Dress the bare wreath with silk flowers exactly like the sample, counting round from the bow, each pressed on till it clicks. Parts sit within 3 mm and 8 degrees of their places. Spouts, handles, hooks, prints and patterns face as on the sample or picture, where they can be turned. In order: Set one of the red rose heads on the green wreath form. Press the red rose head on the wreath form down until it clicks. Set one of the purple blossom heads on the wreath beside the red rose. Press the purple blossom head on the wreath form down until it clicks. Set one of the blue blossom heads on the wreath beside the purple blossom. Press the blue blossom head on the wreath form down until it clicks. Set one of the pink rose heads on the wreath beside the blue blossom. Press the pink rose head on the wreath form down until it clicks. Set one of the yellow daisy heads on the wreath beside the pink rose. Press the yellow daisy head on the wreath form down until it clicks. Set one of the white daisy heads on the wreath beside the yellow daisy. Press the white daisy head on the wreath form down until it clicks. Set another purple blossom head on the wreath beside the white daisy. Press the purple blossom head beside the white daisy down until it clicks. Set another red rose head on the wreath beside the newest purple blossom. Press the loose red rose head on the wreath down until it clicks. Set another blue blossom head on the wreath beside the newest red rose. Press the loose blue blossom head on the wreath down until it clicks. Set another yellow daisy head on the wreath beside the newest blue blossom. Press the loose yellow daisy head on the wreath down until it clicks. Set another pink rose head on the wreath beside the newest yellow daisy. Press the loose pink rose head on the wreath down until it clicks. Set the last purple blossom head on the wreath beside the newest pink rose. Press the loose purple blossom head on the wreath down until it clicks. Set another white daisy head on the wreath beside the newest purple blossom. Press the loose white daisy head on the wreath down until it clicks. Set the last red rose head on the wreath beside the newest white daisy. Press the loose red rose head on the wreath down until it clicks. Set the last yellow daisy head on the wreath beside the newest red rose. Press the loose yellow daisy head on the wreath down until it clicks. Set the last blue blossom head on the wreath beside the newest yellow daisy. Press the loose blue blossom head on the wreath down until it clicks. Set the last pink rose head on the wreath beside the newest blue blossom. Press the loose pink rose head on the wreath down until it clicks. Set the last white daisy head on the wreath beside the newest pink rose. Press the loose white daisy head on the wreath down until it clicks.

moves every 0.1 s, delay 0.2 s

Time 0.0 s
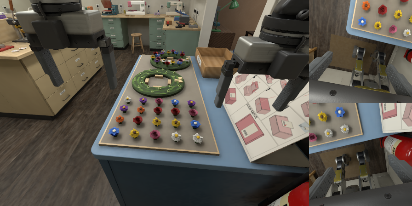C538 R548545306500600500600500490110e608501268 L463536314500600500600500490110e399493282 E505538

hold
L501500500
L504498503498499500500e506494501
L510494507497498501500e515485501
L515489511496496501500e525476500
L519484515496494501500e532470498
L519480519499492500500e536468494
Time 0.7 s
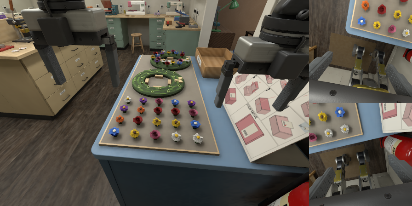C538 R548545306500600500600500490110e608501268 L467534316499600496600500494110e405487283 E505538

L518478522502491500500e537469490
L515477521504491500500e534474489
L511480518504493500500e527480490
L506486511503495499500e517488492
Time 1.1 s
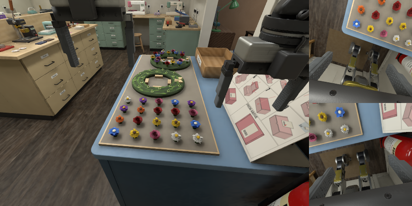C538 R548545306500600500600500490110e608501268 L474525325499600497600501506110e420475279 E505538

L503494505502498499500
hold
hold
L499500500
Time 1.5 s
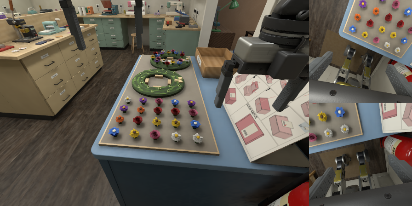C538 R548545306500600500600500490110e608501268 L476521328500600500599500510110e425472277 E505538

hold
L500500500 B500500503
B500500510
B500500520
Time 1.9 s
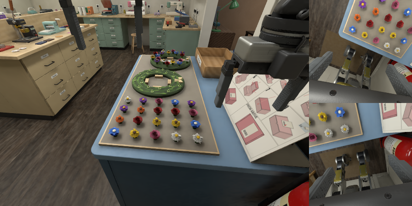C538 R548545306500600500600500490110e608501268 L476521328500600500599500510110e425472277 E505538

L499500500 B500500529
R499500500 B500500538
L499500500 B500500545
B500500553
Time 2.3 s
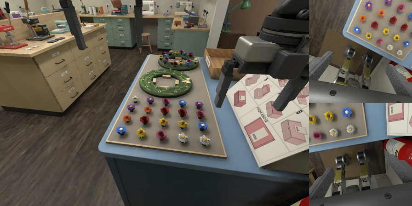C538 R548545306500600500600500490110e608501268 L476521328500600500599500510110e424472277 E505538

B500500559
R499500501 L499500500 B500500565
B500500571
B500500576
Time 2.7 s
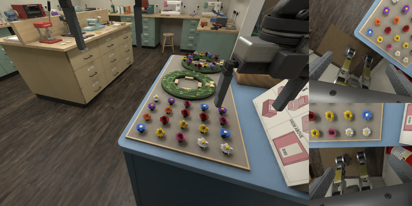C538 R548545307500600500600500490110e609501265 L476521328500600500599500510110e426472279 E505538

B500500579
L500500499 B500500581
B500500582
B500500583
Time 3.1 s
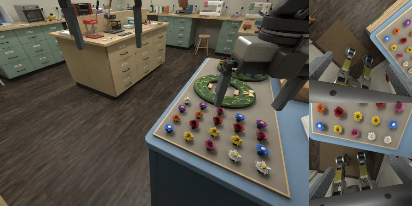C538 R548545307500600500600500490110e608501268 L476521328500600500599500510110e424472277 E505538

B500500583
B500500581
B500500578
B500500575
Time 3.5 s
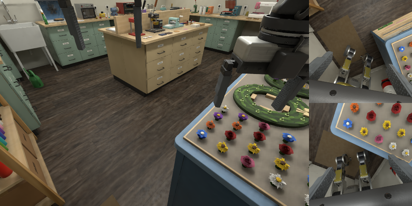C538 R548545307500600500600500490110e608501268 L476521328501600500599500510110e424472277 E505538

B500500571
B500500566
B500500560
B500500553
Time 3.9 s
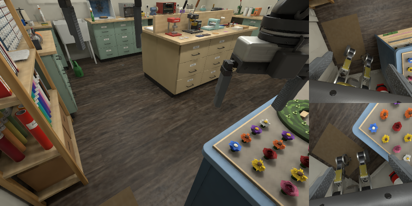C538 R548545307500600500600500490110e609501266 L476521328501600500599499510110e426472279 E505538

B500500545
R501500499 L501500500 B500500537
B500500529
B500500520
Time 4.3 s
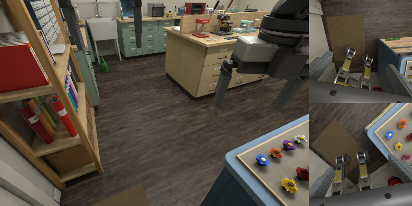C538 R548545306500600500600500490110e608501268 L476521328500600500599500510110e424472277 E505538

B500500511
R501500500 L501500500
hold
hold
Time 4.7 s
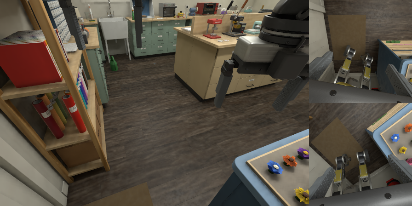C538 R548545306500600500600500490110e608501268 L476521328500600500599500510110e424472277 E505538

hold
hold
B502500503
B510500514
B523501530
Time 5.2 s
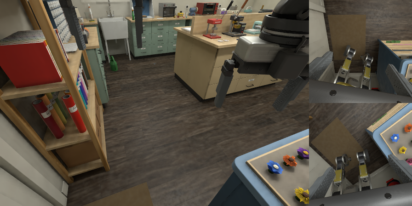C538 R548545306500600500600500490110e608501268 L476521328500600500599500510110e425472278 E505538

B535501546
R499501503 L498502503 B544502559
R499500502 B550503567
B552504570
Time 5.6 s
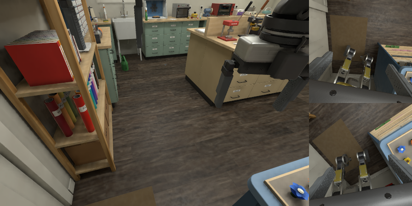C538 R548545306500600500600500490110e608501268 L476521328500600500599500510110e424472277 E505538

B551503568
B546503562
B538502552
B528501538
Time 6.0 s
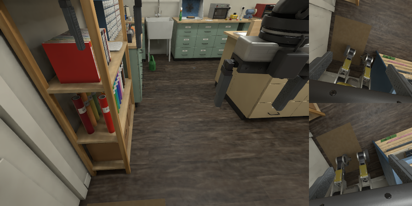C538 R548545307500600500600500490110e609501264 L476521328500600500599500510110e425472276 E505538

R500500498 B516500522
L502499498 B508500504
R501499497 B511500486
R501499499 B520500474
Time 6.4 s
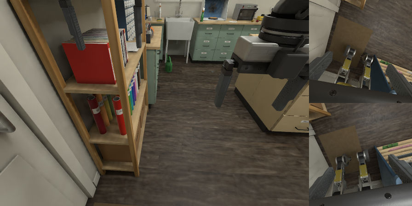C538 R548545307500600500600500490110e608501269 L476521328500600500599500510110e424472277 E505538

R502501502 L501501503 B523500474
B515500485
R499500499 B507500494
B505500495
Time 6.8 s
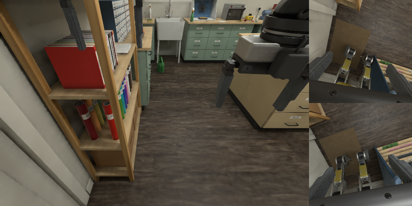C538 R548545306500600499600500490110e608501267 L476521328500600499599500510110e424472276 E505538

B510499490
R501501502 B516499484
B522500478
B526500473
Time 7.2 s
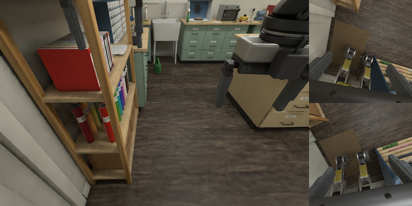C538 R548545306500600500600500490110e608501268 L476521328500600500599500510110e424472277 E505538

B530499468
B535499463
L502500501 B539498459
B543498455
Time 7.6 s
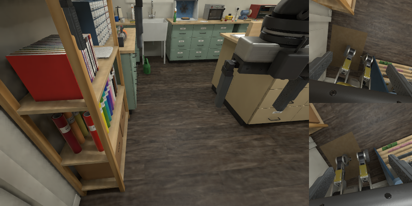C538 R548545306500600500600500490110e608501268 L476521328500600500599500510110e424472278 E505538

R501500500 B547498450
B551498446
B555497443
B558497440
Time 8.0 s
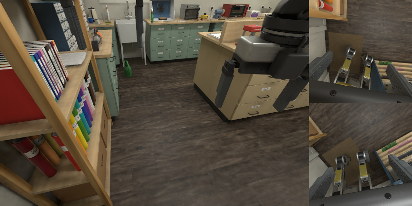C538 R549545306500600500600500490110e607501267 L476521328500600500599500510110e423472273 E505538

B561496436
B563496433
L501500500 B566496430
B568496428
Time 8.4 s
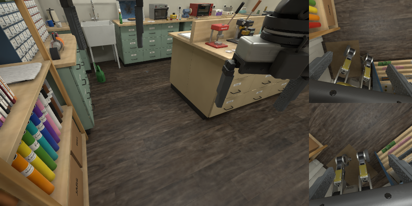C538 R549545306500600500600500490110e609501268 L476521328500600500599500510110e425472278 E506538

B571495426
B572495424
B574494422
L501500500 B574494421
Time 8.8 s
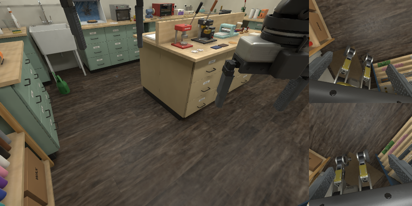C538 R549545306500600500600500490110e607501267 L476521328500600500599500510110e423472271 E505538

B575495421
B576495421
R500500499 B576494420
B576494420
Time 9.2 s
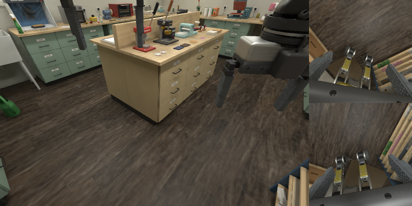C538 R549545306500600500600500490110e609502268 L477521328500600500599500510110e425472278 E505538

B575495421
B574495422
R500500500 B573495422
B572495424
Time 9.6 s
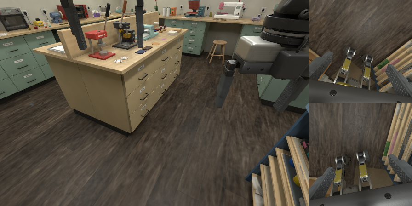C538 R549545306500600500600500490110e607501267 L477521328500600500599500510110e423472272 E506538

B571495426
B569495428
B566496430
B563496433
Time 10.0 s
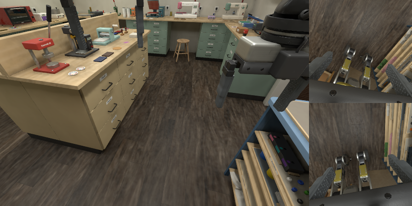C538 R549545306500600500600500490110e609502268 L477521328500600500599500510110e425472278 E505538

B560496437
B557497440
B554498443
L499500499 B551498447
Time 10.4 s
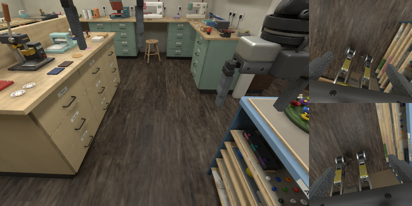C538 R549545306500600500600500490110e607502267 L476521328500600500599500510110e423472273 E505538

B547498451
R500500500 B543498455
B538498459
B534499464
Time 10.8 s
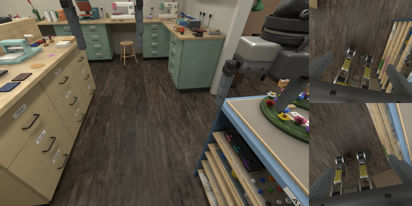C538 R549545306500600500600500490110e608502267 L476521328500600500599500510110e424472274 E505538

B530499469
B525499474
B520500478
B516500483
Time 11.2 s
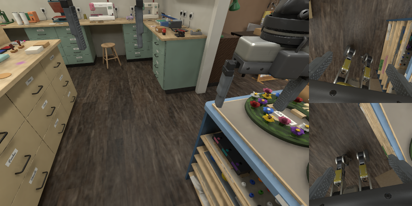C538 R549545306500600500600500490110e608501268 L476521328500600500599500510110e424472276 E505538

L498500499 B511500488
R499500500 L499500500 B506500494
B502500495
B500500486
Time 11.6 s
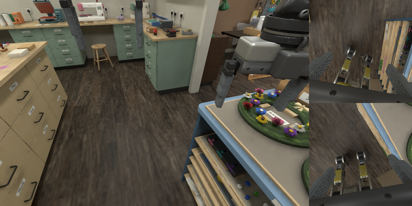C538 R548545306500600500600500490110e608501268 L476521328500600500599500510110e424472277 E505538

B500500470
B500500454
R502500500 L502500500 B500500442
B500500434
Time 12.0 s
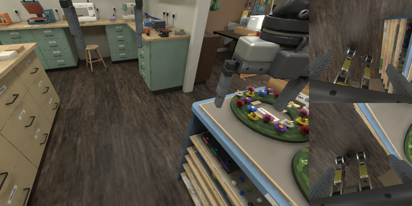C538 R548545306500600500600500490110e608501268 L476521328500600500599500510110e425472278 E505538

B500500431
B500500432
B500500439
B501500449
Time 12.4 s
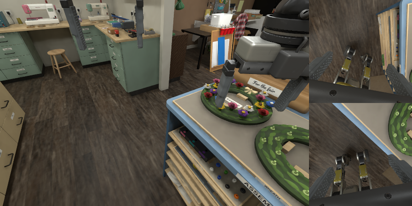C538 R549545306500600500600500490110e609502268 L476521328500600500599500510110e425472278 E505538

B500500464
R499500500 B500500480
L498500500
R498500500
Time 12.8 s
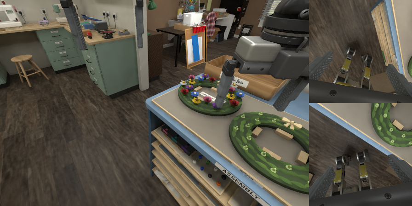C538 R549545306500600500600500490110e608502268 L476521328500600500599500510110e425472278 E505538

hold
hold
hold
hold
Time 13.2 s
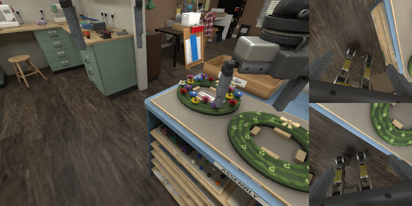C538 R548545306500600500600500490110e608501268 L476521328500600500599500510110e424472278 E505538

hold
E492501
E468505
E435510
E402515
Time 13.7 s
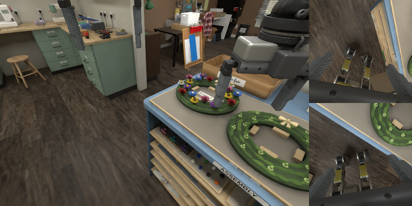C538 R545545308500600500600500494110e607501272 L472521327500600500599500514110e423472275 E503539

E382518
E379518
E394516
E426511
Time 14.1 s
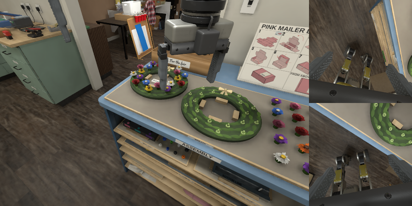C542 R507544321500600500593500538110e577500315 L433519307500600500583500555110e410470238 E478542

hold
hold
hold
hold
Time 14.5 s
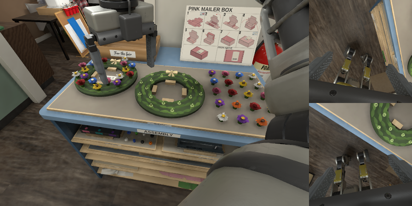C544 R483543321500600500580500560110e553499333 L415519288500600500567500574110e411470216 E463545

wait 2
R501500501
R508502505500501500500
R517505510500503500460
R530509519500506500460
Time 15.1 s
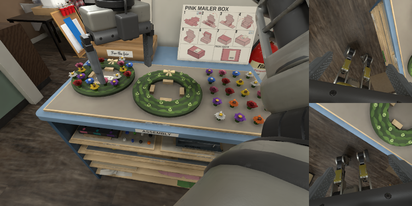C544 R484543321500600500580500560110e554500333 L415519288500600500566500575110e411470216 E463545

R540512526500509500460
R546514529500511500476
R547514530500512500500e544521487
R547514530500513499500e540520485
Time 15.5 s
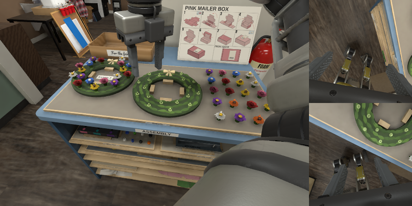C544 R502549333500600500588500548046e570508331 L415519288500600500566500575110e411469216 E463545

R546513530500513500500e537521483
R547514531500514500500
R547514531501515499500
R547514530501515499500
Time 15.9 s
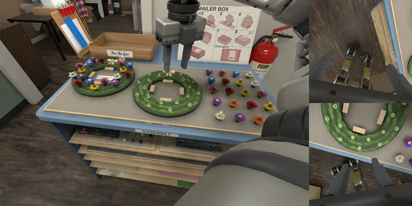C544 R522555346499600500596501529046e587517324 L415519288500600500566500575110e411470216 E463545

R547513530500515500500
R547513530500516500500
R546514530500516499500
R546514530501515499500
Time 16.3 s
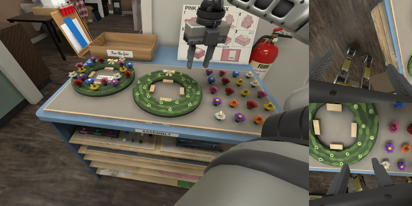C544 R543561359500600499600500506046e596525317 L415519288500600500566500575110e411470216 E463545

R546514531501514500500
R547513531501514500500
R547514531500514500500
R545516530500513499500
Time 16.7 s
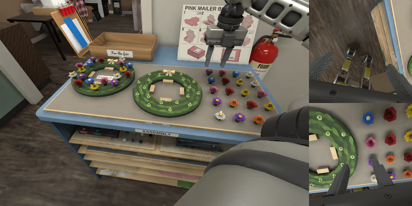C544 R563566372500600500599500485046e600529312 L415519288500600500566500575110e411470216 E463545

R543520529501512499500
R538528526501510500500
R531535521501508500500
R518532514501505500500
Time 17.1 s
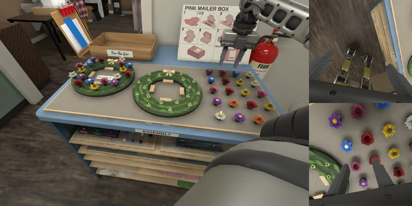C544 R579575382500600499595500470046e599529313 L415519288500600500566500575110e411470216 E463545

R506524507
R500513502
hold
hold
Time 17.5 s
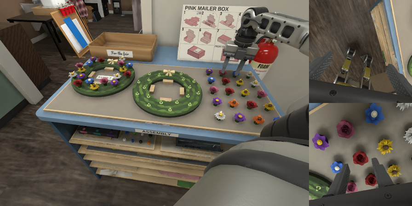C544 R584586385500600500594500465046e598529314 L415519288500600500566500575110e411470216 E463545

hold
hold
hold
R499500501
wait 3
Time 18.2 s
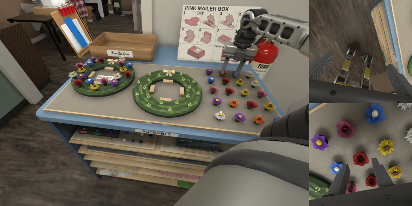C544 R584585385500600500594501465046e598529314 L415519288500600500566500575110e411470216 E463545

R500509499
R500519498500501499500
R500524498
R500522498
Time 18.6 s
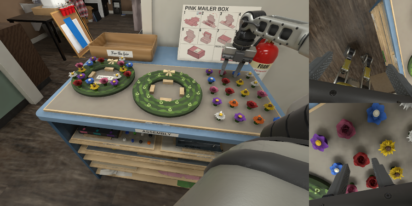C544 R584589385500600500594500465046e598529314 L415519288500600500566500575110e411470216 E463545

R500513499
hold
hold
R500500500500500500479
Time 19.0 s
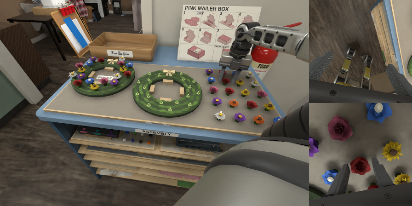C544 R584595385500600500594500465046e598530315 L415519288500600500566500575110e411470216 E463545

hold
hold
hold
R500498500
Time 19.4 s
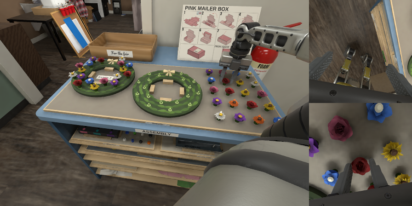C544 R584595385500600500594500465031e598530315 L415519288500600500566500575110e411470216 E463545

R500491500
R499480500
R496467501
R489458502
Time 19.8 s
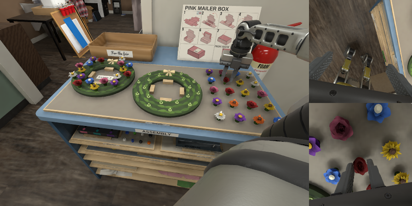C544 R584591384501600500594500465027e599529314 L415519288500600500566500575110e411470216 E463545

R474466504
R458481506
R448493507
R444499507
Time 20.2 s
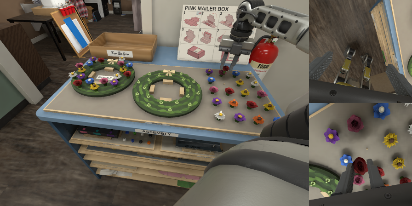C544 R570577387501600500594500465027e595527318 L415519288500600500566500575110e411470216 E463545

R443502508
R443502508e470491522
R444502508500500501500
R444501508
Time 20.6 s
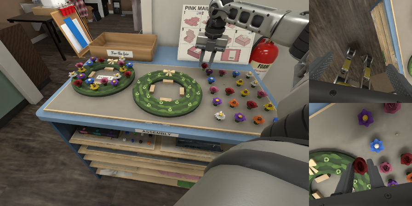C544 R546578390501600500594499465027e584524327 L415519288500600500566500575110e411469216 E463545

R443502508
R443502507
R444502507
R448502507
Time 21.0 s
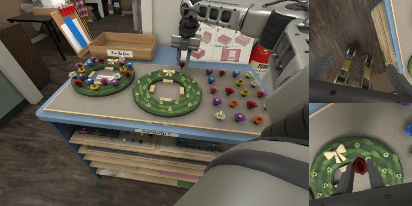C544 R522579393500600500594500465027e568522335 L415519288500600500566500575110e411469216 E463545

R459501506
R473501504
R487500502
hold
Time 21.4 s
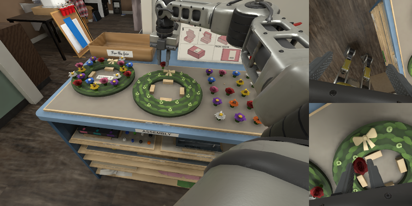C544 R506579395500600500594500465027e552523339 L415519288500600500566500575110e411469216 E463545

hold
hold
hold
hold
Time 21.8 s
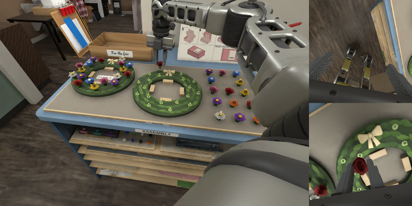C544 R506579395500600500594500465027e552523339 L415519288500600500566500575110e411469216 E463545

R501500500
hold
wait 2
R499507499
R498514498
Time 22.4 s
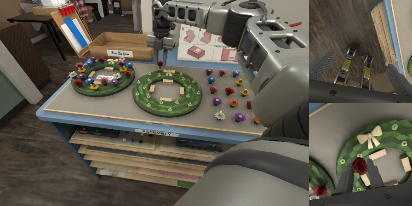C544 R506579395500600500594500465027e552523339 L415519288500600500566500575110e411470216 E463545

R498517499
R499515500
R500511500
R500507500
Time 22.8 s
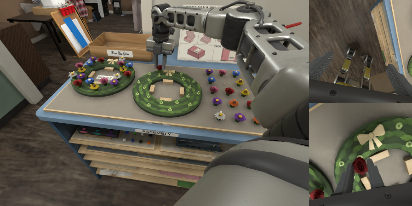C544 R506586395500600500594500465027e552525339 L415519288500600500566500575110e411470216 E463545

R500504500
R500503500499500500514
R501503500
hold
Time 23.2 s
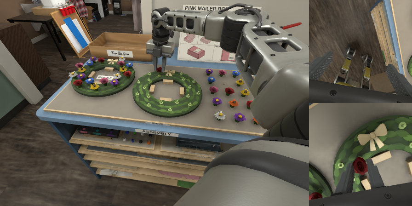C544 R505587395500600500594500465041e551526340 L415519288500600500566500575110e411469216 E463545

hold
R500498500
R500490500
R500482500
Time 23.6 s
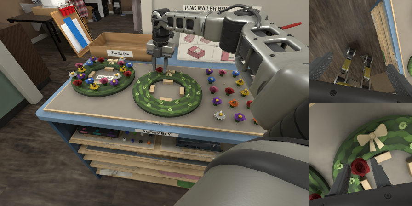C544 R506587395500600499594500465041e551526339 L415519288500600500566500575110e411469216 E463545

R500484500
R500493500
R500498501
hold
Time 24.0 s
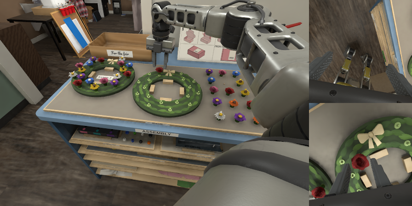C544 R506582395500600500594500465041e552524339 L415519288500600500566500575110e411469216 E463545

hold
R500500500500499500475
hold
hold
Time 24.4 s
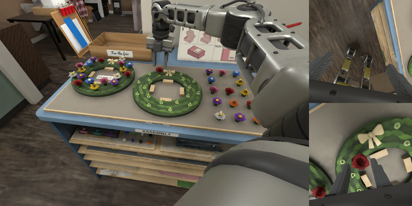C544 R506581395500600500594500465030e551524339 L415519288500600500566500575110e411469216 E463545

hold
R500501500
R500505500
R500510500
R500512500
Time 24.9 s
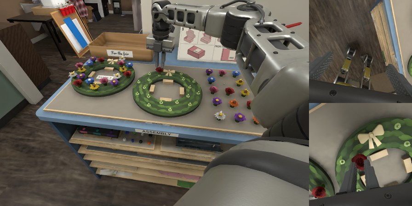C544 R506583395500600500594500466016e551524339 L415519288500600500566500575110e411469216 E463545

R500512500
R500512500
R501512500
R501510500
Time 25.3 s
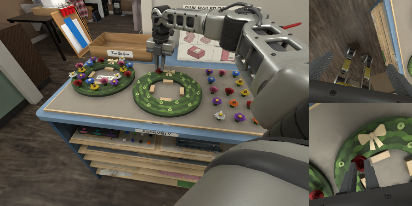C544 R505586395499600500594500466016e551526340 L415519288500600500566500575110e411470216 E463545

hold
hold
R501501500e498496501
R504493501499501499500
R514486503500502499500
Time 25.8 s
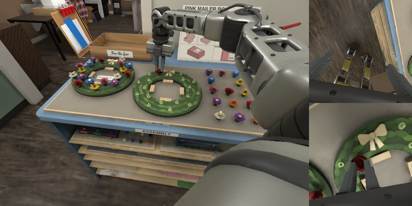C544 R505586395500600500594500466016e551525340 L415519288500600500566500575110e411470216 E463545

R527484504500504500530
R541491506500507500500
R551498509500511500500
R555500509500514500500
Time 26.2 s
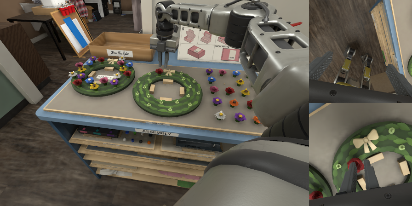C544 R516580397500600500592500460046e558523338 L415518288500600500566500575110e411469216 E463545

R555500509500515500500
R555500509500516500500
R555501509500516500500
R555501509500516500500
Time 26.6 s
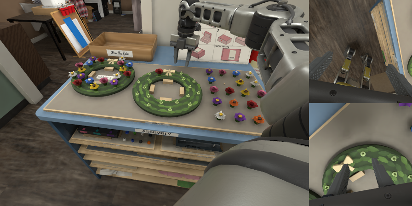C544 R537580400500600500582500443046e569524335 L415518288500600500566500575110e411469216 E463545

R554501509500515499500
R551502508500513499500
R544505507500510500500
R529510505500506500500
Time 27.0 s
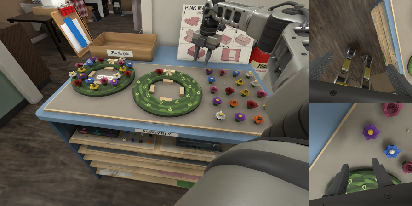C544 R563581404500600499566500425046e573525333 L415518288500600500566500575110e411469216 E463545

R514514503501503499500
R504510501
R501503500500500500500
R500500500
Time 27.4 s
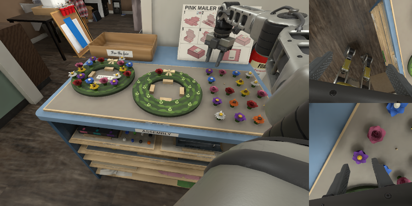C544 R571585405500600500561500421046e573527333 L415518288500600500566500575110e411469216 E463545

hold
hold
hold
R499510501
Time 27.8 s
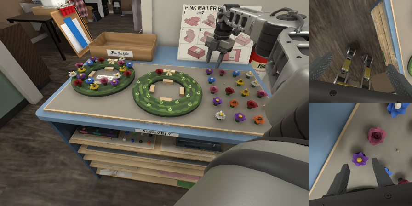C544 R571585405500600500561500421046e573527334 L415518288500600500566500575110e411469216 E463545

R497519501
R497524501
R499522500
R500514500
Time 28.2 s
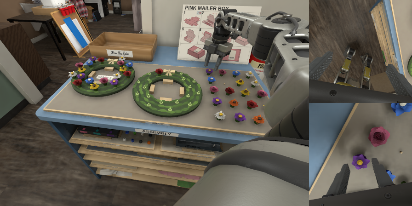C544 R570592406500600500561500421046e571530334 L415518288500600500566500575110e411469216 E463545

hold
R500500500
R500500500500500500479
hold
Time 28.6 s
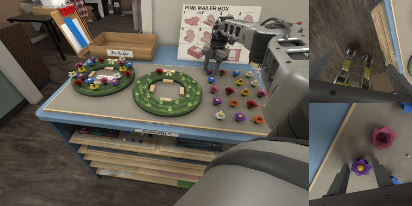C544 R570596406500600500561500421046e571531334 L415518288500600500566500575110e411469216 E463545

R500500500
hold
R500498500
R500491500
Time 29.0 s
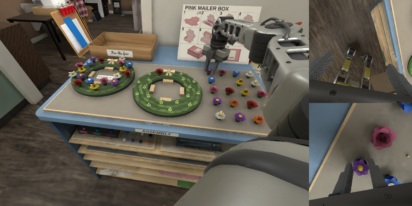C544 R570596406500600500561500421029e571531334 L415518288500600500566500575110e411469216 E463545

R499481500
R496467499
R490458499
R475466497e501482499
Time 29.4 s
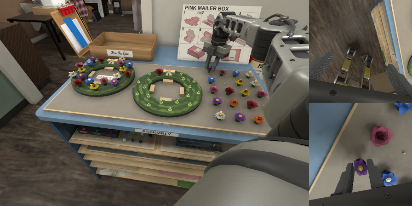C544 R569588406500600500561500421027e572528334 L415518288500600500566500575110e411469216 E463545

R459480496
R449493495
R445499494
R444502494
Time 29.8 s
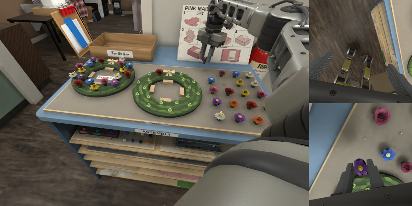C544 R551578404500600500561500421027e571523334 L415519288500600500566500575110e411470216 E463545

R443502494
R443502494
R444502494
R444502495
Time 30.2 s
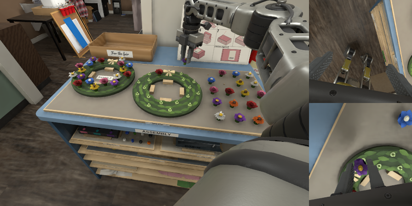C544 R527579401500600500561500421027e562523337 L415519288500600500566500575110e411470216 E463545

R444502495
R444502494
R448502495
R460501496
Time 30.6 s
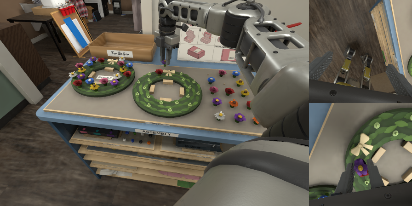C544 R506580399500600500561500421027e546523340 L415519288500600500566500575110e411470216 E463545

R474501497
R487500499
hold
hold
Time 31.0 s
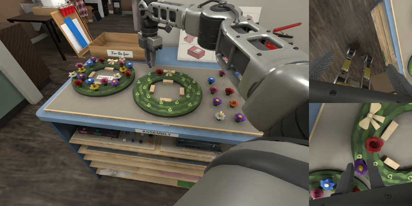C544 R493580398500600500561500421027e536524340 L415519288500600500566500575110e411470216 E463545

hold
R501507501
R500514501
R500517500
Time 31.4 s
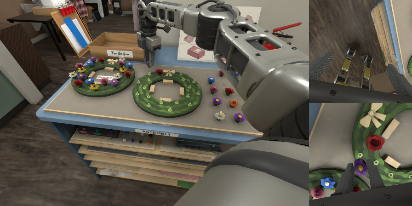C544 R493582398500600500561500421027e536524340 L415519288500600500566500575110e411470216 E463545

R500515500
R501511500
R500507500
hold
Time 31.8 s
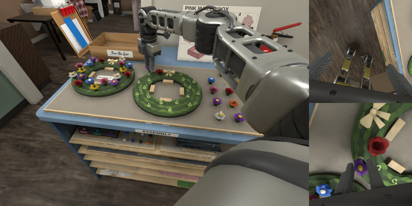C544 R493587398500600500561500421027e535527340 L415519288500600500566500575110e411470216 E463545

R500503500500500500514
hold
hold
hold
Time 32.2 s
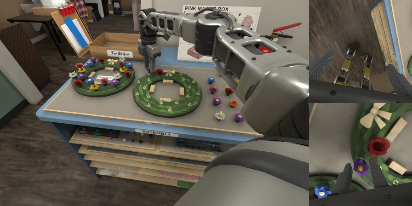C544 R493588398500600500561500421041e535528340 L415519288500600500566500575110e411470216 E463545

R500497500
R500489500
R500482500
R500485500
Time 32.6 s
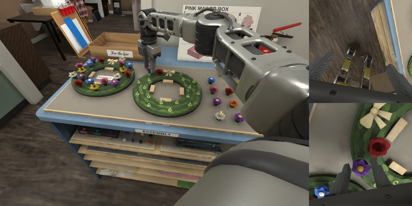C544 R493586398500600500561500421041e536527340 L415519288500600500566500575110e411470216 E463545

R500492500
hold
hold
R500500500500500500475
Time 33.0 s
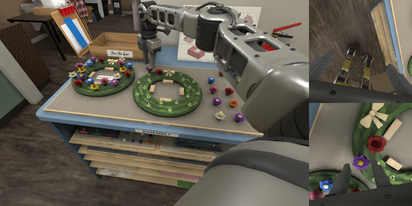C544 R493582398500600500561500421041e536525340 L415519288500600500566500575110e411470216 E463545

hold
hold
hold
hold
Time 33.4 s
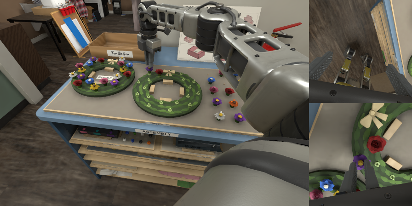C544 R493582398500600500561500421016e536525340 L415519288500600500566500575110e411470216 E463545

R500505499
R500510499
R500512500
R500512501
R501512501
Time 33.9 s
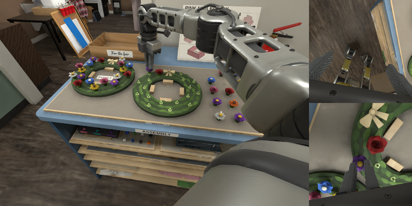C544 R493585398500600500561500421016e536526340 L415519288500600500566500575110e411470216 E463545

R501511501
R501511501
hold
hold
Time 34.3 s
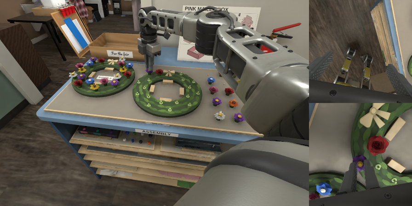C544 R493586399499600500561501421016e536527340 L415519288500600500566500575110e411470216 E463545

R501502501
R503494500
R513487499500499499500e515487500
R525483496500498500530e528486501
R539489494500495500500
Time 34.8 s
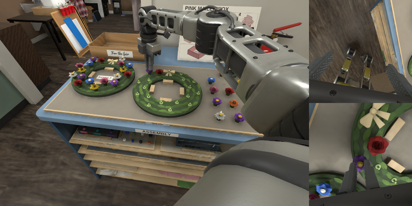C544 R494585398500600500561500421016e538525340 L415519288500600500566500575110e411470215 E463545

R549497493500491500500
R554501493500488500500
R554501492500487500500
R553501492500487500500
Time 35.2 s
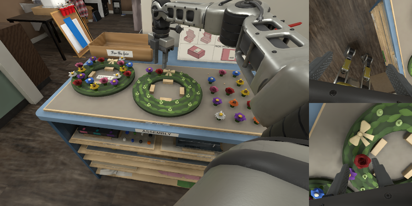C544 R512581395500600500569500427046e559522338 L415518288500600500566500575110e411469216 E463545

R553500492499486500500
R554500492499486500500
R554501492500486500500
R554501492500487500500
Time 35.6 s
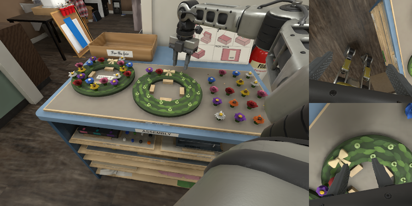C544 R535581392500600500582500443046e577524331 L415518288500600500566500575110e411469216 E463545

R553500492500488499500
R549502493500490499500
R542505494500492500500
R528510496499495500500
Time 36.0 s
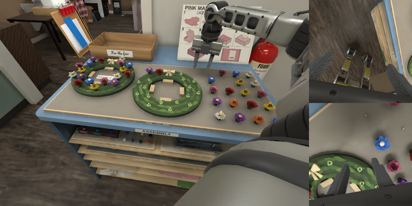C544 R558581389500600500591500459046e590526322 L415518288500600500566500575110e411469216 E463545

R514513498
R504510500
R501504500
hold
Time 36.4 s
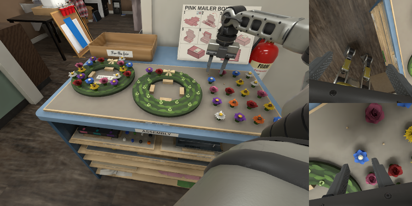C544 R568586387500600500594500465046e593528320 L415518288500600500566500575110e411469216 E463545

hold
hold
hold
R499500500
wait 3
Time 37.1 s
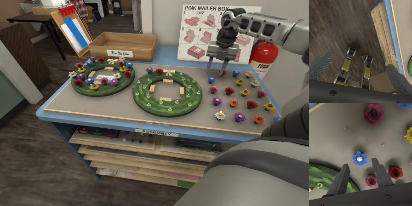C544 R568586387500600500594500465046e593528320 L415518288500600500566500575110e411469216 E463545

R500510500
R499520500501499500500
R500524500
R500522500
R500514500
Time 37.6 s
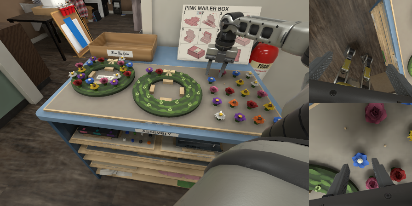C544 R567592387500600500594500465046e593528320 L415518288500600500566500575110e411469216 E463545

hold
hold
R500499500500500500479
hold
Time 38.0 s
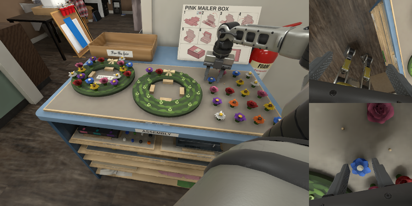C544 R567596387500600500594500466046e593529320 L415518288500600500566500575110e411469216 E463545

hold
hold
R500499500
R500492500
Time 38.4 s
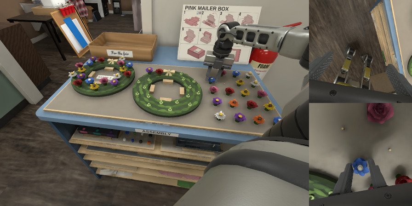C544 R568596387500600500594500466029e593529320 L415518288500600500566500575110e411469216 E463545

R499482500
R496468500
R491459500
R477465499
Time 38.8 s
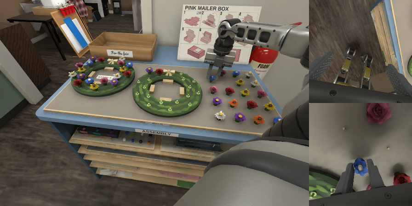C544 R567588387500600500594500465027e593528320 L415518288500600500566500575110e411469216 E463545

R462479499e485491512
R451492499e481489515
R446498499e477493518
R444502498e474495518
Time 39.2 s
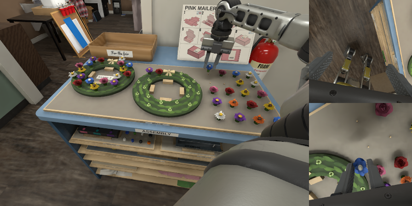C544 R555578387500600501594500466027e588525324 L415519288500600500566500575110e411469216 E463545

R444503499
R445502499
R445501499
R445502499
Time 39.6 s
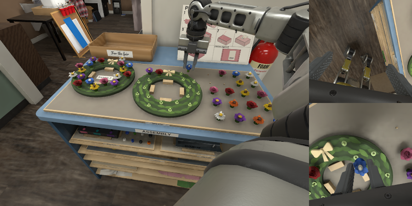C544 R532579386501600500594500466027e576523332 L415519288500600500566500575110e411470216 E463545

R444502499
R445502498
R449501498
R461501499
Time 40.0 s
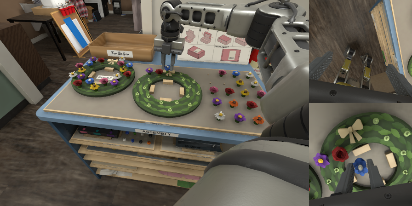C544 R508580386500600500594500466027e559522338 L415519288500600500566500575110e411470216 E463545

R475501500
R488500500
hold
hold
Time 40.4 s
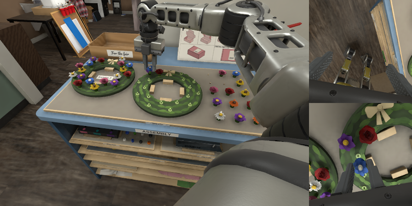C544 R493580386500600500594500466027e548522340 L415519288500600500566500575110e411470216 E463545

hold
hold
R500508500
R501515500
R501517500e500502500
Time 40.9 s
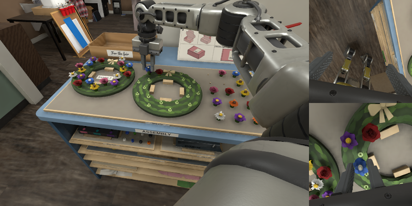C544 R493580386500600501594500466027e548523340 L415519288500600500566500575110e411470216 E463545

R501514501e499501500
R499510500e499503500
R500507500
R500504500
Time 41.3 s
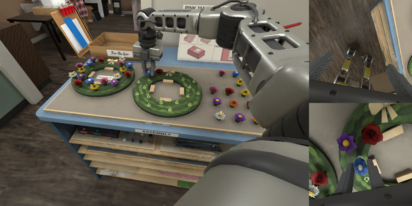C544 R493587386500600500594500465027e548524340 L415518288500600500566500575110e411469216 E463545

R500503500499500500514
hold
hold
hold
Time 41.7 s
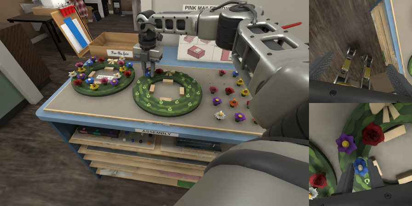C544 R493588386500600500594500465041e548524340 L415518288500600500566500575110e411469216 E463545

R500498500
R500490500
R500482500
R500484500
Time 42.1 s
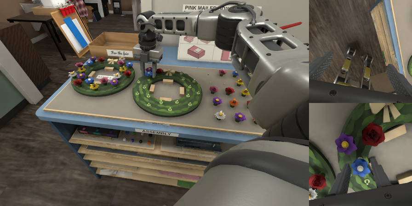C544 R493587386500600500594500465041e548524340 L415518288500600500566500575110e411469216 E463545

R500491500
hold
hold
R500500500500500500475
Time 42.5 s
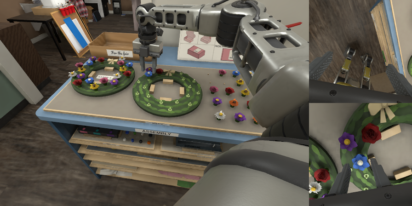C544 R493582386500600500594500465041e548522340 L415518288500600500566500575110e411469216 E463545

hold
hold
hold
R500501500
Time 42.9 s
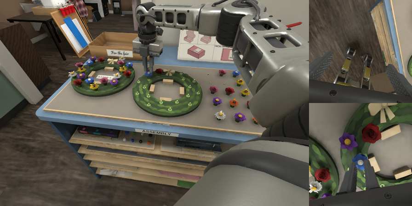C544 R493582386500600500594500465016e548522340 L415518288500600500566500575110e411469216 E463545

R500505500
R500510500
R500512500
R500512500
R501512500
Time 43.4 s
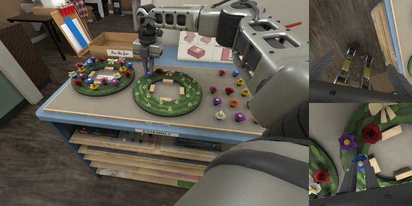C544 R493584386500600500594500465016e548523340 L415518288500600500566500575110e411469216 E463545

R501511500
R501511500
hold
hold
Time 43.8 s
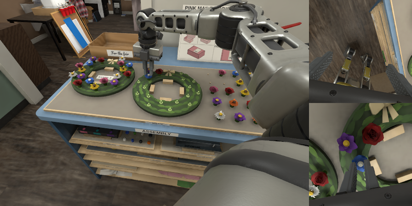C544 R493586386500600500594500465016e548524340 L415518288500600500566500575110e411470216 E463545

R501503500
R503495500
R512488497
R523483494501500501530
R537489492
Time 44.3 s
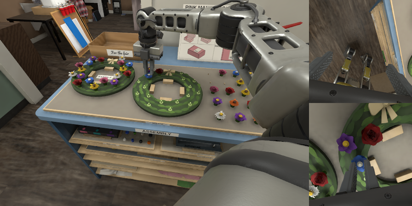C544 R496582385500600500594500466018e550523339 L415518288500600500566500575110e411469216 E463545

R547497490
R552501489
R553501488
R552500488
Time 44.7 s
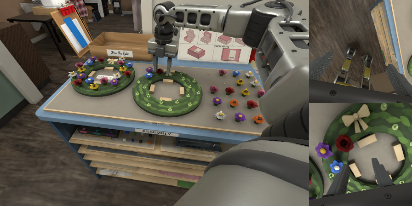C544 R513581381499600501594501465046e569523335 L415518288500600500566500575110e411469216 E463545

R552501488
R552501488
R552501488
R552500488
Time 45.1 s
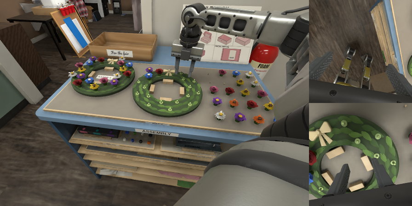C544 R536581376499600501594501466046e587526325 L415518288500600500566500575110e411469216 E463545

R551501488
R548503489
R542505491
R527510494
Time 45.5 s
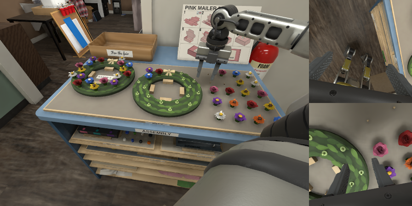C544 R559582370499600501594501466046e600529312 L415518288500600500566500575110e411469216 E463545

R512513497
R504510499
hold
hold
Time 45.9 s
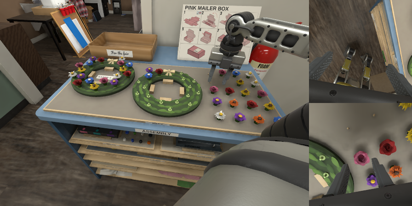C544 R565586369499600500594501466046e604530308 L415518288500600500566500575110e411469216 E463545

hold
R499509500500501499500
R499519499
R500523499
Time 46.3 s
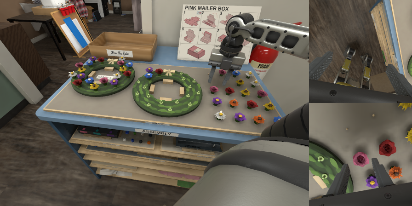C544 R565587369500600500594500465046e603530308 L415518288500600500566500575110e411469216 E463545

R500521500
R500513500
R500505500
hold
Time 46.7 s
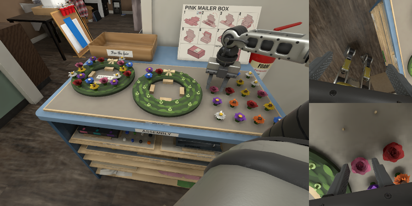C544 R565596369500600500594500465046e603530308 L415518288500600500566500575110e411469216 E463545

R500500500500500500479
hold
hold
hold
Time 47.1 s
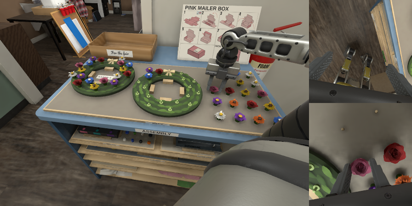C544 R565596369500600500594500465034e603530308 L415518288500600500566500575110e411469216 E463545

R500498500
R500492500
R499482500
R496468500
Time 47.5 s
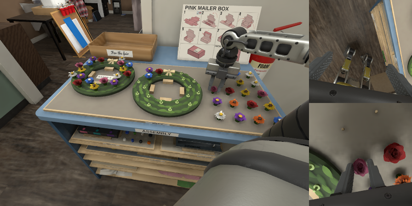C544 R565593369500600500594500465027e603530308 L415518288500600500566500575110e411469216 E463545

R491460501
R478466503
R464478506
R453490507
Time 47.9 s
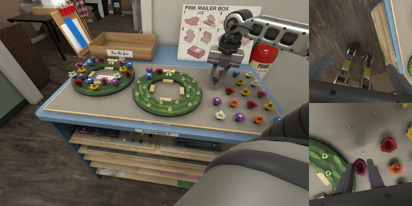C544 R560580369500600501594500465027e602529310 L415518288500600500566500575110e411469216 E463545

R448498508e473489529 Le500499500
R446502508
R446501509
R446503507
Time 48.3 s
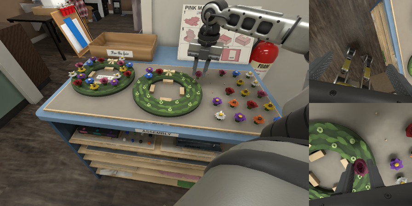C544 R536578373501600500594499465027e590525322 L415519288500600500566500575110e411469216 E463545

R447502508
R447502508
R446501508
R446501508
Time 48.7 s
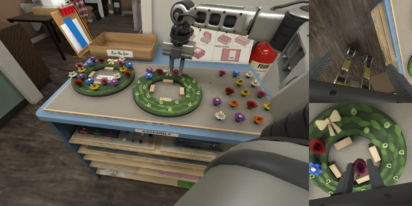C544 R516579376501600500594499465027e573523333 L415519288500600500566500575110e411469216 E463545

R446501508e452496513
R448502508e450496510
R451502507e452499506
R462501505e461500503
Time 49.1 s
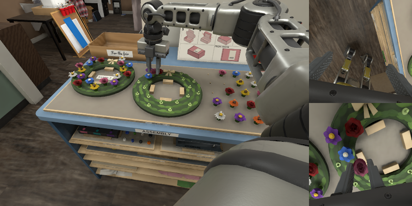C544 R490580380501600500594499465027e552521339 L415519288500600500566500575110e411469216 E463545

R475500504
R489500503500500501500
R497500501
R500500500
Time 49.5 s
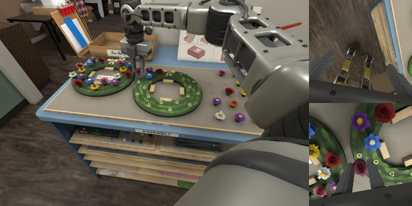C544 R481580381501600500594499465027e540521340 L415519288500600500566500575110e411469216 E463545

hold
R500501500
R501507500
R501514500
R501516500
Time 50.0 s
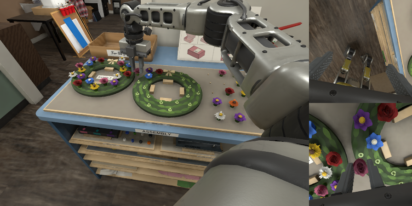C544 R481582381500600500594500465027e540522340 L415519288500600500566500575110e411469216 E463545

R500515500
R500511500
R500507500
R500503500
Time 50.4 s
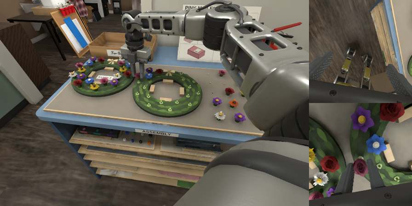C544 R481587381500600500594500465027e540525340 L415519288500600500566500575110e411469216 E463545

R500503500500499500514
hold
R500501500500500500500
R500499500
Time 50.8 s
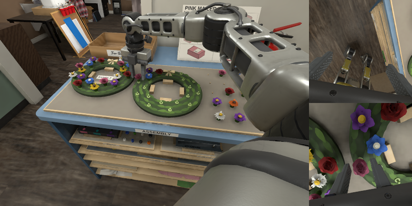C544 R481588381500600500594500466041e540525340 L415519288500600500566500575110e411469216 E463545

R500497500
R500490500
R500482500
R500484500
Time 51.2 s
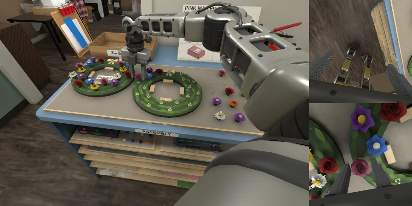C544 R481586381500600500594500465041e540524340 L415519288500600500566500575110e411469216 E463545

R500492499
hold
hold
R500500500500500500475
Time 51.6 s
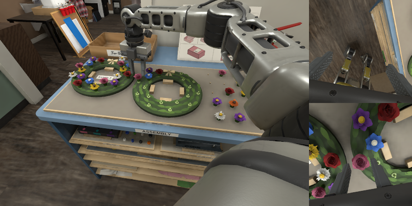C544 R481582381500600500594500465041e540523340 L415519288500600500566500575110e411469216 E463545

hold
hold
hold
R500501500
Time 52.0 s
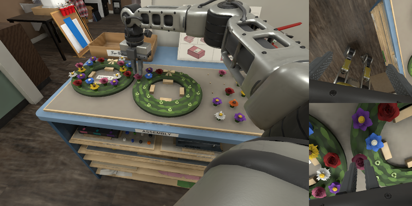C544 R481582381500600500594500465016e540523340 L415519288500600500566500575110e411469216 E463545

R500505500
R500509500
R500512500
R500512500
R500512501
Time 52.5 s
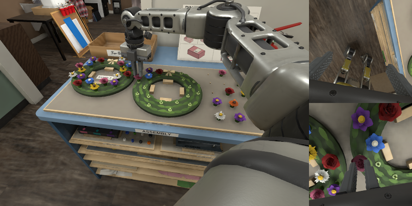C544 R481585381500600500594500465016e540524340 L415519288500600500566500575110e411469216 E463545

R500511501
R500511501
hold
hold
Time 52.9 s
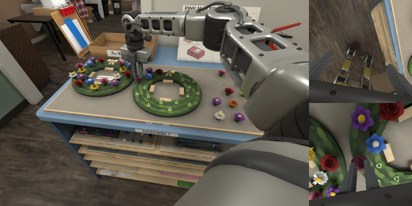C544 R481586382500600500594500465016e540525341 L415519288500600500566500575110e411470216 E463545

R501502501
R504493500500500499530
R516487498500500500500
R529484495
R544490494
R552497493
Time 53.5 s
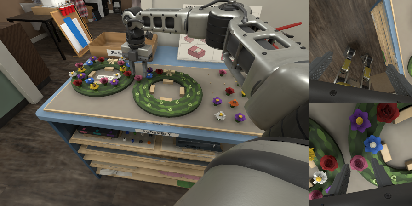C544 R488581380500600500594500465046e548522340 L415519288500600500566500575110e411469216 E463545

R556500492
R556500492500499500500
R556501492
R556501492
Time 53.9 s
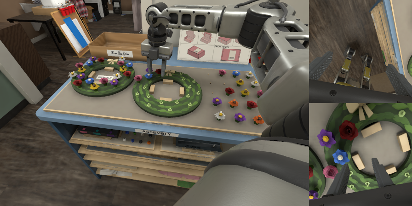C544 R508581377500600500594500465046e570523335 L415519288500600500566500575110e411469216 E463545

R556500492
R556500491499499499500
R556500492
R556501492
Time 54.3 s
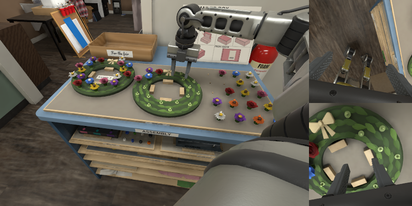C544 R535581373500600500594500467046e588526324 L415519288500600500566500575110e411469216 E463545

R555501492
R556501492500499500500
R556500491
R556500491e519511470
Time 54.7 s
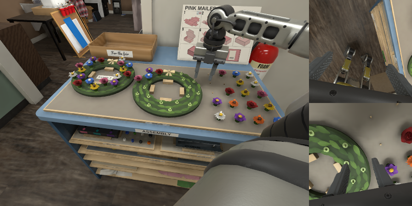C544 R556581370500600500594500467046e601529311 L415519288500600500566500575110e411469216 E463545

R556501492500500499500e516511473
R555501493e513510475
R553501492e511506477
R547504493e508507481
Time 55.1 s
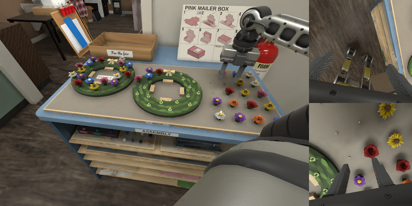C544 R583581366500600500595500468046e608534299 L415519288500600500566500575110e411469216 E463545

R532510495e505504488
R516514498e502502495
R505510500
hold
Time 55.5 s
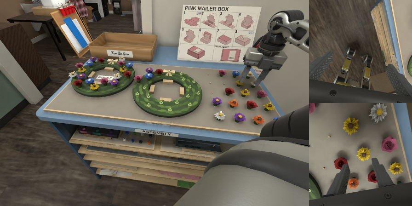C544 R597585364500600500595500468046e611536293 L415519288500600500566500575110e411469216 E463545

hold
R500500500500499500500
R500500500
R500500500500500500500
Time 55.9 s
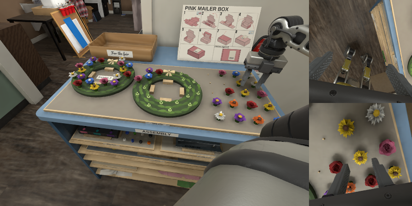C544 R597586364500600500595500469046e611536293 L415519288500600500566500575110e411469216 E463545

R500502500
R500510500
R500519500
R500523500
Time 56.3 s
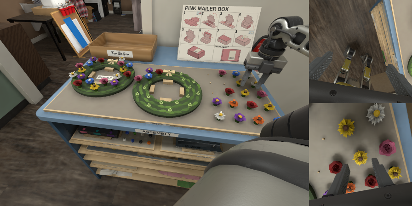C544 R597589364500600500595500469046e611536293 L415519288500600500566500575110e411469216 E463545

R500521500
R500513500
R500505500
hold
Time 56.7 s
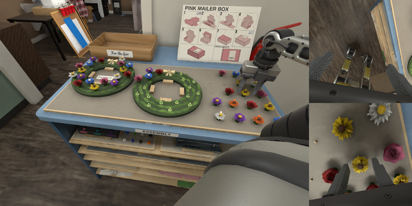C544 R597596364500600500595500468046e611535293 L415519288500600500566500575110e411469216 E463545

R500500500500500500479
hold
hold
hold
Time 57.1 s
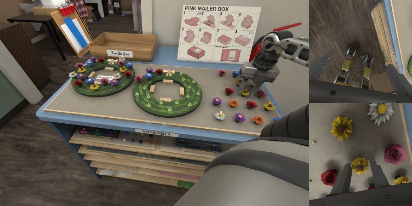C544 R597596364500600500595500468031e611535293 L415519288500600500566500575110e411469216 E463545

R500498500
R500491500
R499482500
R496469500e500501500
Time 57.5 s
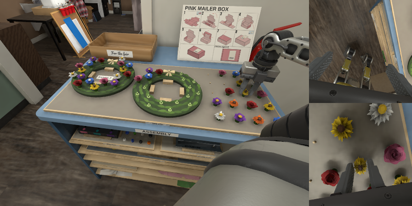C544 R597595364500600500595500468027e611535293 L415519288500600500566500575110e411469216 E463545

R491460501e498501505
R477465502
R462478503
R451491503
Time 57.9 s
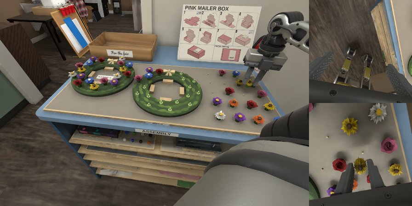C544 R590579364500600500595500468027e610535295 L415519288500600500566500575110e411469216 E463545

R447498503
R445501503
R445502503
R445502503
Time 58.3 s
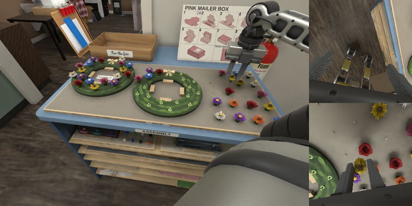C544 R568578366500600500595500468027e606532304 L415519288500600500566500575110e411469216 E463545

R445501504
R445501504
R446501503
R446501503e469489527
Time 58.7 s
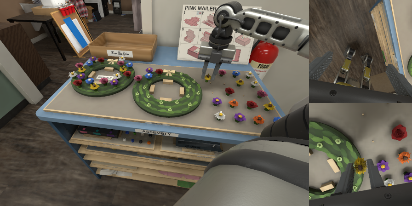C544 R544579367501600500595499468027e597528316 L415519288500600500566500575110e411469216 E463545

R445501504
R445500504
R445502503
R446501503
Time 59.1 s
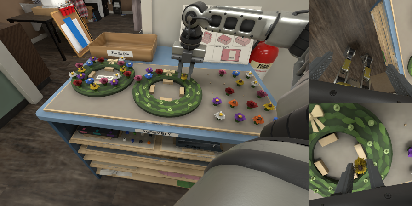C544 R521579369501600500595499468027e583524328 L415519288500600500566500575110e411469216 E463545

R446501504
R446501504
R449501503
R461501502
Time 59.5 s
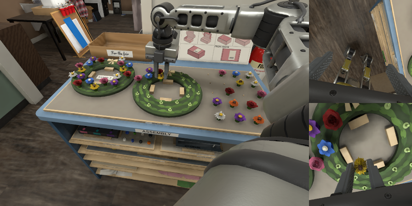C544 R500580370501600500595499468027e564522337 L415519288500600500566500575110e411469216 E463545

R475500501
R489500501
hold
hold
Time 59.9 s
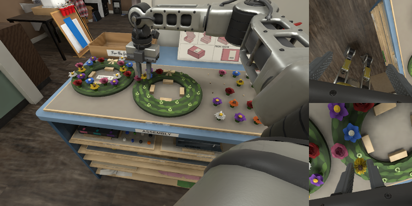C544 R488580371500600500595500468027e553521339 L415519288500600500566500575110e411469216 E463545

R500500500
R500501500
R500507500
R500514500
R501516500
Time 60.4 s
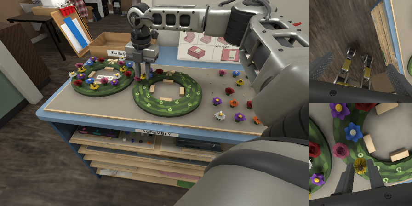C544 R488581371500600500595500468027e553522339 L415519288500600500566500575110e411469216 E463545

R500515500
R500511500
R500507500
hold
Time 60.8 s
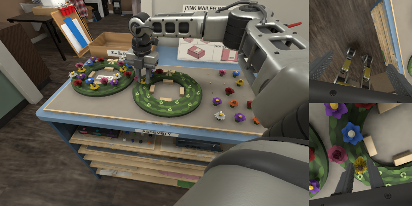C544 R488587371500600500595500468027e553524339 L415519288500600500566500575110e411469216 E463545

R500503500500500500514
hold
hold
hold
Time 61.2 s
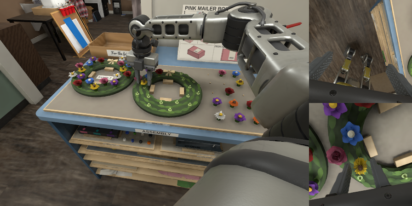C544 R488588371500600500595500468041e553525339 L415519288500600500566500575110e411469216 E463545

R500498500
R500489500e501491499
R500481500e501489499
R500484500
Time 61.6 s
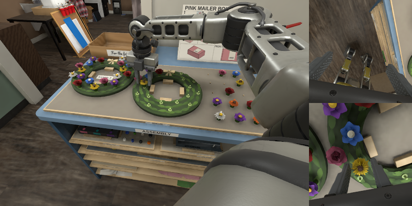C544 R488585371500600500595500468041e553523339 L415519288500600500566500575110e411469216 E463545

R500493500
R500498500
R500499500
hold
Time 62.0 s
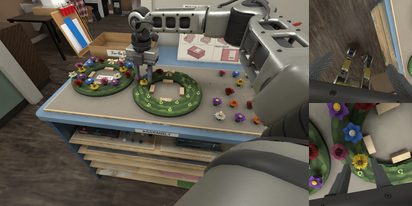C544 R488582371500600500595500468041e553522339 L415519288500600500566500575110e411469216 E463545

R500500500500500500475
hold
hold
hold
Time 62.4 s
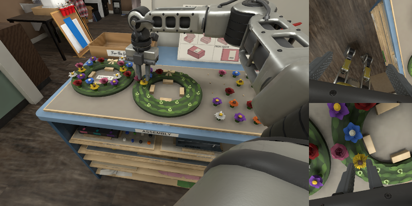C544 R488582371500600500595500468016e553522339 L415519288500600500566500575110e411469216 E463545

R500501500
R500505500
R500509500
R500512500
R500512500
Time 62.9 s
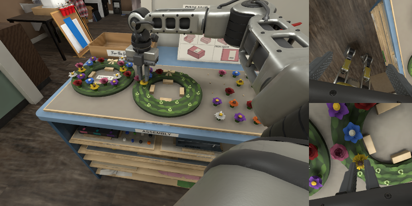C544 R488584371500600500595500468016e553522339 L415519288500600500566500575110e411469216 E463545

R500513501
R500513501
hold
R501511501
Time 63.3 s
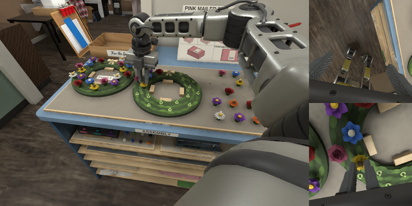C544 R488586371500600500595500468016e552524340 L415519288500600500566500575110e411470216 E463545

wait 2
R501502501
R503494499
R513487494
R526484486500500501530
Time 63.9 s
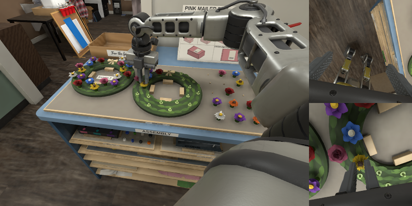C544 R489584370500600500595500468016e553523339 L415519288500600500566500575110e411469215 E463545

R538490479
R546497475500501500500
R550500473
R551501473
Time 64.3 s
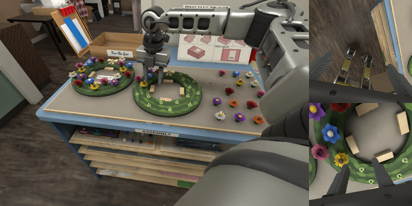C544 R506581361500600501595501468046e570523334 L415519288500600500566500575110e411469216 E463545

R550501472499501499500
R550501472
R550501473500501500500
R551501473500501500500
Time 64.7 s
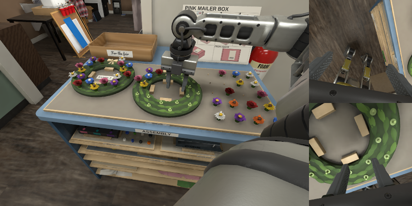C544 R527581349500600500594500467046e591526322 L415519288500600500566500575110e411469216 E463545

R551501473
R550501473499501499500e531519449
R547502474e526519448
R541505477e520514451
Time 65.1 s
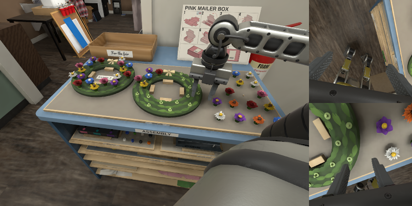C544 R546582339500600501594500466046e608533301 L415519288500600500566500575110e411470216 E463545

R528511485e512507466
R514514493e505503483
R505510498e502501493
hold
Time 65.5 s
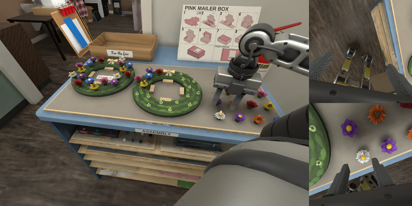C544 R559586332500600500594500465046e613537285 L415518288500600500566500575110e411469216 E463545

hold
hold
R500510499
R500519499
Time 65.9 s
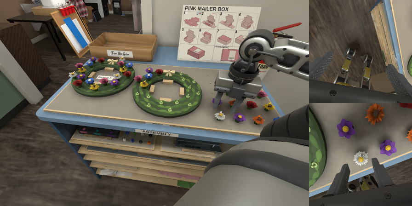C544 R559587332500600500594500465046e614537285 L415519288500600500566500575110e411469216 E463545

R500523499
R500521500
R501514499
hold
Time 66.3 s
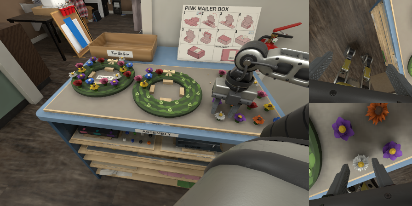C544 R559596331500600500594500465046e614536285 L415519288500600500566500575110e411469216 E463545

R500500500
R499499500500500500479
hold
R500500500
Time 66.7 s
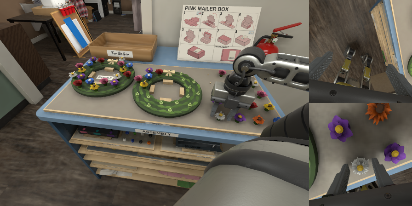C544 R559596331500600500594500465037e614536285 L415519288500600500566500575110e411469216 E463545

hold
R500499500
R500492500e500504499
R500483501e500505499
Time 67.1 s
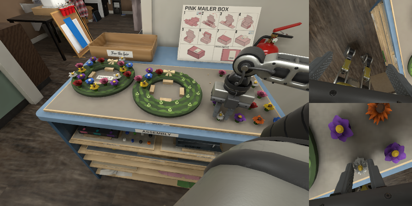C544 R559596331500600500594500465027e614536285 L415519288500600500566500575110e411469216 E463545

R497469501e499504503
R492460503
R480465507
R467477512
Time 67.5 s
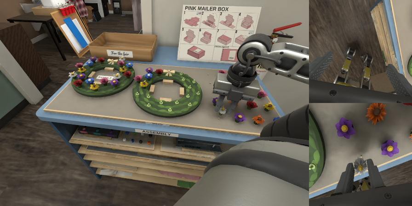C544 R557582332500600500594500465027e613537286 L415519288500600500566500575110e411469216 E463545

R457490517
R451498518
R449502518
R449502519
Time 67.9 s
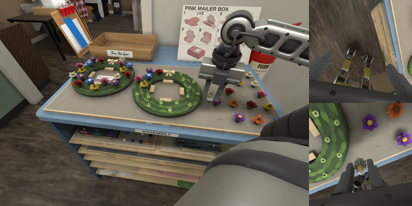C544 R538578339501600500594499465027e605531306 L415519288500600500566500575110e411469216 E463545

R450502519
R450501519
R450501518e457489532
R450501518e455489528
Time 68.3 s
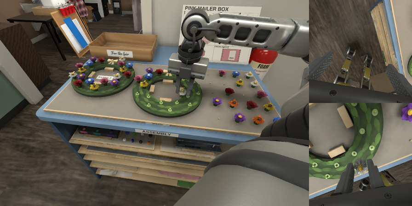C544 R519579347501600500594499465027e588525324 L415519288500600500566500575110e411469216 E463545

R450501519e453490524
R450502519e452492520
R451501518
R454501517
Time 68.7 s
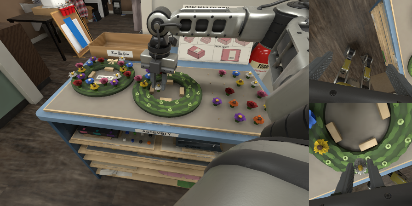C544 R498579355501600500594499465027e567521335 L415518288500600500566500575110e411469216 E463545

R464501513
R477501509
R490500504
hold
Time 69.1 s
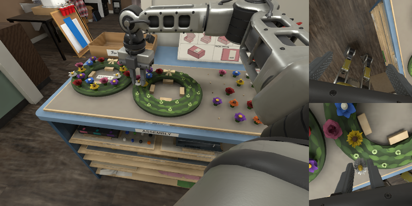C544 R482580360501600500594499465027e551520339 L415518288500600500566500575110e411469216 E463545

hold
hold
hold
hold
R501500501
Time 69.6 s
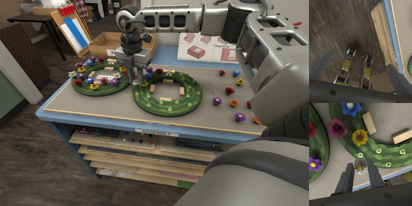C544 R482579360500600500594500465027e550520339 L415518288500600500566500575110e411469216 E463545

hold
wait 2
R500507499
R499515498
R500517499
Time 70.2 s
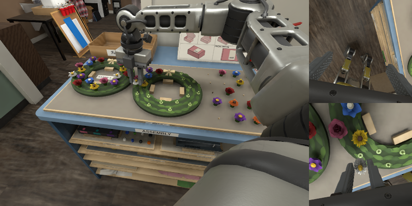C544 R482580361500600500594500465027e550521339 L415518288500600500566500575110e411469216 E463545

R500515500
R500511500
R499507500
R499503500
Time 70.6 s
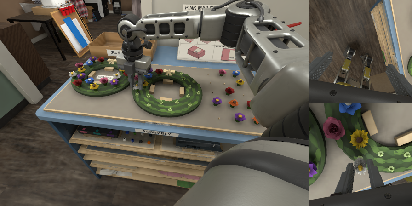C544 R482586360500600500594500465027e550523339 L415518288500600500566500575110e411469216 E463545

R500503500500500500514
hold
hold
hold
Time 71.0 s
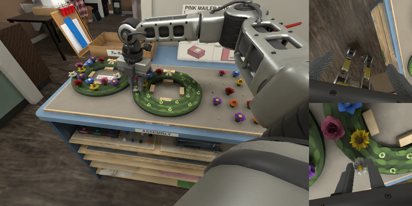C544 R481588360500600500594500465041e550524340 L415518288500600500566500575110e411469216 E463545

R500497500
R500489500
R500482500
R500484500
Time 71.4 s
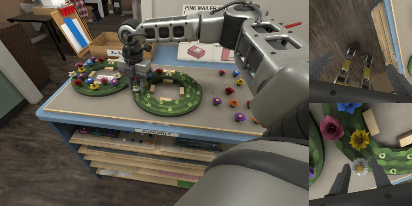C544 R482587360500600500594500465041e550523340 L415518288500600500566500575110e411469216 E463545

R500492499
R500498500
hold
R500500500500500500475
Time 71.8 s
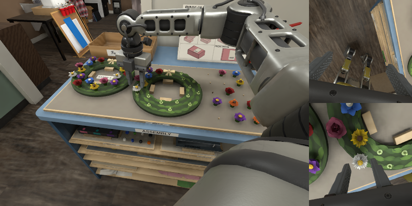C544 R482582360500600500594500465041e550522339 L415518288500600500566500575110e411469216 E463545

hold
hold
hold
R500501500
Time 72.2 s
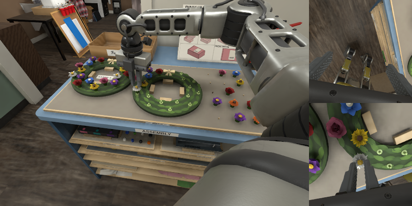C544 R482582360500600500594500465016e550522339 L415518288500600500566500575110e411469216 E463545

R500505500
R500509500
R500512500
R500512500
R501512500
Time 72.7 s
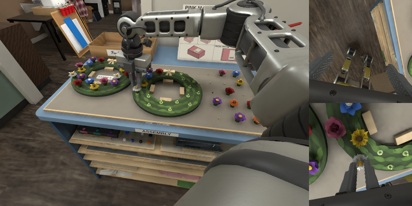C544 R481584360500600500594500465016e550523339 L415518288500600500566500575110e411469216 E463545

R501512501
R501511501
hold
hold
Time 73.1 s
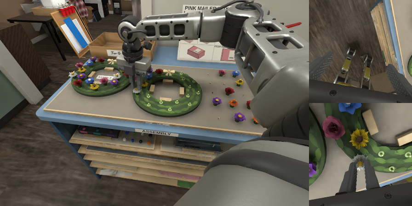C544 R481586361499600501594501465016e550523340 L415518288500600500566500575110e411469216 E463545

R501502501
R504493500500500499530
R515487499500499500500
R529484496500497500500
R543491495500493500500e543496490
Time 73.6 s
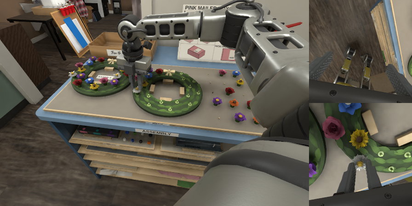C544 R484583360500600500594500466046e553522339 L415518288500600500566500575110e411469216 E463545

R552497494500489500500e551499485
R557501493500486500500
R557501493500485500500
R557501493499485499500
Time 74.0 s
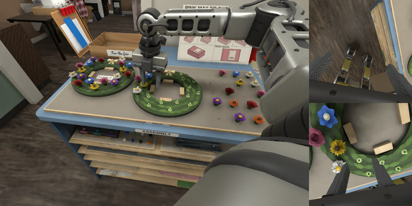C544 R505581357500600501598501480046e573523333 L415519288500600500566500575110e411469216 E463545

R556500493499484499500
R556500493500484499500
R557501493500484500500
R557501493500484500500
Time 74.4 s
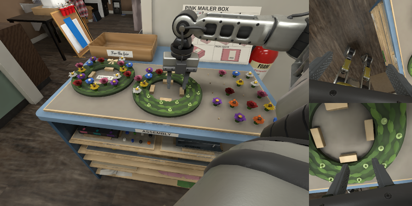C544 R529581354500600500600500503046e593527320 L415519288500600500566500575110e411469216 E463545

R556501494500485499500
R553502494500488499500
R547505494500490499500e519511466
R532510496500494499500e512509476
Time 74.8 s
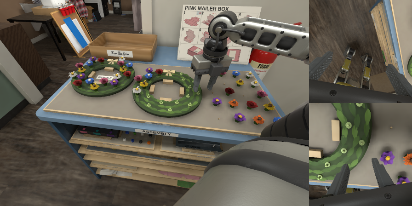C544 R550582352500600500597500522046e606531303 L415519288500600500566500575110e411469216 E463545

R516514498500497500500e505506488
R505510500
hold
hold
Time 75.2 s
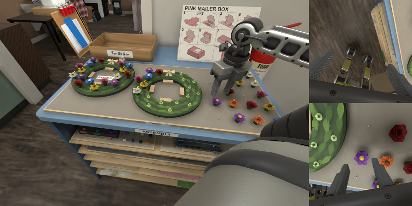C544 R562586350500600500595500530046e610534296 L415519288500600500566500575110e411469216 E463545

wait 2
R499500500
hold
R499500500
hold
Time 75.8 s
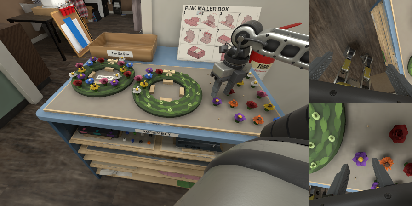C544 R562586350500600500595500530046e610534296 L415519288500600500566500575110e411469216 E463545

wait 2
R501510500
R501520500
R502524499
R501521500
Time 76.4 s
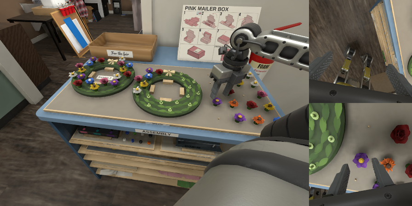C544 R562592350500600500595500530046e610534296 L415519288500600500566500575110e411469216 E463545

R501513500
hold
hold
R500500500500500499479
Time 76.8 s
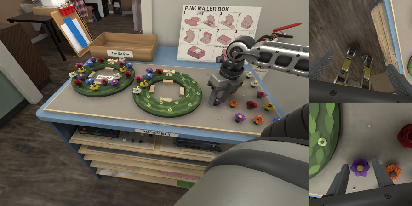C544 R562596350500600500595500530046e610534296 L415519288500600500566500575110e411469216 E463545

hold
hold
hold
R500499500
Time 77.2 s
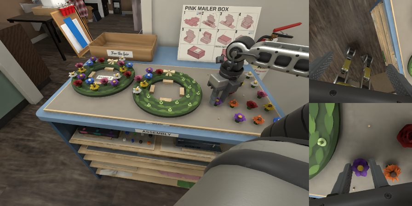C544 R562596350501600500595499530032e610533296 L415519288500600500566500575110e411469216 E463545

R500492500
R499483500
R497468501500500501500
R493460500499500500497
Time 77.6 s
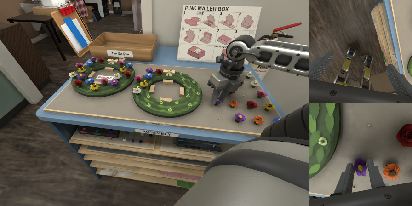C544 R562591350500600500595500530028e610533296 L415519288500600500566500575110e411470216 E463545

R481465501
R467477503
R456489504500500500500
R449498504
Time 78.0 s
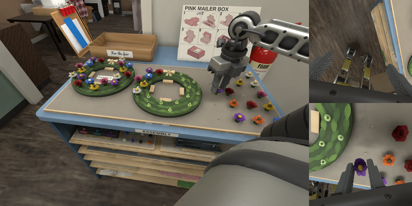C544 R554579351501600500595500530027e607532302 L415519288500600500566500575110e411469216 E463545

R447502504
R448502504
R448502504
R448502505e463490531
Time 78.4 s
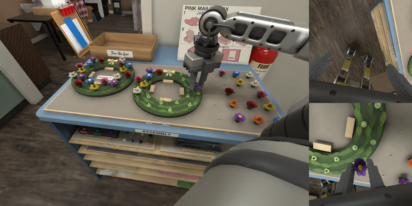C544 R530579353501600500595499530027e595528318 L415519288500600500566500575110e411469216 E463545

R447502505e460488529
R448501505
R449501504
R452502504
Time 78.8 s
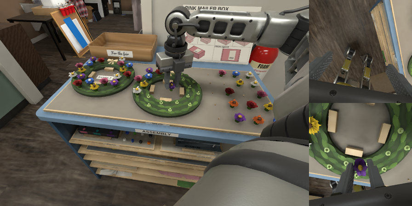C544 R507580355501600500595499530027e578523331 L415519288500600500566500575110e411469216 E463545

R464502503
R477501502
R489499501
hold
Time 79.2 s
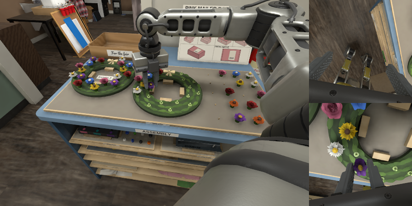C544 R494580356501600500595499530027e563522337 L415519288500600500566500575110e411469216 E463545

R500500500
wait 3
R501500500
hold
R501500500
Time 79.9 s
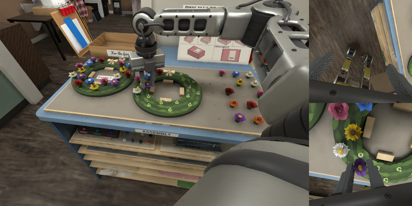C544 R493580356500600500595500530027e563522337 L415519288500600500566500575110e411469216 E463545

hold
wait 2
R500507500
R500514500
R500517500
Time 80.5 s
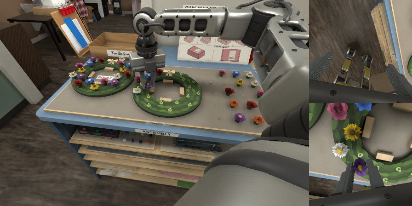C544 R493582356500600500595500530027e563522337 L415519288500600500566500575110e411469216 E463545

R500515500
R500511500500499501500
R500507500
R500503500500500500500
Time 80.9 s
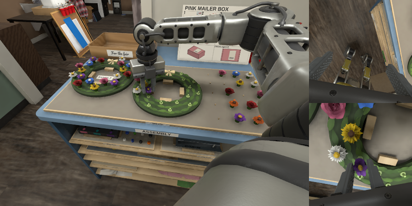C544 R493587356500600500595500531027e563525337 L415519288500600500566500575110e411469216 E463545

R500504500500500499514
hold
R500503500500500500500
hold
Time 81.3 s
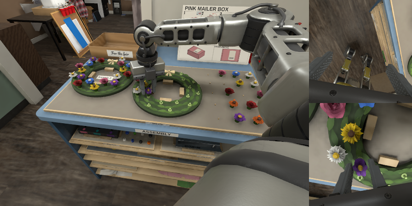C544 R493588356500600500595500531041e562525337 L415519288500600500566500575110e411469216 E463545

R500497500
R500489500
R500482500
R500485500e501491499
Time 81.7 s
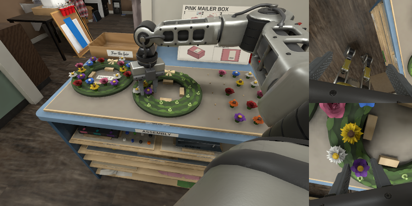C544 R493587356500600500595500531041e563524337 L415519288500600500566500575110e411469216 E463545

R500492500
hold
hold
R500500500500500500475
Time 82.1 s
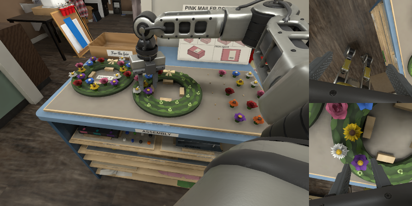C544 R493582356500600500595500531041e563522337 L415519288500600500566500575110e411469216 E463545

hold
hold
hold
R500501500
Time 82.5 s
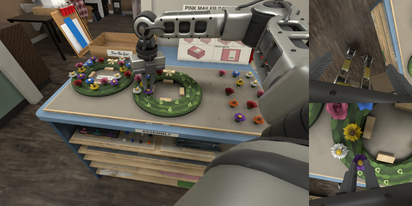C544 R493582356500600500595500531016e563522337 L415519288500600500566500575110e411469216 E463545

R500505500
R500509500
R500512500
R500512500
R500512500
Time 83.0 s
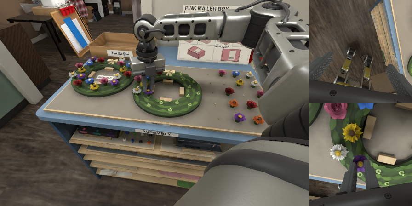C544 R493585356500600500595500531016e563523337 L415519288500600500566500575110e411469216 E463545

R500511500
hold
hold
R501503500
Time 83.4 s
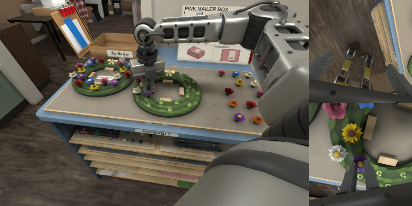C544 R493586356500600501595500531016e562524338 L415519288500600500566500575110e411470216 E463545

R503495500
R513488501499502500500
R526483503500503500530
R540489505500506500500
R550497506500509500500
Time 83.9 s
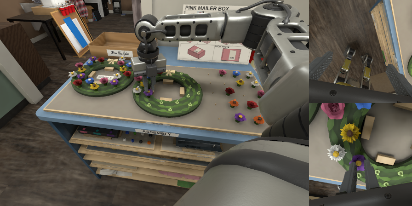C544 R497583356500600500596500529016e568523335 L415519288500600500566500575110e411469216 E463545

R554501506500511500500
R555501506500512500500
R554500507500513500500
R554500507500514500500
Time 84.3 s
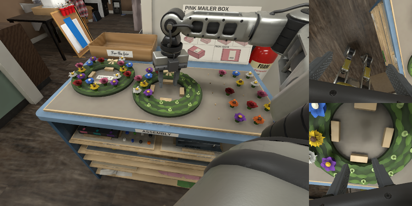C544 R521581359500600500599500513046e585525326 L415519288500600500566500575110e411469216 E463545

R554501506500514499500
R555501506500514499500
R555501507500514500500
R555501507500514500500
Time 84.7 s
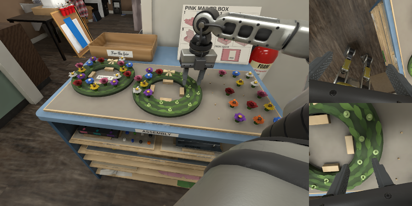C544 R541581361500600500600500495046e599529314 L415519288500600500566500575110e411469216 E463545

R554501506500513499500e515509476
R553501506500512499500
R550502506500511500500
R544504506500509500500
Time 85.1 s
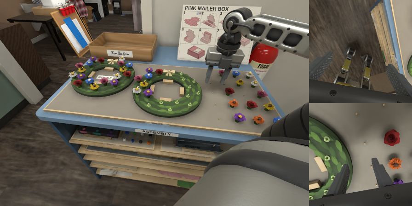C544 R568581365500600500596500473046e606531304 L415518288500600500566500575110e411469216 E463545

R529510504
R514514502500502499500
R505510500
hold
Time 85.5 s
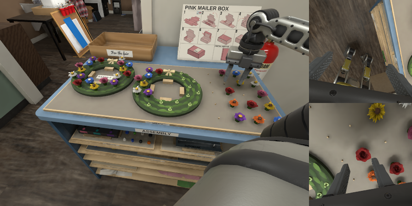C544 R581585366500600500594500465046e608532299 L415518288500600500566500575110e411469216 E463545

hold
hold
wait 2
R499500501
hold
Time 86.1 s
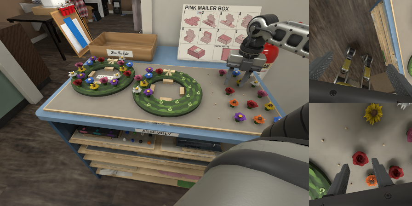C544 R581586366500600500594500465046e608532299 L415518288500600500566500575110e411469216 E463545

R499500500
hold
hold
R501510500
R501519500
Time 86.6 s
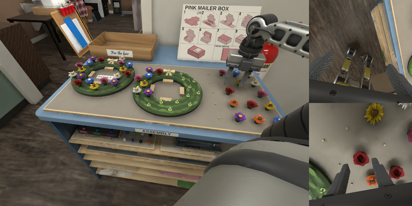C544 R581586366500600500594500465046e608532300 L415518288500600500566500575110e411469216 E463545

R501524500e499503500
R500522500
R500513500
hold
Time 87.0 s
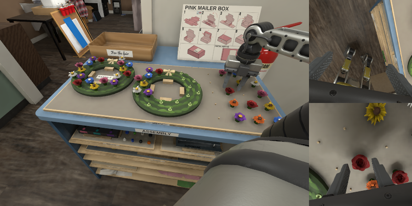C544 R581594366500600500594500465046e608533300 L415519288500600500566500575110e411469216 E463545

hold
R500500500500500501479
hold
R500500500500500500500
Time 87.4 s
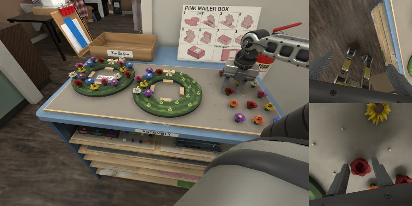C544 R581596366500600500594500465046e608533300 L415519288500600500566500575110e411469216 E463545

hold
R500499500
R500491500
R500480500
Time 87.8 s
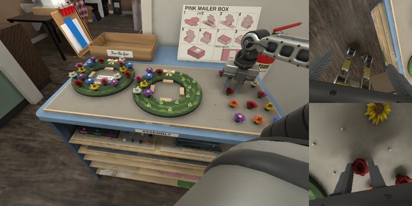C544 R581596366500600500594500465028e608533300 L415519288500600500566500575110e411469216 E463545

R496466499
R490459497
R475466493
R460480490
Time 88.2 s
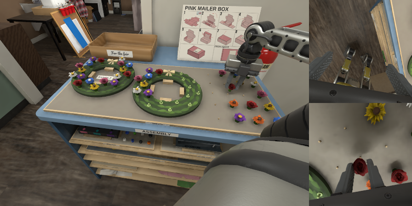C544 R579583366500600500594500465027e608533300 L415519288500600500566500575110e411469216 E463545

R450492487
R446499486
R445502485
R445502486
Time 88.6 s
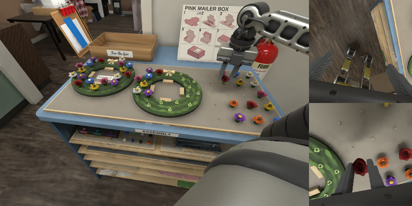C544 R560578361500600500594500465027e605531305 L415519288500600500566500575110e411469216 E463545

R445502486
R445501486
R445501485
R445501485e468490528
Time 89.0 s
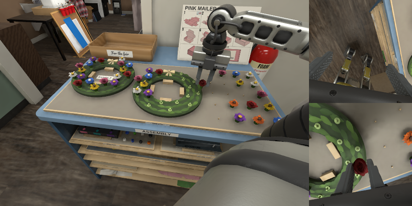C544 R536579354500600500594500465027e597528316 L415519288500600500566500575110e411469216 E463545

R445501485e463488529
R445501486e462489527
R446502486e458491525
R449501487
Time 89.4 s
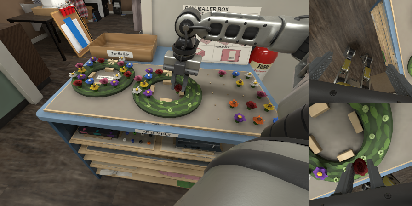C544 R515579349500600500594500465027e582524329 L415519288500600500566500575110e411470216 E463545

R460501490
R474501493
R488500497
R496500499
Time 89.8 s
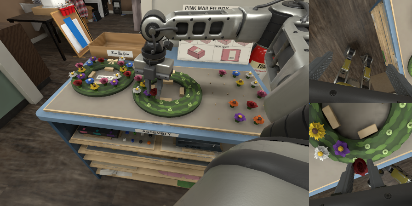C544 R496580344501600500594500465027e567521336 L415519288500600500566500575110e411469216 E463545

hold
R500500500
R500501501
R500507501
R500514500
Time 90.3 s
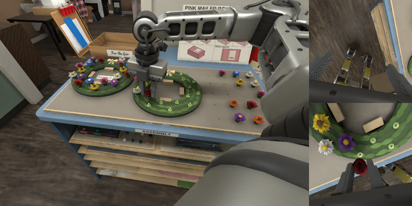C544 R494580343500600500594500465027e566521336 L415519288500600500566500575110e411469216 E463545

R501516500
R500515500
R500511500
R500507500
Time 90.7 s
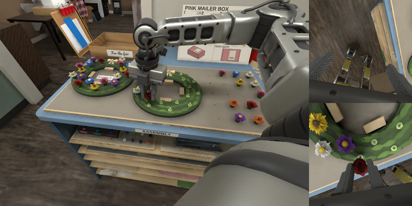C544 R494586344500600500594500465027e566524336 L415519288500600500566500575110e411469216 E463545

R500503500
R500503500500500500514
hold
hold
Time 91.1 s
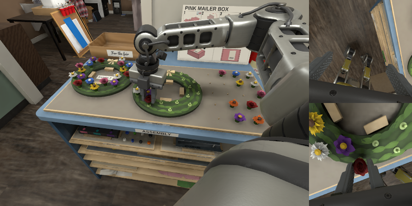C544 R494588344500600500594500465040e565524336 L415519288500600500566500575110e411469216 E463545

hold
R500497500
R500489500
R500482500
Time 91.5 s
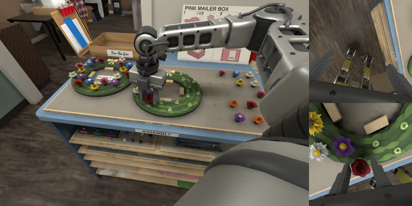C544 R494588344500600500594500465041e565524336 L415519288500600500566500575110e411469216 E463545

R500485500
R500492500
hold
hold
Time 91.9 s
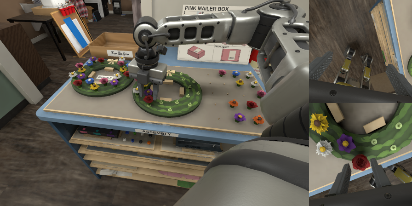C544 R494582344500600500594500465041e566523336 L415519288500600500566500575110e411469216 E463545

R500500500500499500475
hold
hold
hold
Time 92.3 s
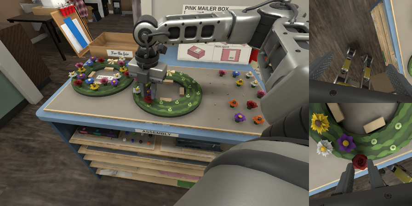C544 R494582344500600500594500466016e566523336 L415519288500600500566500575110e411469216 E463545

R500501500
R500505500
R500509500
R500512500
R500512500
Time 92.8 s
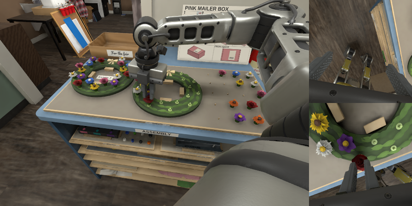C544 R494584344500600500594500466016e566523336 L415519288500600500566500575110e411469216 E463545

R501512500
R501512500
hold
hold
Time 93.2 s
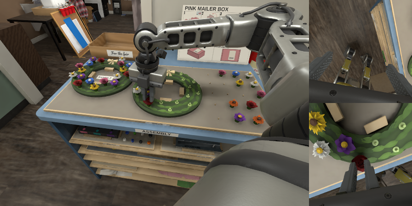C544 R494586344499600501594501466016e566524337 L415519288500600500566500575110e411470216 E463545

hold
R501502500e499498500
R504494500499500500530e504493498
R515487498e515496494
R528483495e530498488
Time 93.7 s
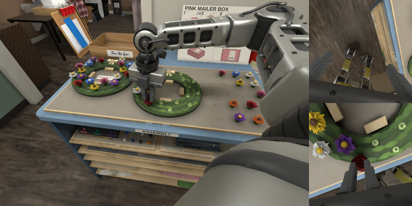C544 R495585343500600500594500466027e566523336 L415519288500600500566500575110e411469215 E463545

R542490493500501500500
R552497492
R555500492
R555500491
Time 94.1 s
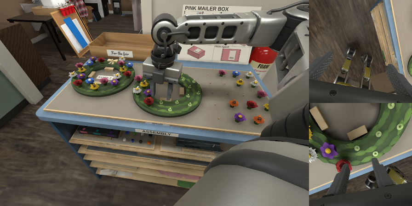C544 R514581340500600500594500465046e582524328 L415519288500600500566500575110e411469216 E463545

R555501491
R556501491500501499500
R556501491
R555501491
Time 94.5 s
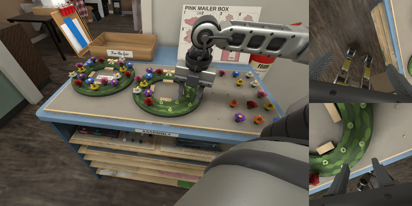C544 R538581336499600500593501464046e602530310 L415519288500600500566500575110e411469216 E463545

R555501491e525518446
R555500491500501500500
R555501491
R555501491500501499500e511499449
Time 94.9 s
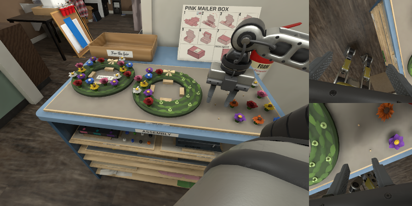C544 R561581332499600500593501464046e613537287 L415519288500600500566500575110e411470216 E463545

R555501491
R555500491e503491459
R555500492e501489463
R555501491500501500500
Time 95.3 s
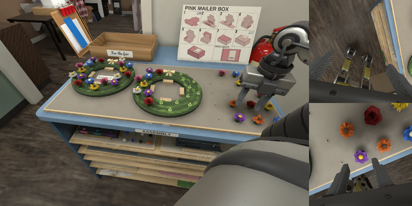C544 R582581329499600500593501463046e616536266 L415519288500600500566500575110e411470216 E463545

R552502491
R547504493
R531509496
R515514498
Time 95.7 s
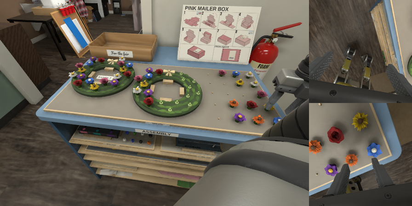C544 R604582325499600500593501462046e616533254 L415519288500600500566500575110e411469216 E463545

R504511499500500499500
R501504500e500503500
Re500503500
hold
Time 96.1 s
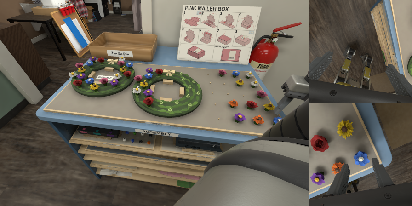C544 R608586325500600500593500462046e615534253 L415519288500600500566500575110e411469216 E463545

hold
R500510499
R500519499
R501523499
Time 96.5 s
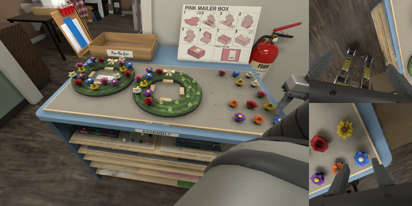C544 R608587325500600500593500462046e615534253 L415518288500600500566500575110e411469216 E463545

R501522500e499509500
R500514500e499508502
Re500501500
hold
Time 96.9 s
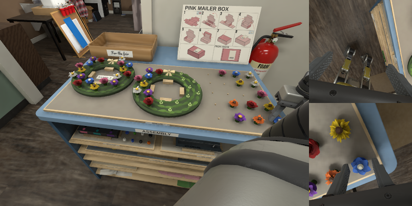C544 R608596324500600500593500462046e615537253 L415519288500600500566500575110e411469216 E463545

R500499500500500500479
hold
hold
hold
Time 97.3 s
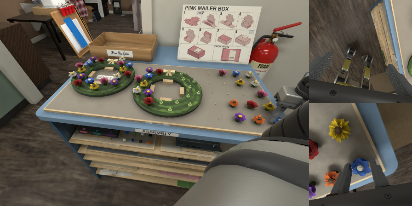C544 R608596324500600500593500462031e615536253 L415518288500600500566500575110e411469216 E463545

R500499500
R500491500
R499480500
R495466501e501493502
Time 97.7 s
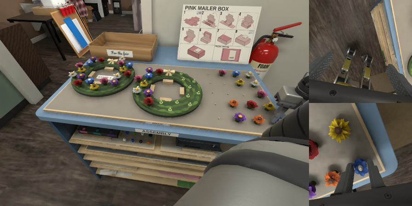C544 R608594324500600500593500462027e615536253 L415518288500600500566500575110e411469216 E463545

R488458503e501494507
R473467506 Le499499500
R458481509
R448493511
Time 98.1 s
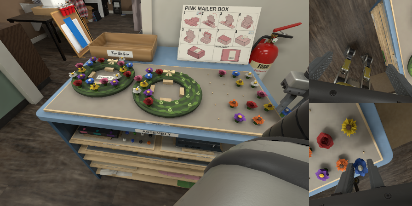C544 R600579326500600500593500462027e616534256 L415519288500600500566500575110e411469216 E463545

R444499512
R443502512
R443502512
R443502512e494498548
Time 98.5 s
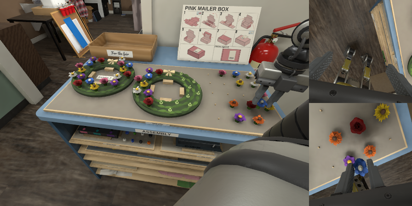C544 R579578331500600500593500462027e616532270 L415519288500600500566500575110e411470216 E463545

R443501512e489500552
R443501513
R444501513
R444502512
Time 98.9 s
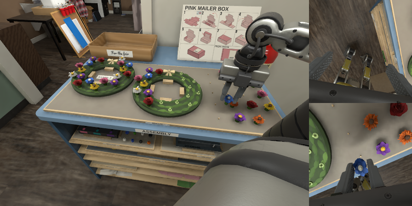C544 R552579337500600500593500462027e612530292 L415519288500600500566500575110e411470216 E463545

R443501512
R443501512
R443501512
R444501512
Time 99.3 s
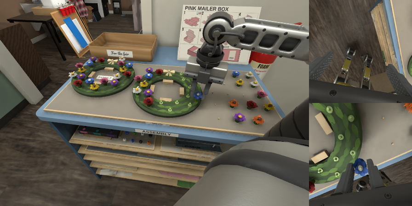C544 R528580342500600500592500462027e598528315 L415519288500600500566500575110e411470216 E463545

R447501511
R459500509
R473500506
R487500503
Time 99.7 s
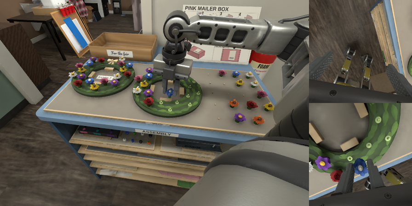C544 R508580346501600500592499462027e580528330 L415519288500600500566500575110e411470216 E463545

hold
hold
hold
R500500500
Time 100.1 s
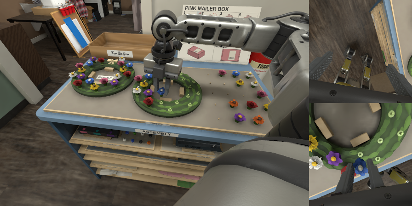C544 R506580347500600500592500462027e576528332 L415519288500600500566500575110e411470216 E463545

R500501500
R500507500e500499499
R500514501e500501500
R501516501e501502500
R501515500
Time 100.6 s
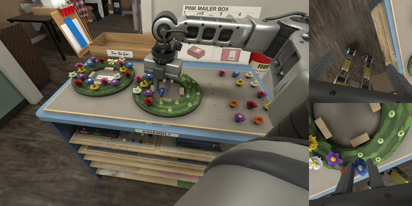C544 R506582347500600500593500462027e576528332 L415519288500600500566500575110e411470216 E463545

R500511500
R500507500
R500503500
R500503500500500500514
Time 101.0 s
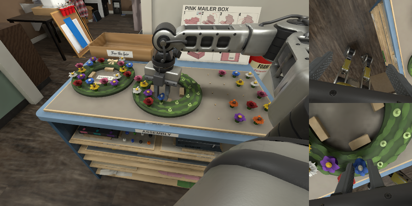C544 R506588347500600500593500462027e576529332 L415519288500600500566500575110e411470216 E463545

hold
hold
hold
R500498500
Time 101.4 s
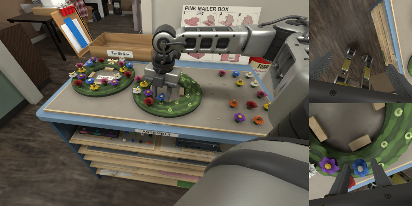C544 R506588347500600500593500462041e576530332 L415519288500600500566500575110e411470216 E463545

R500489500
R500481500
R500484500
R500493499
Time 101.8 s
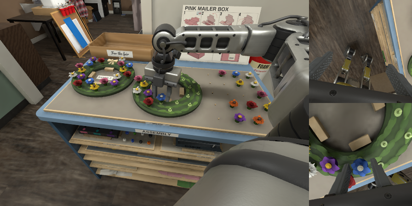C544 R506585347500600500593500462041e577529332 L415519288500600500566500575110e411470216 E463545

R500498500
hold
hold
R500500500500500500475
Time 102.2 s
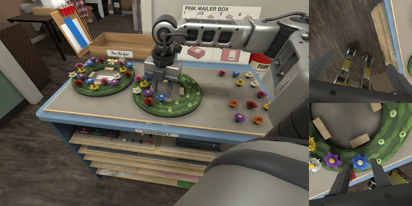C544 R506582347500600500593500462041e577528332 L415519288500600500566500575110e411470216 E463545

hold
hold
hold
R500501500
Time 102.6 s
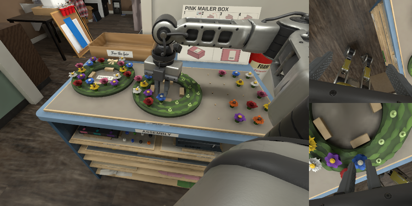C544 R506582347500600500593500462016e577528332 L415519288500600500566500575110e411470216 E463545

R500505500
R500510500
R500512500
R500512500
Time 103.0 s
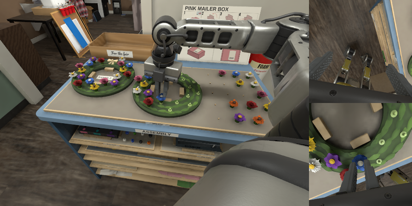C544 R506585347500600500593500462016e577529332 L415519288500600500566500575110e411470216 E463545

R500511500
R500510500
R500511500
hold
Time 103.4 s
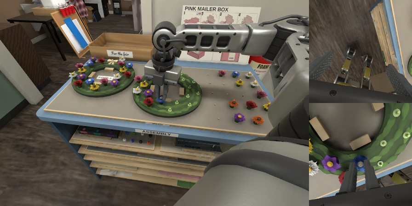C544 R506586347500600501593501462016e576529332 L415519288500600500566500575110e411470216 E463545

hold
R501503500
R503494501
R513487504
R525484509500499500530
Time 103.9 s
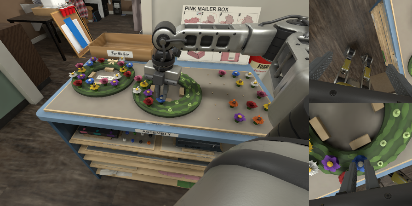C544 R507584347500600500593500462016e577529331 L415519288500600500566500575110e411470215 E463545

R538490514
R547497518500499500500
R551501520500498500500
R551501520500497500500
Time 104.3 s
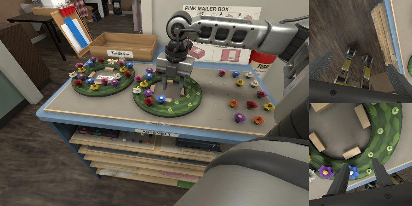C544 R524581354500600500593500464046e588528325 L415519288500600500566500575110e411470216 E463545

R551500519
R551500519500498500500
R551501520500497500500
R551501520500497499500
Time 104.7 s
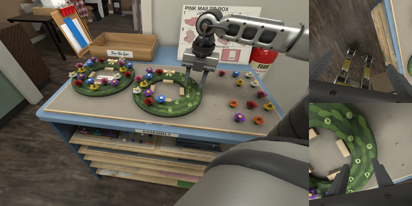C544 R546581362499600500594501467046e598529314 L415519288500600500566500575110e411470216 E463545

R551501519500497499500
R551501519501497500500e510502488
R551501520501498500500e507503491
R551500520500498499500e504502496
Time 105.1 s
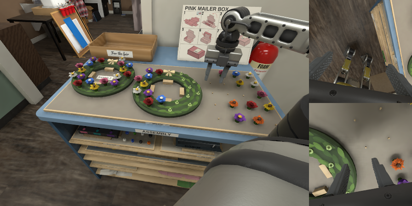C544 R568581370499600500596501471046e603528308 L415518288500600500566500575110e411469216 E463545

R551500519500497499500e501500500
R550501519e498500503
R547503518500498500500
R541505516
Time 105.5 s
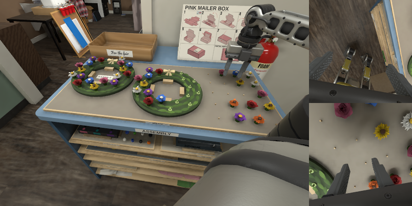C544 R590581378499600499597500474046e604528307 L415518288500600500566500575110e411469216 E463545

R528510511501499499500
R513513506
R504510502
hold
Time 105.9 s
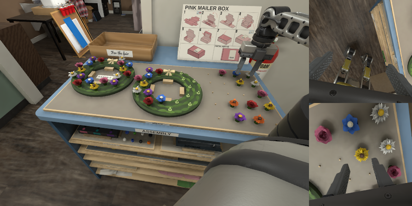C544 R600585382500600500597500475046e602529310 L415518288500600500566500575110e411469216 E463545

R500500500500500500500
hold
R499500501
R499502501
R500510500
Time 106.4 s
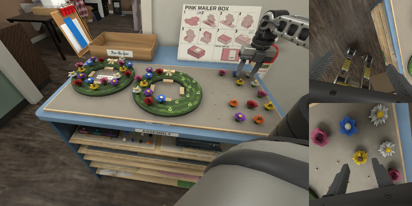C544 R600586382500600500597500475046e602529310 L415518288500600500566500575110e411469216 E463545

R500518500
R500522501
R500521501
R500514500
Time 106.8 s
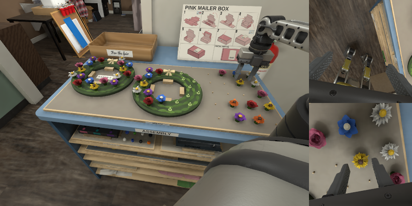C544 R600593383500600500597500475046e601529311 L415518288500600500566500575110e411469216 E463545

hold
hold
R500499500500500500479
hold
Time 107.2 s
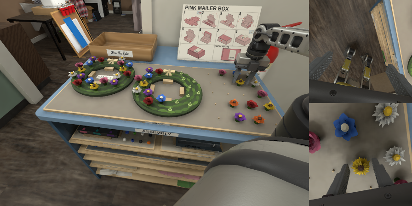C544 R600596383500600500597500475046e601529311 L415518288500600500566500575110e411469216 E463545

R500500500
hold
R500499500
R500492500
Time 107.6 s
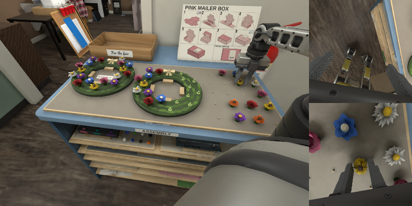C544 R600596383500600500597500475028e601529311 L415518288500600500566500575110e411469216 E463545

R499482500
R497468498
R492459495
R480465489
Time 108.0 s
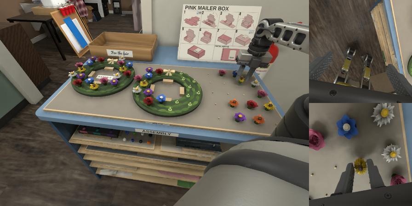C544 R599586382500600500597500475027e602529310 L415518288500600500566500575110e411469216 E463545

R467478483
R457491478e508503489 Le500499500
R453498475
R451502475
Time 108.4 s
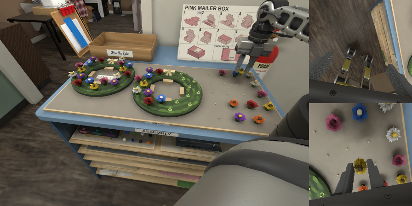C544 R587577376500600500597500475027e605528306 L415518288500600500566500575110e411469216 E463545

R451503474
R451502474
R451502474
R450502474
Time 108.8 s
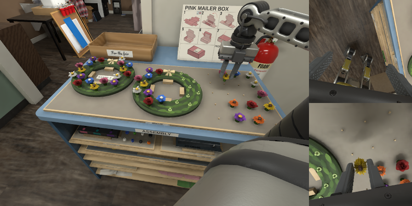C544 R566578365501600500597500475027e606529305 L415518288500600500566500575110e411469216 E463545

R450502474
R451501474
R452501475
R452502475
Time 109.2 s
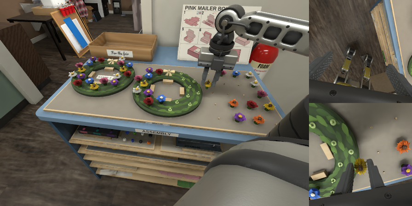C544 R545579354500600500597500475027e602528310 L415518288500600500566500575110e411469216 E463545

R452502474
R452501475e475497526 Le500499500
R455501476
R466500482
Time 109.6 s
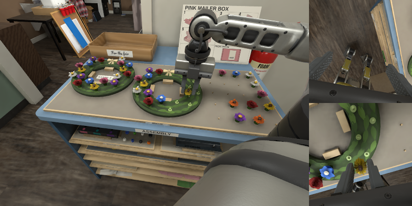C544 R522580342500600500597500475027e593528320 L415519288500600500566500575110e411470216 E463545

R478501488
R489500495
R496500498
hold
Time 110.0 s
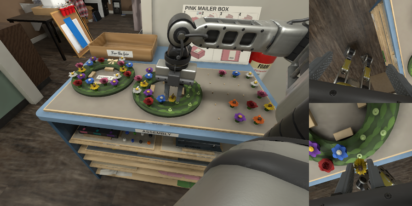C544 R514580337500600500597500475027e585528326 L415519288500600500566500575110e411469216 E463545

hold
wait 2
R501507501
R502515502
R501517502
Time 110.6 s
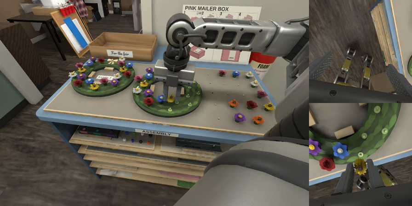C544 R514580337500600500597500475027e585528326 L415519288500600500566500575110e411469216 E463545

R500515501
R500511500
R500507500
hold
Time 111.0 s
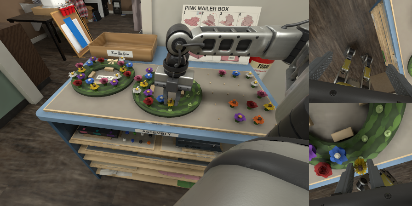C544 R514587338500600500597500475027e585529326 L415519288500600500566500575110e411469216 E463545

R501503500500500500514
hold
hold
hold
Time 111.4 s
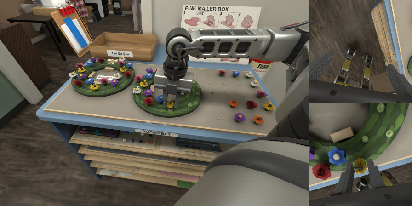C544 R514588338500600500597500475041e585530326 L415519288500600500566500575110e411469216 E463545

R500498500
R500490500
R500482500
R500484499
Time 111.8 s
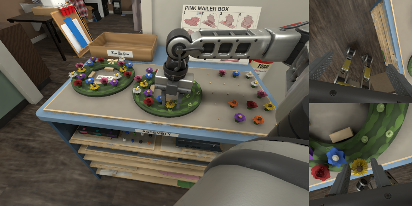C544 R514586338500600500597500475041e585529326 L415519288500600500566500575110e411469216 E463545

R500492499
hold
hold
R499500500500500500475
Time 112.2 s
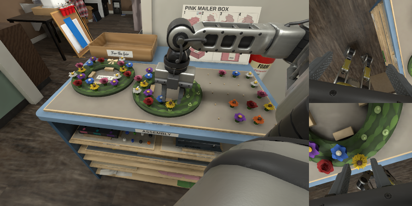C544 R514582337500600500597500475041e586528326 L415519288500600500566500575110e411469216 E463545

hold
R500500500
hold
hold
R500505500
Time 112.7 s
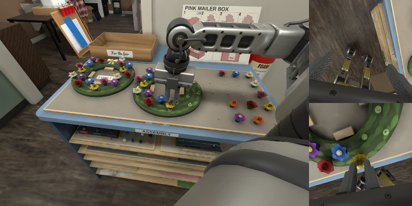C544 R514582337500600500597500475016e585528326 L415519288500600500566500575110e411469216 E463545

R500510500
R500512500
R500512500
R500512500
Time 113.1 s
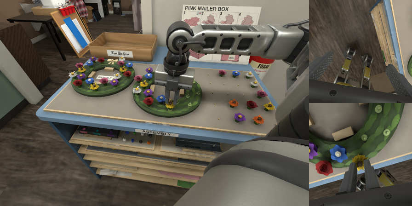C544 R514585337500600500597500475016e585529326 L415519288500600500566500575110e411469216 E463545

R500512501
R500511501
hold
hold
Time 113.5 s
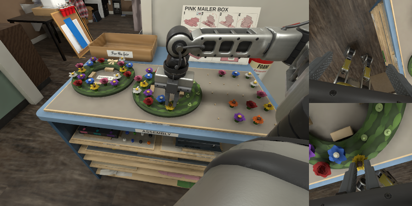C544 R514586338500600501597501475016e585530327 L415519288500600500566499575110e411470216 E463545

R500502501
R503494502
R513487504
R527484506500500500530
R541490509500501500500
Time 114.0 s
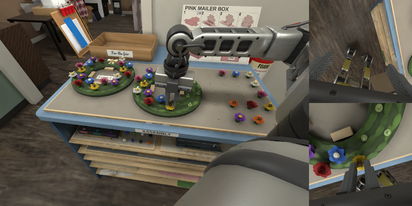C544 R515584338500600500597500475016e588529324 L415519288500600500566500575110e411469215 E463545

R550497513
R554501513500502500500
R554501513
R554500513500502499500e523503465 Le500500499
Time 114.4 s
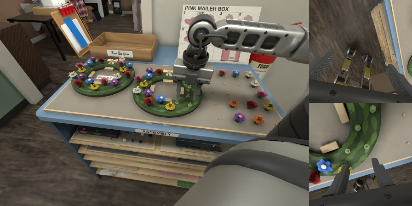C544 R533581342499600500597500474046e601528311 L415519288500600500566500575110e411469216 E463545

R554500514500502499500e519505468
R554501514500502500500e515504470
R555501513500502500500e513502472
R554500513500502499500e509502478
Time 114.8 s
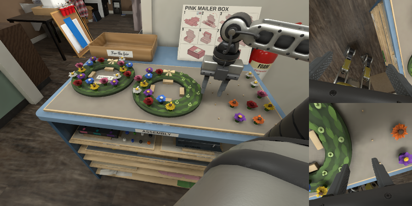C544 R556581348499600500596500471046e610530297 L415519288500600500566500575110e411469216 E463545

R554500513500502499500
R554501513
R554501513500502499500
R554500513
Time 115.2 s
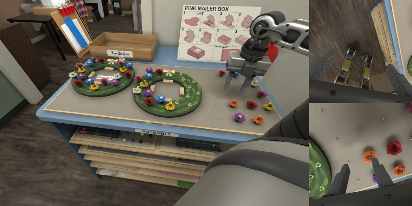C544 R583581354499600499595500468046e613530289 L415519288500600500566500575110e411469216 E463545

R553500514501502500500e500502498
R550502513e499504503
R544505511
R530510508500500499500
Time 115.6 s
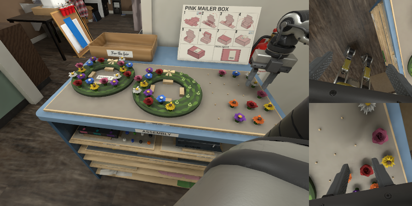C544 R603582359499600500594501466046e613530288 L415519288500600500566500575110e411469216 E463545

R515514504
R504510502
hold
R499500500
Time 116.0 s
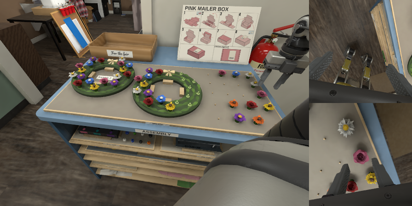C544 R614586361500600500594500466046e613530289 L415519288500600500566500575110e411469216 E463545

hold
R500501500
R500509500500501500500
R500518500
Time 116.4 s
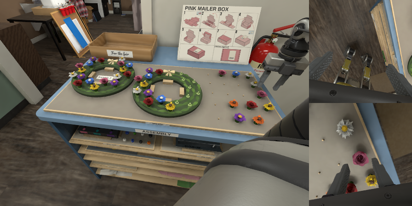C544 R614587361500600500594500466046e613530289 L415519288500600500566500575110e411469216 E463545

R500523500
R500522500
R500514500
hold
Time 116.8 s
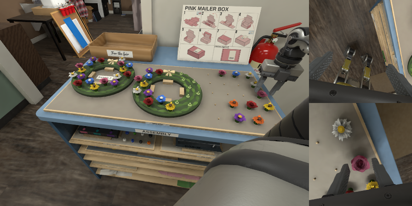C544 R614596361500600500594500465046e612530290 L415519288500600500566500575110e411469216 E463545

hold
R500499500500500500479
hold
R500500500
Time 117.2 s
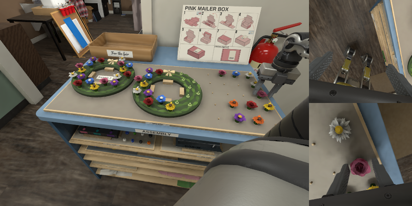C544 R614596361500600500594500465041e612530290 L415519288500600500566500575110e411469216 E463545

hold
R500499500
R500492500
R499483500
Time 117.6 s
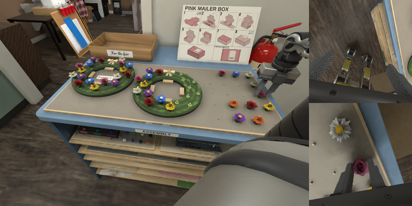C544 R614596361500600500594500465028e612530290 L415519288500600500566500575110e411469216 E463545

R497470499e501502497
R492461499
R480465497
R467476494
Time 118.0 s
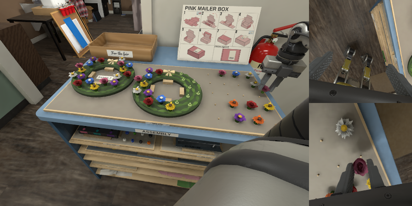C544 R612584361500600500594500465027e613530289 L415519288500600500566500575110e411469216 E463545

R455489493
R450498492500500500500
R447502492e497502505
R447502492e496503511
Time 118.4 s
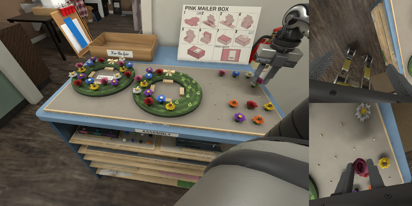C544 R595578359500600500594500465027e613529289 L415519288500600500566500575110e411469216 E463545

R447501492e495502513
R447501492
R448501492
R448502491
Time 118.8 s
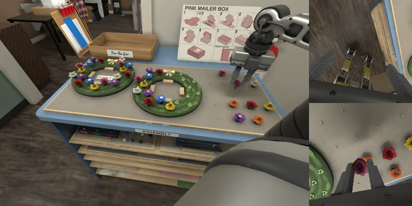C544 R569579355500600500594500465027e611530294 L415519288500600500566500575110e411469216 E463545

R447501492
R447501492
R448501492
R448502492
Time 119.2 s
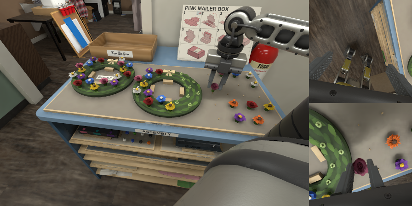C544 R550579352500600500594500465027e605529306 L415519288500600500566500575110e411469216 E463545

R449502492
R452501492
R463500494
R476500497
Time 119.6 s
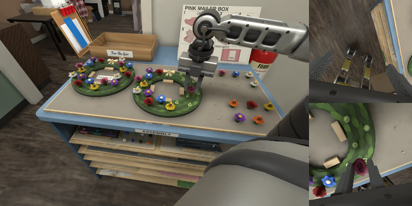C544 R526580348500600500594500465027e594529319 L415519288500600500566500575110e411469216 E463545

R489500499
hold
hold
hold
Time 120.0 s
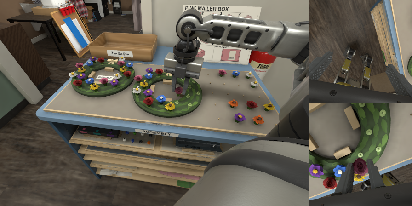C544 R522580347500600500594500465027e589529323 L415519288500600500566500575110e411469216 E463545

hold
hold
R501501500
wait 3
R500507500
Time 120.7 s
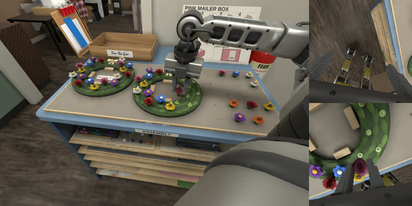C544 R522580347500600500594500465027e590529323 L415519288500600500566500575110e411469216 E463545

R499514500
R499517500
R500515500
R500511500
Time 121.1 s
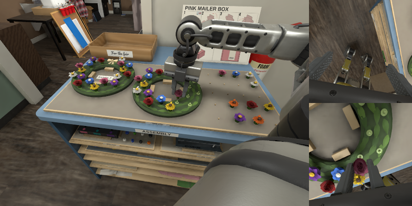C544 R522585347500600500594500465027e590530323 L415519288500600500566500575110e411469216 E463545

R500506500
R500503500
R500503500500500500514
hold
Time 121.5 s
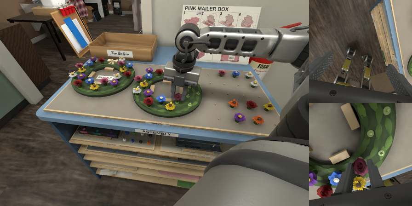C544 R522587347500600500594500465032e590530323 L415519288500600500566500575110e411469216 E463545

hold
hold
R500498500
R500490500
R500482500
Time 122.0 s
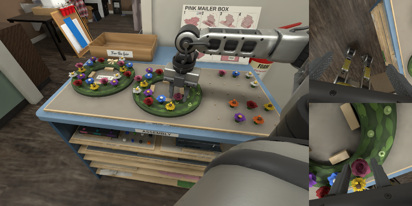C544 R522588347500600500594500465041e590530323 L415519288500600500566500575110e411469216 E463545

R500485499
R500492500
hold
hold
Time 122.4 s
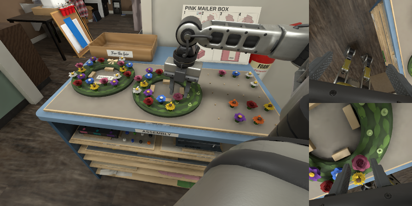C544 R522582347500600500594500465041e590529323 L415519288500600500566500575110e411469216 E463545

hold
R500500500500500500475
hold
hold
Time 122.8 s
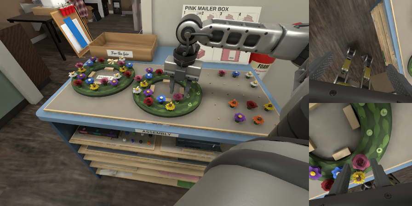C544 R522582347500600500594500465027e590529323 L415519288500600500566500575110e411469216 E463545

hold
R500503500
R500507500
R500511499
R500512500
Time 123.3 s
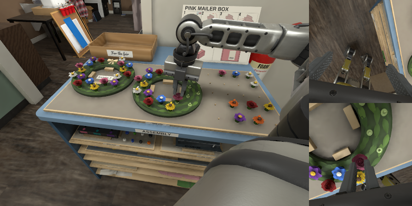C544 R522583347500600500594500465016e590530323 L415519288500600500566500575110e411469216 E463545

R501512500
R501512500
R500511500
hold
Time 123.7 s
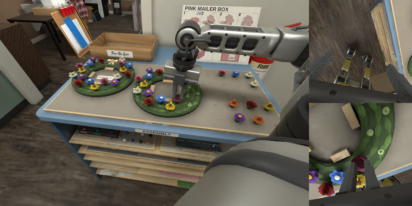C544 R522586347500600501594501465016e590530323 L415519288500600500566500575110e411470216 E463545

hold
R501504500
R502496500
R510489497499501500500
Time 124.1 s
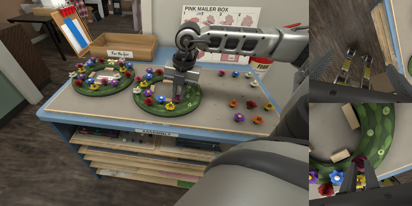C544 R522586347500600500594500465016e590530323 L415519288500600500566500575110e411469216 E463545

R519483494500502500530
R532488489500506500500
R542496486500511500500
R547501485500514500500e534501457 Le500500499
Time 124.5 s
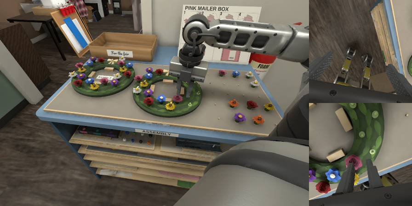C544 R532581344500600500591500459046e596529317 L415519288500600500566500575110e411469216 E463545

R547501485500516500500
R546501485500517500500
R547501485499517500500
R547500485499516500500
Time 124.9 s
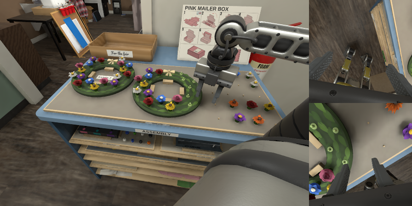C544 R552581337500600500579501438046e609529297 L415519288500600500566500575110e411469216 E463545

R547501485500515499500
R543503486500513499500e510503454
R536506488500510500500e505504463
R523510493500506500500e502503477
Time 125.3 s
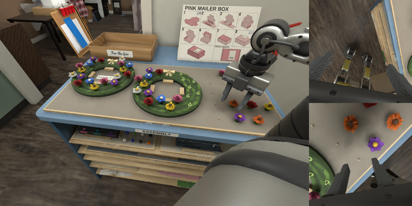C544 R571582331500600500564500423046e616530276 L415519288500600500566500575110e411469216 E463545

R511512497500503499500
R504509499
hold
hold
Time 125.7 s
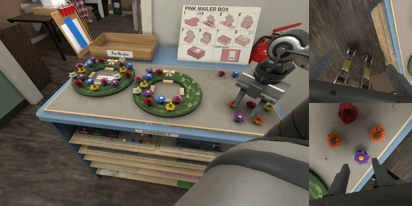C544 R576586329500600500561500421046e616531270 L415519288500600500566500575110e411469216 E463545

hold
R499510500
R500519499
R500524499
R500522500
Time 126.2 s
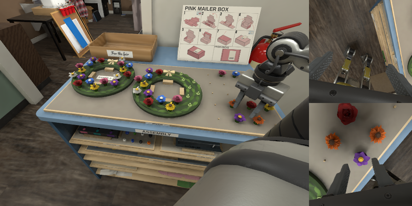C544 R575589329500600500561500421046e616530270 L415519288500600500566500575110e411469216 E463545

R500513500
R500504500
hold
R500500500500500500479
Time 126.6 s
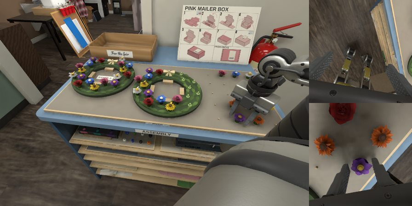C544 R576596329500600500561500421046e616530271 L415519288500600500566500575110e411469216 E463545

hold
hold
hold
R500499500
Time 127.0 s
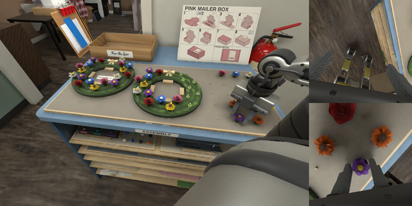C544 R576596329500600500561500421032e616530271 L415519288500600500566500575110e411469216 E463545

R500493500e500505498
R499484500
R498471501
R495462502
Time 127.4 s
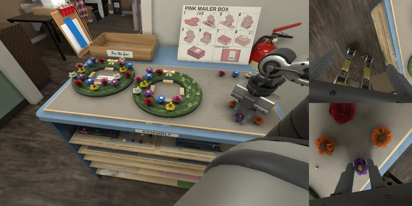C544 R575594329500600500561500421027e616531270 L415519288500600500566500575110e411469216 E463545

R484466505
R471476509
R460488514e492501544
R454498517e488501551
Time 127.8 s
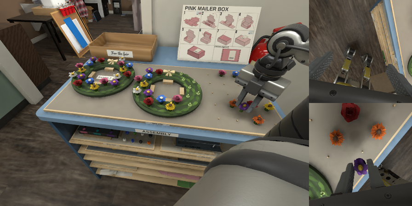C544 R571580331500600500561500421027e616529277 L415519288500600500566500575110e411469216 E463545

R452502518e483499553
R452503517
R453503516500500501500
R456503515
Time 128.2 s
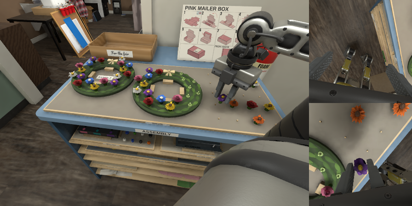C544 R551579338501600500561500421027e609529299 L415519288500600500566500575110e411469216 E463545

R467502512
R479501507
R490500503
hold
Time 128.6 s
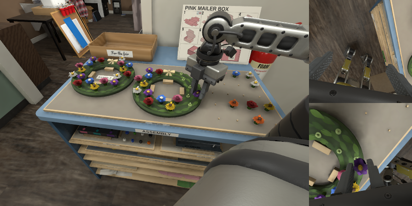C544 R534580344500600500561500421027e600528313 L415519288500600500566500575110e411469216 E463545

hold
R500500500
R500501500
R500507500
R500514500
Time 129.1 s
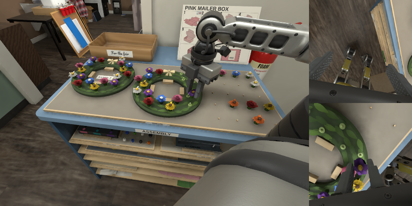C544 R533580344500600500561500421027e599528314 L415519288500600500566500575110e411469216 E463545

R500516500
R500515500
R500511500
R500507500
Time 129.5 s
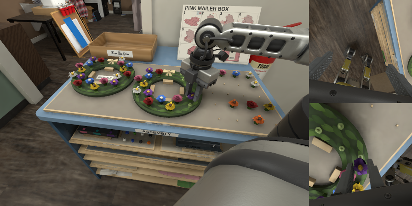C544 R533586344500600500561500421027e599529314 L415519288500600500566500575110e411469216 E463545

R500503500
R500503500499500500514
hold
hold
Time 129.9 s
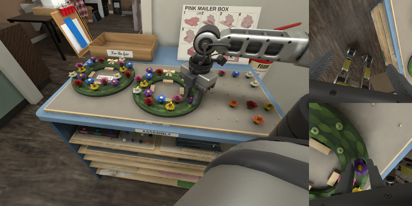C544 R533587344500600500561500421035e599529314 L415519288500600500566500575110e411469216 E463545

hold
R500498500
R500489500
R500481500
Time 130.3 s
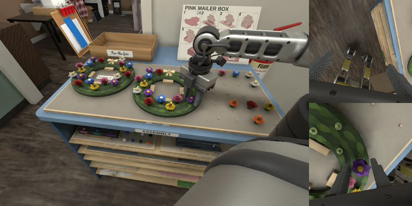C544 R533588344500600499561500421041e599529314 L415519288500600500566500575110e411469216 E463545

R501484500
R501493500
R500498500
hold
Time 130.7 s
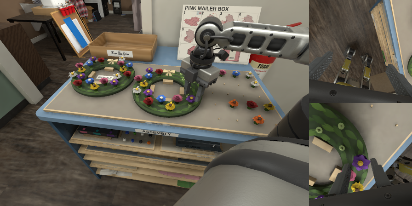C544 R534582344500600499561500421041e599529314 L415519288500600500566500575110e411469216 E463545

hold
R500500500500500500475
hold
hold
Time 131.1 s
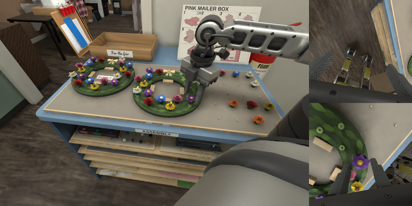C544 R534582344500600499561500421027e599529314 L415519288500600500566500575110e411469216 E463545

hold
R500501500
R500505500
R500509500
R500512500
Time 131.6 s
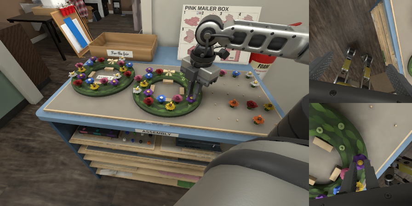C544 R534583344500600499561500421016e599529314 L415519288500600500566500575110e411469216 E463545

R500512500
R500512500
R500510500
R501511500
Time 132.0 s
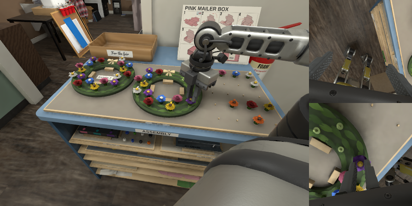C544 R533586344500600500561500421016e599529314 L415519288500600500566500575110e411469216 E463545

hold
hold
R501502500
R503494501
R513487506500499500500
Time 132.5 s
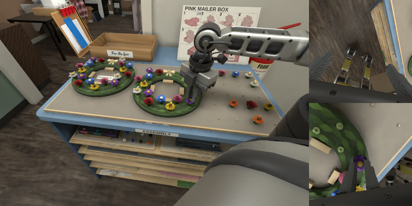C544 R534586344500600500561500421016e599529314 L415519288500600500566500575110e411470216 E463545

R525484511501498500530
R538490516500496500500
R547497520500494500500e516500477
R551500522500492500500e515501478
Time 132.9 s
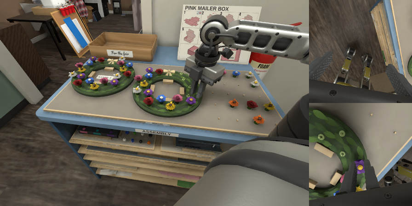C544 R541581347500600500563500422042e603528308 L415518288500600500566500575110e411469216 E463545

R551501522500491500500e511501482
R551501523500491499500e508500486
R551501523500491499500e506500490
R551501522500490499500e504500494
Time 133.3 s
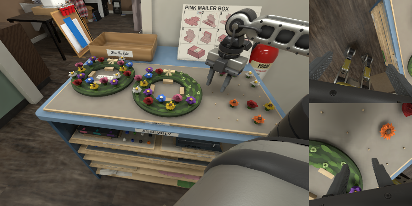C544 R562581357499600499571500430046e608528300 L415518288500600500566500575110e411469216 E463545

R551501522501490500500e502501497
R550500522501490500500e499501501
R550500522500490499500e497500506
R550500523500490499500e494499511
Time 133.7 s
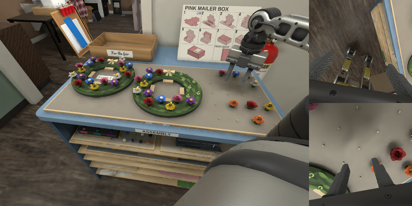C544 R587581367499600500581500442046e609529299 L415518288500600500566500575110e411469216 E463545

R550501523501491500500e492500515
R547503521501493500500
R541505519500494499500
R527509513
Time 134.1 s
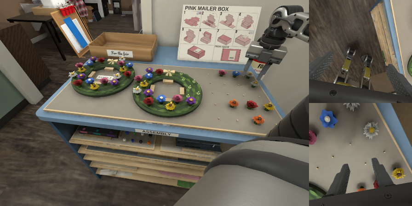C544 R609582376499600500588501452046e606528304 L415518288500600500566500575110e411469216 E463545

R513513507
R504510503501499499500
hold
hold
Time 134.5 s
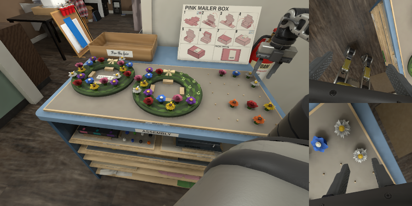C544 R616586380500600499590500456046e602529309 L415518288500600500566500575110e411469216 E463545

hold
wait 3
R499500501
hold
hold
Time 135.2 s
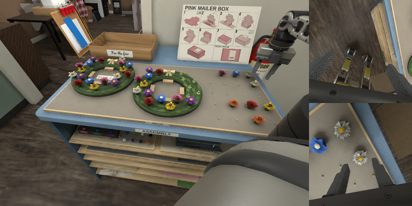C544 R616586380500600500590500456046e602529309 L415518288500600500566500575110e411469216 E463545

hold
R501510499
R501519499
R502524499
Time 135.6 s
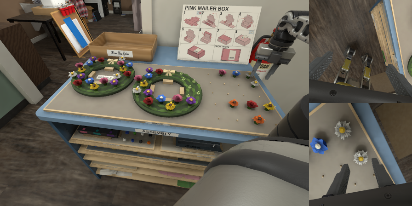C544 R616587380500600500590500456046e602529309 L415518288500600500566500575110e411469216 E463545

R501522500
R500513500
R500504500
hold
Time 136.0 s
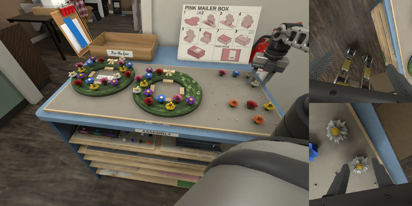C544 R616596380500600500590500456046e602529310 L415518288500600500566500575110e411469216 E463545

R500500500500501500479
hold
hold
hold
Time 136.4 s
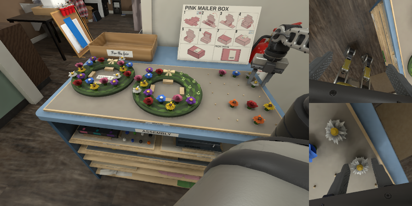C544 R616596380500600500589500455035e602529310 L415518288500600500566500575110e411469216 E463545

R500499500
R500492500
R500482500
R497468499
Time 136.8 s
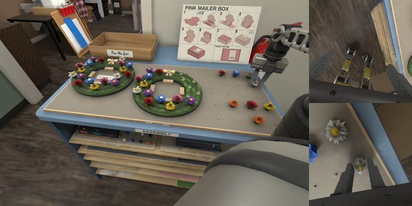C544 R616595380500600500589500455027e602529310 L415518288500600500566500575110e411469216 E463545

R491459497
R478465494
R464478490
R454491487
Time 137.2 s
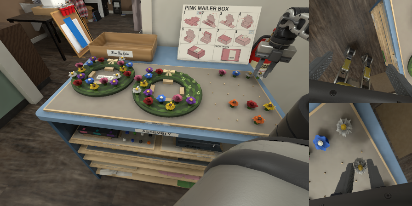C544 R612580379500600500589500455027e604528307 L415518288500600500566500575110e411469216 E463545

R449498485e506503490 Le500499500
R447501485
R446502485
R446503484
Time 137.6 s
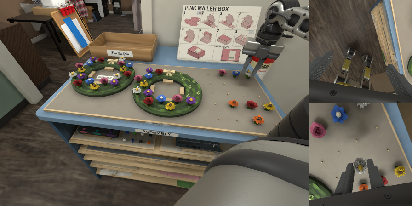C544 R591578373501600500589499455027e607529303 L415519288500600500566500575110e411469216 E463545

R446502485
R446502485
R447501485
R447501485
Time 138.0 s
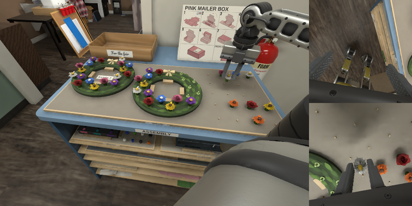C544 R565579365501600500589499455027e605528305 L415519288500600500566500575110e411469216 E463545

R447502485
R448502485
R452501486
R463501490
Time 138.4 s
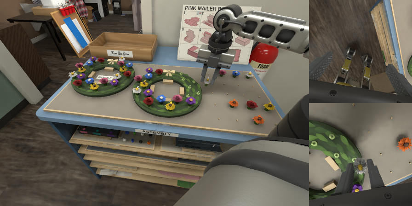C544 R546579360501600500589499455027e600528313 L415519288500600500566500575110e411469216 E463545

R476501493
R488500497
R496500499500499501500
hold
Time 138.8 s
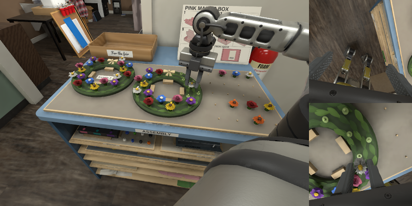C544 R534580356501600500589499455027e595529318 L415519288500600500566500575110e411469216 E463545

hold
hold
hold
R500507500
R501515500500501500500
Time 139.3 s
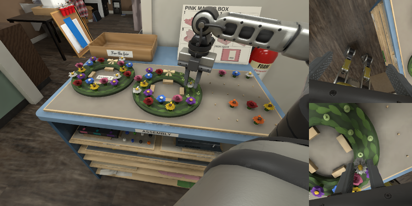C544 R534580356500600500590500456027e595529318 L415519288500600500566500575110e411469216 E463545

R501517500
R500515499
R499511500
R500507500
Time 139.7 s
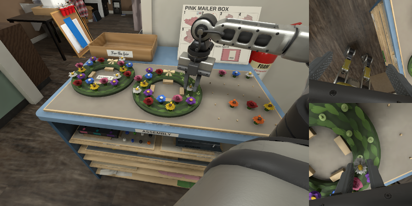C544 R534585356500600500589500455027e595529318 L415519288500600500566500575110e411469216 E463545

R500503500
R500502500500500500514
hold
hold
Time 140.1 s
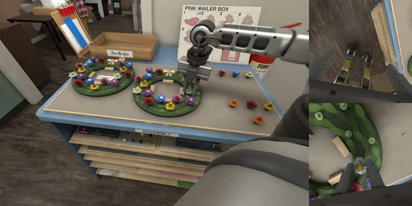C544 R534588356500600500589500455040e595530318 L415519288500600500566500575110e411469216 E463545

R500500500
R500498500
R500490500
R500482500
R500484500
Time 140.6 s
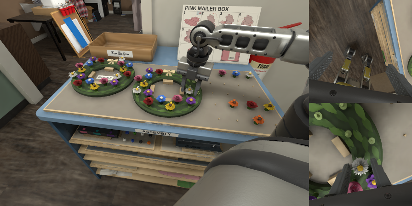C544 R534587356500600500589500455041e595530318 L415519288500600500566500575110e411469216 E463545

R501492500
hold
hold
R500500500500500500475
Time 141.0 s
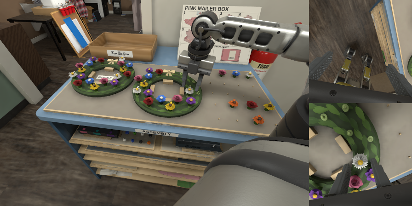C544 R534582356500600500589500455041e595529318 L415519288500600500566500575110e411469216 E463545

hold
hold
hold
R500501500
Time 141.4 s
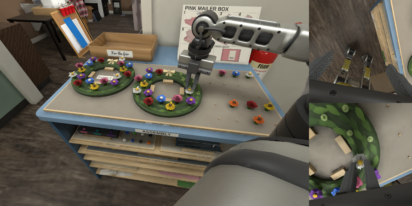C544 R534582356500600500589500455016e595529318 L415519288500600500566500575110e411469216 E463545

R500505500
R500509500
R500511500
R500512500
R500512500
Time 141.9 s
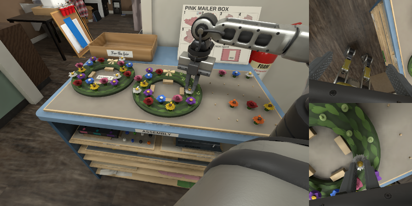C544 R534585356500600500589500455016e595529318 L415519288500600500566500575110e411469216 E463545

R500511501
hold
hold
hold
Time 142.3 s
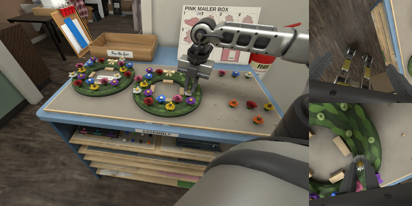C544 R534586357500600500589501455016e595530318 L415519288500600500566499575110e411469216 E463545

R501503500
R503495500
R512488498
R522483496500499500530
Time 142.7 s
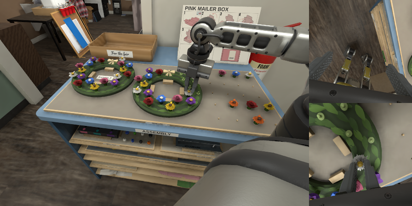C544 R535584356500600500589500455016e595529317 L415519288500600500566500575110e411469215 E463545

R536489493500498500500
R547497491500498500500
R553501490500498500500
R553501490500497500500
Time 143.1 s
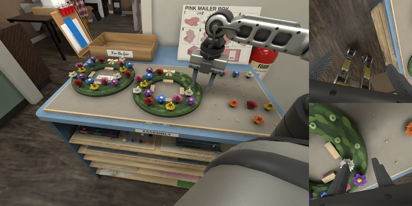C544 R552581353500600500590500457046e604527307 L415519288500600500566500575110e411469216 E463545

R552501490500497500500e519498461
R553501490500497499500
R553501490500497499500
R552501490500497500500
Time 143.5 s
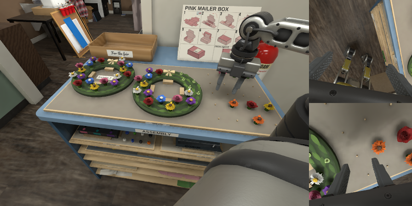C544 R574581349500600500592500461046e612526290 L415519288500600500566500575110e411469216 E463545

R547502491500497500500
R541505493
R527510495
R513513498
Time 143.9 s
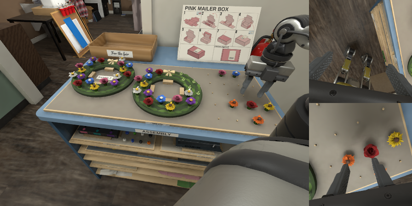C544 R592583346500600500593500464046e615524277 L415519288500600500566500575110e411469216 E463545

R504510499
hold
hold
hold
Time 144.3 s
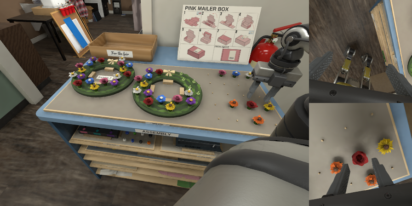C544 R595586345500600500593500464046e616524276 L415519288500600500566500575110e411469216 E463545

R499509501500499500500e500505502
R499519501
R499523502
R500521501
R500513500
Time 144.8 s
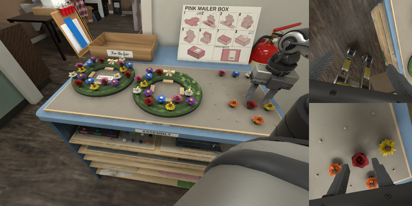C544 R595593345500600500594500465046e616525277 L415519288500600500566500575110e411469216 E463545

R500505500
hold
R500500500500500500479
hold
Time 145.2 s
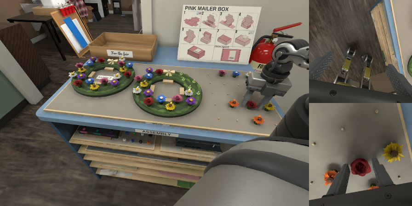C544 R595596345500600500594500465046e615525278 L415519288500600500566500575110e411469216 E463545

hold
hold
R500498500
R500491500
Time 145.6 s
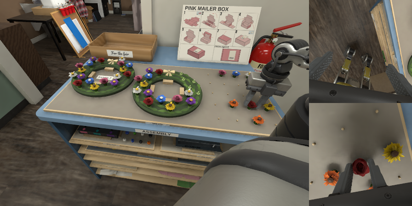C544 R595596345500600500594500465029e615525278 L415519288500600500566500575110e411469216 E463545

R500482500
R497468501e500501499
R491459503
R476466507
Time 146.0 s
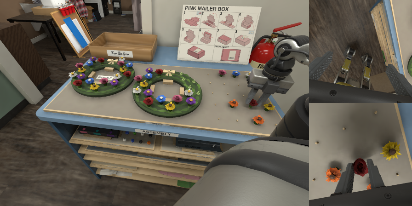C544 R594588345500600500594500465027e616525277 L415519288500600500566500575110e411469216 E463545

R462480511
R453493515
R449500517
R447503517
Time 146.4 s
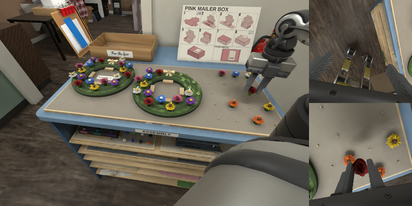C544 R580578350500600500594500465027e614525286 L415519288500600500566500575110e411469216 E463545

R446503517
R447502517
R451502516
R462502512
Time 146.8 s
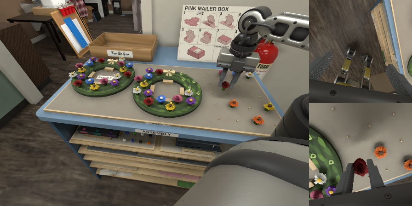C544 R560579356500600500594500465027e606526304 L415519288500600500566500575110e411469216 E463545

R475502508
R488500504
hold
hold
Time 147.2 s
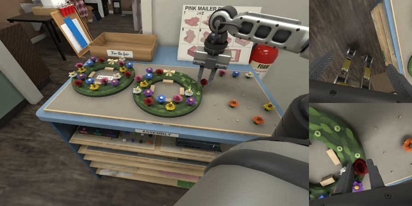C544 R546580361500600500594500465027e599528313 L415519288500600500566500575110e411469216 E463545

hold
hold
R500508500
R500515501
R501518500
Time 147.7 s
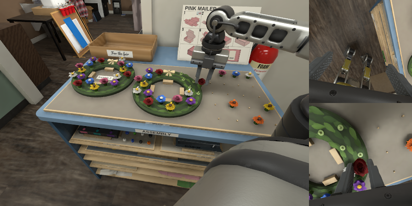C544 R546581361500600500594500465027e600528313 L415519288500600500566500575110e411469216 E463545

R501515500
R500511500
R500507500
hold
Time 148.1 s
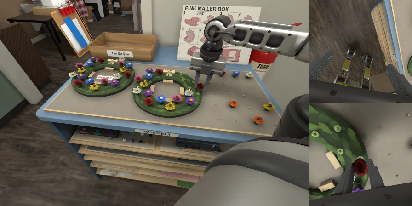C544 R546587361500600500594500465027e599529313 L415519288500600500566500575110e411469216 E463545

R500503500500500500514
hold
hold
hold
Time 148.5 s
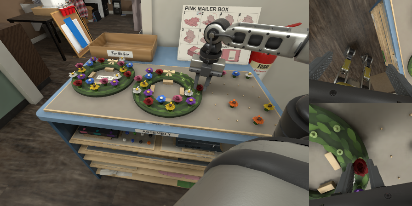C544 R546588361500600500594500465041e599529313 L415519288500600500566500575110e411469216 E463545

R500498500
R501490500
R500482500
R500484499
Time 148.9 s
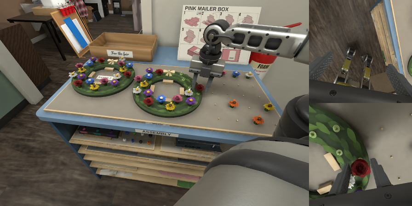C544 R546587361500600500594500465041e600529313 L415519288500600500566500575110e411469216 E463545

R499492499
R500498500
hold
R500500500500500500475
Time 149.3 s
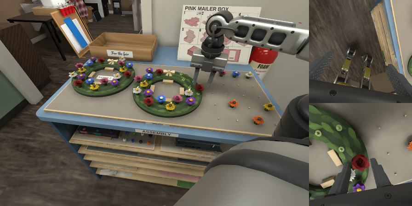C544 R546582361500600500594500465041e600528313 L415519288500600500566500575110e411469216 E463545

hold
R500500500
hold
hold
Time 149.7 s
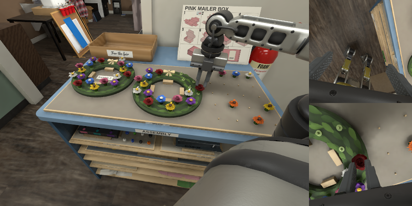C544 R546582361500600500594500465016e600528313 L415519288500600500566500575110e411469216 E463545

R500505500
R500510500
R500512500
R500512500
R500513500
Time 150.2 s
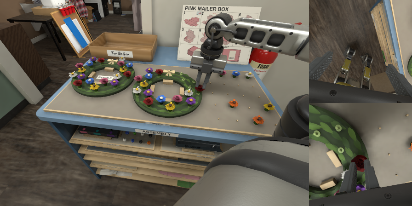C544 R546585361500600500594500465016e600528313 L415519288500600500566500575110e411469216 E463545

R500512500
hold
hold
R501502500
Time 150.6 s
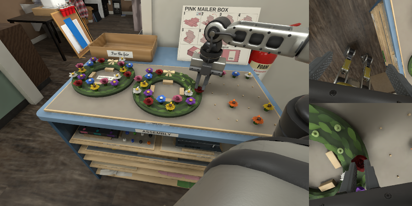C544 R546586361500600501594501465016e600529313 L415519288500600500566499575110e411469216 E463545

R503494500
R514487497
R527484492500500500530e515496481
R541490488e521497471
R550498486500499500500
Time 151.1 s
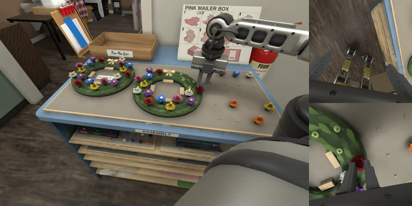C544 R552582359500600500594500465018e603527309 L415519288500600500566500575110e411469216 E463545

R554501485
R555501485
R555500485499499500500
R555501485e511497464
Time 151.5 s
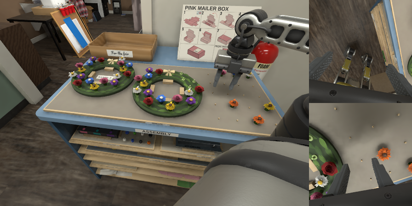C544 R574581353500600500594501466046e612525292 L415518288500600500566500575110e411469216 E463545

R555501485500499499500e508500468
R554501485500499499500
R551502486
R545504488
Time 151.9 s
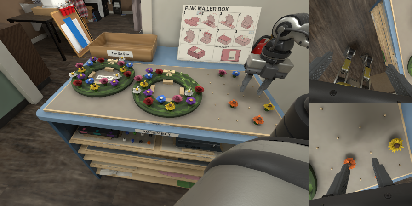C544 R597582347500600500595500468046e615524277 L415519288500600500566500575110e411469216 E463545

R530509492
R515514496
R505510499
hold
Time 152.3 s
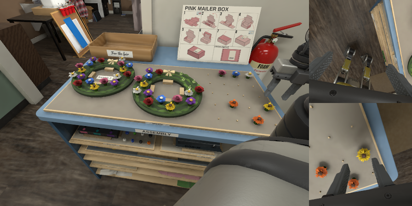C544 R611585343500600500595500468046e616523272 L415519288500600500566500575110e411469216 E463545

R499500500
R499500500500499500500
hold
hold
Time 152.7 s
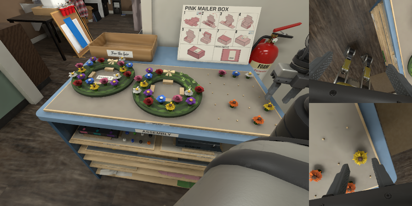C544 R611586343500600500595500468046e616523272 L415519288500600500566500575110e411469216 E463545

R500510501e500504501
R500519501e500506502
R500524500e500505503
R500522500e500503503
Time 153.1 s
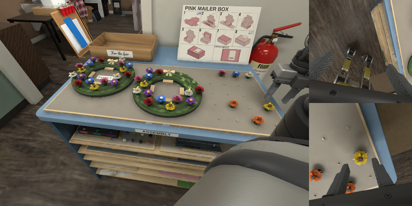C544 R611588343500600500595500469046e616524272 L415518288500600500566500575110e412469216 E463545

R500513500e500502502
Re500501500
R500500500
R500500499501501500479
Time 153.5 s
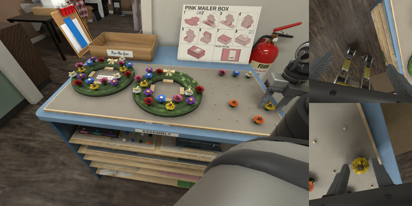C544 R611596343500600500595500469046e616525273 L415518288500600500566500575110e411469216 E463545

hold
R501500500500500500500
hold
R500499500
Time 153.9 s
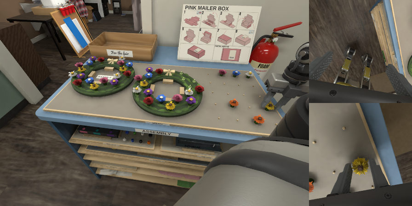C544 R611595343500600500595500468030e616525272 L415518288500600500566500575110e411469216 E463545

R500491500
R499481500
R496467501
R490459504e500497500
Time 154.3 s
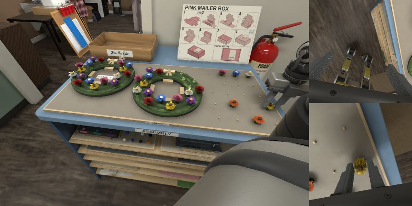C544 R611593343500600500595500468027e616524272 L415518288500600500566500575110e411469216 E463545

R476466510
R462480516
R452493519
R448499520
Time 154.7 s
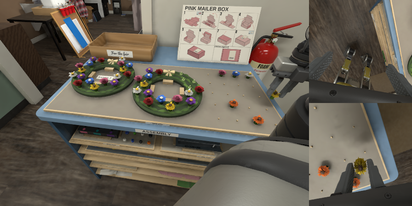C544 R604579346500600500595500468027e616523276 L415519288500600500566500575110e411469216 E463545

R447502520
R447502521e488506539
R447502521e485510541
R447502521
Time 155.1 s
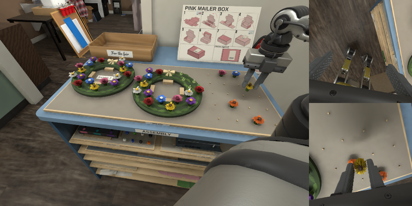C544 R582579354500600500595500468027e612524291 L415519288500600500566500575110e411470216 E463545

R447501521
R447502521
R448502520
R451502519
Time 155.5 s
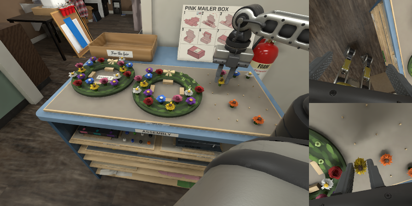C544 R559579364500600500595500468027e602528309 L415519288500600500566500575110e411469216 E463545

R462501515
R474500510
R488500505
hold
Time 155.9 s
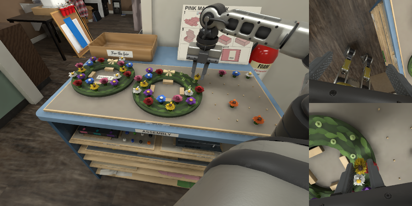C544 R540580371500600500595499468027e592530321 L415519288500600500566500575110e411469216 E463545

R500500500
hold
R500501500
R501507500
R501514500
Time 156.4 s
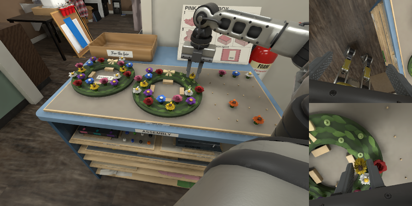C544 R539580371500600500595500468027e591530322 L415519288500600500566500575110e411469216 E463545

R500517500
R500515500
R500511500
R500507500
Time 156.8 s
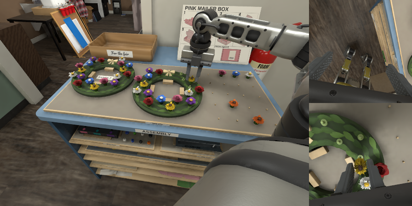C544 R539586372500600500595500468027e591531322 L415519288500600500566500575110e411469216 E463545

R500504500
R500503500500500500514
hold
hold
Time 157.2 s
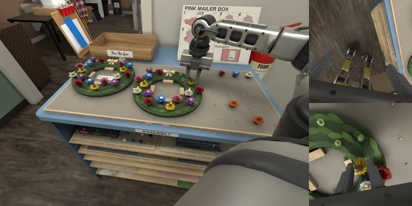C544 R539587372500600500595500468029e591531322 L415519288500600500566500575110e411469216 E463545

hold
R500498500
R500489500
R500481500
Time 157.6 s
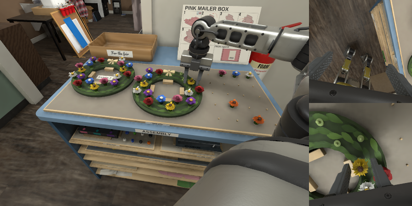C544 R539588372500600500595500468041e591531322 L415519288500600500566500575110e411469216 E463545

R500484499
R500493499
R500498500
hold
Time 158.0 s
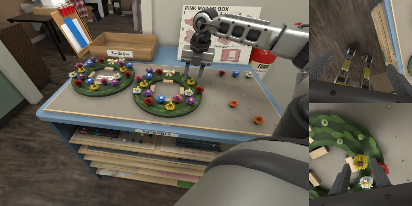C544 R539582371500600500595500468041e591531322 L415519288500600500566500575110e411469216 E463545

hold
R500500500500500500475
hold
hold
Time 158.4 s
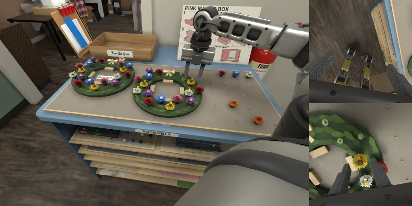C544 R539582371500600500595500468027e591531322 L415519288500600500566500575110e411469216 E463545

hold
R500501500
R500505500
R500509500
R500512500
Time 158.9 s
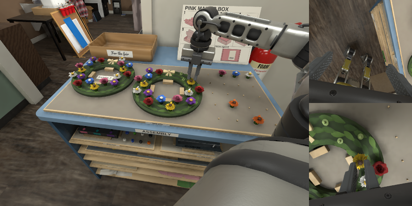C544 R539583371500600500595500468016e591531322 L415519288500600500566500575110e411469216 E463545

R500512500
R500512500
R500512500
R501511500
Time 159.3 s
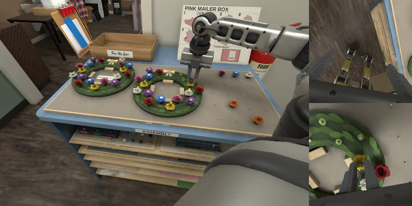C544 R539586372500600501595500468016e591531322 L415519288500600500566500575110e411469216 E463545

hold
hold
R501503500
R502496501
R510488505
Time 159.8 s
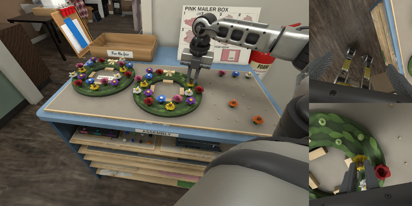C544 R539586372500600501595501468016e591531322 L415519288500600500566500575110e411470216 E463545

R519483509500501500530
R532489514500504500500
R541497519501506500500
R547500522502508499500
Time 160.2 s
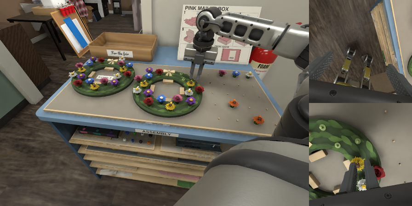C544 R544581374500600500594500467031e593530320 L415519288500600500566500575110e411469216 E463545

R547501522502509499500
R547501522502509499500
R547501522502509498500
R548501522502510498500
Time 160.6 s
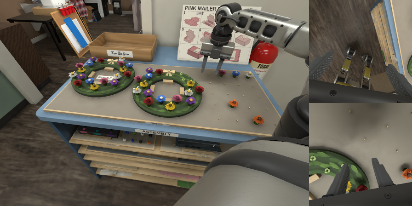C544 R567581384501600502589500454046e596529317 L415519288500600500566500575110e411469216 E463545

R547501522502510498500
R547501522502509499500
R546501522503509499500
R542502520502507499500
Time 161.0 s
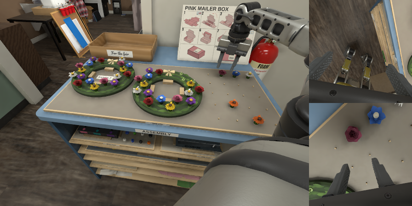C544 R584582392503600504583499444046e593530320 L415519288500600500566500575110e411469216 E463545

R536505517502505498500
R523510511501503499500
R511513506501502499500
R503509503
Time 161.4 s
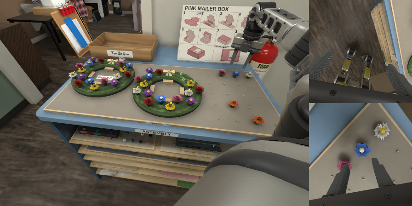C544 R602583400505600506577500436046e586531326 L415519288500600500566500575110e411469216 E463545

hold
hold
hold
R499510501
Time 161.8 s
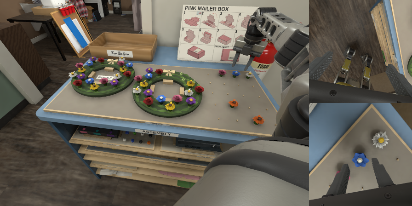C544 R603586401506600507576500435046e585532327 L415519288500600500566500575110e411469216 E463545

R499519502
R499523501
R500521500
R500514500
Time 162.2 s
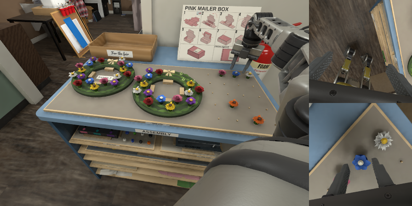C544 R603593401506600507576500435046e583534327 L415519288500600500566500575110e411469216 E463545

hold
hold
R501499500500500500479
hold
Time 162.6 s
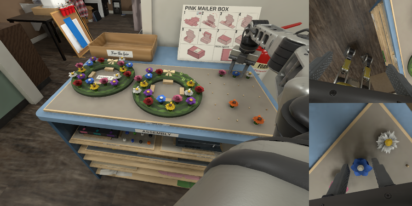C544 R603596401506600507576500435046e583536328 L415519288500600500566500575110e411469216 E463545

R500500500
hold
R500499500
R500492500
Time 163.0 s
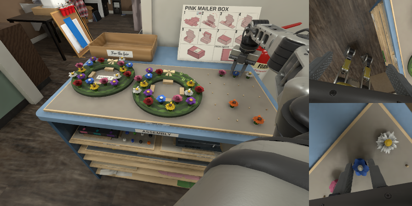C544 R603596401506600507576500435029e583536328 L415519288500600500566500575110e411469216 E463545

R499482500
R497467499
R492460497
R480466493
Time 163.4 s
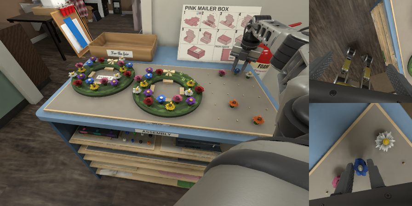C544 R602586401506600507576500435027e584533327 L415519288500600500566500575110e411469216 E463545

R466478489
R457490485
R451499483
R448503482
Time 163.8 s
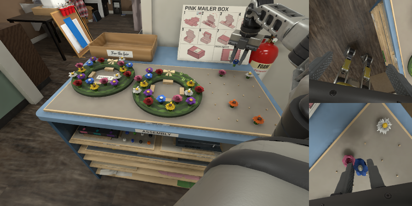C544 R590578397506600507576500435027e591530321 L415519288500600500566500575110e411469216 E463545

R448503483
R448503483
R448503483
R449502483
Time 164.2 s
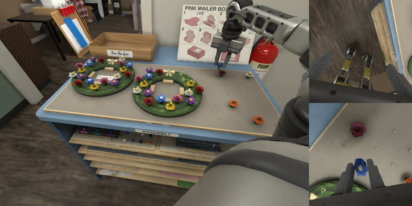C544 R568579390506600507576500435027e593530320 L415519288500600500566500575110e411469216 E463545

R453502484
R463502487
R476501492
R489500496
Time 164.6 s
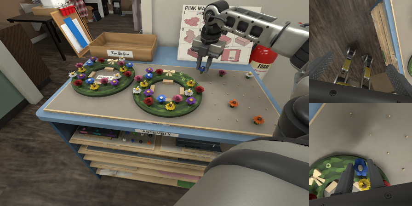C544 R547580382506600507576500435027e590532323 L415519288500600500566500575110e411469216 E463545

R497500499
hold
hold
R500508501
R500515501
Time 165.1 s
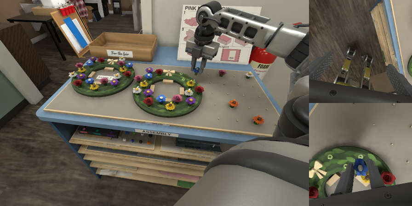C544 R546580382506600507576500435027e589532323 L415519288500600500566500575110e411469216 E463545

R500517500
R500515500
R500511500
R500507500
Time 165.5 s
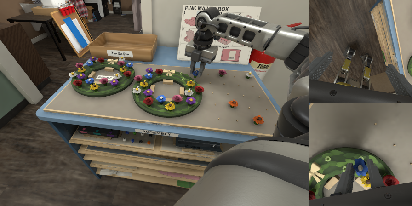C544 R546586382506600507576500435027e589533323 L415519288500600500566500575110e411469216 E463545

hold
R500503500499499500514
hold
R500501500500500500500
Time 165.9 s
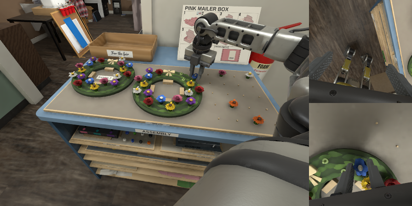C544 R546588382506600507576500435041e589533323 L415519288500600500566500575110e411469216 E463545

hold
R500498500
R499490500498500502500
R499482499496500503500
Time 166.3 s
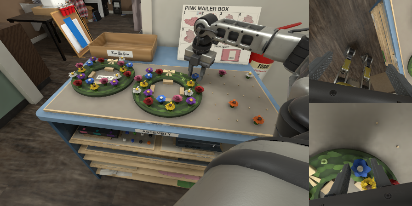C544 R546588382506600507576500435041e589533323 L415519288500600500566500575110e411469216 E463545

R500484499496500504500
R500492500496500504500
hold
hold
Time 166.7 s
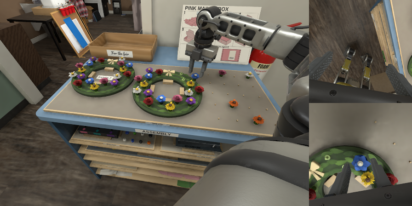C544 R545582382500600501576500435041e588533324 L415519288500600500566500575110e411469216 E463545

R500500500
R500500500500500500475
hold
hold
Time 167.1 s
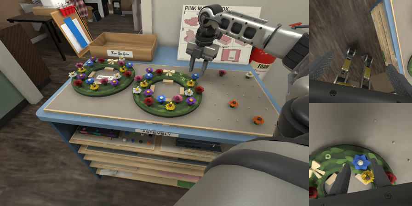C544 R545582382500600500576500435024e588533324 L415519288500600500566500575110e411469216 E463545

hold
R500502500
R500507500
R500511500
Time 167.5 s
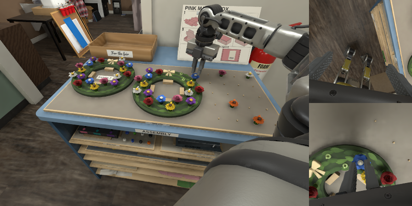C544 R545583382500600500576500435016e588533324 L415519288500600500566500575110e411469216 E463545

R500512500
R501512500
R501512500
R501511500
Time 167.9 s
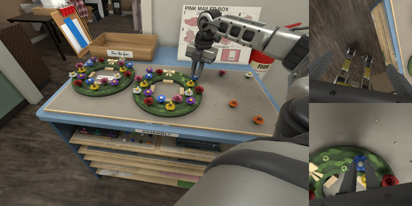C544 R545586382499600501576501435016e588534324 L415519288500600500566500575110e411469216 E463545

hold
hold
R501504501
R502497501
R509489505
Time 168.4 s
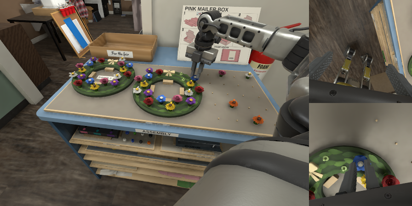C544 R545586382500600500576500435016e588533324 L415519288500600500566500575110e411469216 E463545

R518483509500502500530
R530488515500505500500
R539497521500508500500
R544501524500510499500e499496501
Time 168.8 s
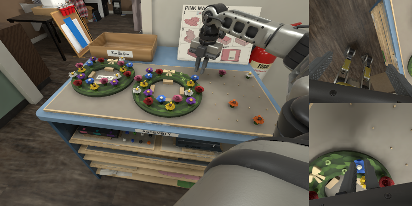C544 R555581387500600500573500432046e589533324 L415519288500600500566500575110e411469216 E463545

R545501524501511499500
R545500524501512499500
R544502523501511499500
R540504522501509499500
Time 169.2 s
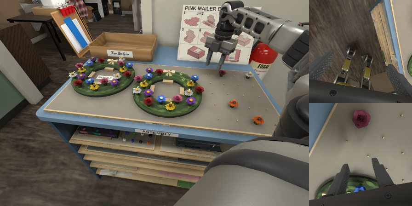C544 R574582397501600500560500420046e586532325 L415519288500600500566500575110e411469216 E463545

R534506518501507499500
R521510511501505499500
R510513506
R503509503
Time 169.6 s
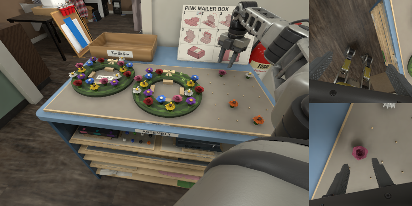C544 R586584403501600501553500415046e578532331 L415519288500600500566500575110e411469216 E463545

R501503501500500500500
hold
hold
R499510500
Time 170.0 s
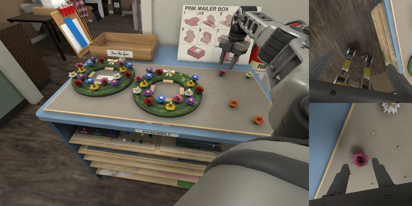C544 R587586403501600501553500415046e577533332 L415519288500600500566500575110e411469216 E463545

R499519500
R499523500
R499521500
R500514500
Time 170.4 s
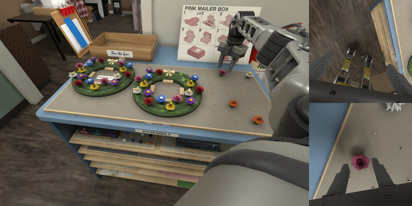C544 R586594403501600501553500415046e576535331 L415519288500600500566500575110e411469216 E463545

R500505500
hold
R500499500500501500479
hold
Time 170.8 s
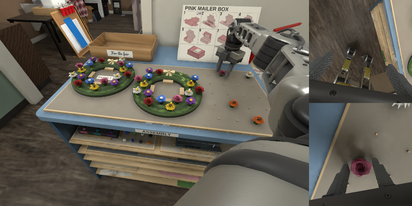C544 R586596403501600501553500415046e576537332 L415519288500600500566500575110e411469216 E463545

R500500500500500500500
hold
R500499500
R500493500
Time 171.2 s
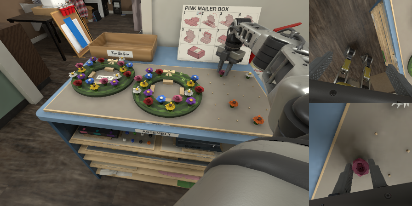C544 R586596403501600501552500415030e576537332 L415519288500600500566500575110e411469216 E463545

R500484500
R499470499
R495461498500500500497
R483465495
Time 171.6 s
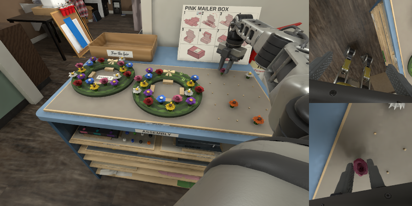C544 R586589403501600501552500415027e577534331 L415519288500600500566500575110e411469216 E463545

R471476491
R460489487
R454498484
R451501484
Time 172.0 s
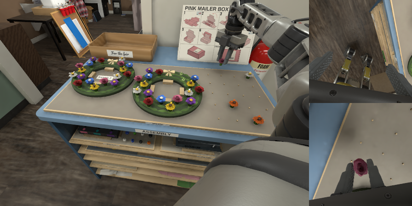C544 R573578399502600501552500415027e583531328 L415519288500600500566500575110e411469216 E463545

R451502484
R451502484
R451503484
R452502485
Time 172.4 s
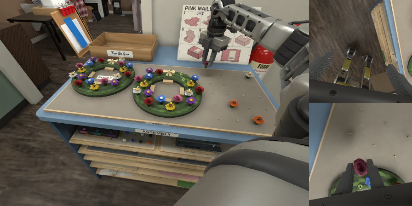C544 R552579392502600501552500415027e584533327 L415519288500600500566500575110e411469216 E463545

R456502486
R467501489
R478501493
R490501497
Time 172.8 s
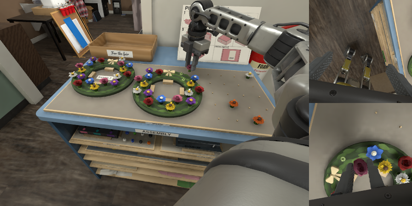C544 R536580387502600501552500415027e579534330 L415519288500600500566500575110e411469216 E463545

R497501499
R500500500
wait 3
R501507500
R501515500
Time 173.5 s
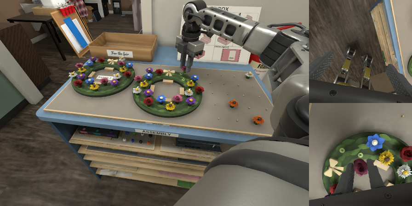C544 R533580386501600501552500415027e578534331 L415519288500600500566500575110e411469216 E463545

R500517500
R500515500
R500511500e501498500
R500507500e501497500
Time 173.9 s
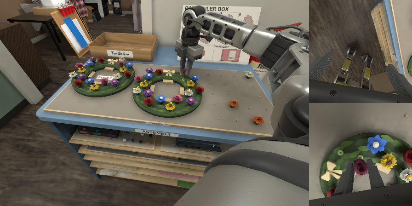C544 R534585386501600501552500415027e579536330 L415519288500600500566500575110e411469216 E463545

R500503500
R500502500500500500514
hold
hold
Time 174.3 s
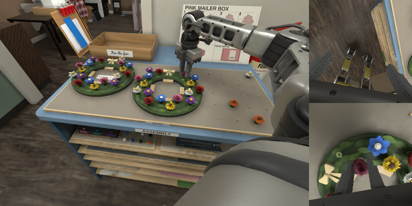C544 R534587386501600501552500415038e579534330 L415518288500600500566500575110e411469216 E463545

hold
R500498500
R500490500
R500482500499500501500
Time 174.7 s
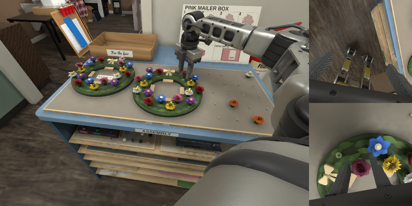C544 R534587386501600501552500415041e579535330 L415518288500600500566500575110e411469216 E463545

R500484500
R500492500
hold
hold
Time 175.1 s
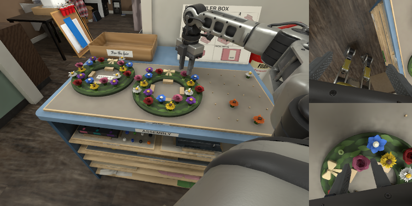C544 R534582386500600500552500415041e579533330 L415518288500600500566500575110e411469216 E463545

R500500500500500501475
hold
hold
hold
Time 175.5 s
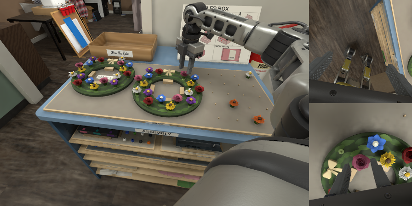C544 R534582386500600500552500415016e579533330 L415518288500600500566500575110e411469216 E463545

R500501500
R500505500
R500509500
R500512500
R500512500
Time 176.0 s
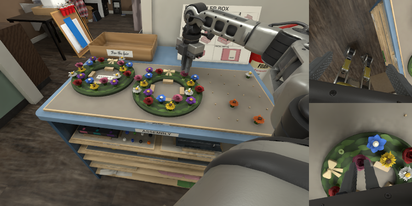C544 R534583386500600500552500415016e579534330 L415518288500600500566500575110e411469216 E463545

R500512500
R500513500
hold
hold
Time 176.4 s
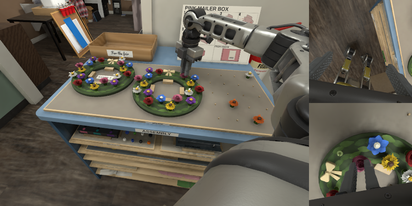C544 R534585387499600501552501415016e579534330 L415518288500600500566500575110e411469216 E463545

hold
R501503500
R503495500
R512488502
R524483503501499499530
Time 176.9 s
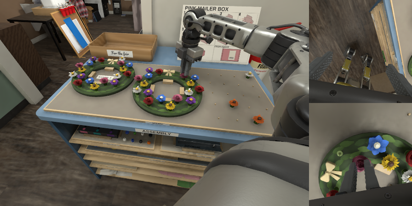C544 R534585386500600500552500415016e579534330 L415518288500600500566500575110e411469215 E463545

R538489505501498498500
R548497508501497498500
R554501509502497497500
R555501508503496497500
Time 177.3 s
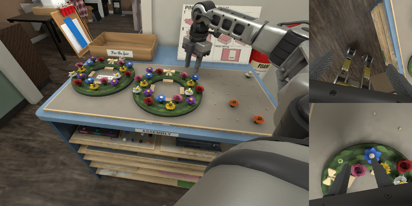C544 R546580388502600501554500416046e585532326 L415518288500600500566500575110e412469216 E463545

R554500508503496496500
R553500509503496496500
R553501509503495496500
R555501508503495496500
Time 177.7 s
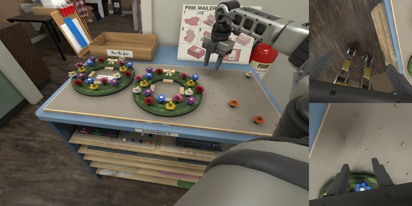C544 R572581392506600505560500420046e592531321 L415518288500600500566500575110e411469216 E463545

R554500508503496496500
R553500509503496496500
R554501509503496496500
R553501508502496497500
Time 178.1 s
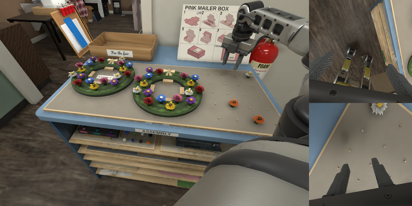C544 R592581395511599510564500423046e595530318 L415518288500600500566500575110e411469216 E463545

R549502508502497498500
R542504507502497498500
R527510505
R513513503
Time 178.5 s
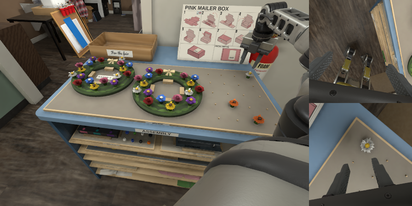C544 R614582398514598513568500427046e592531321 L415518288500600500566500575110e411469216 E463545

R504510501500500499500
hold
hold
hold
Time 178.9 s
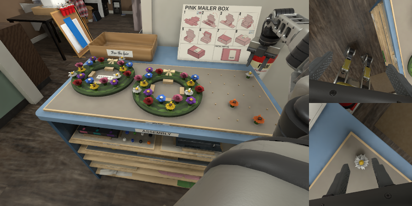C544 R620586399515598514569500428046e590532323 L415518288500600500566500575110e411469216 E463545

R499510500
R499519499
R499523499
R500521500
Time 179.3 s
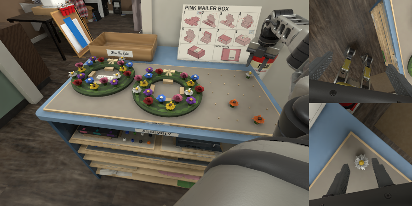C544 R619590399515598514569500428046e590533323 L415518288500600500566500575110e411469216 E463545

R499514500
hold
hold
R500499500501500500479
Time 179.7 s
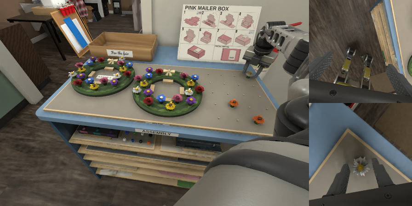C544 R619596399515598514569500427046e589535323 L415518288500600500566500575110e411469216 E463545

hold
hold
hold
R500499500
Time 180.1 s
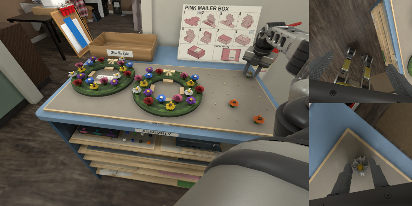C544 R619596399515598515569500427030e590534322 L415518288500600500566500575110e411469216 E463545

R500492500
R499482500
R496466500
R491459500
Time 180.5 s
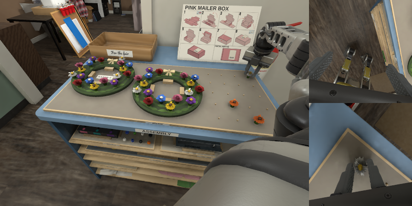C544 R619594399515598515569500428027e591533322 L415518288500600500566500575110e411469215 E463545

R477466500
R462478500
R451491500
R447498500
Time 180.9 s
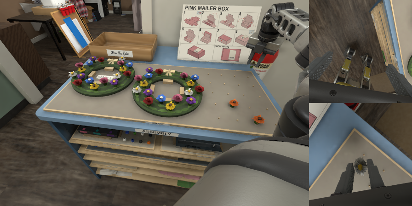C544 R612579399515598515569501428027e594530319 L415518288500600500566500575110e411469216 E463545

R445502500
R444502500e493500507
R444502500e489501511
R445502500e487501512
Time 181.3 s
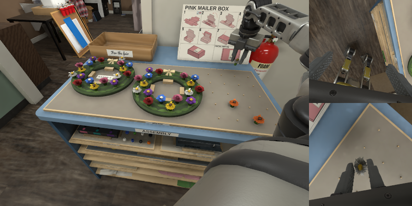C544 R587578399515598515569500427027e592531320 L415519288500600500566500575110e411469216 E463545

R445502500
R445502500
R445502499
R445501500
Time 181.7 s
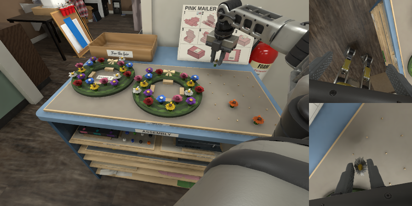C544 R563579399515598515569500427027e586532326 L415519288500600500566500575110e411469216 E463545

R446501500
R449502500
R461501500
R474501500
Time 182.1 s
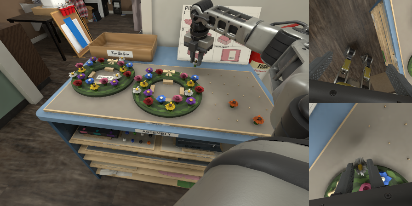C544 R540580399515598515569500427027e574534333 L415519288500600500566500575110e411469216 E463545

R488500500
hold
hold
hold
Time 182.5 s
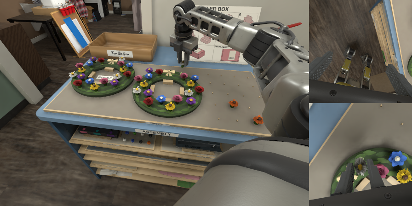C544 R533580399515598515569500427027e569534335 L415519288500600500566500575110e411469216 E463545

hold
R500508500
R500516500499500500500
R501518500
R500515500
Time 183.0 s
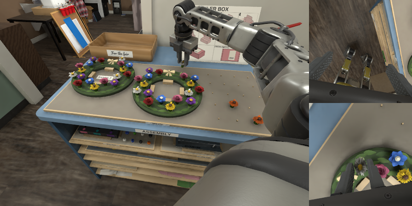C544 R533583399515598514569500427027e569535335 L415519288500600500566500575110e411469216 E463545

R500511500
R500506500
R500504500
R500503500500500500514
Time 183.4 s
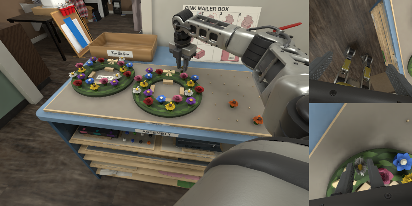C544 R533587399515598514569500427027e569537335 L415519288500600500566500575110e411469216 E463545

hold
R500502500
hold
R500498500
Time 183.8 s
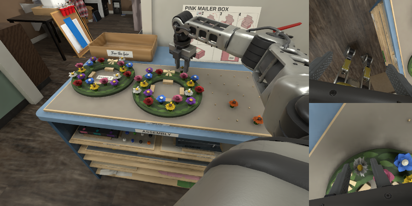C544 R533588399515598514569500427041e569537334 L415519288500600500566500575110e411469216 E463545

R499490499496499504500
R498482498492499508500
R499484499490500510500
R500492500491500510500
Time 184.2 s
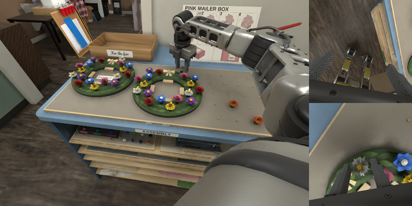C544 R533585398509599509569500428041e569536335 L415519288500600500566500575110e411469216 E463545

R500498501494500506500
hold
R500499500
R500499500501500500475
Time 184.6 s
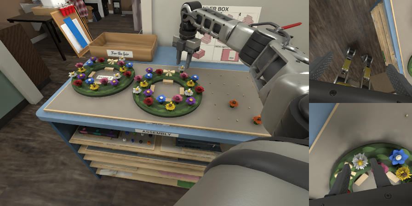C544 R533583399500600499569500428041e566535336 L415519288500600500566500575110e411469216 E463545

R500500500
hold
hold
hold
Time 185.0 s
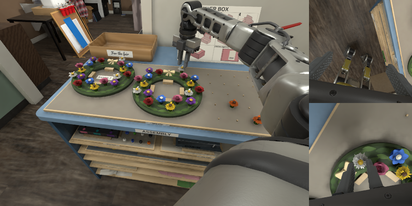C544 R533582399500600500569500428016e567535336 L415519288500600500566500575110e411469216 E463545

R501505500
R501510500
R500512500
R500512500
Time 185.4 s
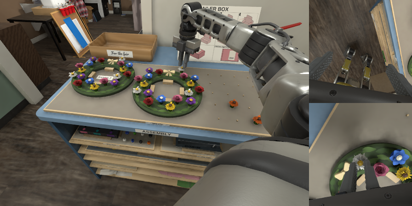C544 R533585399500600500569500428016e567536335 L415519288500600500566500575110e411469216 E463545

R500512500
R500512501
hold
R500512501499500499500
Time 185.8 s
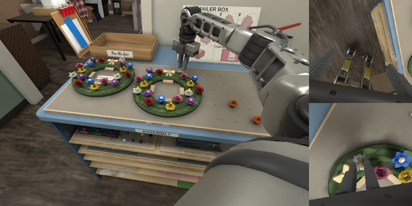C544 R533586399500600501569501428016e567537336 L415519288500600500566499575110e411469216 E463545

hold
hold
R501502501
R501491499499500500540
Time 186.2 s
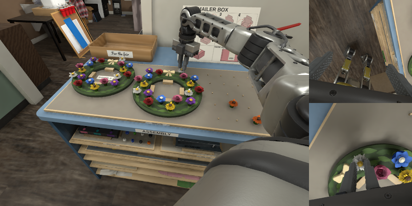C544 R533586399500600501569500428016e567537336 L415519288500600500566499575110e411469216 E463545

R501472493500500500540
R501456482500500500540
R502456468500500500540
R503465457500500500540
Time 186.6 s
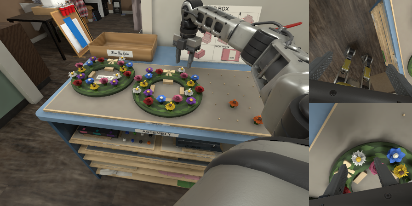C544 R533576395500600500569500428064e570533335 L415519288500600500566500575110e411469216 E463545

R503471452500500500517
R503472450499500500500
R503472450
R503474452
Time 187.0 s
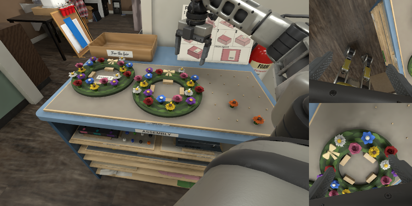C544 R534562376500600501569500428110e583530328 L415519288500600500566500575110e411469216 E463545

R502480463
R502486475
R501493488
R500498496
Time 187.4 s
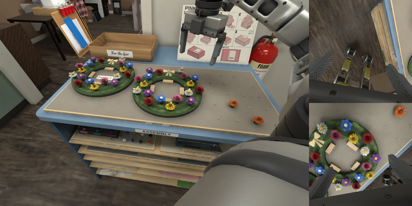C544 R536553359500600500569500428110e590528323 L415519288500600500566500575110e411469216 E463545

hold
hold
hold
hold
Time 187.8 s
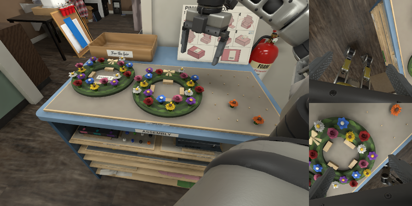C544 R535552359500600500569500428110e590528323 L415519288500600500566500575110e411469216 E463545

hold
hold
hold
hold
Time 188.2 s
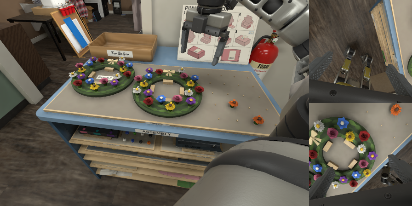C544 R535552359500600500569500428110e590528323 L415519288500600500566500575110e411469216 E463545

hold
hold
hold
hold
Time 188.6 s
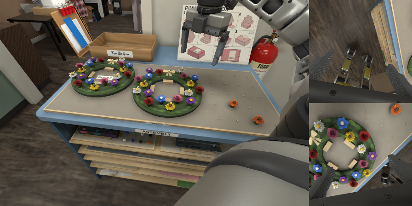C544 R535552359500600500569500428110e590528323 L415519288500600500566500575110e411469216 E463545

done
